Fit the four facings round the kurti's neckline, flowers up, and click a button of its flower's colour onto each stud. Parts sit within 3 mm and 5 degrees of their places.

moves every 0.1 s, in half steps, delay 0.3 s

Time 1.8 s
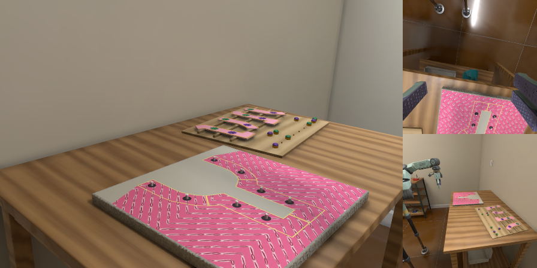C518 R592534374500600500449500414120e638495299

hold
B504499499
B513496495
B526492491
B538488486
B548485483
B556483480
B561482478
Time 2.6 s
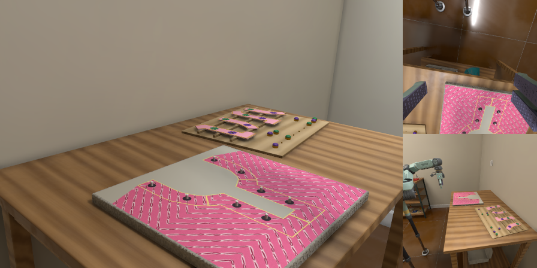C518 R588534382500600501447500415120e634495304

B561481478
B559481479
B554483481
B547485483
B536489487
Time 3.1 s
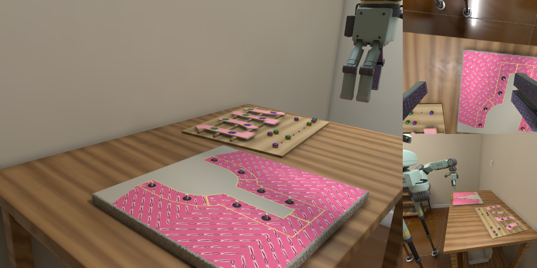C518 R570534416500600500441500419120e611495333

B525492490
B512497495
hold
hold
hold
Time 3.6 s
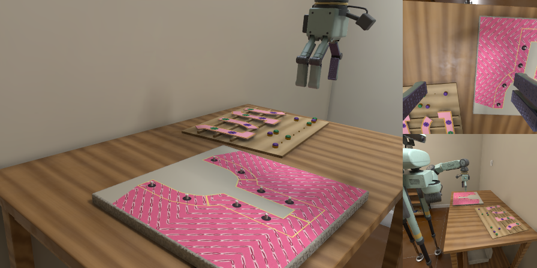C518 R560535440500600500437500423120e595494358

hold
hold
hold
E504503
E524519
E554543
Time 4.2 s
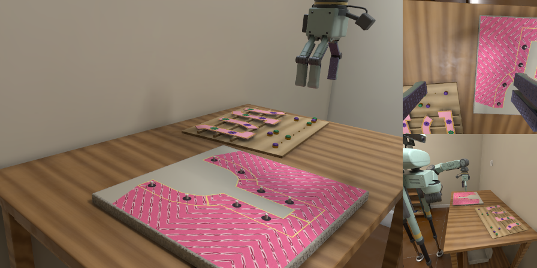C518 R560534439500600500437500423120e594495358

E583566
E596576
E588570
E560548
hold
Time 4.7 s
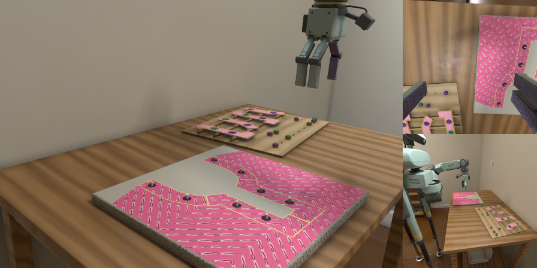C518 R560534439500600500437500423120e594495358

hold
hold
hold
hold
hold
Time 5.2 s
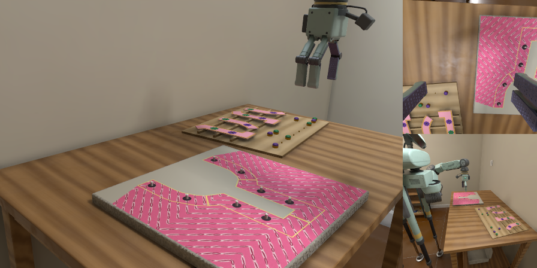C518 R560534439500600500437500423120e594495358

R494506510500486500460
R486514521500468500460
R477522534500448500460e470494524
R471526544500434500460e455498531
R467530550500424500460e447504538
R464532554501420502460e445510541
R465534556501418502460e447510542
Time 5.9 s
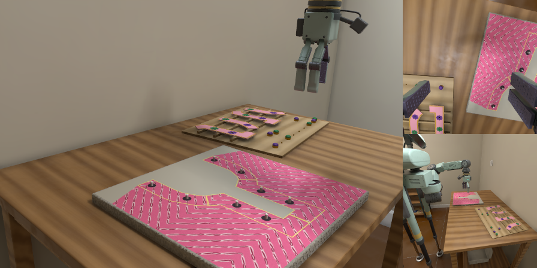C518 R557537443500600500455500411110e591493361

R464532554501418502466e448514544
R464532554501418502500e454510546
R465534556501418502500e454516546
R463534556501416502500e454516550
R464532554501416502500e462506548
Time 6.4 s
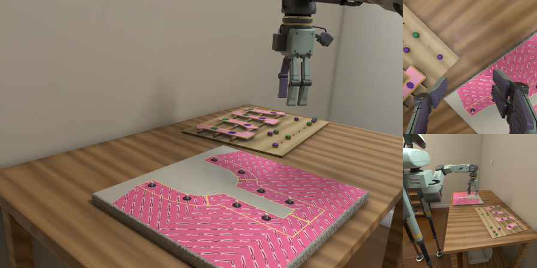C518 R548546457500600500526500403065e577495373

R463532552501418502500e462516548
R464532554501418502500e463520550
R464534554501418502500e468512552
R464532554501418502500e475498553
R464532554501418502500
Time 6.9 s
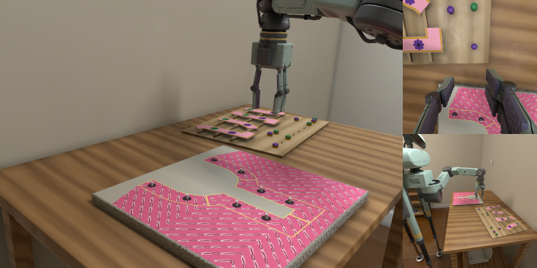C518 R537555473500600500589500455050e563499389

R464532554501416502500
R464532554501418502500
R464532554503418501500
R468530552503422501500
R472528546501430502500
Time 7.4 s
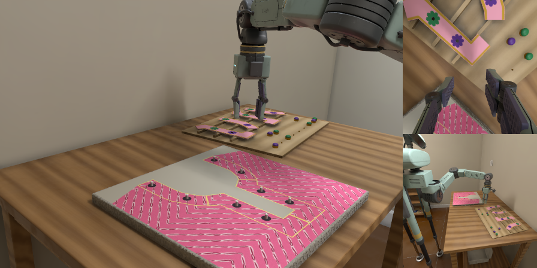C518 R529564486500600499598500521050e558499401

R476522537501442502500
R483516524501462502500
R492508511501480502500
R497502504
hold
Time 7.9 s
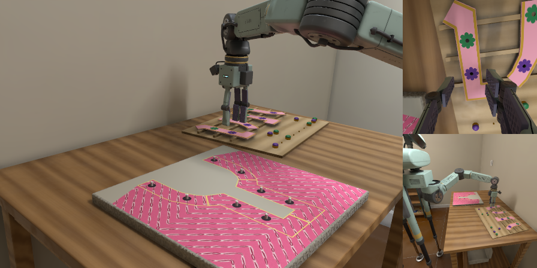C518 R520571499500600500563500577050e553501416

hold
R500514500
R500528500
R502534499
R502526499
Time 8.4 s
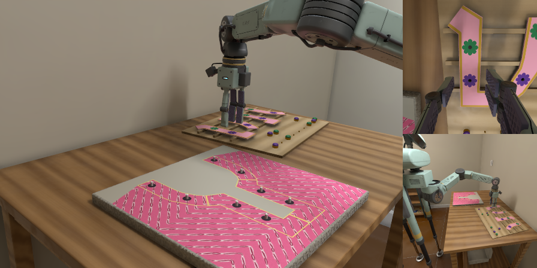C518 R519572501500600500556500583050e553501417

R500514500
hold
R500500500
hold
hold
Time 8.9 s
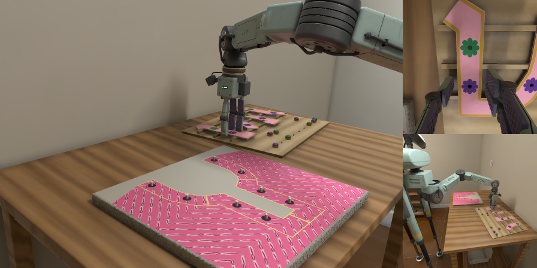C518 R519579501500600500556500583050e552504417

hold
R500500500499500498482
hold
hold
hold
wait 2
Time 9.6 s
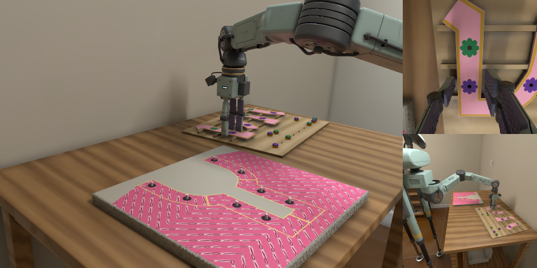C518 R520579501500600500557500582043e552504418

hold
hold
R500494500500500500490
R500484500
R500470487
R501462462500502500500
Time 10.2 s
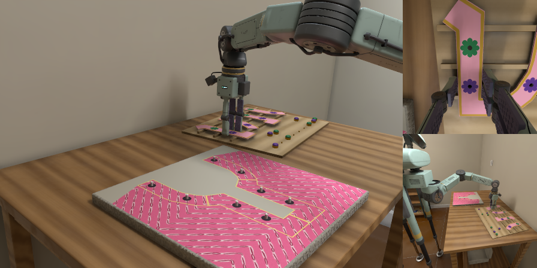C518 R520579501500600500556500583037e552504418

R503464431500504500500
R506478410e523498412
R507490394500504500500e525520398
R506498392499504498500
R504500388499504498500
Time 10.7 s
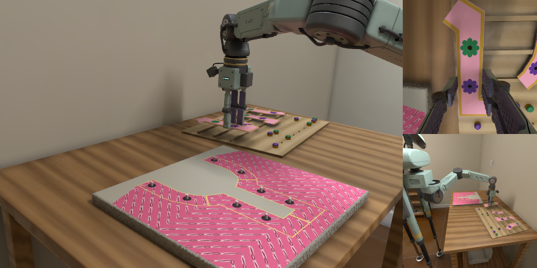C518 R520570488499600500558500581037e556500405

R506500392499504498500
R507502389499504498500
R506500392499504498500
R507500389500504500500
R506500392500504500500
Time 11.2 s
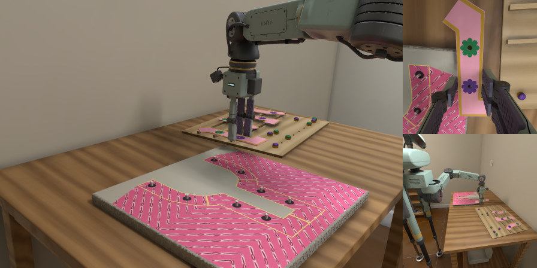C518 R522570459500600501561500579037e567502381

R507502389497504499500
R506500392497504499500
R505500390500504500500
R506500387500504500500
R506500401499504498500
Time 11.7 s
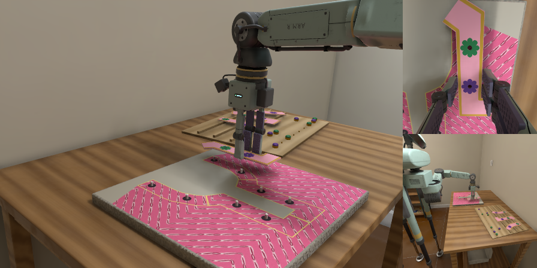C518 R523570433500600500564500577037e580502365

R503500427
R502500454498502501500
R502500481
R501500497
hold
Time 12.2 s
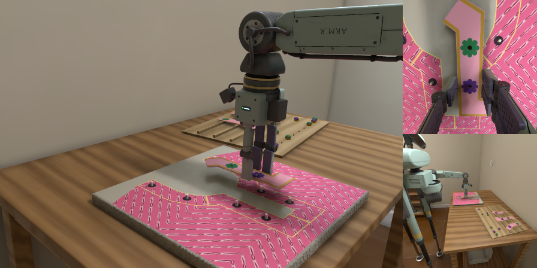C518 R525570407500600501566500575037e597505353

hold
R488500486
R475502472
R461504457
R453506447
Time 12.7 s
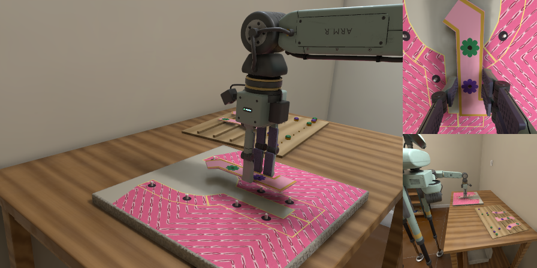C518 R525570406500600500567500575037e597504353

R461512455
R474520471
R487524487
R496522496
R500518500
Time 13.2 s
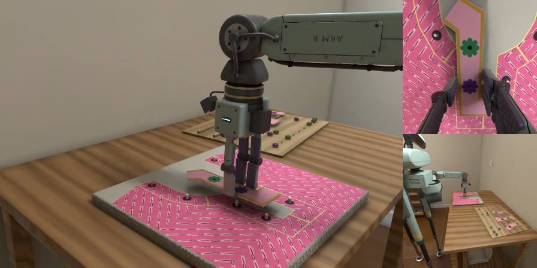C518 R514573395500600500567500575037e595508353

R501516502
R500510500
hold
hold
hold
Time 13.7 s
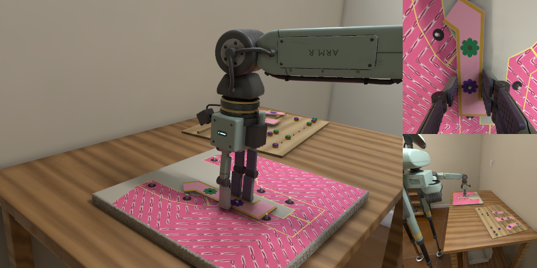C518 R514577394500600500567500575037e594510353

R501500502500500500513
hold
R500500500
hold
hold
hold
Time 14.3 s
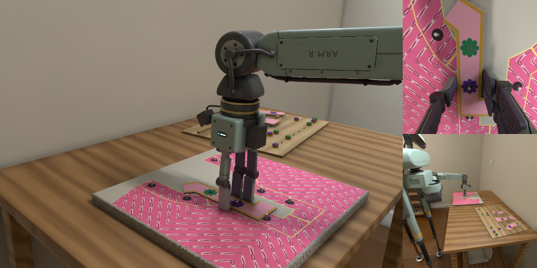C518 R514577394500600500567500575048e594510353

R500494500
R500482500
R503472514
R509470540
R515474571
R522484592500498500500
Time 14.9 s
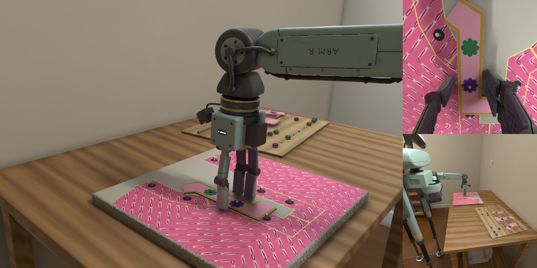C518 R514575394500600500566500575050e594509353

R524494600499496498500
R524498605
R524500609502498499500
R524500606503496501500
R524500605
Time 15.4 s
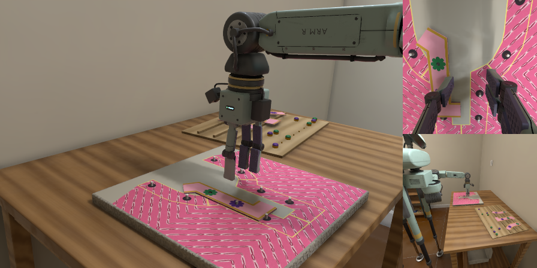C518 R518570413500600500565500576050e589505357

R524500605500498500500
R524500605
R524500606502498499500
R525500608502496499500
R524500606
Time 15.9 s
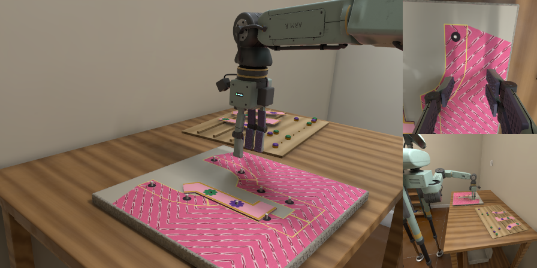C518 R525570441500600500564500577050e577501368

R522500605500498500500
R522500605500498500500
R524500606502496499500
R524500606
R524500605501498502500
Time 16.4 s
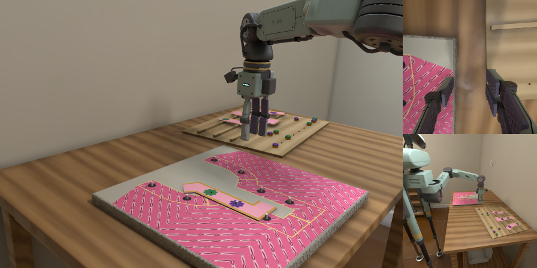C518 R532570473500600499561500579050e562499391

R524500606501498502500
R524500605
R524500605502496499500
R524500605
R524498606
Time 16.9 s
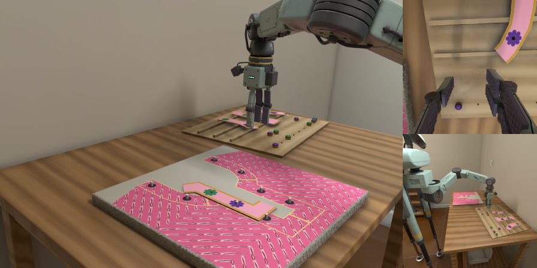C518 R538570501500600500559500580050e554499416

R524500605501498502500
R523506603501496502500
R521510590
R516516572
R507516541
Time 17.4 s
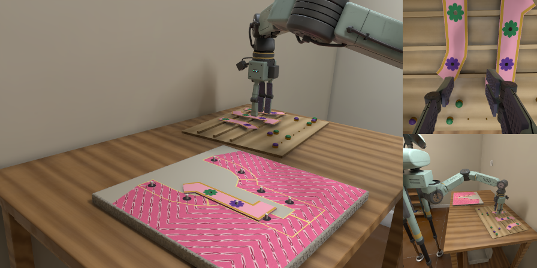C518 R544570527501600499558500582050e553501437

R504510516
hold
hold
hold
hold
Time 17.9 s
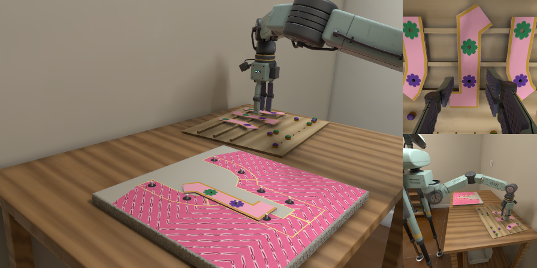C518 R548574542500600500557500582050e554504452

R500512500
R500522500
R499526498
R499522498
hold
R501504502
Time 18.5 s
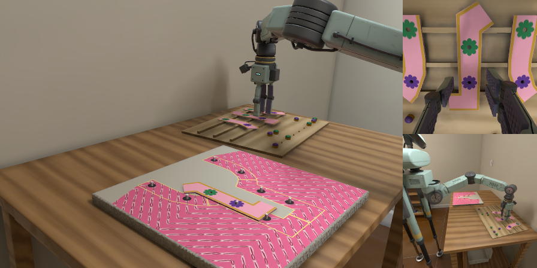C518 R547577542500600500557500582050e554506452

hold
hold
R500500500500500500482
hold
hold
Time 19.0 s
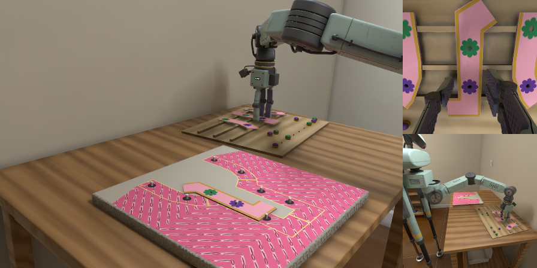C518 R547579542500600500557500582050e554506452

hold
hold
hold
hold
R500502500500500500490
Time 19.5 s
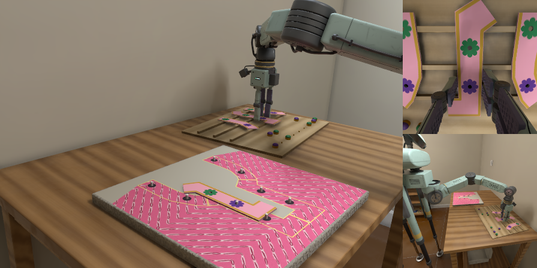C518 R547579542500600500557500582038e554506452

R500500500
R500490500
R500476496
R497464472
R494462445
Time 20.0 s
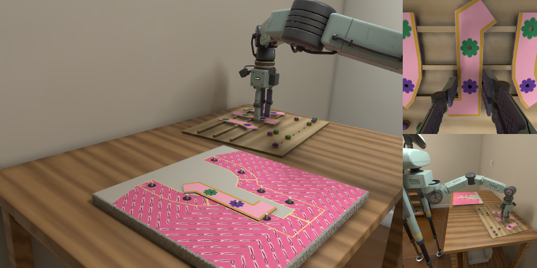C518 R547578542500600500557500582037e554506452

R491470415500502500500e491480415
R492484399499504498500
R492494390499504498500
R491498388
R493500387497502499500
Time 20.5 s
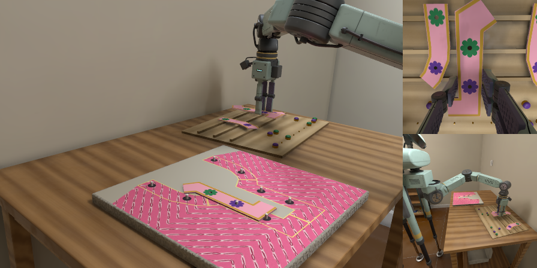C518 R546570526500600501558499582037e552501435

R492502386497504499500e512514391
R492502386499504498500e513534388
R489502385499504498500e523526390
R491500388e535508397
R489500385497504499500
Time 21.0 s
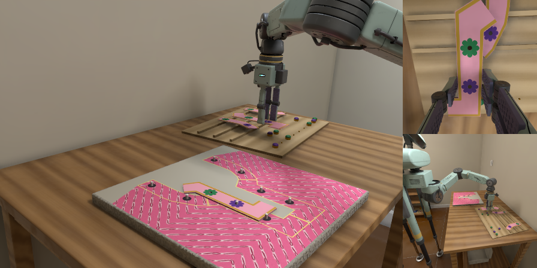C518 R544570499500600501560500580037e554500412

R490500386
R491502388500504500500
R492502387
R491500388499502498500
R491500388497504499500
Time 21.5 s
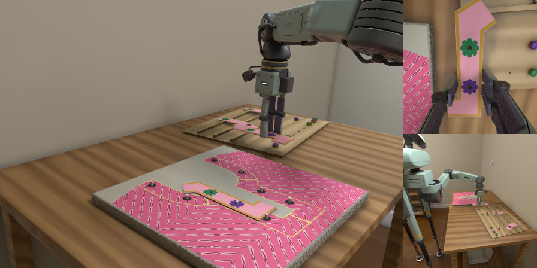C518 R541570469500600500562500578037e564503384

R490500386
R491500388500502500500
R492500390499504498500
R493500411
R494500434
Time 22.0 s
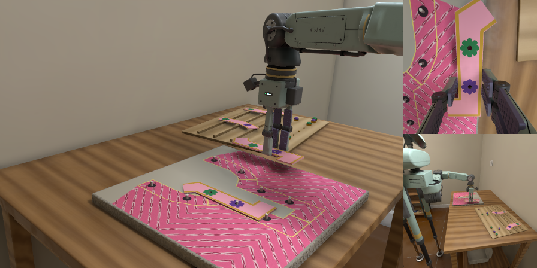C518 R539570435500600501565499576037e587507358

R496500466
R499500489
hold
hold
R487502488
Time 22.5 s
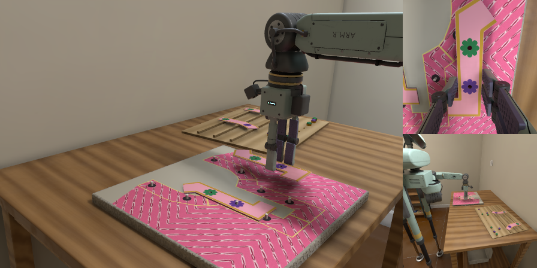C518 R538570421501600500566499575037e596508352

R475502472
R462502456500502500500
R453504447
R461514457
R474522471
R488522486
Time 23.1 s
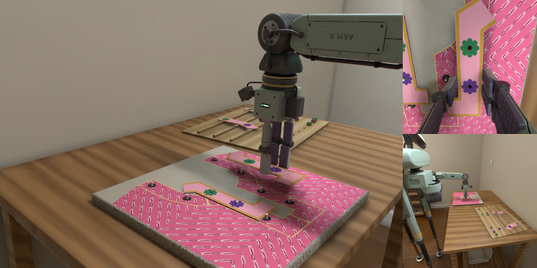C518 R533570416501600500566499575037e597509352

R496520496
R500518500
R500516500
R500514500501500502500
hold
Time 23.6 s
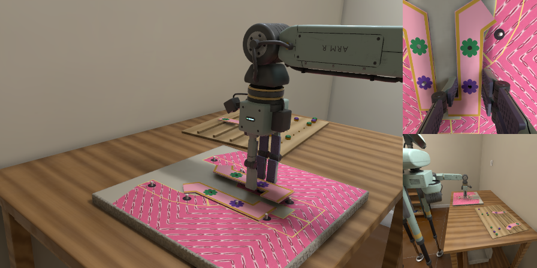C518 R527575409501600500567500575037e596512351

hold
hold
R502500499498500496513
hold
hold
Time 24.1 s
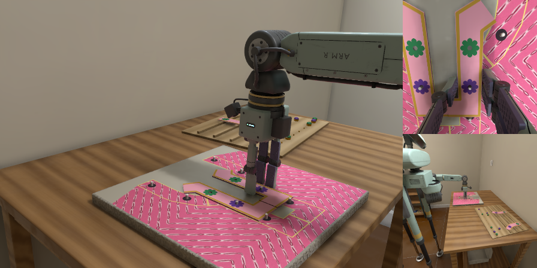C518 R527577409499600501567500574037e597514350

hold
R500498500
R500488500
R500478504
R499470530
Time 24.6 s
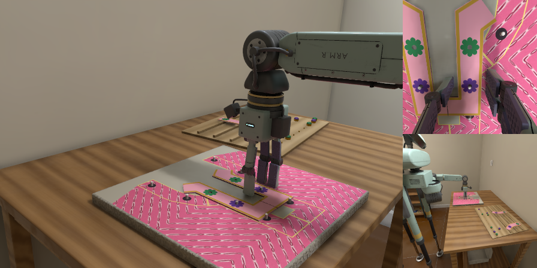C518 R527577409501600500567499574050e596513351

R498470562500498500500
R498480589500496500500
R497490605e436492546
R497496614500496500500e430496553
R498500615
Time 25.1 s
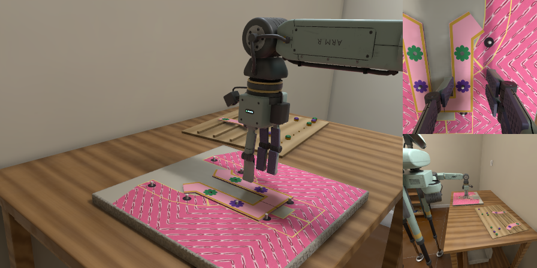C518 R527572415501600500566499575050e593510354

R499500613501496502500
R498500611501496502500
R497500614
R498500615500498500500
R498500611500496500500
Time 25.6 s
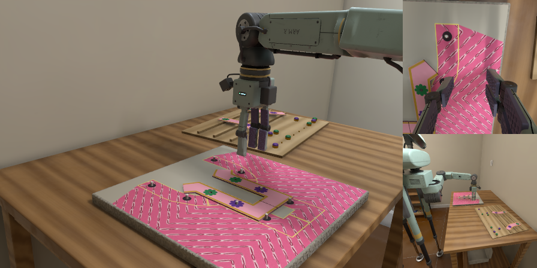C518 R526570447500600500563500577050e572507372

R499500613
R498500611503496501500
R498500611
R497500614501496502500
R499500613
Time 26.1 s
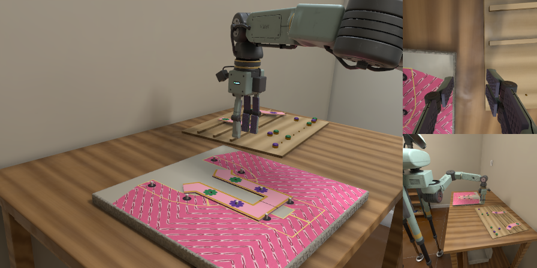C518 R526570477501600499561500579050e557506396

R499500613500496500500
R497500614
R496504612501498502500
R499508608501496502500
R499514588
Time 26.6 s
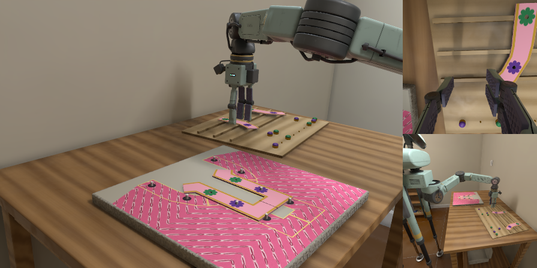C518 R525570507501600499558500581050e551507424

R498518562
R497514530
R498506510503500501500
hold
hold
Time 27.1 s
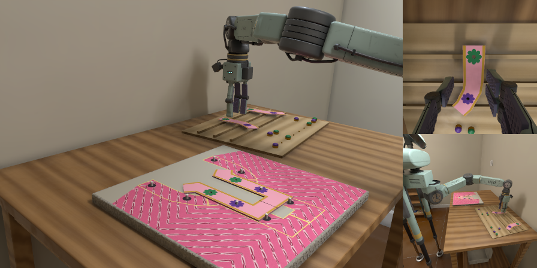C518 R525573529501600499557501582050e551510444

hold
hold
R501512497
R501522497
R499526498
R500520500
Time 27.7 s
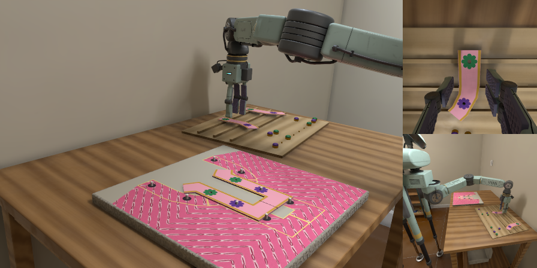C518 R524574530501600500557500582050e551511444

R500512500
hold
hold
R500500500500500500482
hold
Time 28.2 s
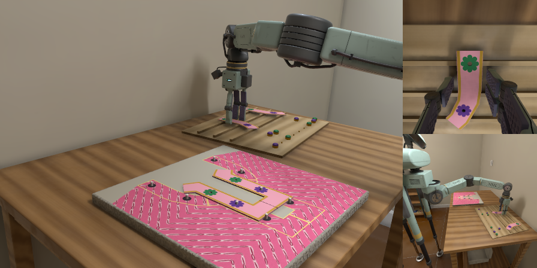C518 R525579530501600500557500582050e550513444

hold
hold
hold
hold
hold
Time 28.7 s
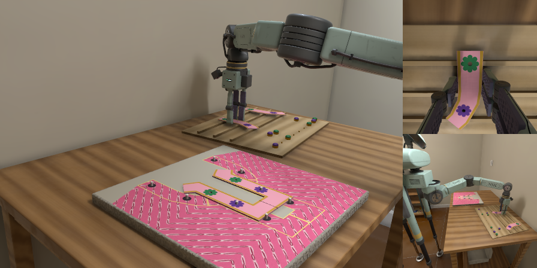C518 R525579530501600500557500582038e550513444

R500502500500500500492
R500500500
R500490500
R498478496
R495464476
R491460451500502500500
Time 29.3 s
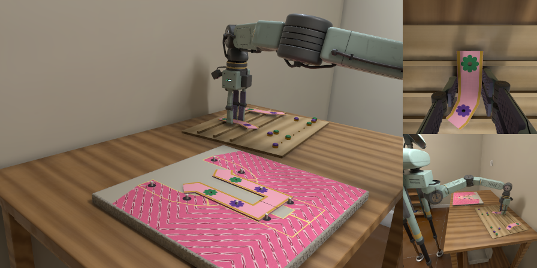C518 R525579530501600500557500582037e550513444

R485470422500504500500
R482484406500506500500
R479494396499506498500
R480498394499506498500
R479500392
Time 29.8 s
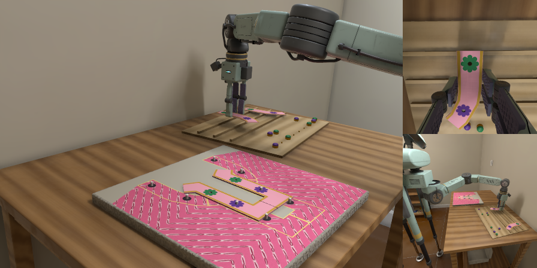C518 R523571520500600500558500582037e550509434

R480500394497504499500e515502414
R481500395497506499500e519506417
R481502395499506498500
R480500398500506500500
R481500400
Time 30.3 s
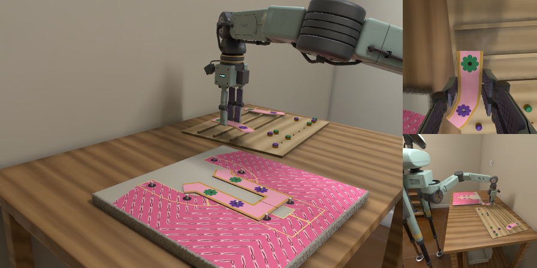C518 R517570490500600500562500578037e554508405

R485500416499504498500
R489500438499504498500
R493500468
hold
hold
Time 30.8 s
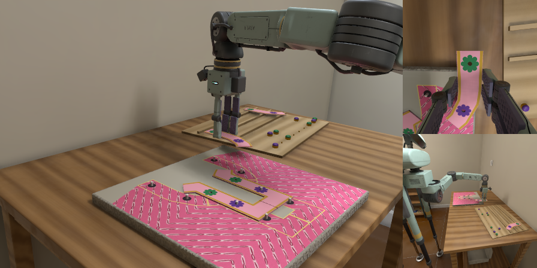C518 R513570466501600500565500576037e560508389

hold
R489500488
R475502472
R461504457
R455506451
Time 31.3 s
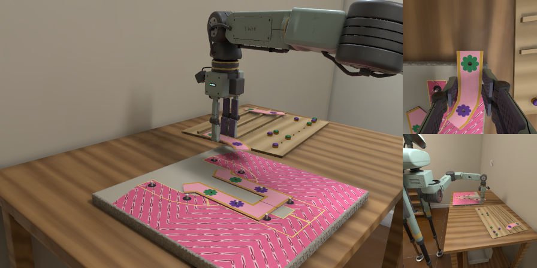C518 R512570462501600500566500575037e561508387

R462514456498500501500
R473522469
R487524487
R496520496
R500518500
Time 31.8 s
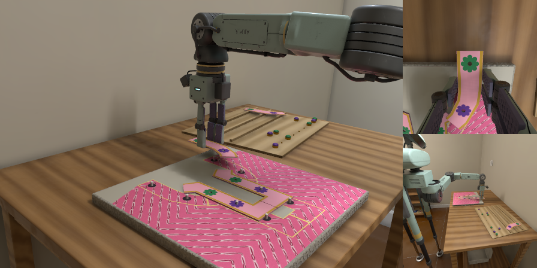C518 R503572452501600500566499575037e562510385

R500516500
R500516500
hold
hold
R502512499
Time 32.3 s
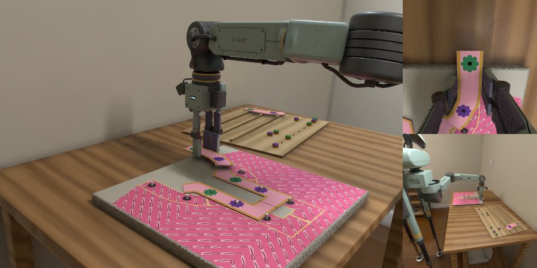C518 R501576450501600499566501575037e561512385

R502508499
R503488501
R508468507
R529466530
R552480554
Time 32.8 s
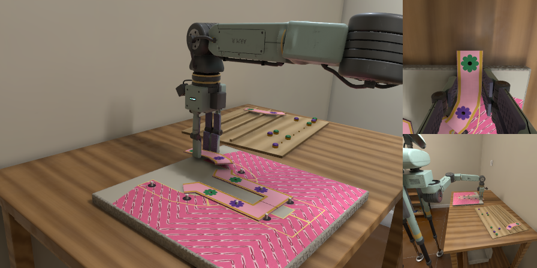C518 R501576450501600499566501575037e561513385

R552494554
R539498543
R521500523
hold
hold
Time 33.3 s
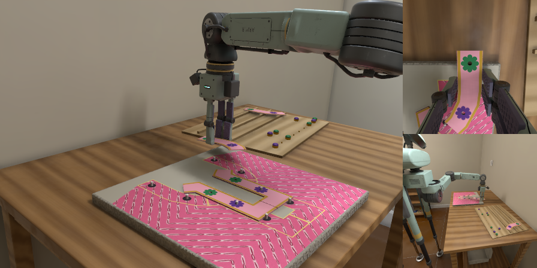C518 R510571460500600499566501575037e561508386

hold
R488500486503500501500
R475500472504500503500
R461502455504500504500
R454504449505500506500
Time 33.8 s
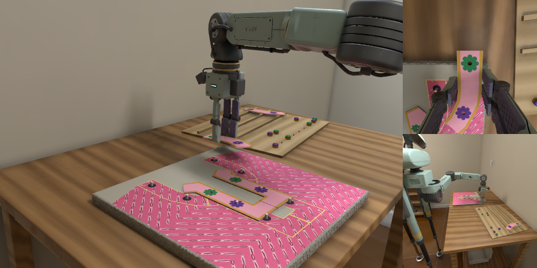C518 R512571462501600499566500575037e561508386

R461512457505500506500
R474520471503500505500
R488522486
R496520497501500502500
R500518500
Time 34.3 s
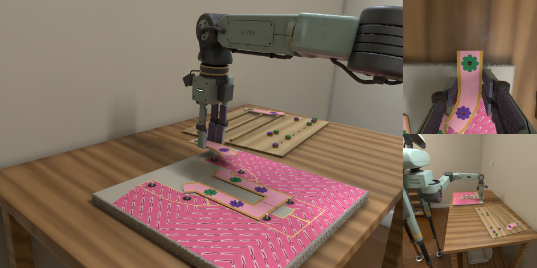C518 R503572452497600504566499575037e564511381

R500516500
R500516500
hold
hold
hold
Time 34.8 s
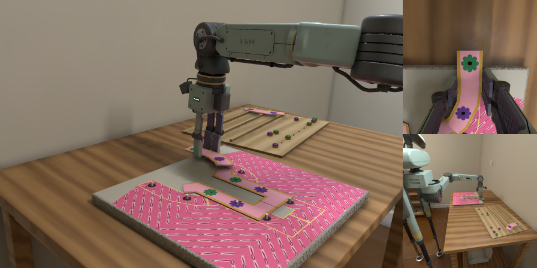C518 R501576450495600504566500575037e564513380

R503486501
R508466507
R529460530
R551476553
R552492554
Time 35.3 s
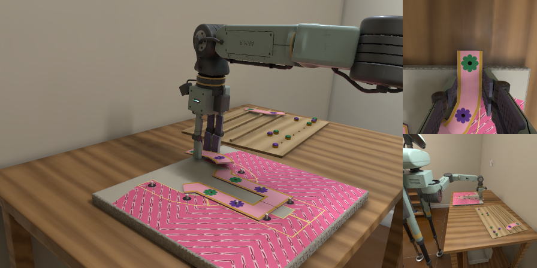C518 R501575450495600504566500575037e564512380

R539498541
R522498522
R508500507
hold
hold
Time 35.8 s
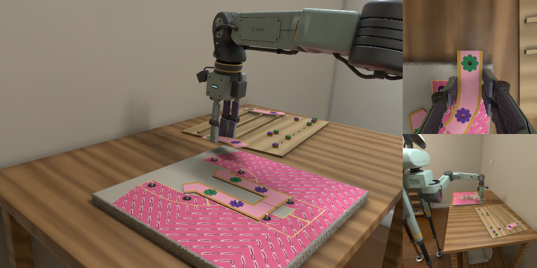C518 R512570461495600504566500575037e564508382

R500500500
R499500498
R487500488502500504500
R475502472504500507500
R461502457506500508500
R453506452509500509500
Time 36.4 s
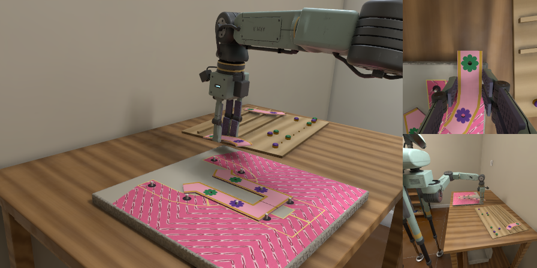C518 R513570462495600504566500575037e564508382

R459514458509500509500
R473522469506500508500
R487522484e506522486
R496520497
R499518503
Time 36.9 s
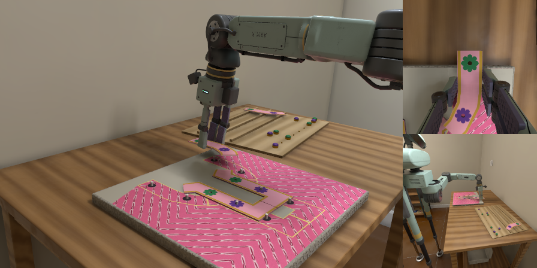C518 R502572451488599511566500575037e568513374

R501516502
R500514500
hold
R500512500501500502500
hold
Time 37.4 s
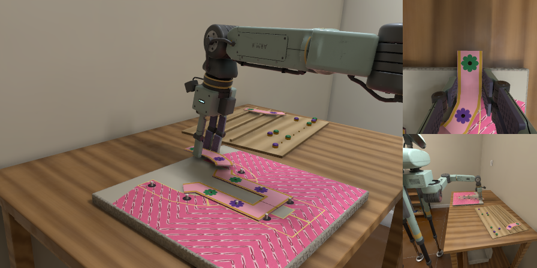C518 R501576450486598511566501575037e568515374

R500508500
R500504500
R503486501
R508466507
R529462530
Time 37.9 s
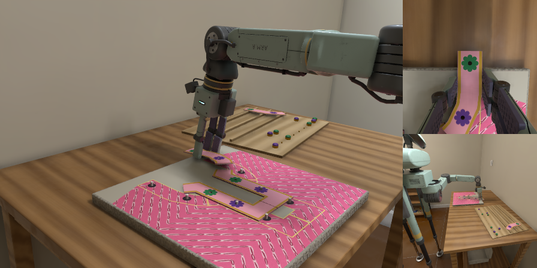C518 R501577450486598512566500575037e568516374

R551476553
R553492556
R539498541
R520500521
R508500507
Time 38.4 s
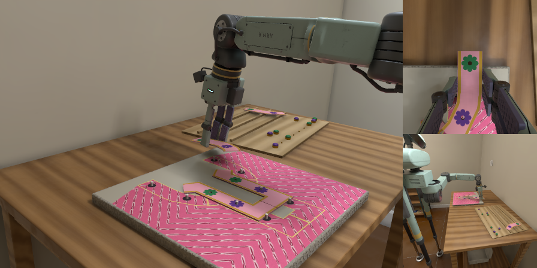C518 R509570457485598511566501575037e568511376

hold
hold
R504500525
R509500554501498502500
R513500583501496502500
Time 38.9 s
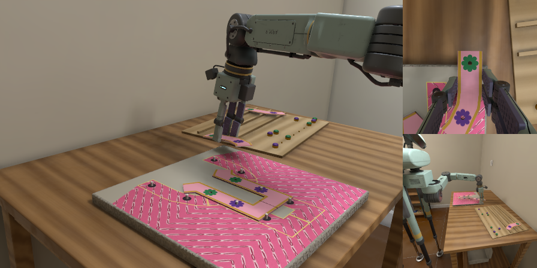C518 R513570461486598512566501575037e567510376

R517500601504494503500
R519500609504494503500
R521500613504494503500
R521500613504494503500
R519500609503494505500
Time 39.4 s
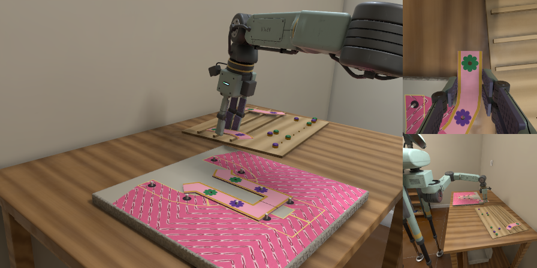C518 R515570477485598512564501577037e561509387

R520500611504496504500
R520500611504496503500
R520500611504494503500
R519504605503494505500
R514520576503496505500
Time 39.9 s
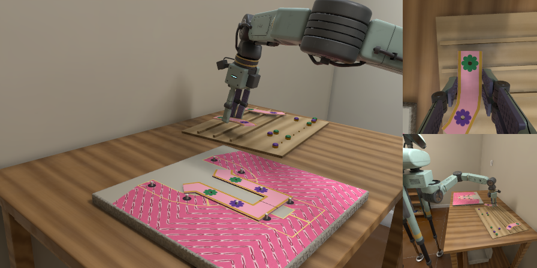C518 R521570509481597514560500580037e551507415

R508538543504498503500
R502538517
R500526504
R502514499500500500500
R502512499
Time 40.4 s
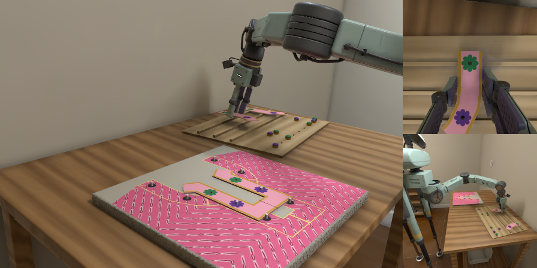C518 R525574529478596514557501582037e550509431

R500508500
hold
hold
hold
hold
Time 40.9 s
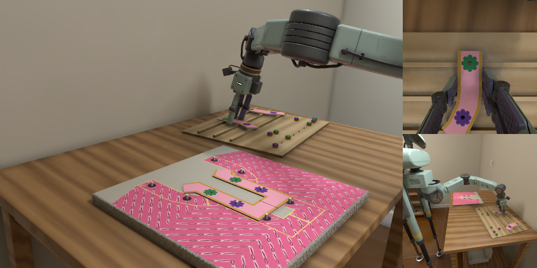C518 R525579530478596515557500582037e549511431

R499502498
hold
hold
hold
R499502498499500498513
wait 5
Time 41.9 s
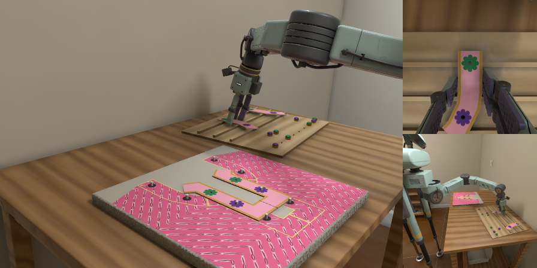C518 R525579529478596515557500582042e549512431

R501492502
R501482502
R500470487
R500460460499500498500
R501462430496502497500
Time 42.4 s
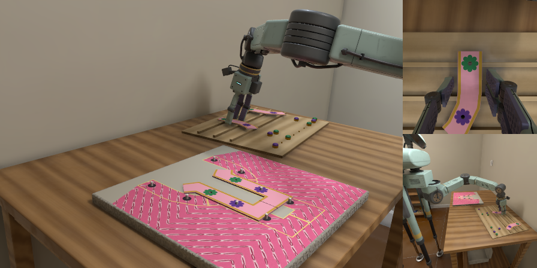C518 R525578530479597515557500582050e549511431

R501476408495502494500e510490417
R501488390495504494500e514498403
R502498385496504493500
R502500385495504494500
R501502387494502492500
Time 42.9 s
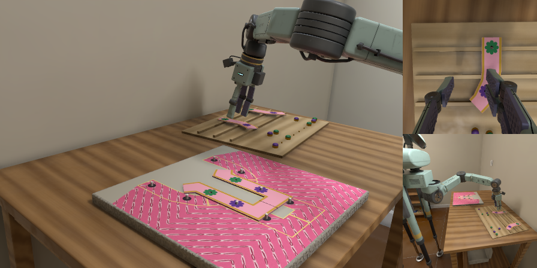C518 R525570514481597513558500582050e551507419

R501502387494502492500
R502502385495504494500
R502500385495504494500
R501500386495502494500
R501502387495502494500
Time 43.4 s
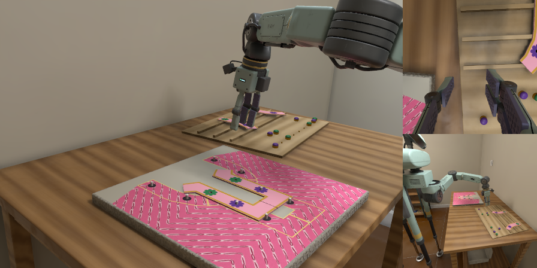C518 R526570481487599510561500579050e561507388

R501502387495504494500
R502500385494504492500
R501500387494504492500
R501500387495502494500
R501500387495502494500
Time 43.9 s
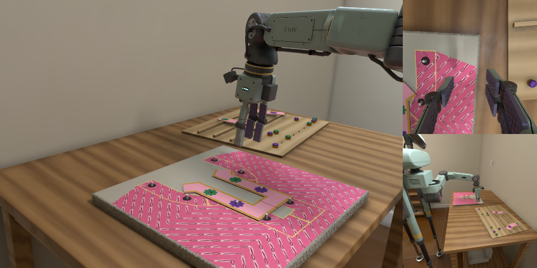C518 R526570450493600506563500577050e575508368

R501502387495504494500
R501504387495504494500
R501506401496502496500
R501510421496502496500
R502510450
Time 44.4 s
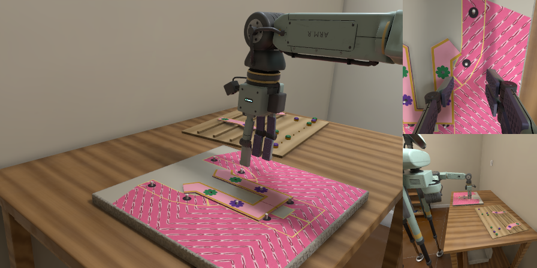C518 R527570420498600502566500575050e591510355

R498504479497500499500
R498500496
hold
hold
hold
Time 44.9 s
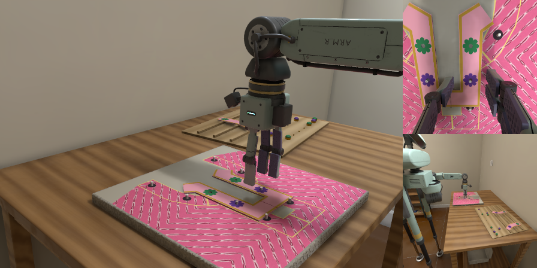C518 R527572408500600500566500575050e597511351

hold
R501500502
hold
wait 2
R500512500
R501524502
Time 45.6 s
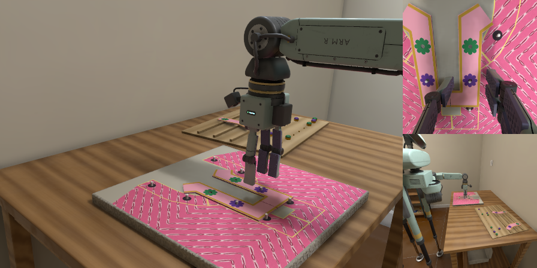C518 R527572409500600500566500575050e597510351

R501528502
R500524500
hold
R500504500
hold
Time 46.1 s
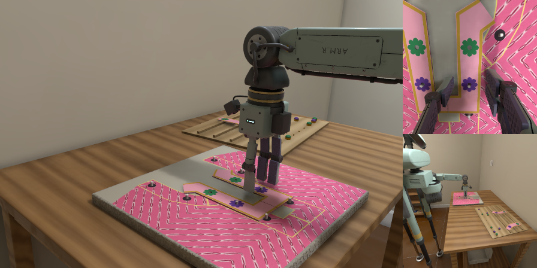C518 R527576409500600500566500575050e596512351

hold
R500500500500500500482
hold
hold
hold
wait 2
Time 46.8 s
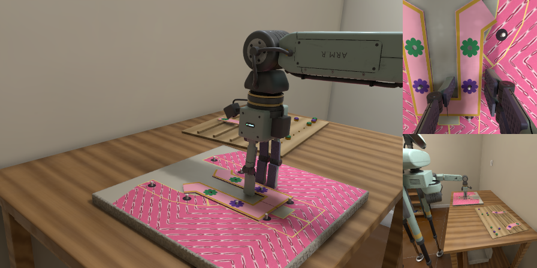C518 R527577409500600500566500575043e596513351

hold
hold
R500494500500500500490
R500482500
R506474495e509496496
R517474485
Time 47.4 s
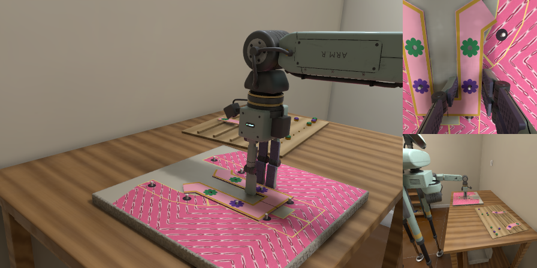C518 R527577409500600500566500575038e596513351

R531482473
R545492460
R546498459
R539500467
R523500479
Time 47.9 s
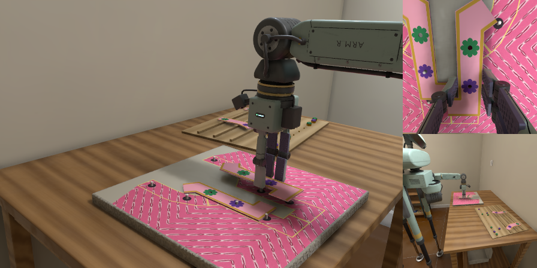C518 R531572405500600500566500575037e601511349

hold
R502500499
hold
hold
R500508500
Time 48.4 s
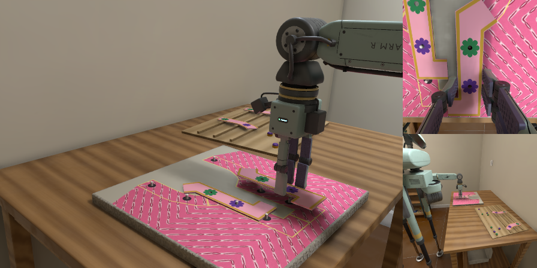C518 R538572399500600500566500575037e611512345

R499516498
R500520500
R500520500
R500516500
R500514500
R500508500
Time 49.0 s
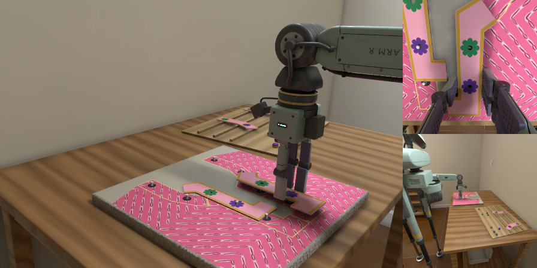C518 R538575399500600500566500575037e611513345

hold
hold
R500500500500500500510
R500500500500500500507
hold
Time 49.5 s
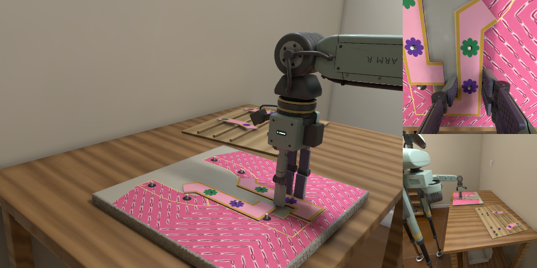C518 R538577399500600500566500575037e610514345

hold
R500494500
R500484500
R485472496
R458464492
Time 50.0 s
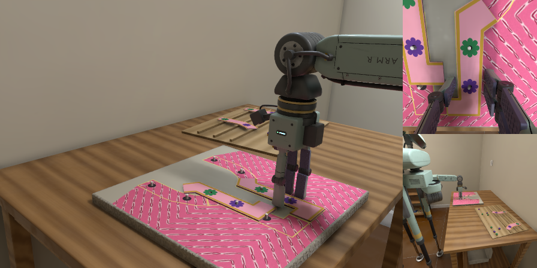C518 R538577399500600500566500575044e611514345

R428470487
R407484484
R409500483
R424510487
R451510491
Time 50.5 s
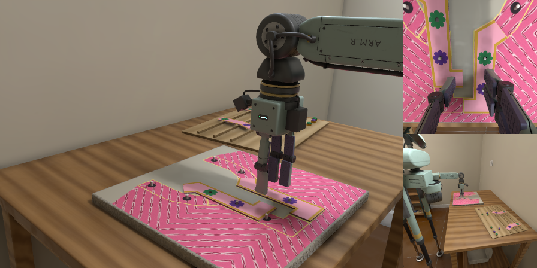C518 R528570397500600500566500575044e605511347

R479506495
hold
R500500500
hold
R500508500501500502506
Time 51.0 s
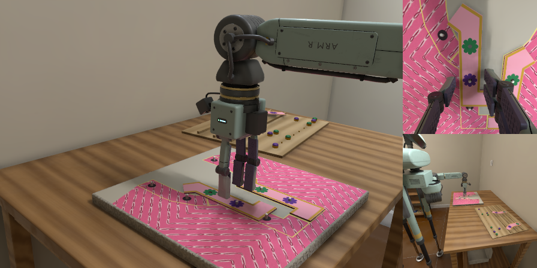C518 R514572394501600500566500575044e594513352

R500520500
R500528500
R501526502
R501520502
hold
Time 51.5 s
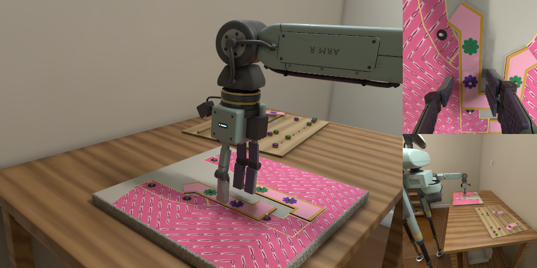C518 R514574394500600500566500575050e594514352

hold
hold
R500500500500500500482
hold
hold
R499500498
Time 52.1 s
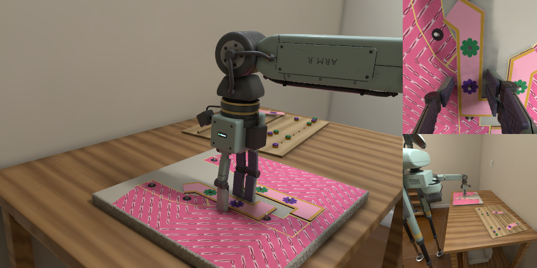C518 R514578394500600500566500575050e594516352

hold
hold
hold
hold
R500494500500500500490
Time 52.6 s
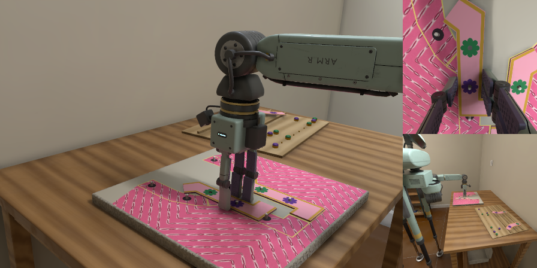C518 R514577394500600500566500575038e594516352

R500482500
R506474495
R517474485
R532482470
R545490460
R545498460
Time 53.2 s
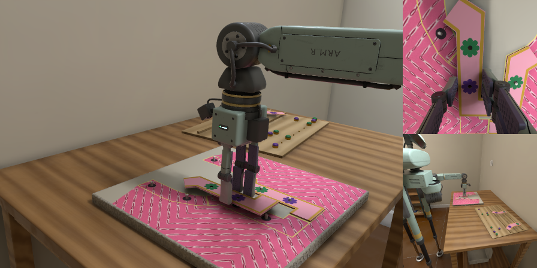C518 R515573393500600500566500575037e596513351

R537500466
R523500479
hold
hold
hold
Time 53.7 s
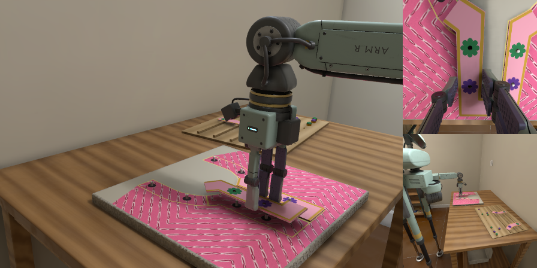C518 R525572384500600500566500575037e607513346

R500508500
R502516499
R502520499
R500520500
R500518500
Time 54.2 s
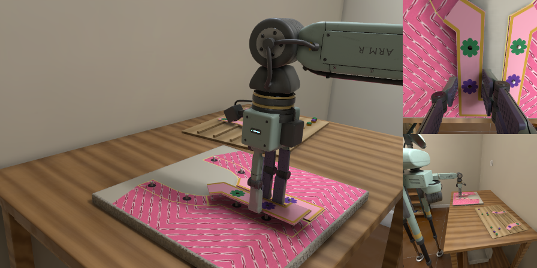C518 R525573384500600500566500575037e608513346

R500514500
R500508500
hold
hold
R500500500500500500513
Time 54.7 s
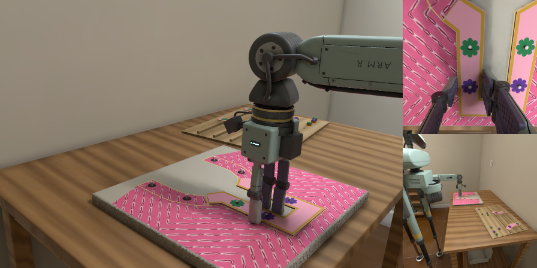C518 R526577384500600500566500575037e608515345

hold
hold
hold
hold
hold
R500498500
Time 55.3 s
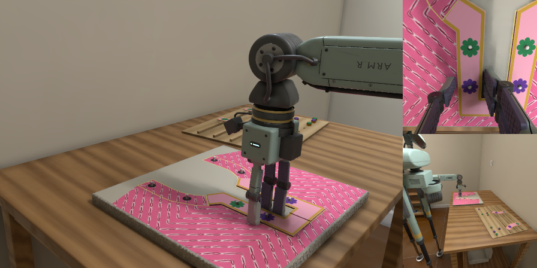C518 R526577384500600500566500575051e608515345

R500488500
R500478504
R499470530
R499470561500498500500
R498478590
R498490606499498498500
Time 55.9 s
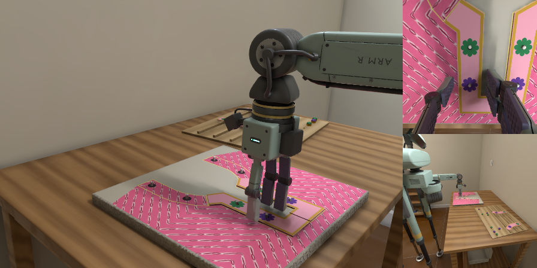C518 R526574385500600500566500575050e607513346

R498496615500498500500
R499500613500496500500
R500500612e437498539
R500500616500498500500
R498500615
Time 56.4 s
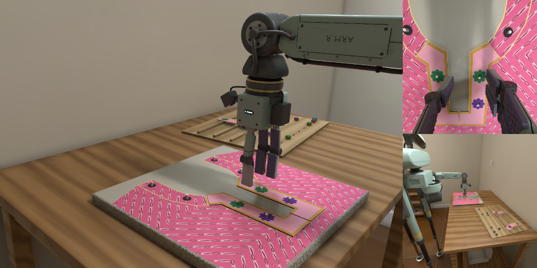C518 R525570407500600500565500576050e596510352

R499500613501498502500
R498500615503496501500
R499500614
R499500613500498500500
R499500613500498500500
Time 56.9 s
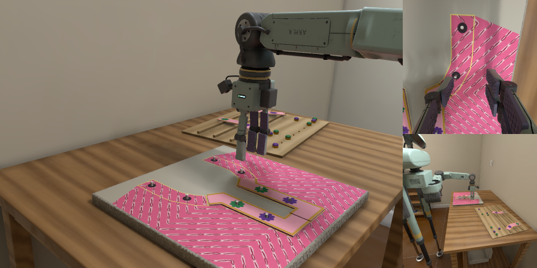C518 R525570437500600499563501578050e578508365

R499500614
R499500613503496501500
R498500611
R498500615501498502500
R499500613500498500500
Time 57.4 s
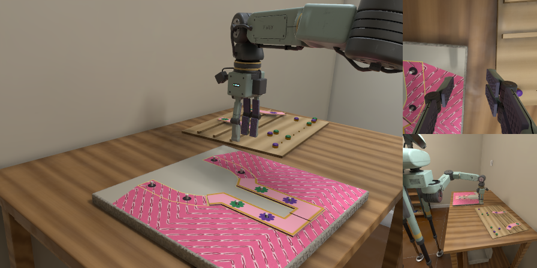C518 R525570468500600499561501579050e562506386

R499500614
R499500613501498502500
R499500613501496502500
R498502611
R498506606
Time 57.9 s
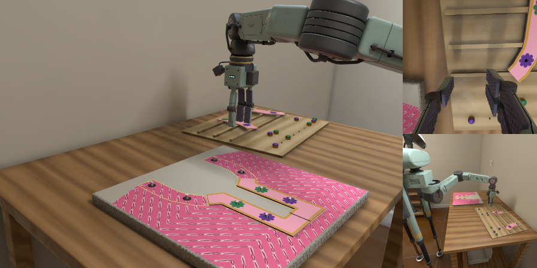C518 R524571498501600499559500581050e552507413

R498516586501498502500
R499522561
R497514530
R498506510503500501500
hold
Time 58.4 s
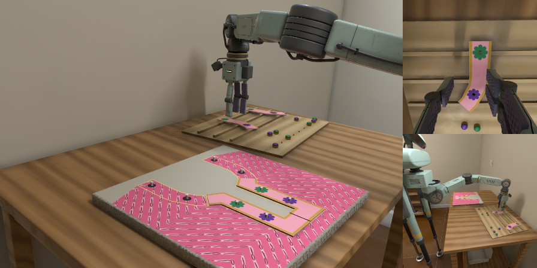C518 R524572526501600499557501582050e551509441

hold
hold
hold
R499498498
hold
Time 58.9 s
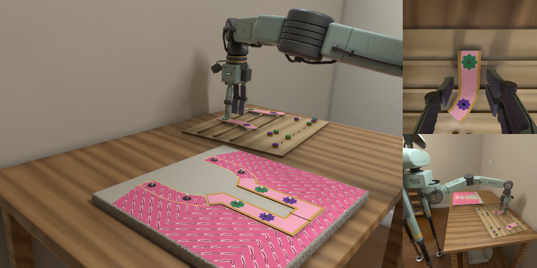C518 R524574531500600500557500582050e551511444

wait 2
R501512497
R501522497
R501526497
R499520498
R500510500
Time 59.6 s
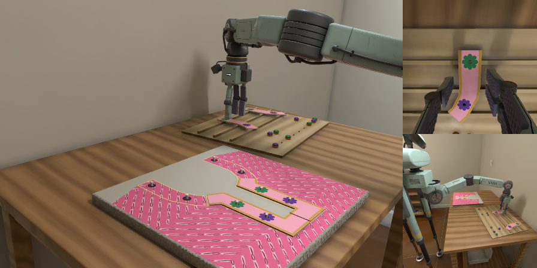C518 R524575530500600500557500582050e551511444

R500504500
hold
hold
R500500500500500500482
hold
hold
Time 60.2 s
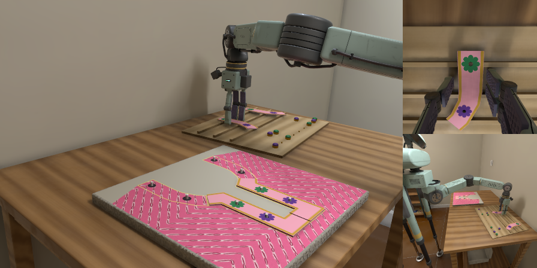C518 R524579530500600500557500582050e550513443

hold
hold
hold
hold
R500500500500500500492
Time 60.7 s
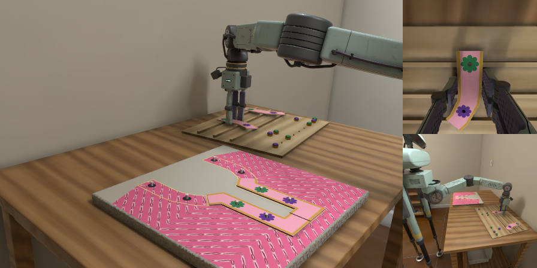C518 R524579530500600500557500582037e550513443

R500498500
R500488500
R500476496
R499464476
R498462452500502500500
R498470425500504500500
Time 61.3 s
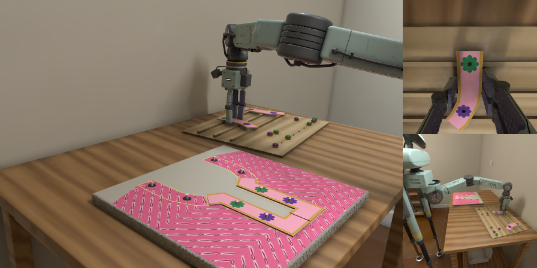C518 R524577530500600500557500582037e550513443

R500482406499506498500
R499492395
R499498395499504498500e509498402
R499502395499504498500e514500403
R499502395499504498500e519502405
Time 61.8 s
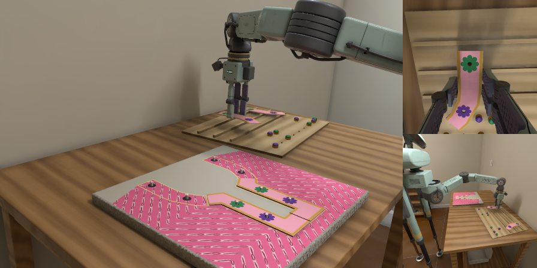C518 R524570512499600500559500581037e550507429

R500500397499506498500
R499500395
R499500395497504499500
R500500397497504499500
R498502398500504500500
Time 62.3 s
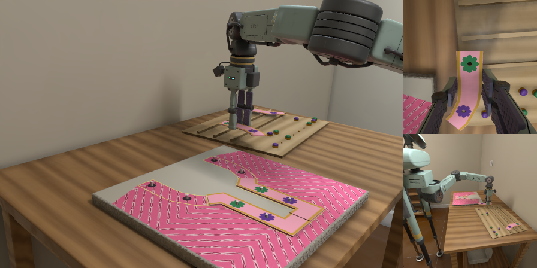C518 R524570484500600500563500578037e555507402

R499502400500504500500
R500500420499504498500
R499500445
R499500471
hold
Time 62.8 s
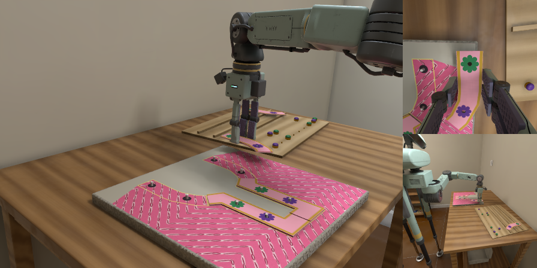C518 R523570457499600500565500576037e566507380

R500500500
hold
R500500500500502500500
hold
R495500494
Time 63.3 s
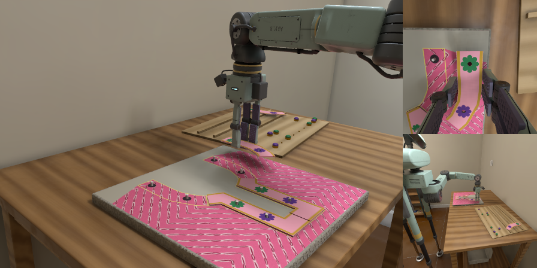C518 R523570452500600500566500575037e570507375

R484502481
R469502464
R455502451
R456508453
R468518463
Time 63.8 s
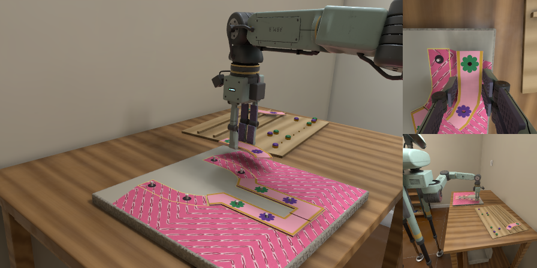C518 R521570449500600500567500575037e570507374

R482524478
R491522491
R497520499
R501518502
R501512502
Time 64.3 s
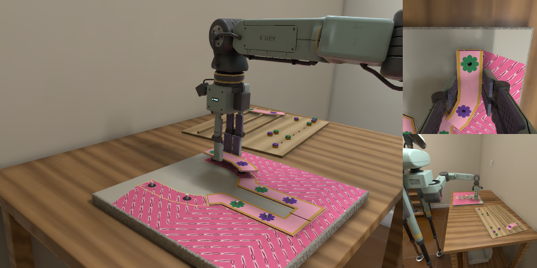C518 R512574440501600500567500575037e571510372

R500506500
hold
hold
R500500500500502500513
hold
hold
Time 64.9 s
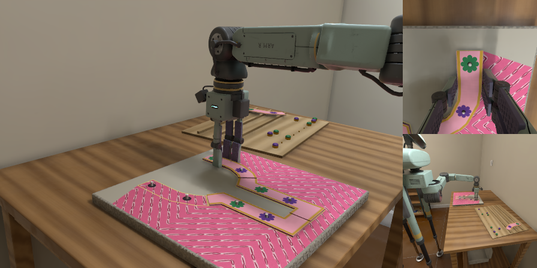C518 R512577440500600500567500575037e571512371

hold
R500498500
R500488500
R502476504
R507470528500498500500
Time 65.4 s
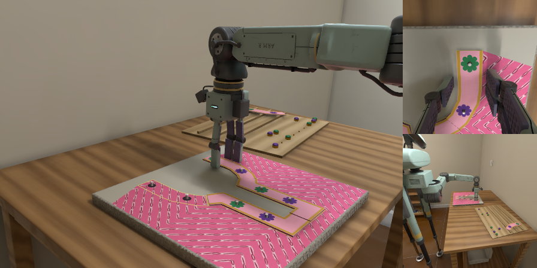C518 R512577440500600500567500574050e571512371

R515470557
R525478586500498500500
R530490599500496500500
R530498604
R532500607500498500500
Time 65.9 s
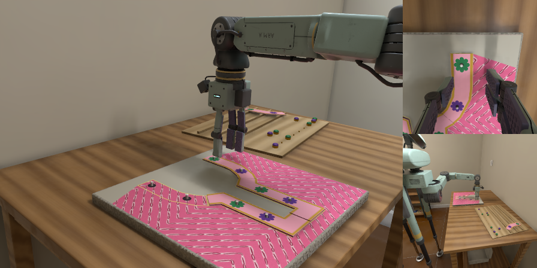C518 R515571448500600500566500575050e567508377

R533500609500496500500
R531500605e464502574
R531500605501498502500
R531500605501498502500
R530500608502496499500
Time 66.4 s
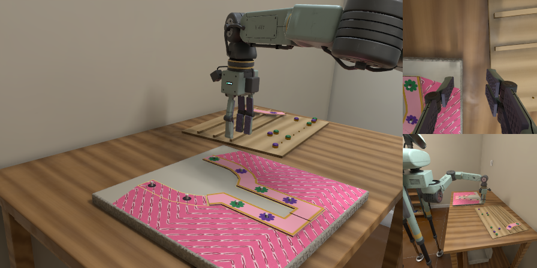C518 R523570476500600499564500577050e557507396

R531500605502496499500
R531500605
R531500605501498502500
R531500605501496502500
R531500605
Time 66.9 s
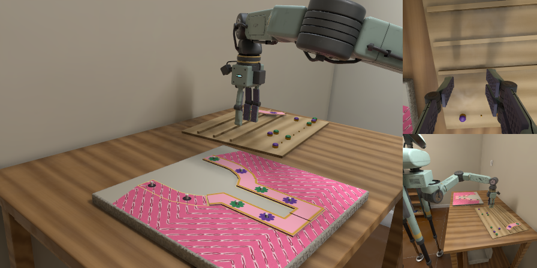C518 R531571505500600499562500579050e551506420

R532500607502498499500
R532500607502498499500
R530500604501496502500
R530500608
R530502608501496502500
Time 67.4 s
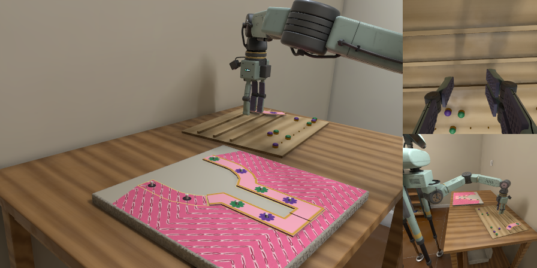C518 R539570530500600499560500580050e551507441

R528506600
R523514582503498501500
R514522555
R508516529
hold
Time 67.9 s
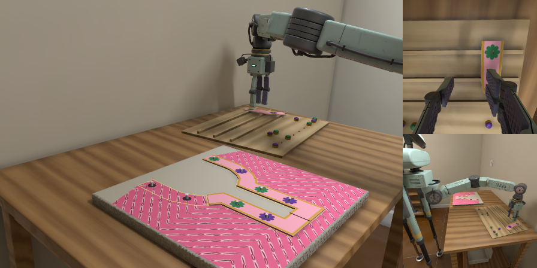C518 R547571558500600499558501582050e559510470

hold
hold
R497512499500498500500
R497522499
R497526499
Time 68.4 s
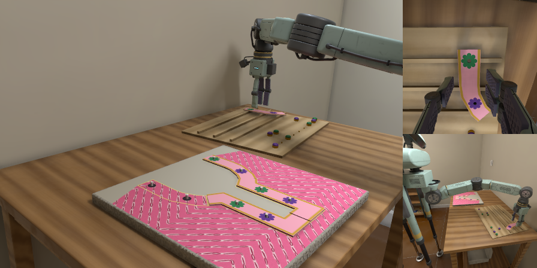C518 R549574566500600500557500582050e563513477

R500520500
hold
R500502500
hold
hold
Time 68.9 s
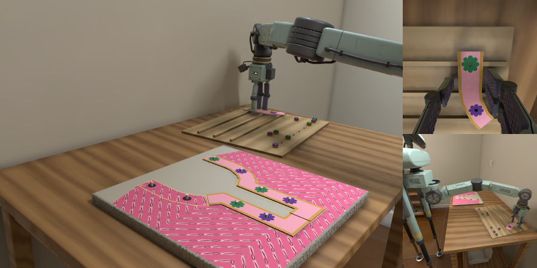C518 R549579566500600500556500583050e562515477

R500500500500500500482
hold
hold
hold
hold
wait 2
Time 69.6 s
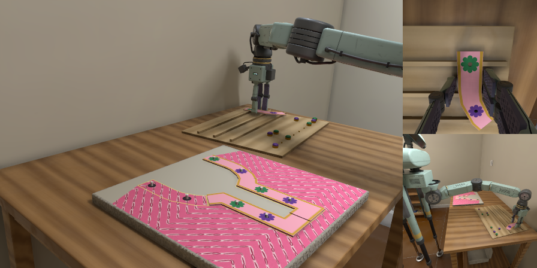C518 R549579566500600500557500582039e562515476

R500502500500500500490
R500494500
R500484500
R494470487
R485460461
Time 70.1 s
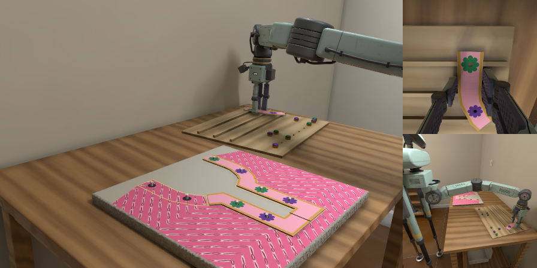C518 R549579566500600500556500583037e562515476

R473464433500502500500
R466478410
R462492398499502498500
R459498393499502498500
R458498389499502498500
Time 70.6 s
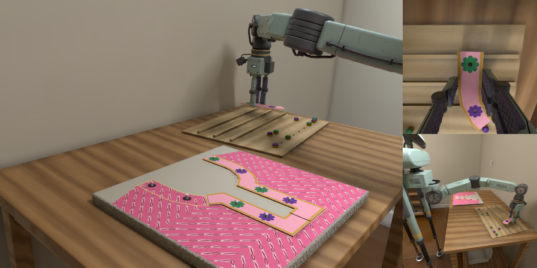C518 R544571553499600500557500582037e557509463

R459500391499502498500
R458502394497504499500
R459502395
R459500393499502498500e499504404
R459498391500502500500e504506402
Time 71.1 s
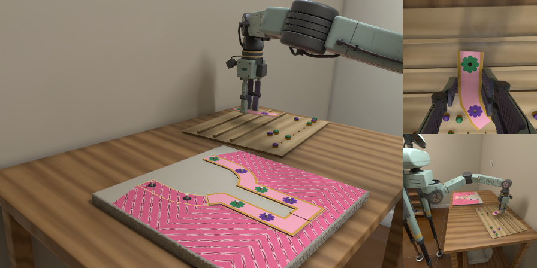C518 R534570527500600501559500581037e551507441

R459500391
R459502393499502498500
R459500393499504498500
R458500394
R458500394498502501500
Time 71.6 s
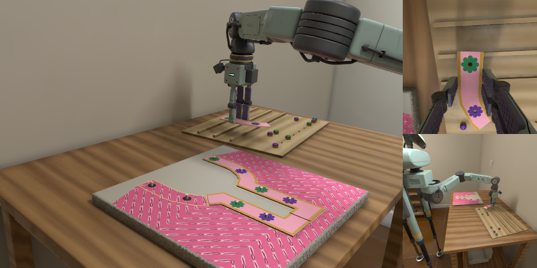C518 R523570499499600500561500580037e552507415

R460500395
R459500393498502501500
R460500395499504498500
R460500395
R459500393500502500500
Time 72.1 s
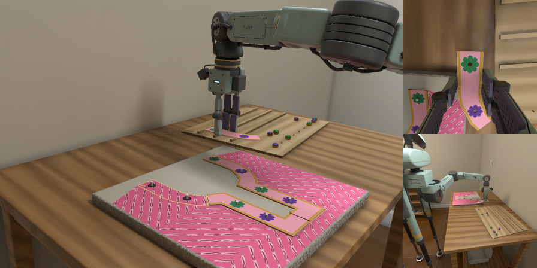C518 R512570471500600500562500578037e558508394

R459500395
R459500395498502501500
R460500395
R461500396498502501500
R463500404500504500500
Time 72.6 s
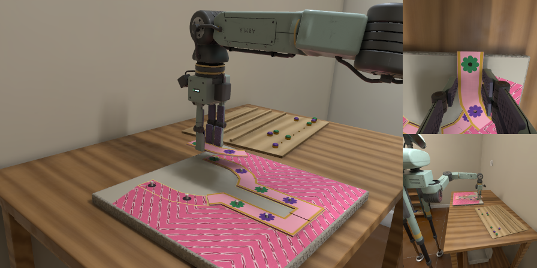C518 R501570442500600501564499577037e565510380

R471502425
R482500451
R492500479
R498500496498500501500
R499500503
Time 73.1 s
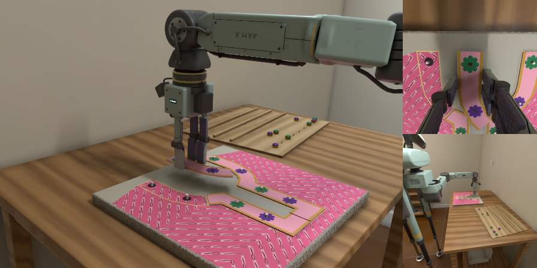C518 R492570417501600501566499575037e570512372

hold
hold
R489500488
R476500474
R461502457500498500500
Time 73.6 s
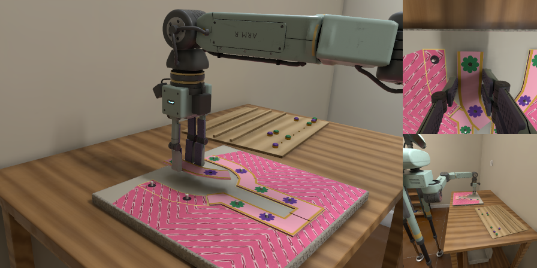C518 R492570417500600500566500575037e570511372

R454506449
R462514456
R474522471
R487522487499498503500
R496520496
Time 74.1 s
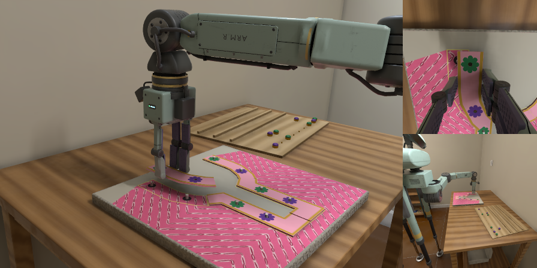C518 R483571408501600500566499576037e568513375

R500518500
R500516500
R500510500
hold
hold
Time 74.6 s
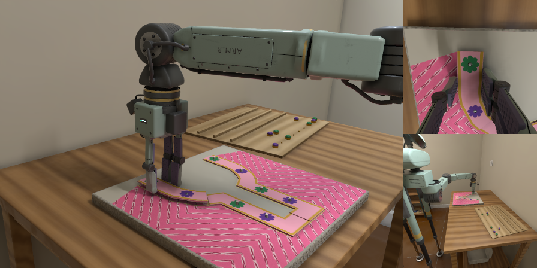C518 R481576405500600500565500576037e567516376

R500500500500500500513
hold
hold
hold
R500498500
R500488500
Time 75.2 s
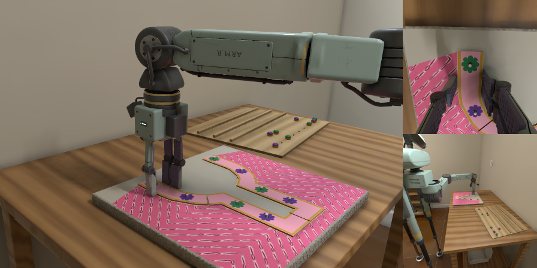C518 R481577405500600500565500576043e567517375

R504476503
R516468519
R535466538
R552474559
R565486570
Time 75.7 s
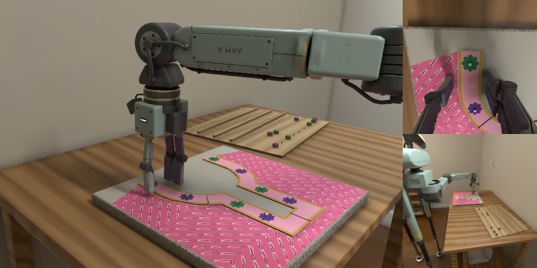C518 R481575405500600500565500576050e567515376

R570496577
R573498578501502497500
R573500578
R573500578
R570500577e499496503
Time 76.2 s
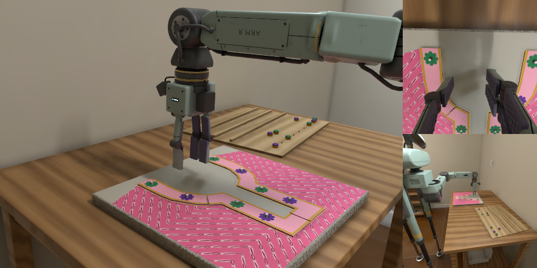C518 R495570421499600500565501576050e571510371

R572500580e495498507
R571502578
R573500578
R572500576
R570500577
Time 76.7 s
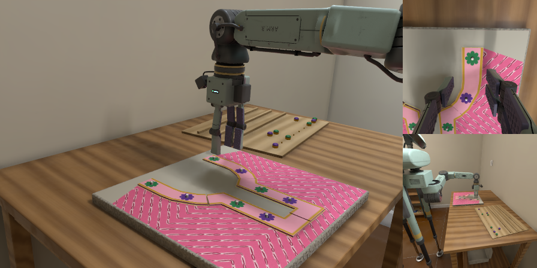C518 R514569441500600500566500575050e572508372

R571500578
R572500580502502499500
R569508575
R566516572
R550524555
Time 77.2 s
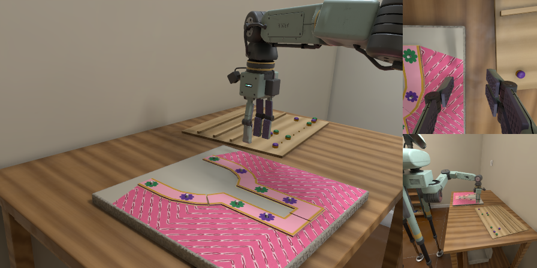C518 R535569464500600500566500575050e566504381

R533528535
R515518517
R504506504
hold
hold
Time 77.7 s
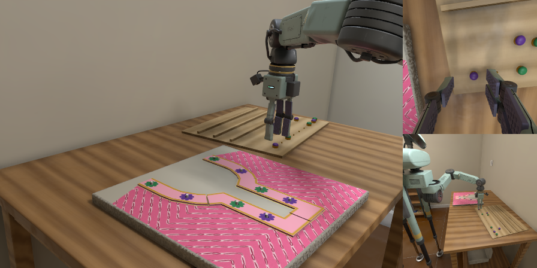C518 R549575478500600500566500575050e561504389

R500512500500500500478
R500522500
R498524501
R498518501
R500510500
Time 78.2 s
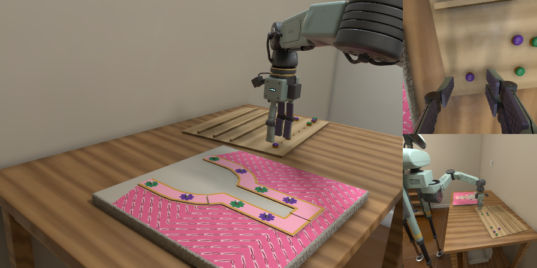C518 R549576478500600500566500575049e561505389

hold
hold
R500500500500500500472
hold
hold
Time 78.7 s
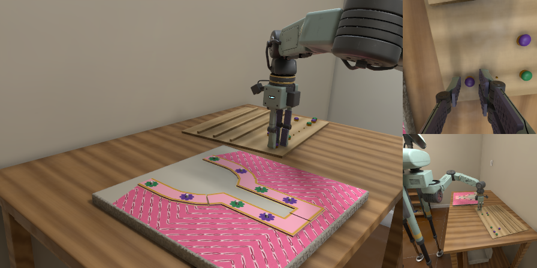C518 R549580479500600500566500575028e560506390

hold
hold
hold
hold
hold
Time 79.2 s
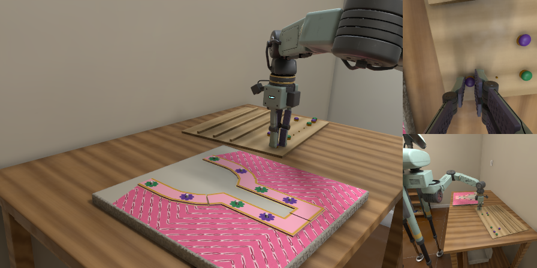C518 R549580479500600500566500575014e560506390

R500498500
R500488500
R498476496
R488458481
R479450463
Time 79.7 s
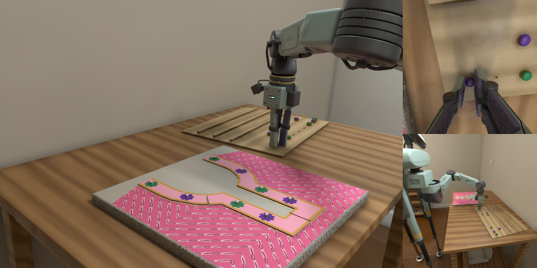C518 R549579479500600500566500575014e560506390

R466460437
R453478416
R447490404
R446498402
R446502402e538520447
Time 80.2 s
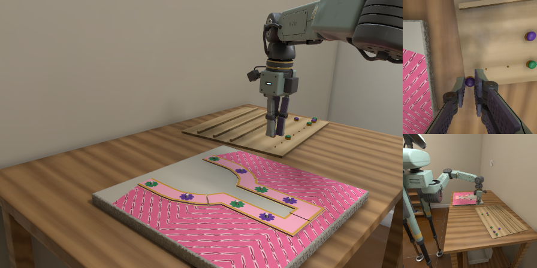C518 R542569466500600501566499575014e568503379

R446502402
R447504404
R450508409
R460518430
R472524449
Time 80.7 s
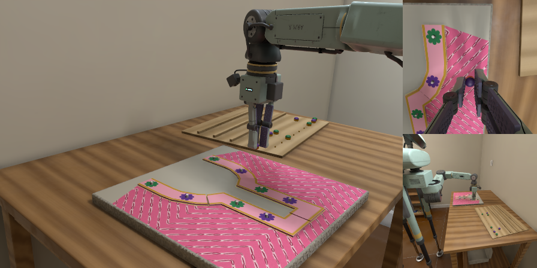C518 R529569442500600501566499575014e577506367

R486518476
R496508491498500501500
hold
R501500502
hold
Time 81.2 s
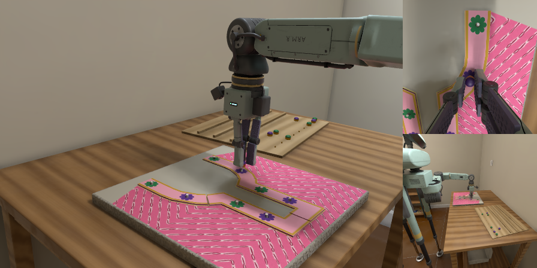C518 R521573428500600500566499575014e582510361

hold
hold
R501500502
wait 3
R500502500
R500504500
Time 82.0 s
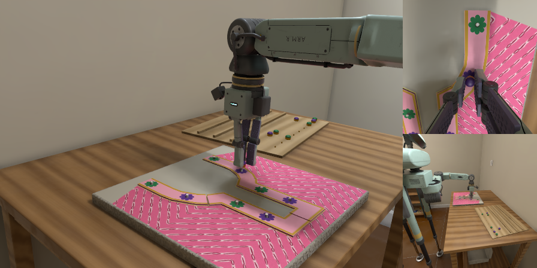C518 R521573429500600500566500575014e581510362

R500508500
R500510500
R500512500
R500512500
R500512500
R500514500
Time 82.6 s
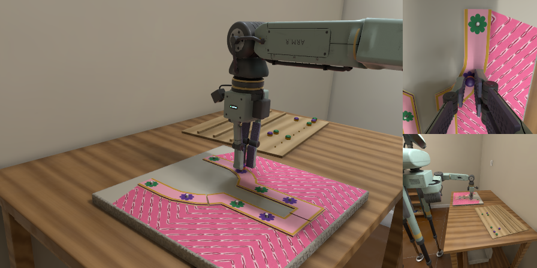C518 R521575429500600500566500575014e581511362

R500520500
R500524500
R500526500
R500532500
R498504501500500500500
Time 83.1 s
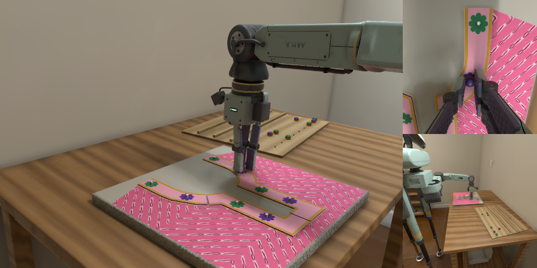C518 R521576429500600500566500575014e581511361

hold
R500504500
R500504500500500500500
hold
hold
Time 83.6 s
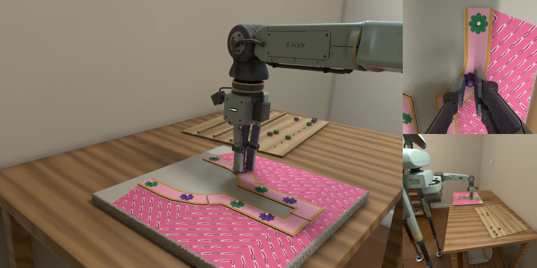C518 R521576429499600500566501575014e581511361

R500500500
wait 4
R500500500500500500514
hold
hold
hold
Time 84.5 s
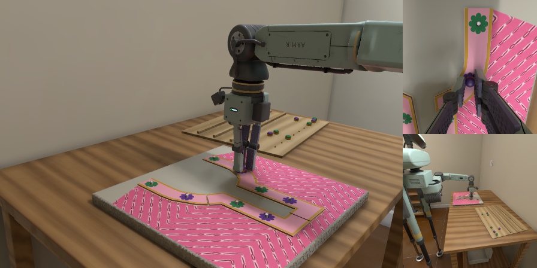C518 R521576429499600500566500575014e581511361

hold
hold
R500496500
R500486500
R507476510
R521472532499500498500
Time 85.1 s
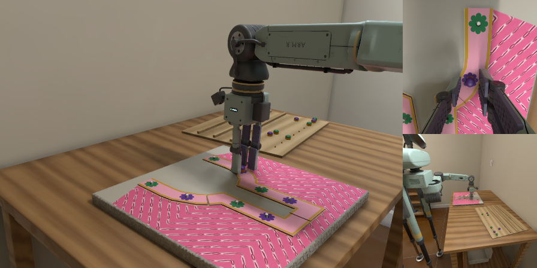C518 R521576429499600500566500575028e581511361

R534476559
R545484580
R551494588
R556498593
R556500593
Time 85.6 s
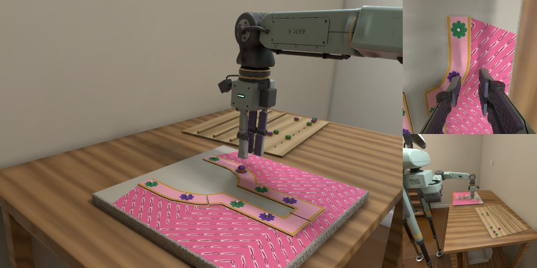C518 R526570437500600499566500575028e580507364

R553500592
R553500592
R555500591
R554500594
R552500590
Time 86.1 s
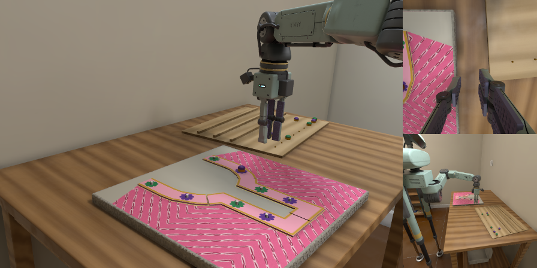C518 R540569461500600499566501575028e571503375

R552504590
R553510587
R546518578
R533526557
R520526535
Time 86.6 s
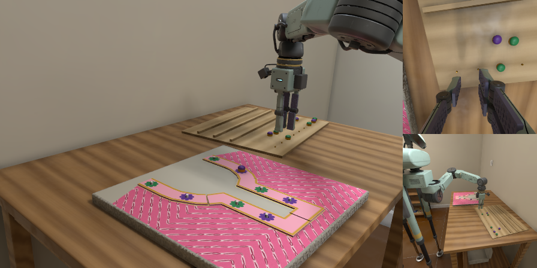C518 R555570486500600499566501575028e560500394

hold
hold
R499500498
hold
hold
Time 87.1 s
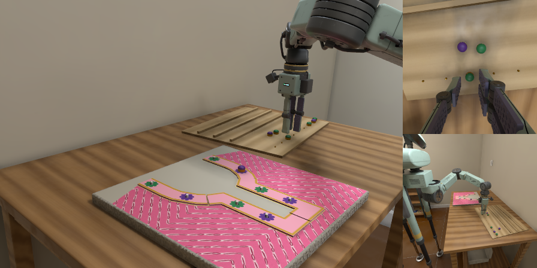C518 R561575497500600499566500575028e555501408

R500512500
R500522500
R501524502502502499500
R499518503
R498510501501500502500
hold
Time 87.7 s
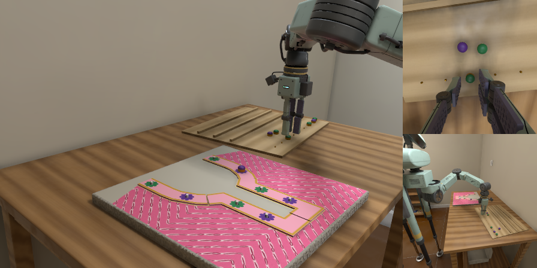C518 R561578497500600499566500575028e554502408

hold
R499500498500500500472
hold
hold
hold
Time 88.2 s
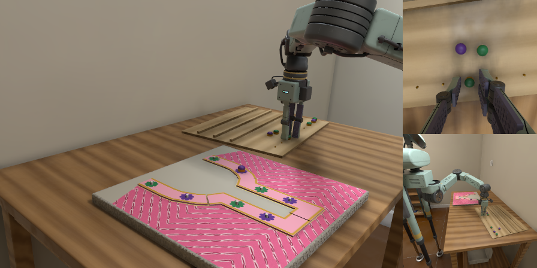C518 R561580497500600500567500575028e554503408

hold
hold
hold
hold
R500498500
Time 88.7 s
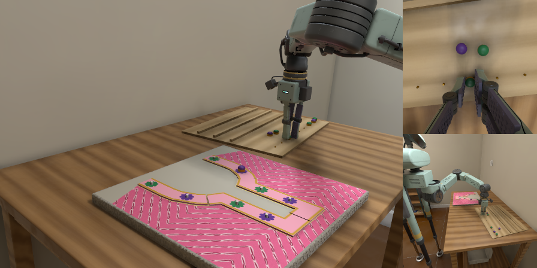C518 R561580497500600500567500575014e554503408

R500488500e500502500
R499476498
R487460488
R471450474
R452460455
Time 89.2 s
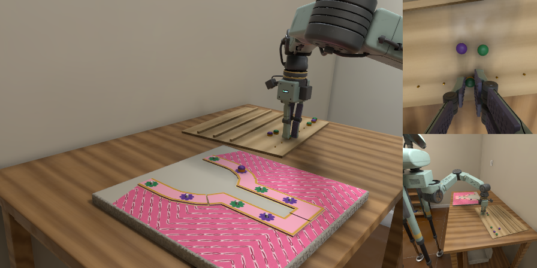C518 R561579497500600500567500575014e554503408

R435476438
R426490428
R426498428
R426500428
R426500428
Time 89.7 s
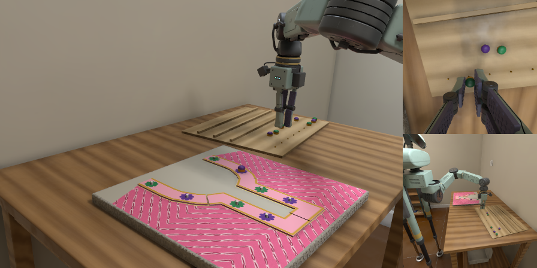C518 R551569488500600500567500575014e558500398

R424500429
R424500429
R423500427
R426502428
R426504430
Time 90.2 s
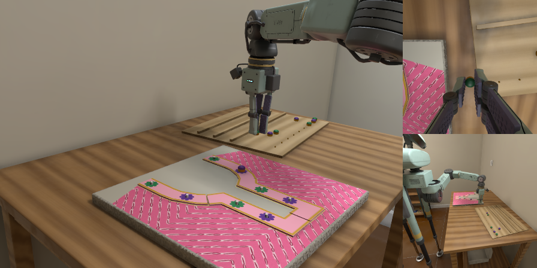C518 R531569469500600501567499575014e564504384

R428510433
R443518446
R464524464
R483516484498500501500
R493506495
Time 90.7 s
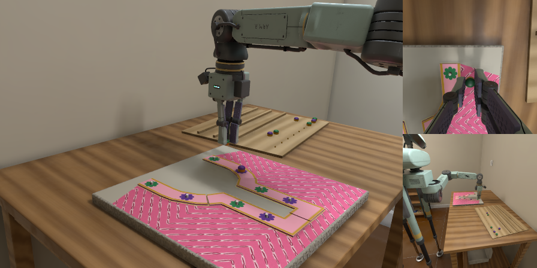C518 R511570450500600501567499575014e567507378

hold
hold
hold
R501502502
R501506502
R500510500
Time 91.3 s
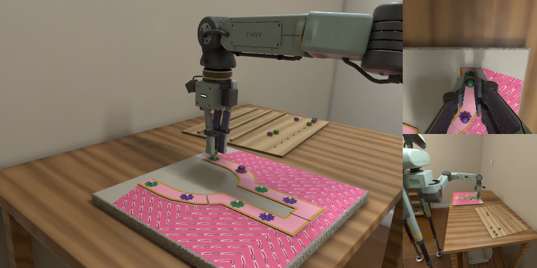C518 R506573445500600500567500575014e567509378

R500512500
R500512500
R500512500
R500512500
R500516500
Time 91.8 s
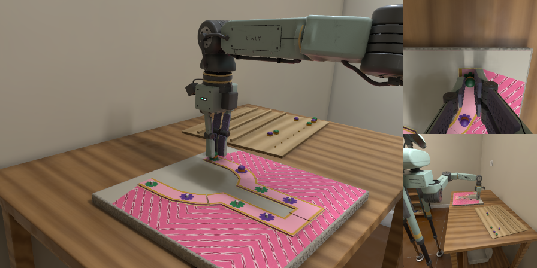C518 R507575445500600500567500575014e566510378

R500520500
R500524500
R500530500
R500534500
R498502501
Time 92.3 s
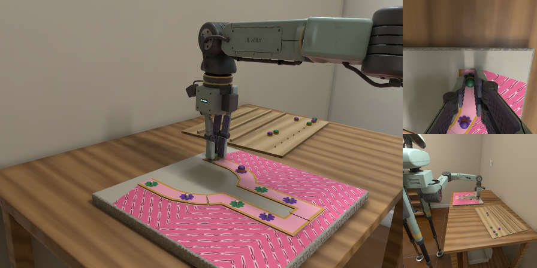C518 R507576445499600500567500575014e566511377

hold
hold
hold
hold
hold
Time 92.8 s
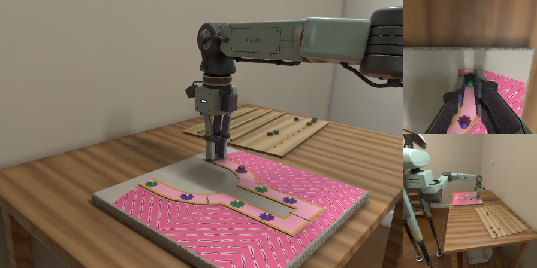C518 R507576445500600500567500575014e566510378

R500500500
hold
hold
hold
R500500500500500500514
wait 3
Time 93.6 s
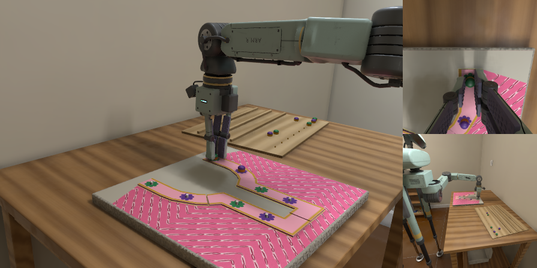C518 R507576445500600500567500575013e567511377

hold
R500492500
R501482502500498500500
R514472520500484500500
R531472545500468500500
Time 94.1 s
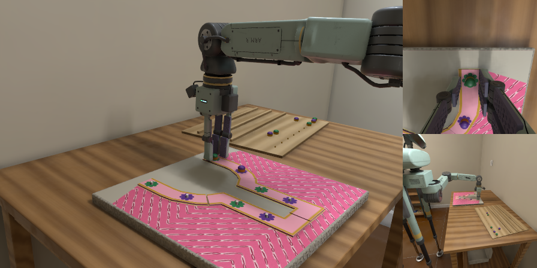C518 R507576445500600500567500575028e567510377

R549478570500454500500
R560490584500444500500
R566496590500440500500
R568500591502438499500
R566500592502438499500
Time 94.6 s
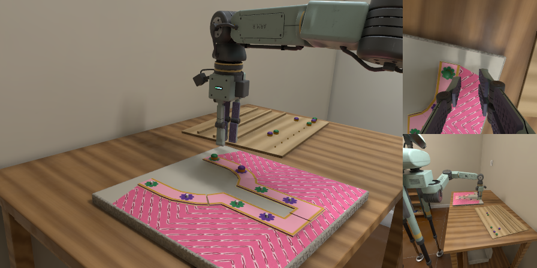C518 R514570456500600500545500589028e566505380

R568500591502438499500e472502552
R566500592500438500500e469512558
R566502590500438500500
R566504590500438500500e477494570
R565510588502440499500e472516570
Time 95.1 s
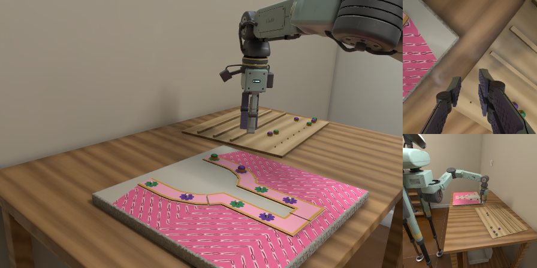C518 R534570482500600500485500599028e559501396

R552522572502448499500e477520561
R536530549502460499500
R517524525500476500500
hold
hold
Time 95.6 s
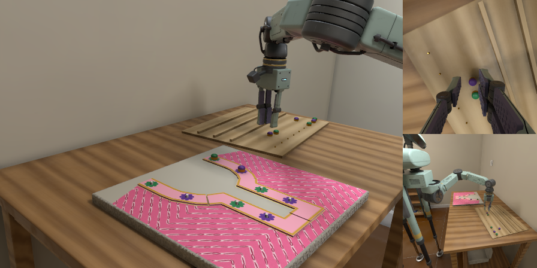C518 R548573501500600500443500582028e554502411

hold
R500510500
R500522500
R499524498
R499518498
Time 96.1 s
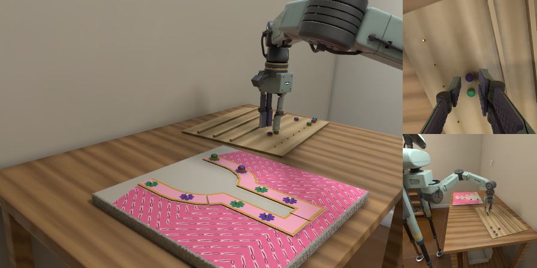C518 R549575503500600500437500578028e553502414

R499510498
R500504500
hold
hold
R500500500502500499472
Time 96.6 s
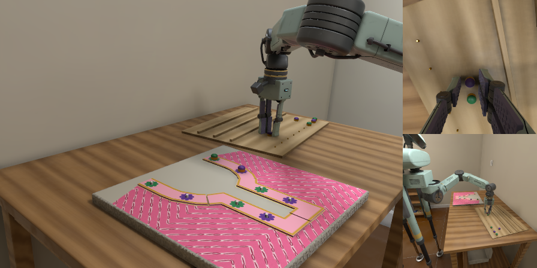C518 R549580503500600500437500578028e552505414

hold
hold
hold
hold
hold
hold
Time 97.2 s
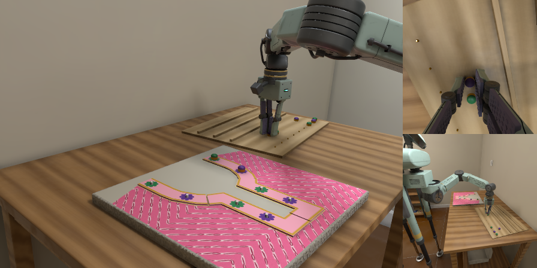C518 R549580503500600500437500578015e553505414

hold
R500494500
R500482500
R499466489501506502500
R497452468500518500500
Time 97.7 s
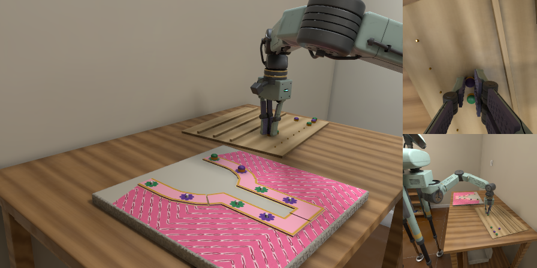C518 R549580503500600500437500578014e553505414

R494452440500530500500
R492468412500536500500
R491486393497540499500
R491496388497540499500e538518398
R491500388499542498500
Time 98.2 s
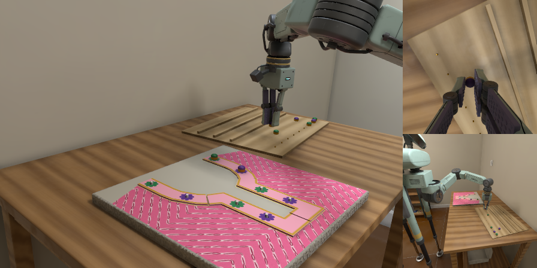C518 R548569491499600501453499588014e557501401

R490500386499542498500
R490500386497542499500
R489500389498540501500
R490502386500542500500
R490500386499542498500
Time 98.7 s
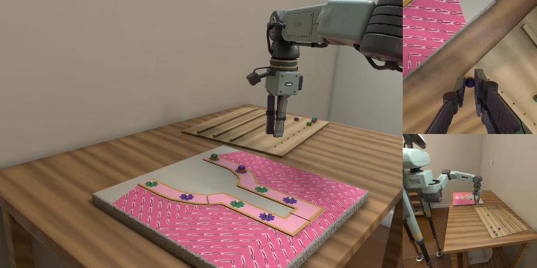C518 R545568462500600501489499599014e570506374

R491500388497542499500
R490500386498542501500
R489500389500540500500
R489500389497540499500
R490504391497542499500e566530462
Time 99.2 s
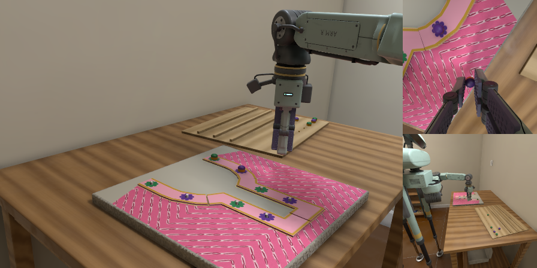C518 R543569434500600501524499597014e586511358

R490506391498542501500
R491514402500538500500
R494522431500528500500
R497524459497518499500
R498512483498508501500
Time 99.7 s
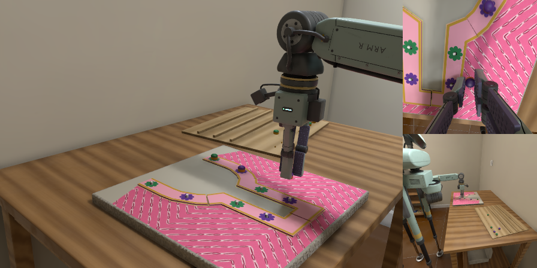C518 R540569405500600501557499582014e606519346

R498502496
hold
hold
hold
hold
R501504502
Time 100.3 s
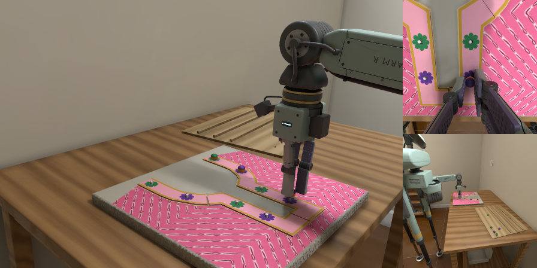C518 R540573397500600500566500575014e611523343

R500508500
R500510500
R500512500
R500512500
R500512500
R500512500
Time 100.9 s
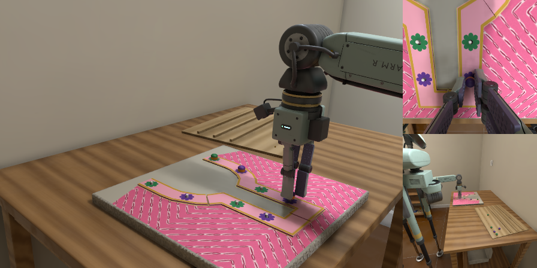C518 R540575397500600500566499575014e611523343

R500518500
R500522500
R500526500
R501530502
R498502501
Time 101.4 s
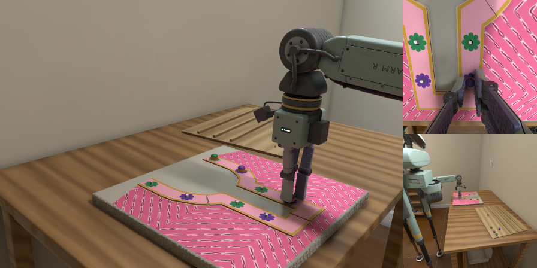C518 R540576397500600500566500575014e611524343

R500502500
R500502500
hold
hold
hold
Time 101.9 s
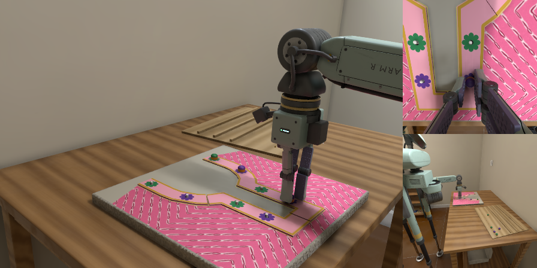C518 R540576397500600500566500575014e611524343

R500502500500500500514
hold
hold
R500502500
hold
R500490500
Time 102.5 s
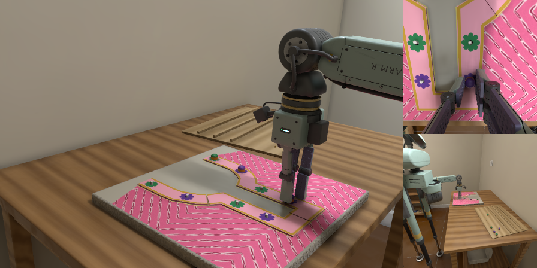C518 R540576397500600500566500575027e611524343

R501478502
R503472523
R507474550
R510480578
R511488593
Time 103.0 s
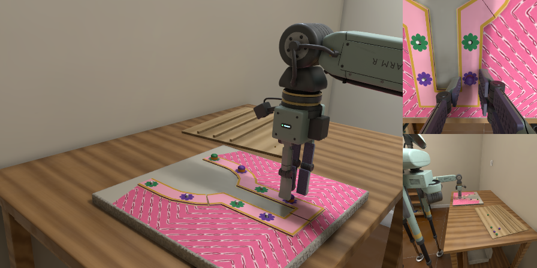C518 R540572399500600500566500575028e610522344

R514496603
R516500606
R515500605
R514500603
R514500607
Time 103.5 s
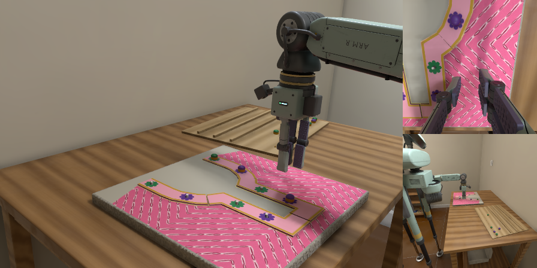C518 R543569421500600500566500575028e599518348

R515500605
R515500605
R513500606e428494574
R512500604
R516500606
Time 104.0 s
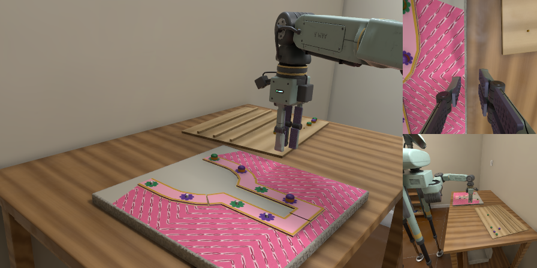C518 R547569451500600500566500575028e576513366

R515500605
R514500603
R513500606
R515500605
R515506605
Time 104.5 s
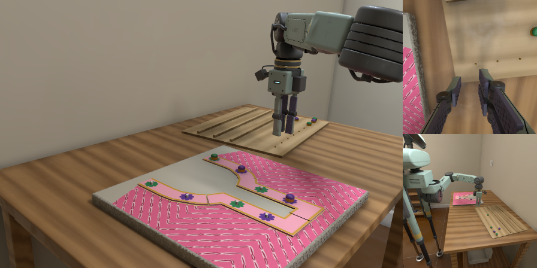C518 R550569476501600500566500575028e562510384

R515512600
R512522581
R507530555
R502524526
R500510509
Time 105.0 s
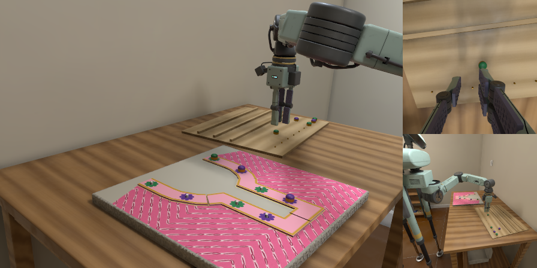C518 R554571504501600500566500575028e552509411

hold
hold
R499510498
R500520500
R500524500
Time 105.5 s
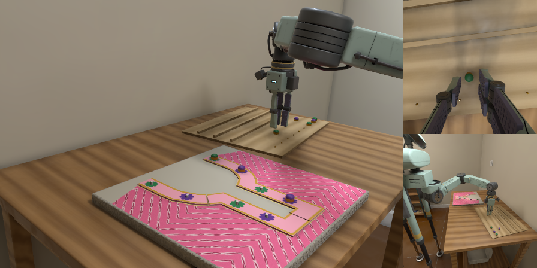C518 R555575509500600500566500575028e550511418

R500518500
R500510500
hold
hold
hold
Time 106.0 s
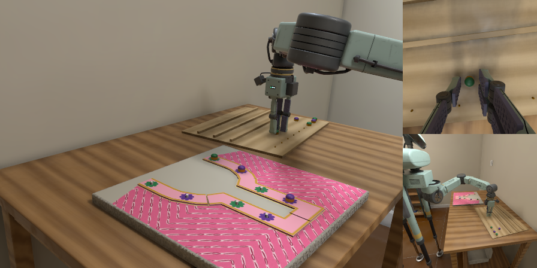C518 R555580509500600500566500575028e550513418

R500500500500500500472
hold
hold
hold
hold
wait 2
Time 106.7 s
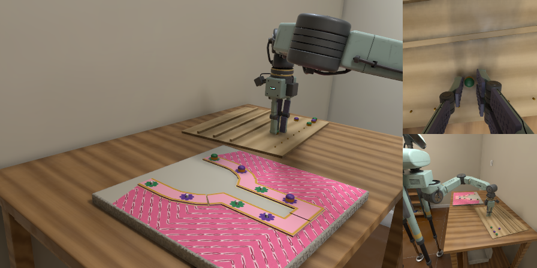C518 R555580509500600500566500575017e550513418

hold
R500494500
R500482500
R496466488e504490489
R492452471e507486470
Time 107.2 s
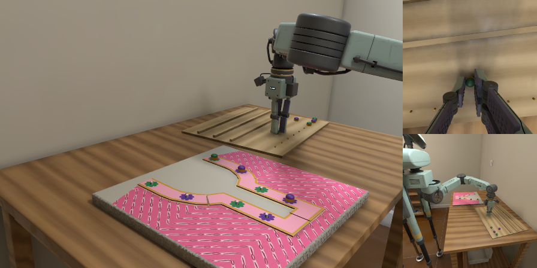C518 R555580509500600500566500575014e550513418

R485454443
R477466415
R474484399
R474496395
R473500393
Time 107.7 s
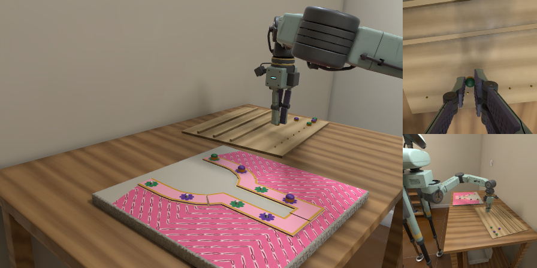C518 R552570500500600501566500575014e553509406

R472502391
R473500393
R470500392498500501500
R472500391
R473502393
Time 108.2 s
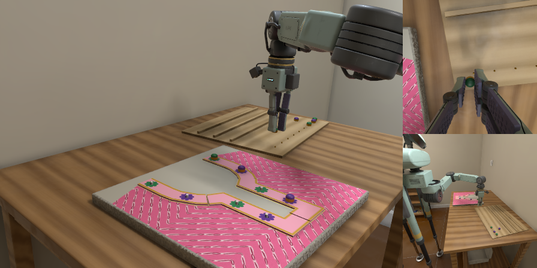C518 R545569472500600501566499575014e564511380

R471500394e559520435
R470500392e560520441
R472500395
R473500393
R471502394
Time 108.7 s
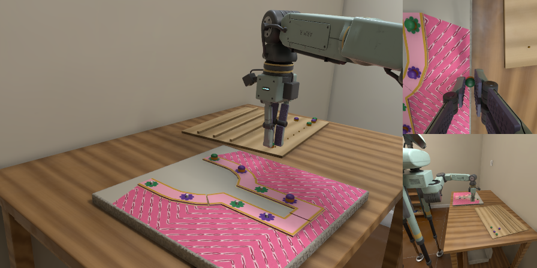C518 R538569446500600501566500575014e578514364

R471506394
R476514407
R483522430
R491522460
R496512484
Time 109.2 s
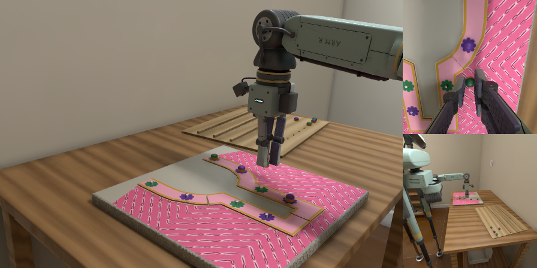C518 R531569417500600501566499575014e593518352

hold
hold
hold
hold
R498502501
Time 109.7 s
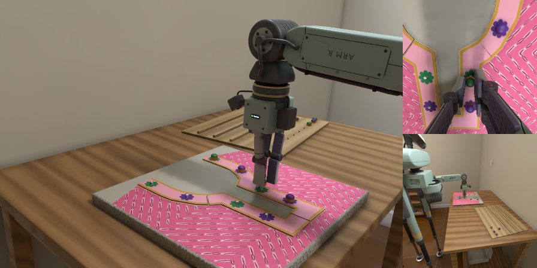C518 R528573407500600500566500575014e598520349

R498506501
R498510501
R501510502
R501512502
R500512500
R500514500
R500514500
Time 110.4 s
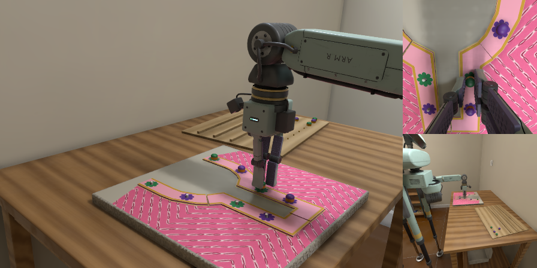C518 R528575407500600500566500575014e597521349

R500520500
R500524500
R500528500
R500532500
R498502501
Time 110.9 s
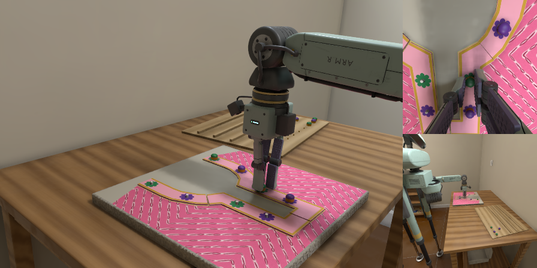C518 R528576407499600500566500575014e597521349

hold
hold
hold
hold
hold
R500500500
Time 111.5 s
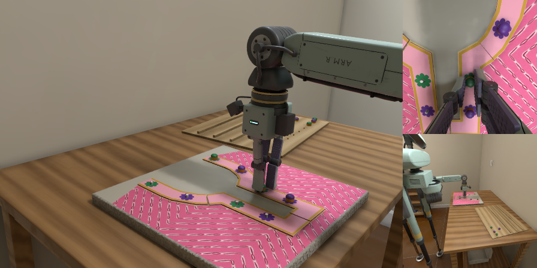C518 R528576407500600500566500575013e597521349

hold
hold
hold
R500500500500500500514
hold
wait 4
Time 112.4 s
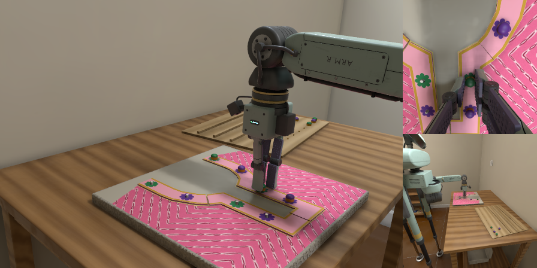C518 R528576407500600500566500575022e597521349

R500498500
R500490500
R502480504
R511474526
R524474553
R534482577
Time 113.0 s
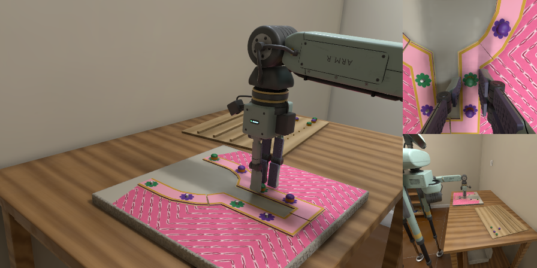C518 R528575407500600500566500575028e597521349

R541492591
R545498598
R545498598
R546500600
R546500600
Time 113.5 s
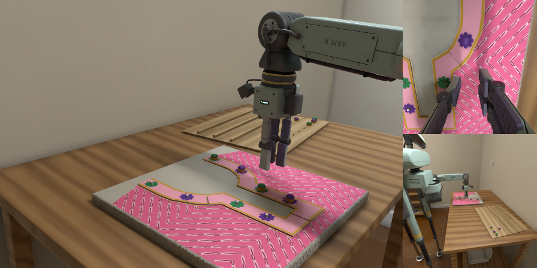C518 R536570425500600500566500575028e590516354

R542500597
R543500599
R544500596e438492569
R546500600
R546500600
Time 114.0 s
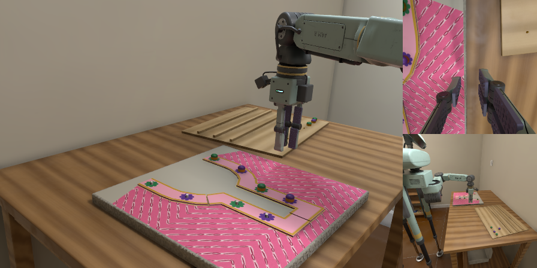C518 R548569451500600500566501575028e575511367

R546500600500500500500
R546500600
R543500599
R544500596
R544500596
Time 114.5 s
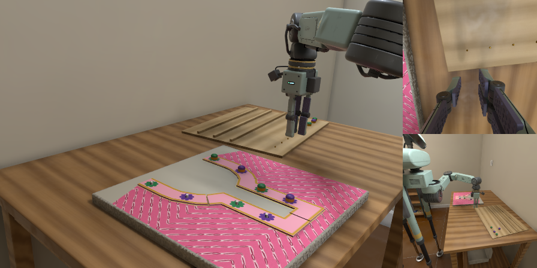C518 R559569475500600499566501575028e562508385

R544500596
R542500597
R545500598e488502609
R545502598
R545506598
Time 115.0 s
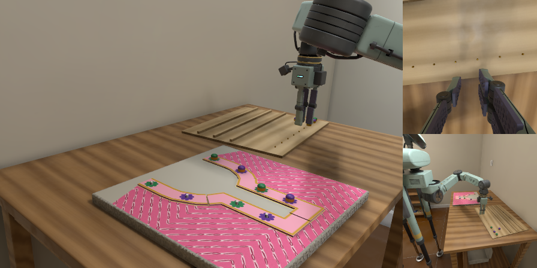C518 R572569504500600499566501575028e552503419

R542512593
R533524571
R522530547
R509520522
hold
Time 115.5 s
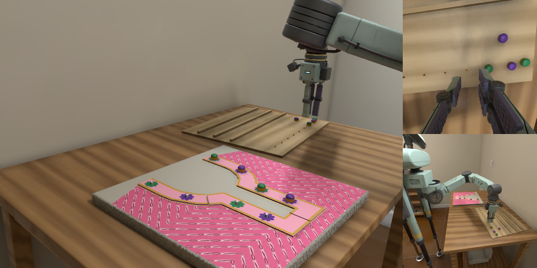C518 R583571527500600499566501575028e552504443

hold
R499500498
hold
hold
R500512500
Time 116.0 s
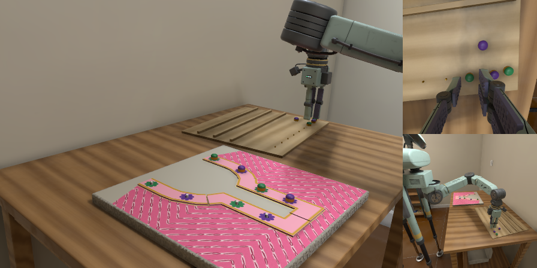C518 R586575533500600499566501575028e553506450

R500522500
R500524500
R500518500
R500510500
hold
hold
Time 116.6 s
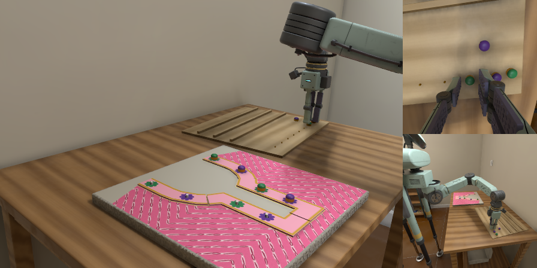C518 R586579533500600499566501575028e553508450

R500500500500500500472
hold
hold
hold
hold
hold
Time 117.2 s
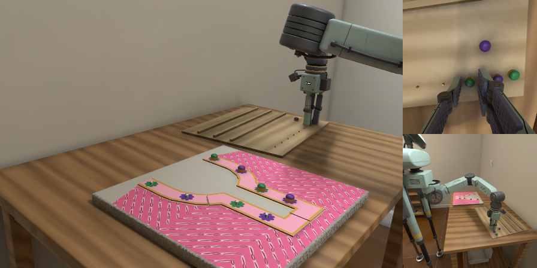C518 R586580533500600500566500575023e553508450

hold
hold
R500498500
R500488500
R498476496
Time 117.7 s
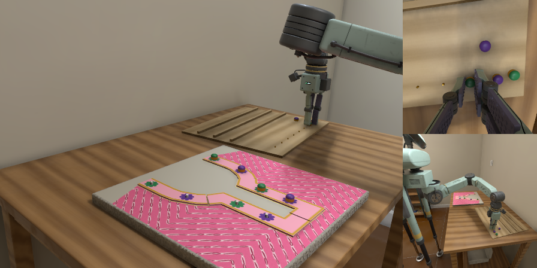C518 R586580533500600500566500575014e553508450

R490458480
R479448459
R465458430
R455480411
R450492400e494506386
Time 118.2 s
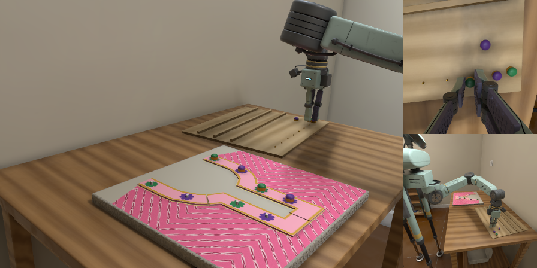C518 R585575532500600500566500575014e553506448

R449498398
R449500398
R448502396
R448500396
R448500396
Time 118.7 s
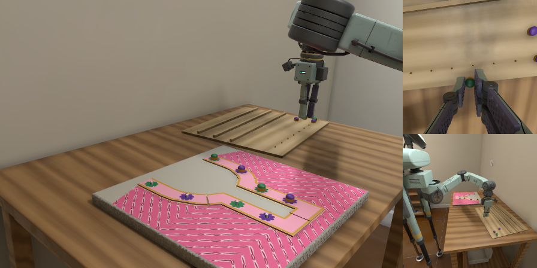C518 R572569506500600500566500575014e552504415

R450500400
R450502400
R450502397
R448500396
R449500398500500500500e555526418
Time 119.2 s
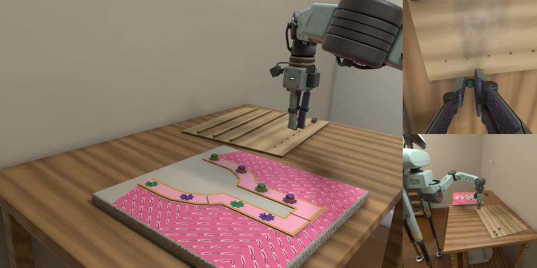C518 R560569482500600500566500575014e559507391

R449500398e557522426
R449500398e556516438
R448500396
R449500398
R449500398
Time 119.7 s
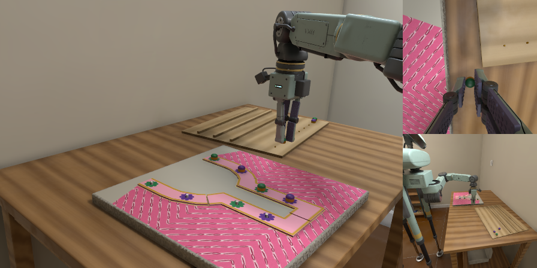C518 R546569454500600501566499575014e574512368

R448500396
R450500400
R449500398
R448500401
R449504398
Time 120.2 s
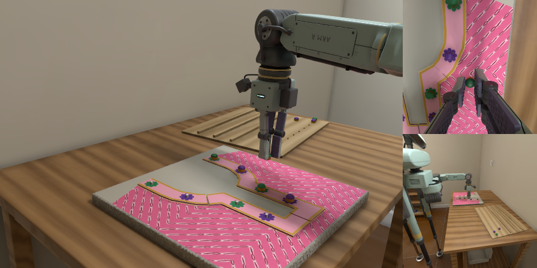C518 R532569427500600501566499575014e588516356

R451508402
R461518423
R473524446
R485518474
hold
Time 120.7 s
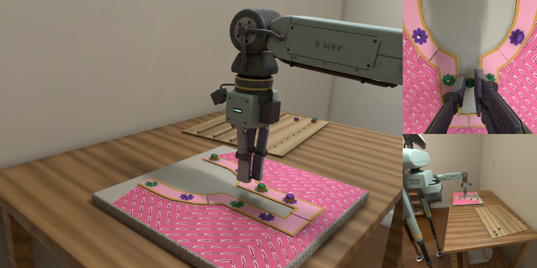C518 R519569400500600501566499575014e595518351

hold
R501500502
hold
R501504502
R501508502
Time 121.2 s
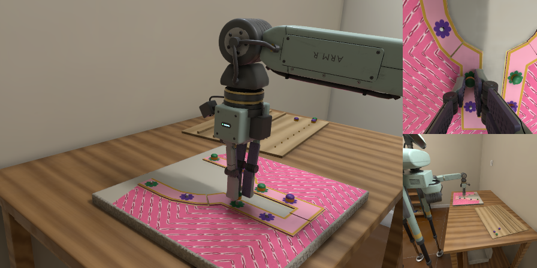C518 R515573393500600500566500575014e595520351

R501510502
R500512500
R500512500
R500512500
R500512500
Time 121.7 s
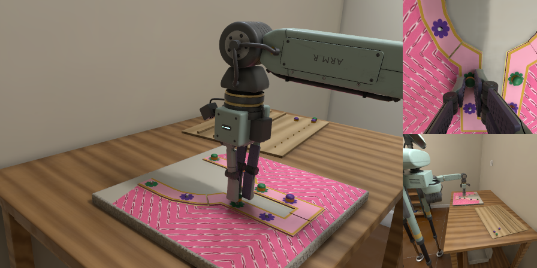C518 R515574393500600500566500575014e595520350

R500516500
R500522500
R500526500
R500530500
R500534500
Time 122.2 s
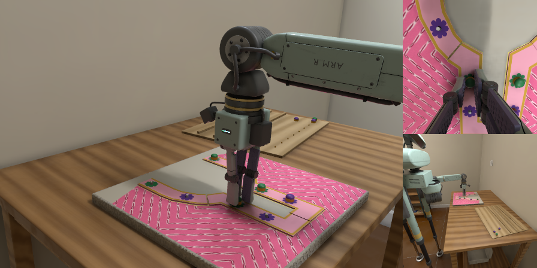C518 R515576393499600500566500575014e595521350

R498502501
hold
R500502500
hold
hold
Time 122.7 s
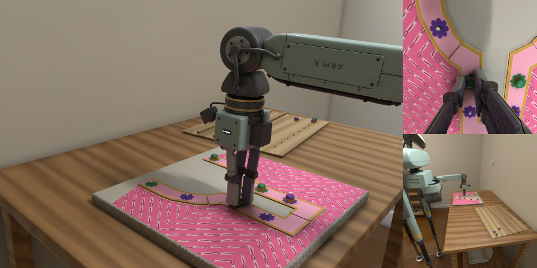C518 R515576393499600500566500575014e595521350

hold
R500502500500500500514
hold
hold
hold
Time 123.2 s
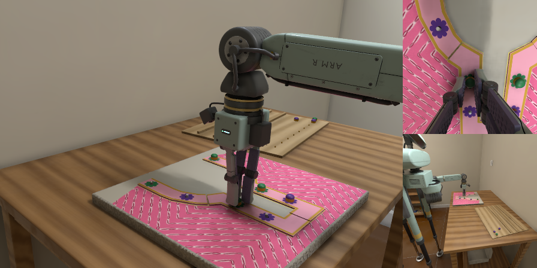C518 R515576393500600500566500575014e595521350

hold
R500500500
R500498500
R500488500
R502478504
R512472528
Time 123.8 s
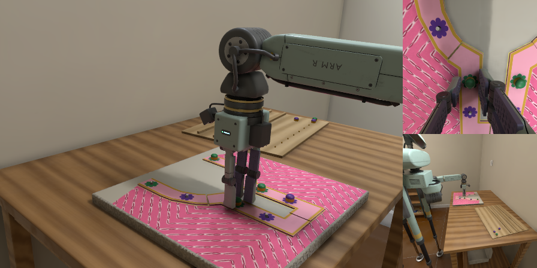C518 R515576393500600500566500575028e595521350

R523472555
R532480582
R540490596
R542498602
R542500602
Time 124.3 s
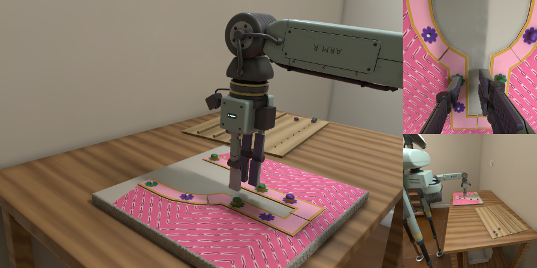C518 R520570403499600500566501575028e594517352

R543500604
R542500602
R541500600
R541500603
R541500603e445498550
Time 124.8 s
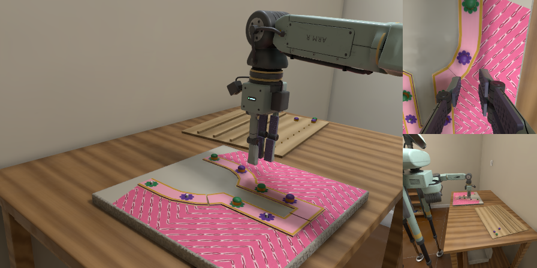C518 R531569431499600499566501575028e585514358

R543500604e443500556
R542502602e446492561
R542502602
R543500604
R542500602
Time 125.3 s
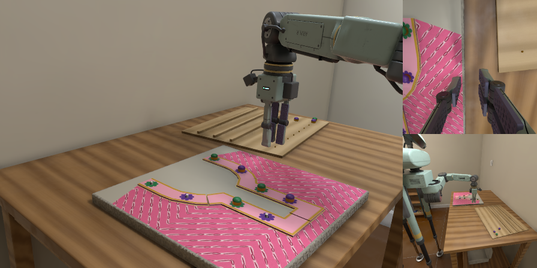C518 R541569455500600499566501575028e573512369

R543500604
R542500602
R542500602
R541500605
R541500603
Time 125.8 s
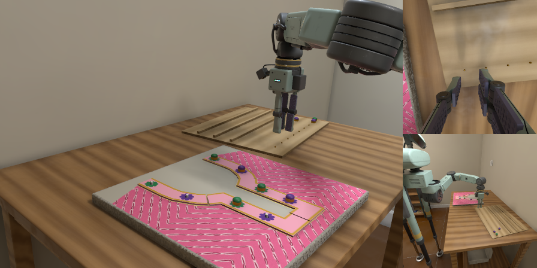C518 R553570483500600499566501575028e559508390

R541500600
R543500604
R541500600
R541498600
R541500600e506508600
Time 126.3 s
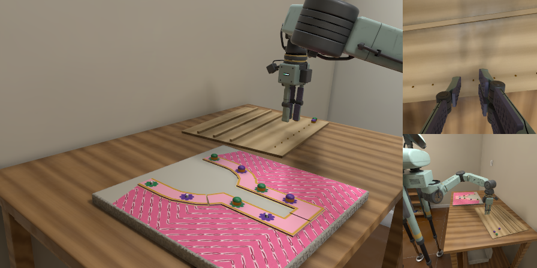C518 R565570513500600499566501575028e551505424

R543506604
R541514598
R529524575
R519530551
R510522524
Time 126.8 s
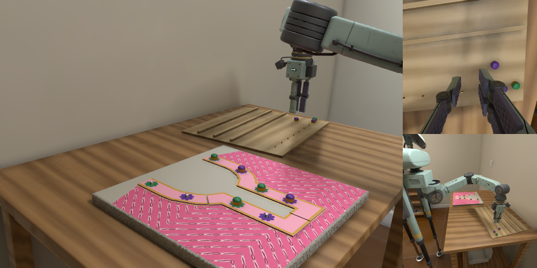C518 R576571540500600499566501575028e554507453

hold
hold
hold
hold
hold
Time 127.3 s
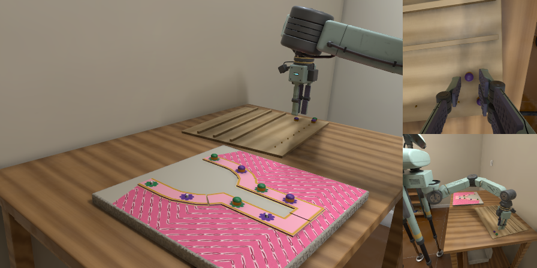C518 R579575546500600500566500575028e555509460

R497512499
R497522499
R498524501
R501518502
R500510500502500499500
hold
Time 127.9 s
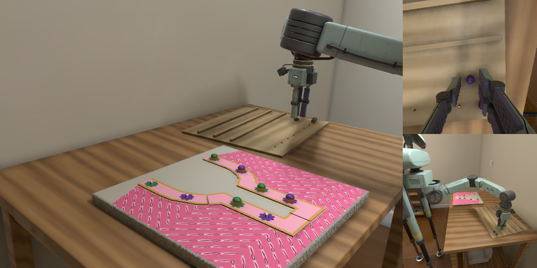C518 R578578546500600500566500575028e555511459

R500500500
hold
R500500500500500500472
hold
hold
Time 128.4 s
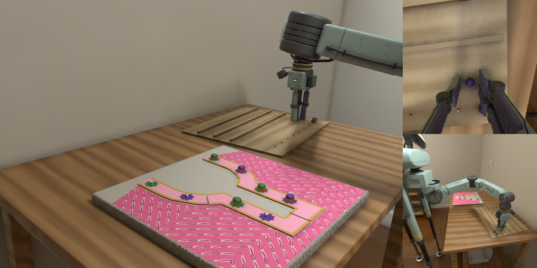C518 R579580546500600500566499575028e555512459

hold
hold
hold
hold
hold
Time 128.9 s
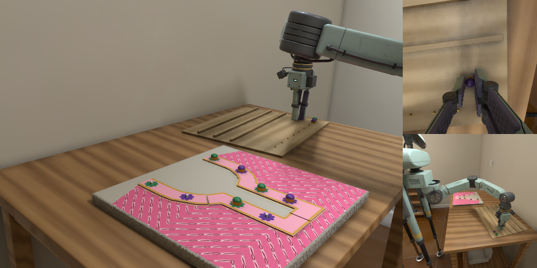C518 R579580546500600501566499575014e554512459

R500498500
R500488500
R499476498
R491460482
R479450463
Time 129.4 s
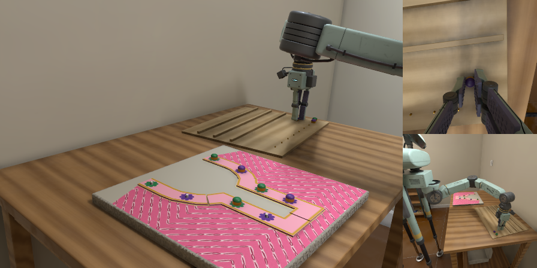C518 R579579546500600500566499575014e555512459

R465458439
R455476420
R447492408
R445498404
R445500404e493506398
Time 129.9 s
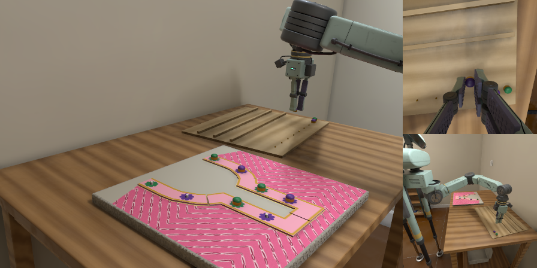C518 R572569534500600501566499575014e552506445

R445500404e500508406
R446500406e506506405
R445500404e512504404
R446500406e517506409
R446502406e521508413
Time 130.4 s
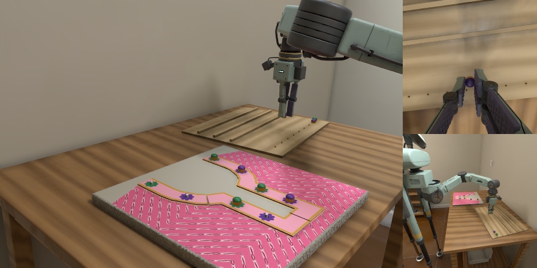C518 R557569509500600501566499575014e551507418

R447502408e524510419
R446500406
R446500406498500501500
R446500406
R447500408
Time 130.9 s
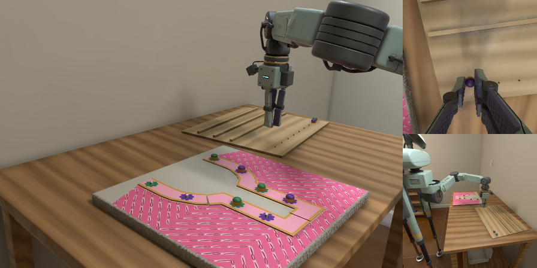C518 R543569484500600501566499575014e557509394

R446500406
R446500406
R446500406
R446500406
R445500404
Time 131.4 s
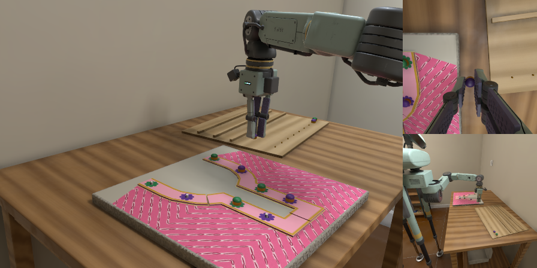C518 R528569459500600501566499575014e567511377

R446500406
R445500404
R445500404
R446500406
R446500406
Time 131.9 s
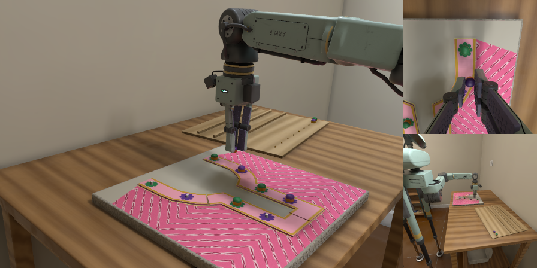C518 R514569434500600501566499575014e575513367

R446500406
R447504408
R449510412
R460518433498500501500
R473524455
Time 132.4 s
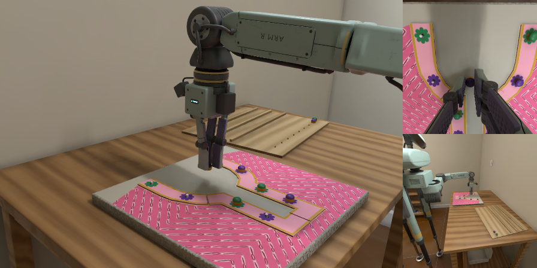C518 R499569408500600501566499575014e578515364

R487518479
hold
hold
hold
hold
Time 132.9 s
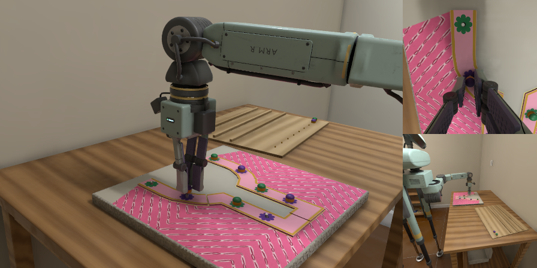C518 R493573397500600500566500575014e577517364

R498504501
R498508501
R500512500
R501512502e499514498
R500512500
R500512500
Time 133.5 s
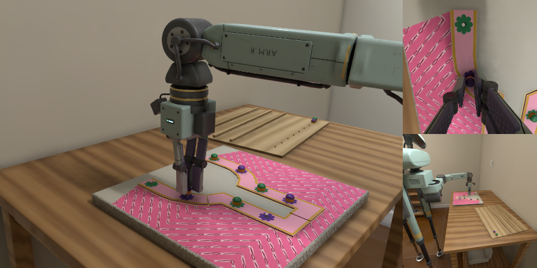C518 R493574397500600500566500575014e577518364

R500512500
R500518500
R500522500
R500526500
R500530500
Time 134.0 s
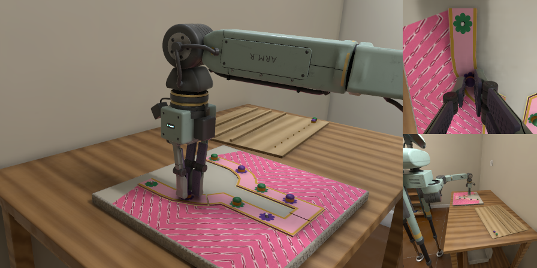C518 R493576398500600500566500575014e577520364

R500536500
R500540500
R498504501
hold
hold
hold
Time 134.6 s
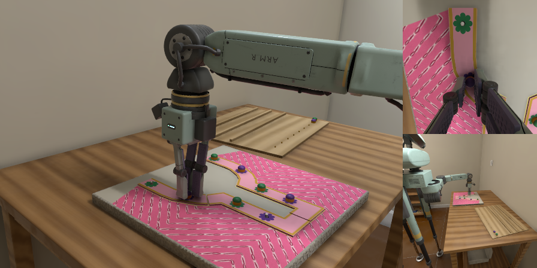C518 R493576398499600500566501575014e577520363

hold
hold
R500500500500500500500
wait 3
R500500500500500500514
hold
hold
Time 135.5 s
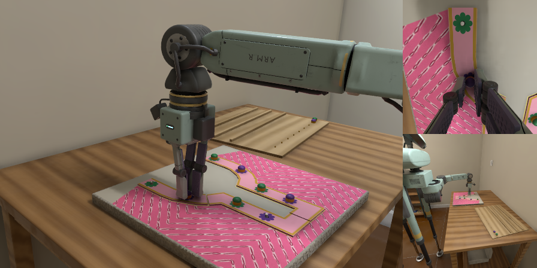C518 R493576398501600500566500575014e577520364

R500502500
hold
hold
R500496500
R500488500
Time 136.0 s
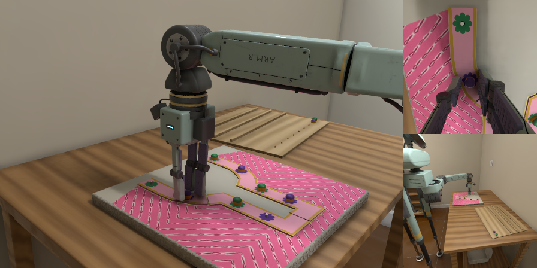C518 R493576398501600500566500575028e577520364

R505478506501502502500
R519472529501508502500
R535472552500514500500
R549482576499518498500
R559492587500520500500
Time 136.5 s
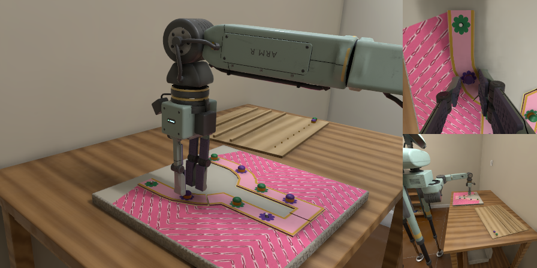C518 R495572400500600500568500573028e578518363

R562498592500522500500
R561500590502522499500
R562500592501522497500
R564500591501522497500
R562500592500522500500
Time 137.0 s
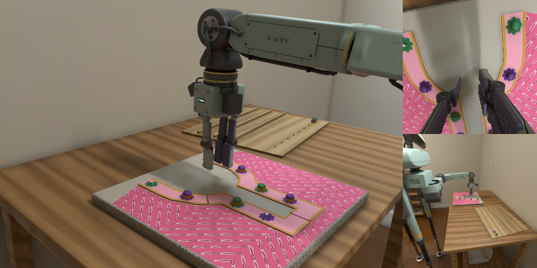C518 R510569422499600500580501559028e578515363

R562500592502522499500
R562500592502522499500
R562500592502522499500e468504534
R561502590500522500500
R562502592501522497500
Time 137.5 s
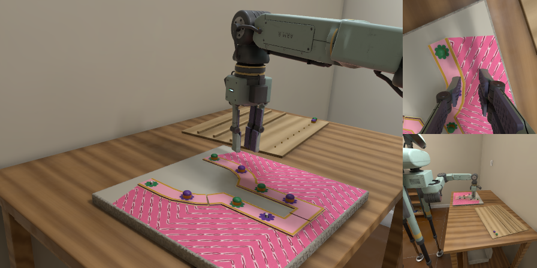C518 R526569446500600500591500542028e573513369

R562500592501522497500
R561500590502522499500
R561500590500522500500
R561500590500520500500
R561500590502520499500
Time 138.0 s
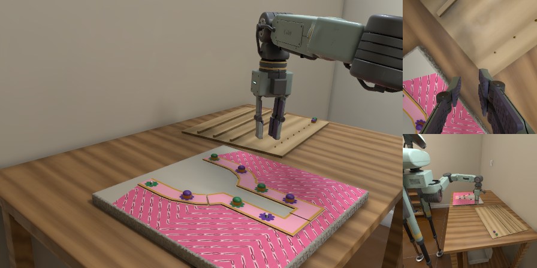C518 R541570468500600500597500525028e565513379

R561500590502522499500
R560500588502522499500
R561500590500522500500
R562500592500522500500
R560500588502522499500
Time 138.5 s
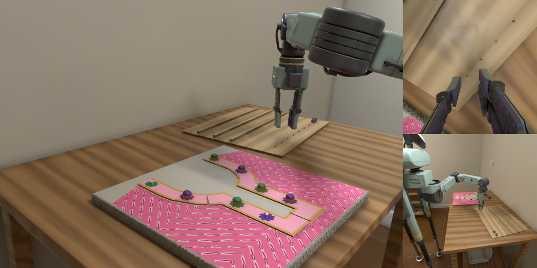C518 R559570494500600500600500503028e553510404

R561500590502522499500e490506599
R562500592502522499500
R562500592500520500500
R561500590500520500500
R559508587503522501500
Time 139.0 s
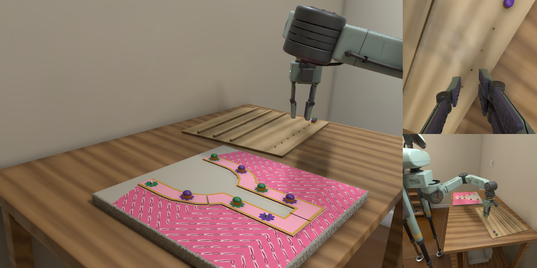C518 R576570519500600499599500483028e550510432

R557516581503520501500
R542526562502516499500
R526528538502512499500
R510518515
hold
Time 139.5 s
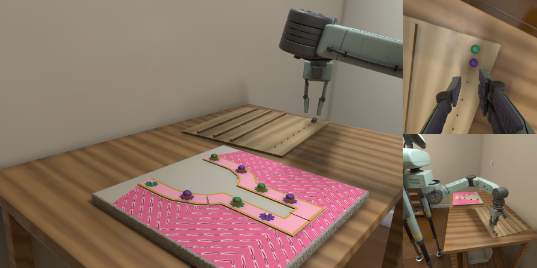C518 R590572539500600499594500467028e553510454

hold
hold
R500500500
hold
R500508500
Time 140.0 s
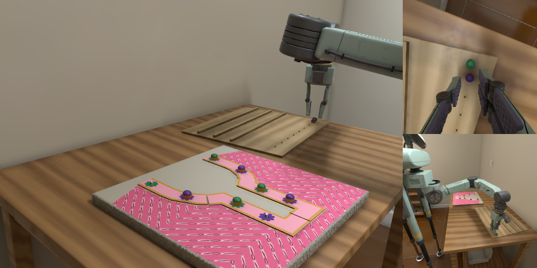C518 R592575542500600500593500463028e555513460

R499518498
R499522498
R500518500
R500512500
R500506500
hold
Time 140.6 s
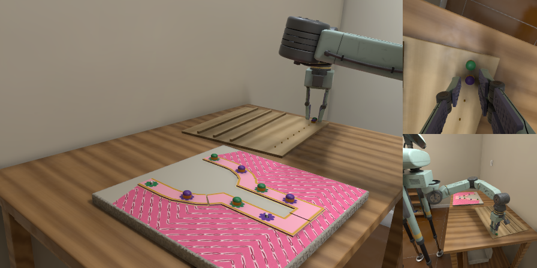C518 R592579542500600500593500463028e554514460

hold
R500500500500500500472
hold
hold
hold
hold
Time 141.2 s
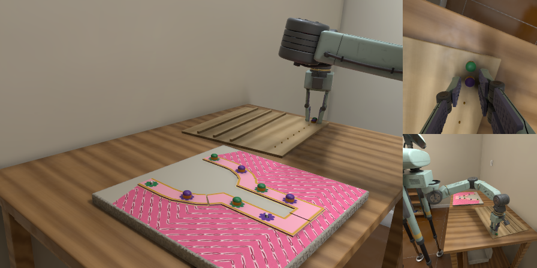C518 R592580542500600500593500463026e554515460

hold
hold
hold
R500496500
R500486500
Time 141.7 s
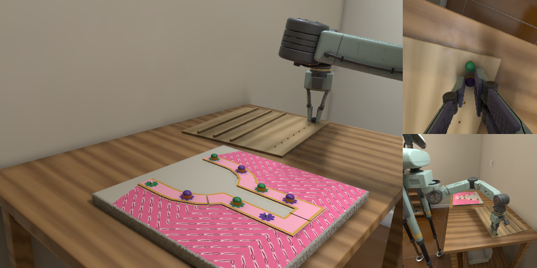C518 R592580542500600500593500463014e554515460

R497472495500498500500
R491456478500492500500
R482450455500486500500
R471462429498482501500
R463480409497480499500
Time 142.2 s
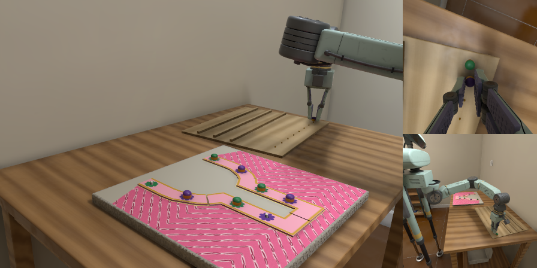C518 R592577542500600500593500464014e554513459

R459494402499480498500e483502395
R458498398499478498500
R459500395498478501500
R459502397498478501500
R459500400497478499500
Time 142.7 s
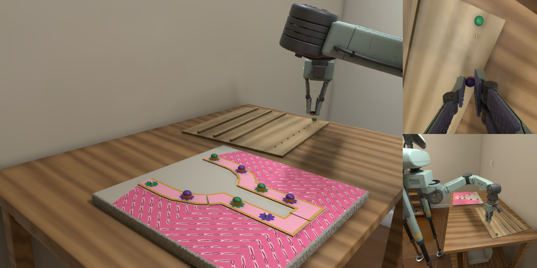C518 R584569523500600501598500479014e551509439

R459500400497478499500
R459502400497478499500
R458502398500478500500
R458500398500478500500
R460500399498478501500e550518394
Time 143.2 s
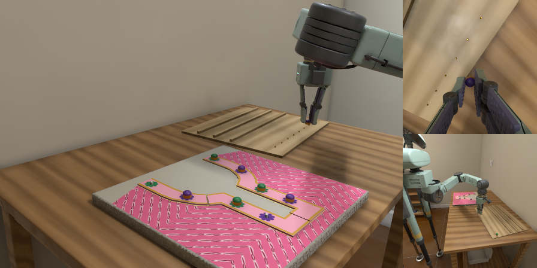C518 R572569493500600500600500501014e554509401

R460500399497478499500e556516402
R459500400497480499500
R459500400498480501500
R458500398500478500500
R458500398500478500500
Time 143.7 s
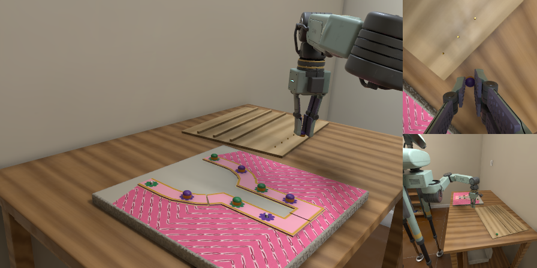C518 R562569469500600500598500520014e565513378

R458500398498478501500
R459500400498478501500
R459500400498478501500
R459500402498478501500
R459500400498478501500
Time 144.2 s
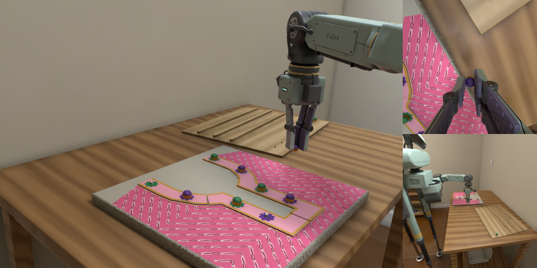C518 R551569442500600501592500538014e584516358

R457500396500478500500
R459500402500480500500
R459500400498478501500
R459500400498478501500
R458504398498478501500
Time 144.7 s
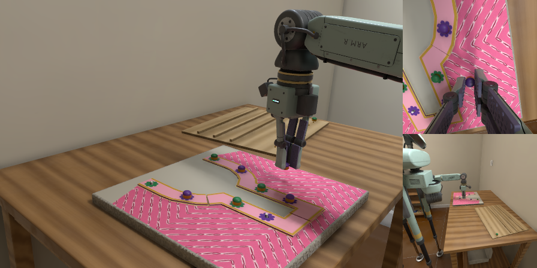C518 R539569412500600501582499558014e602519347

R463510409498480501500e514514493
R472520431498484501500
R482524455498488501500
R492516479
hold
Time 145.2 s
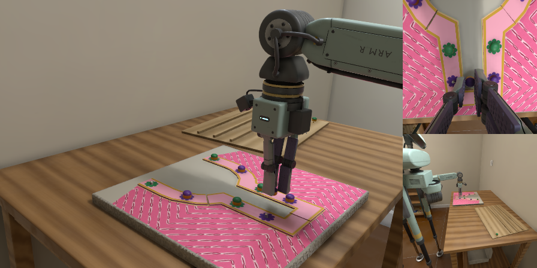C518 R528570387500600501569499572014e608521345

hold
R498500501
hold
R498504501
R499508503
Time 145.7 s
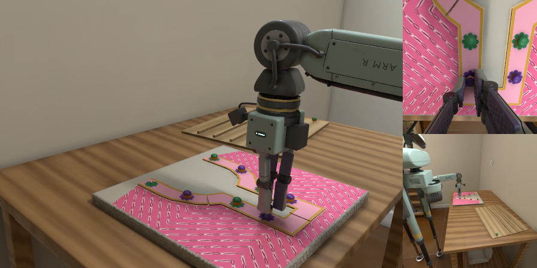C518 R527573382500600500566500575014e608522344

R499510503
R500512500
R500512500
R500514500
R500514500
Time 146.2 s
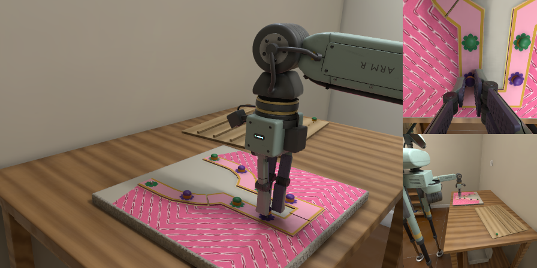C518 R527575383500600500566500575014e608523344

R500518500
R500522500
R500526500
R500530500
R500536500501500497500
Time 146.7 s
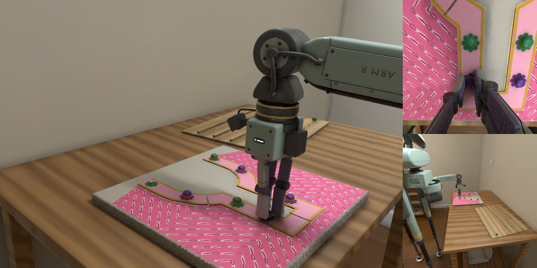C518 R527576383499600500566501575014e608524344

R498502501
R498502501499500498500
hold
hold
hold
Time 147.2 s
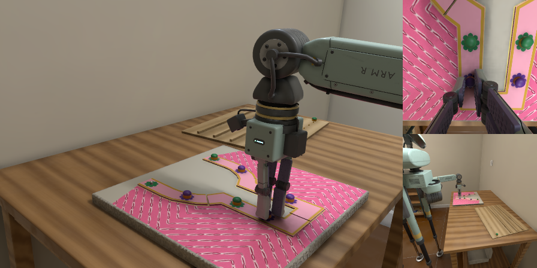C518 R527576383500600500566500575014e608523344

hold
R500500500
hold
hold
hold
R500500500500500500514
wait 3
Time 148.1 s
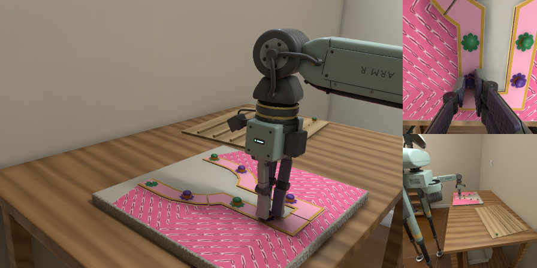C518 R527576383500600500566500575014e608523344

hold
hold
R500496500
R500488500
R503478510
R514472536
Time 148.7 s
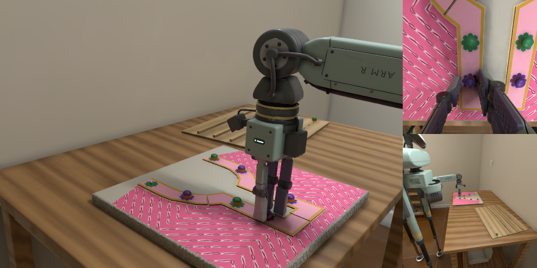C518 R527576383500600500566500575028e608523344

R526474565
R535484588
R541494598
R543498604502500499500
R542500602
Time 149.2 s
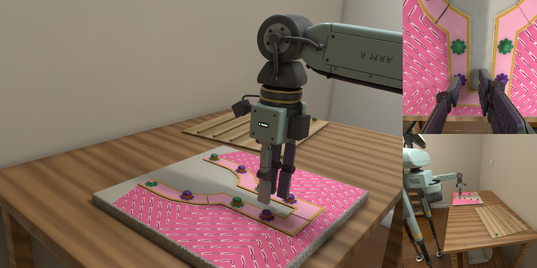C518 R530570390499600500566501575028e607520345

R540500601
R541500603
R543500604
R544500605
R543500604e432492548
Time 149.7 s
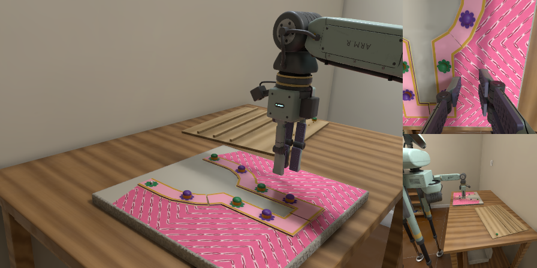C518 R541569417499600500566501575028e599517349

R541500605
R541502605
R542500602
R542500602
R541500603
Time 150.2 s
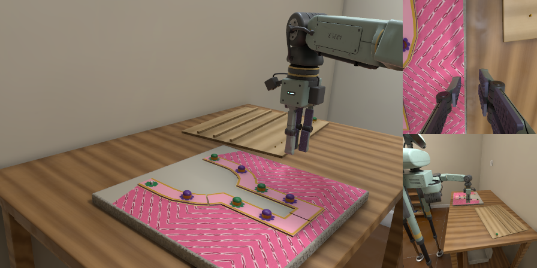C518 R552569445500600499566501575028e583513360

R541500603
R541500603
R543500604
R543500604
R541500605
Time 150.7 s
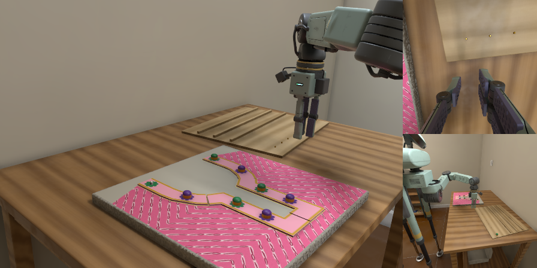C518 R564570474500600499566501575028e561506387

R541500603
R541500605e477500615
R543500604
R543500604
R541498605
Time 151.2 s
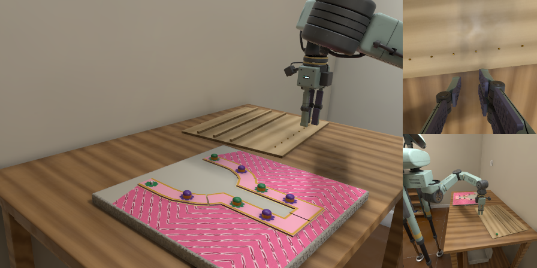C518 R576570502500600499566501575028e552503418

R541498605
R541502603
R542508602
R537516591
R528526569
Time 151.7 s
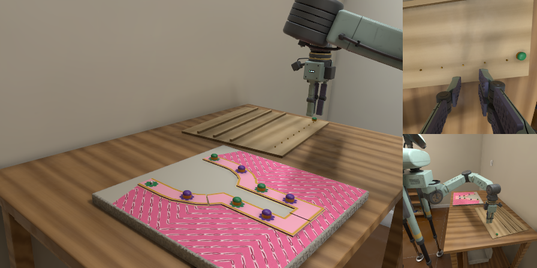C518 R587570530500600499566501575028e554503449

R515528544
R505518518
hold
hold
hold
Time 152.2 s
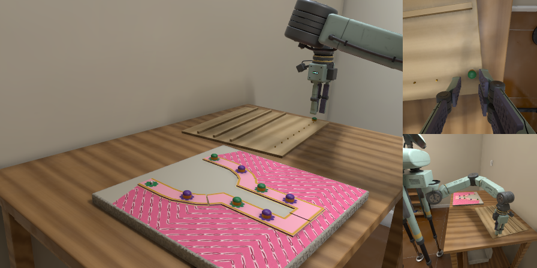C518 R595574548500600499566501575028e559506465

R500510500
R498520501502500499500
R498524501
R499518498
R499512498
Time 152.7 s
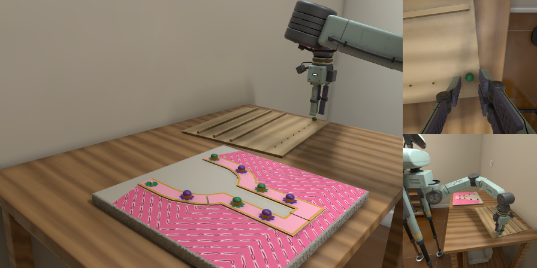C518 R595576548500600500566500575028e558507466

hold
hold
hold
R500500500500500500472
hold
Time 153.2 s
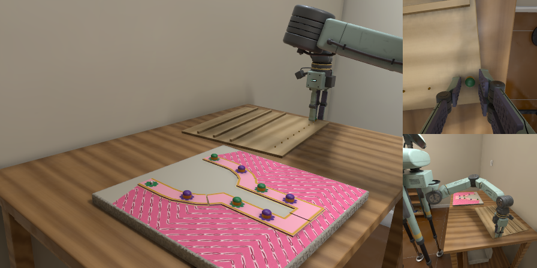C518 R594580548500600501566499575028e558509465

hold
hold
hold
hold
hold
hold
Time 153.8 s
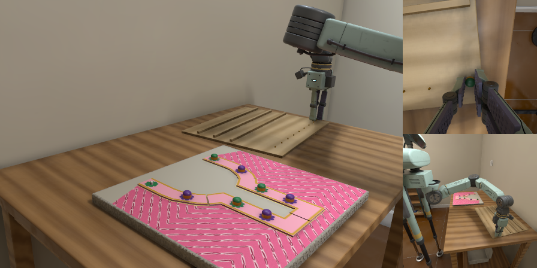C518 R594580548500600501566499575014e558509465

R500494500
R500482500
R492466493
R480452479
R465454457
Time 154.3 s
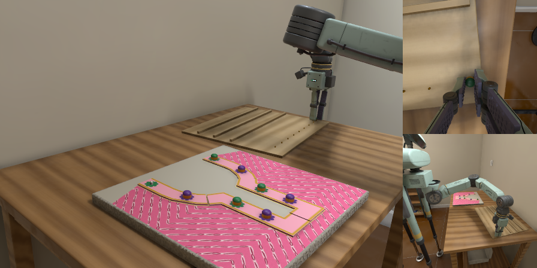C518 R594579548500600501566499575013e558508465

R448468437
R434484421e475498410
R430496419e477506406
R430500419
R431500421
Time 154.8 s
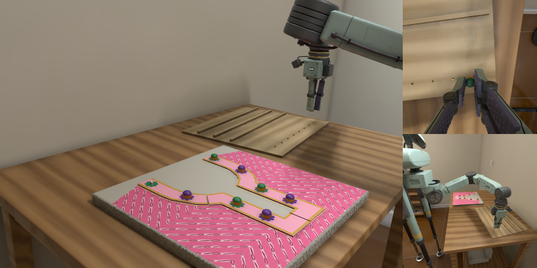C518 R585569538500600501566499575013e554503449

R429500417
R428500415
R430500419
R430500419
R430502419
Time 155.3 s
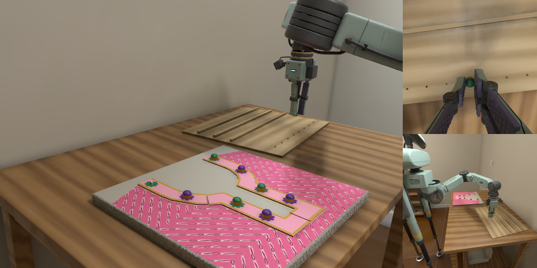C518 R566569516501600501566499575013e551504423

R430500419498500501500
R430500419
R430500419e519514432
R429500417
R430500419
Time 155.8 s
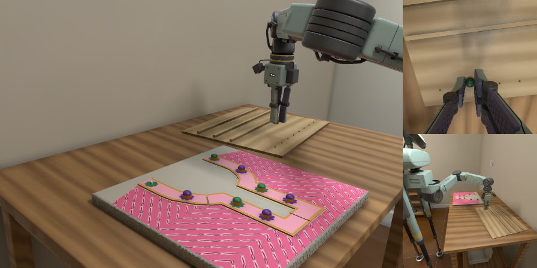C518 R548569494500600501566499575013e555506401

R430500419
R429500417
R429500417
R430500419
R429500417
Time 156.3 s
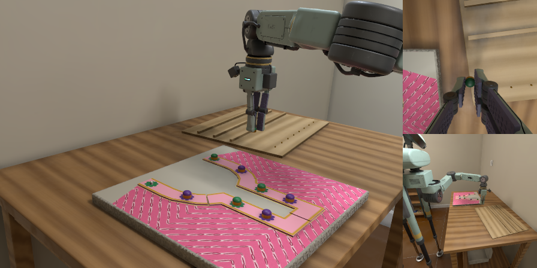C518 R529569472500600501566499575013e561510386

R429500417
R430500419
R430500419
R430502419
R432502418
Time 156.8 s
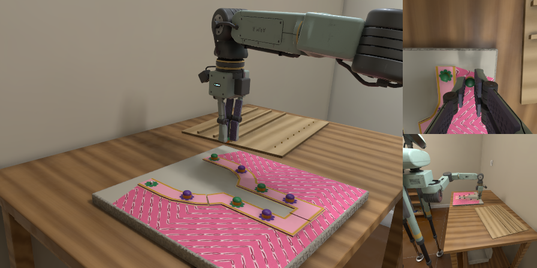C518 R510569450501600501566499575013e566512378

R431500421
R430498419
R430502419
R430506419
R439514432
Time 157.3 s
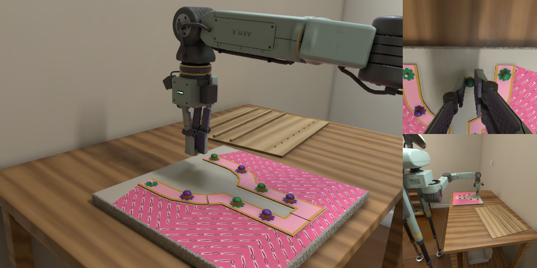C518 R493569430501600501566499575013e566513377

R455522451
R472522471
R490512489
hold
hold
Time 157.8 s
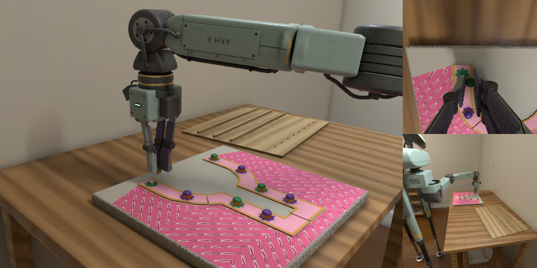C518 R477572411501600501566499575013e562516382

hold
R498502501
R498504501
R498508501
R498512501
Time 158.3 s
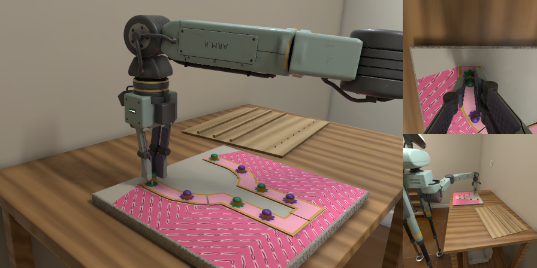C518 R476573410500600500566500575013e562517382

R500512500
R501512502
R501512502
R500514500
R500518500
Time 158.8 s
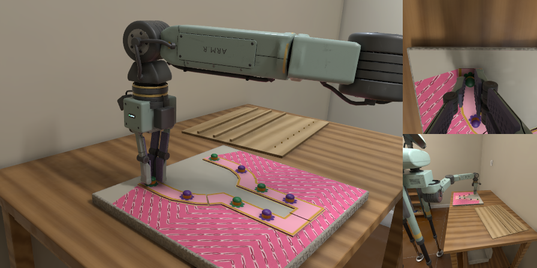C518 R476576410500600500566500575013e562518382

R500524500
R500528500
R501532502
R501536502
R498504501500500500500
R498504501499500498500
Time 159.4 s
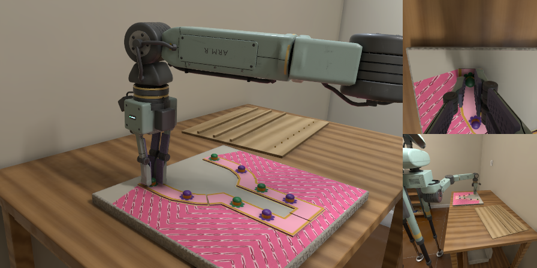C518 R476576410499600500566500575013e562519382

hold
hold
hold
hold
R500500500
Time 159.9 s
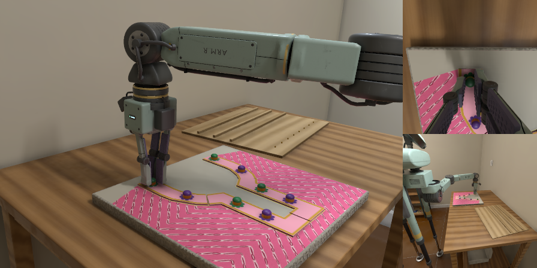C518 R476576410500600500566500575013e562519382

hold
hold
hold
hold
R500500500500500500531
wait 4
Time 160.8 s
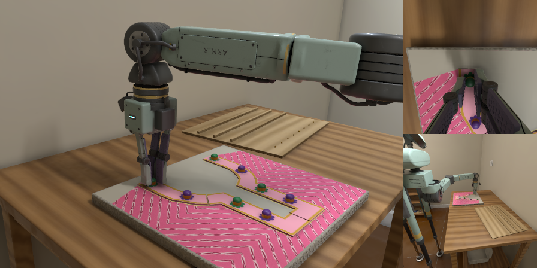C518 R476576410500600500566500575014e562518382

hold
hold
hold
R500496500
R500488500
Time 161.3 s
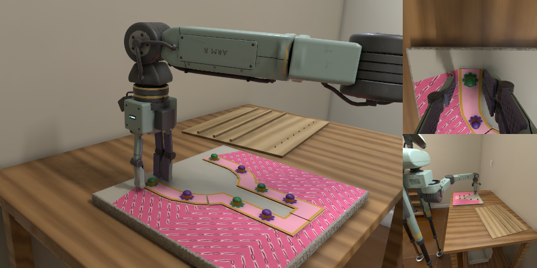C518 R476576410500600500566500575045e562518382

R501472502
R504452503
R514436502
R530422503
R542420503
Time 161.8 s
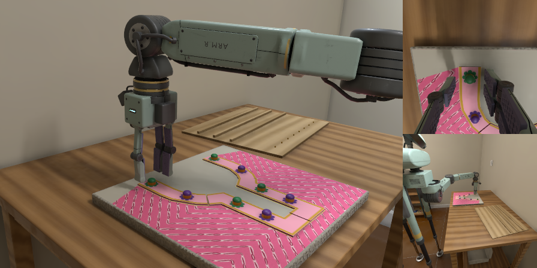C518 R476570410499600500566500575045e562516382

R552422505
R553434507501500497500
R543452505
R527470504
R513488503
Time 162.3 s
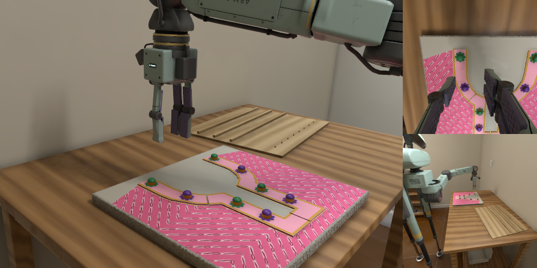C518 R486552411499600500566501575045e568507377

hold
R499500498
hold
hold
hold
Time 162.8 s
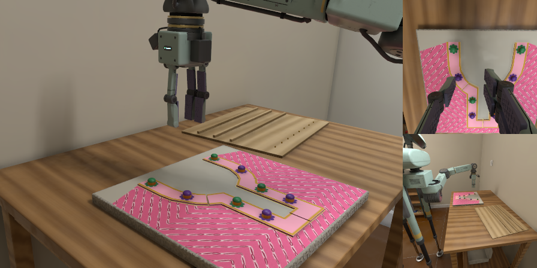C518 R491546412500600500566500575045e571503375

hold
hold
hold
hold
hold
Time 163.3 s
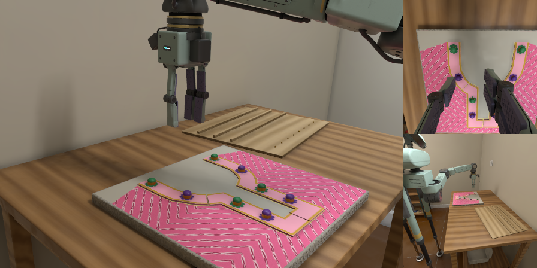C518 R490546412500600500566500575045e571503375

hold
hold
hold
hold
hold
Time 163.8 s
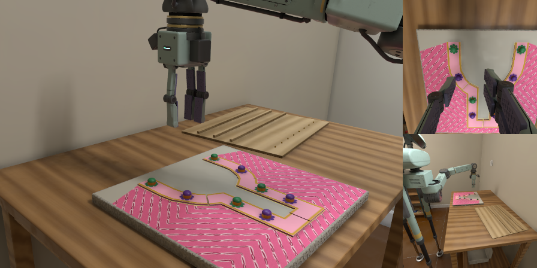C518 R490546412500600500566500575045e571503375

done
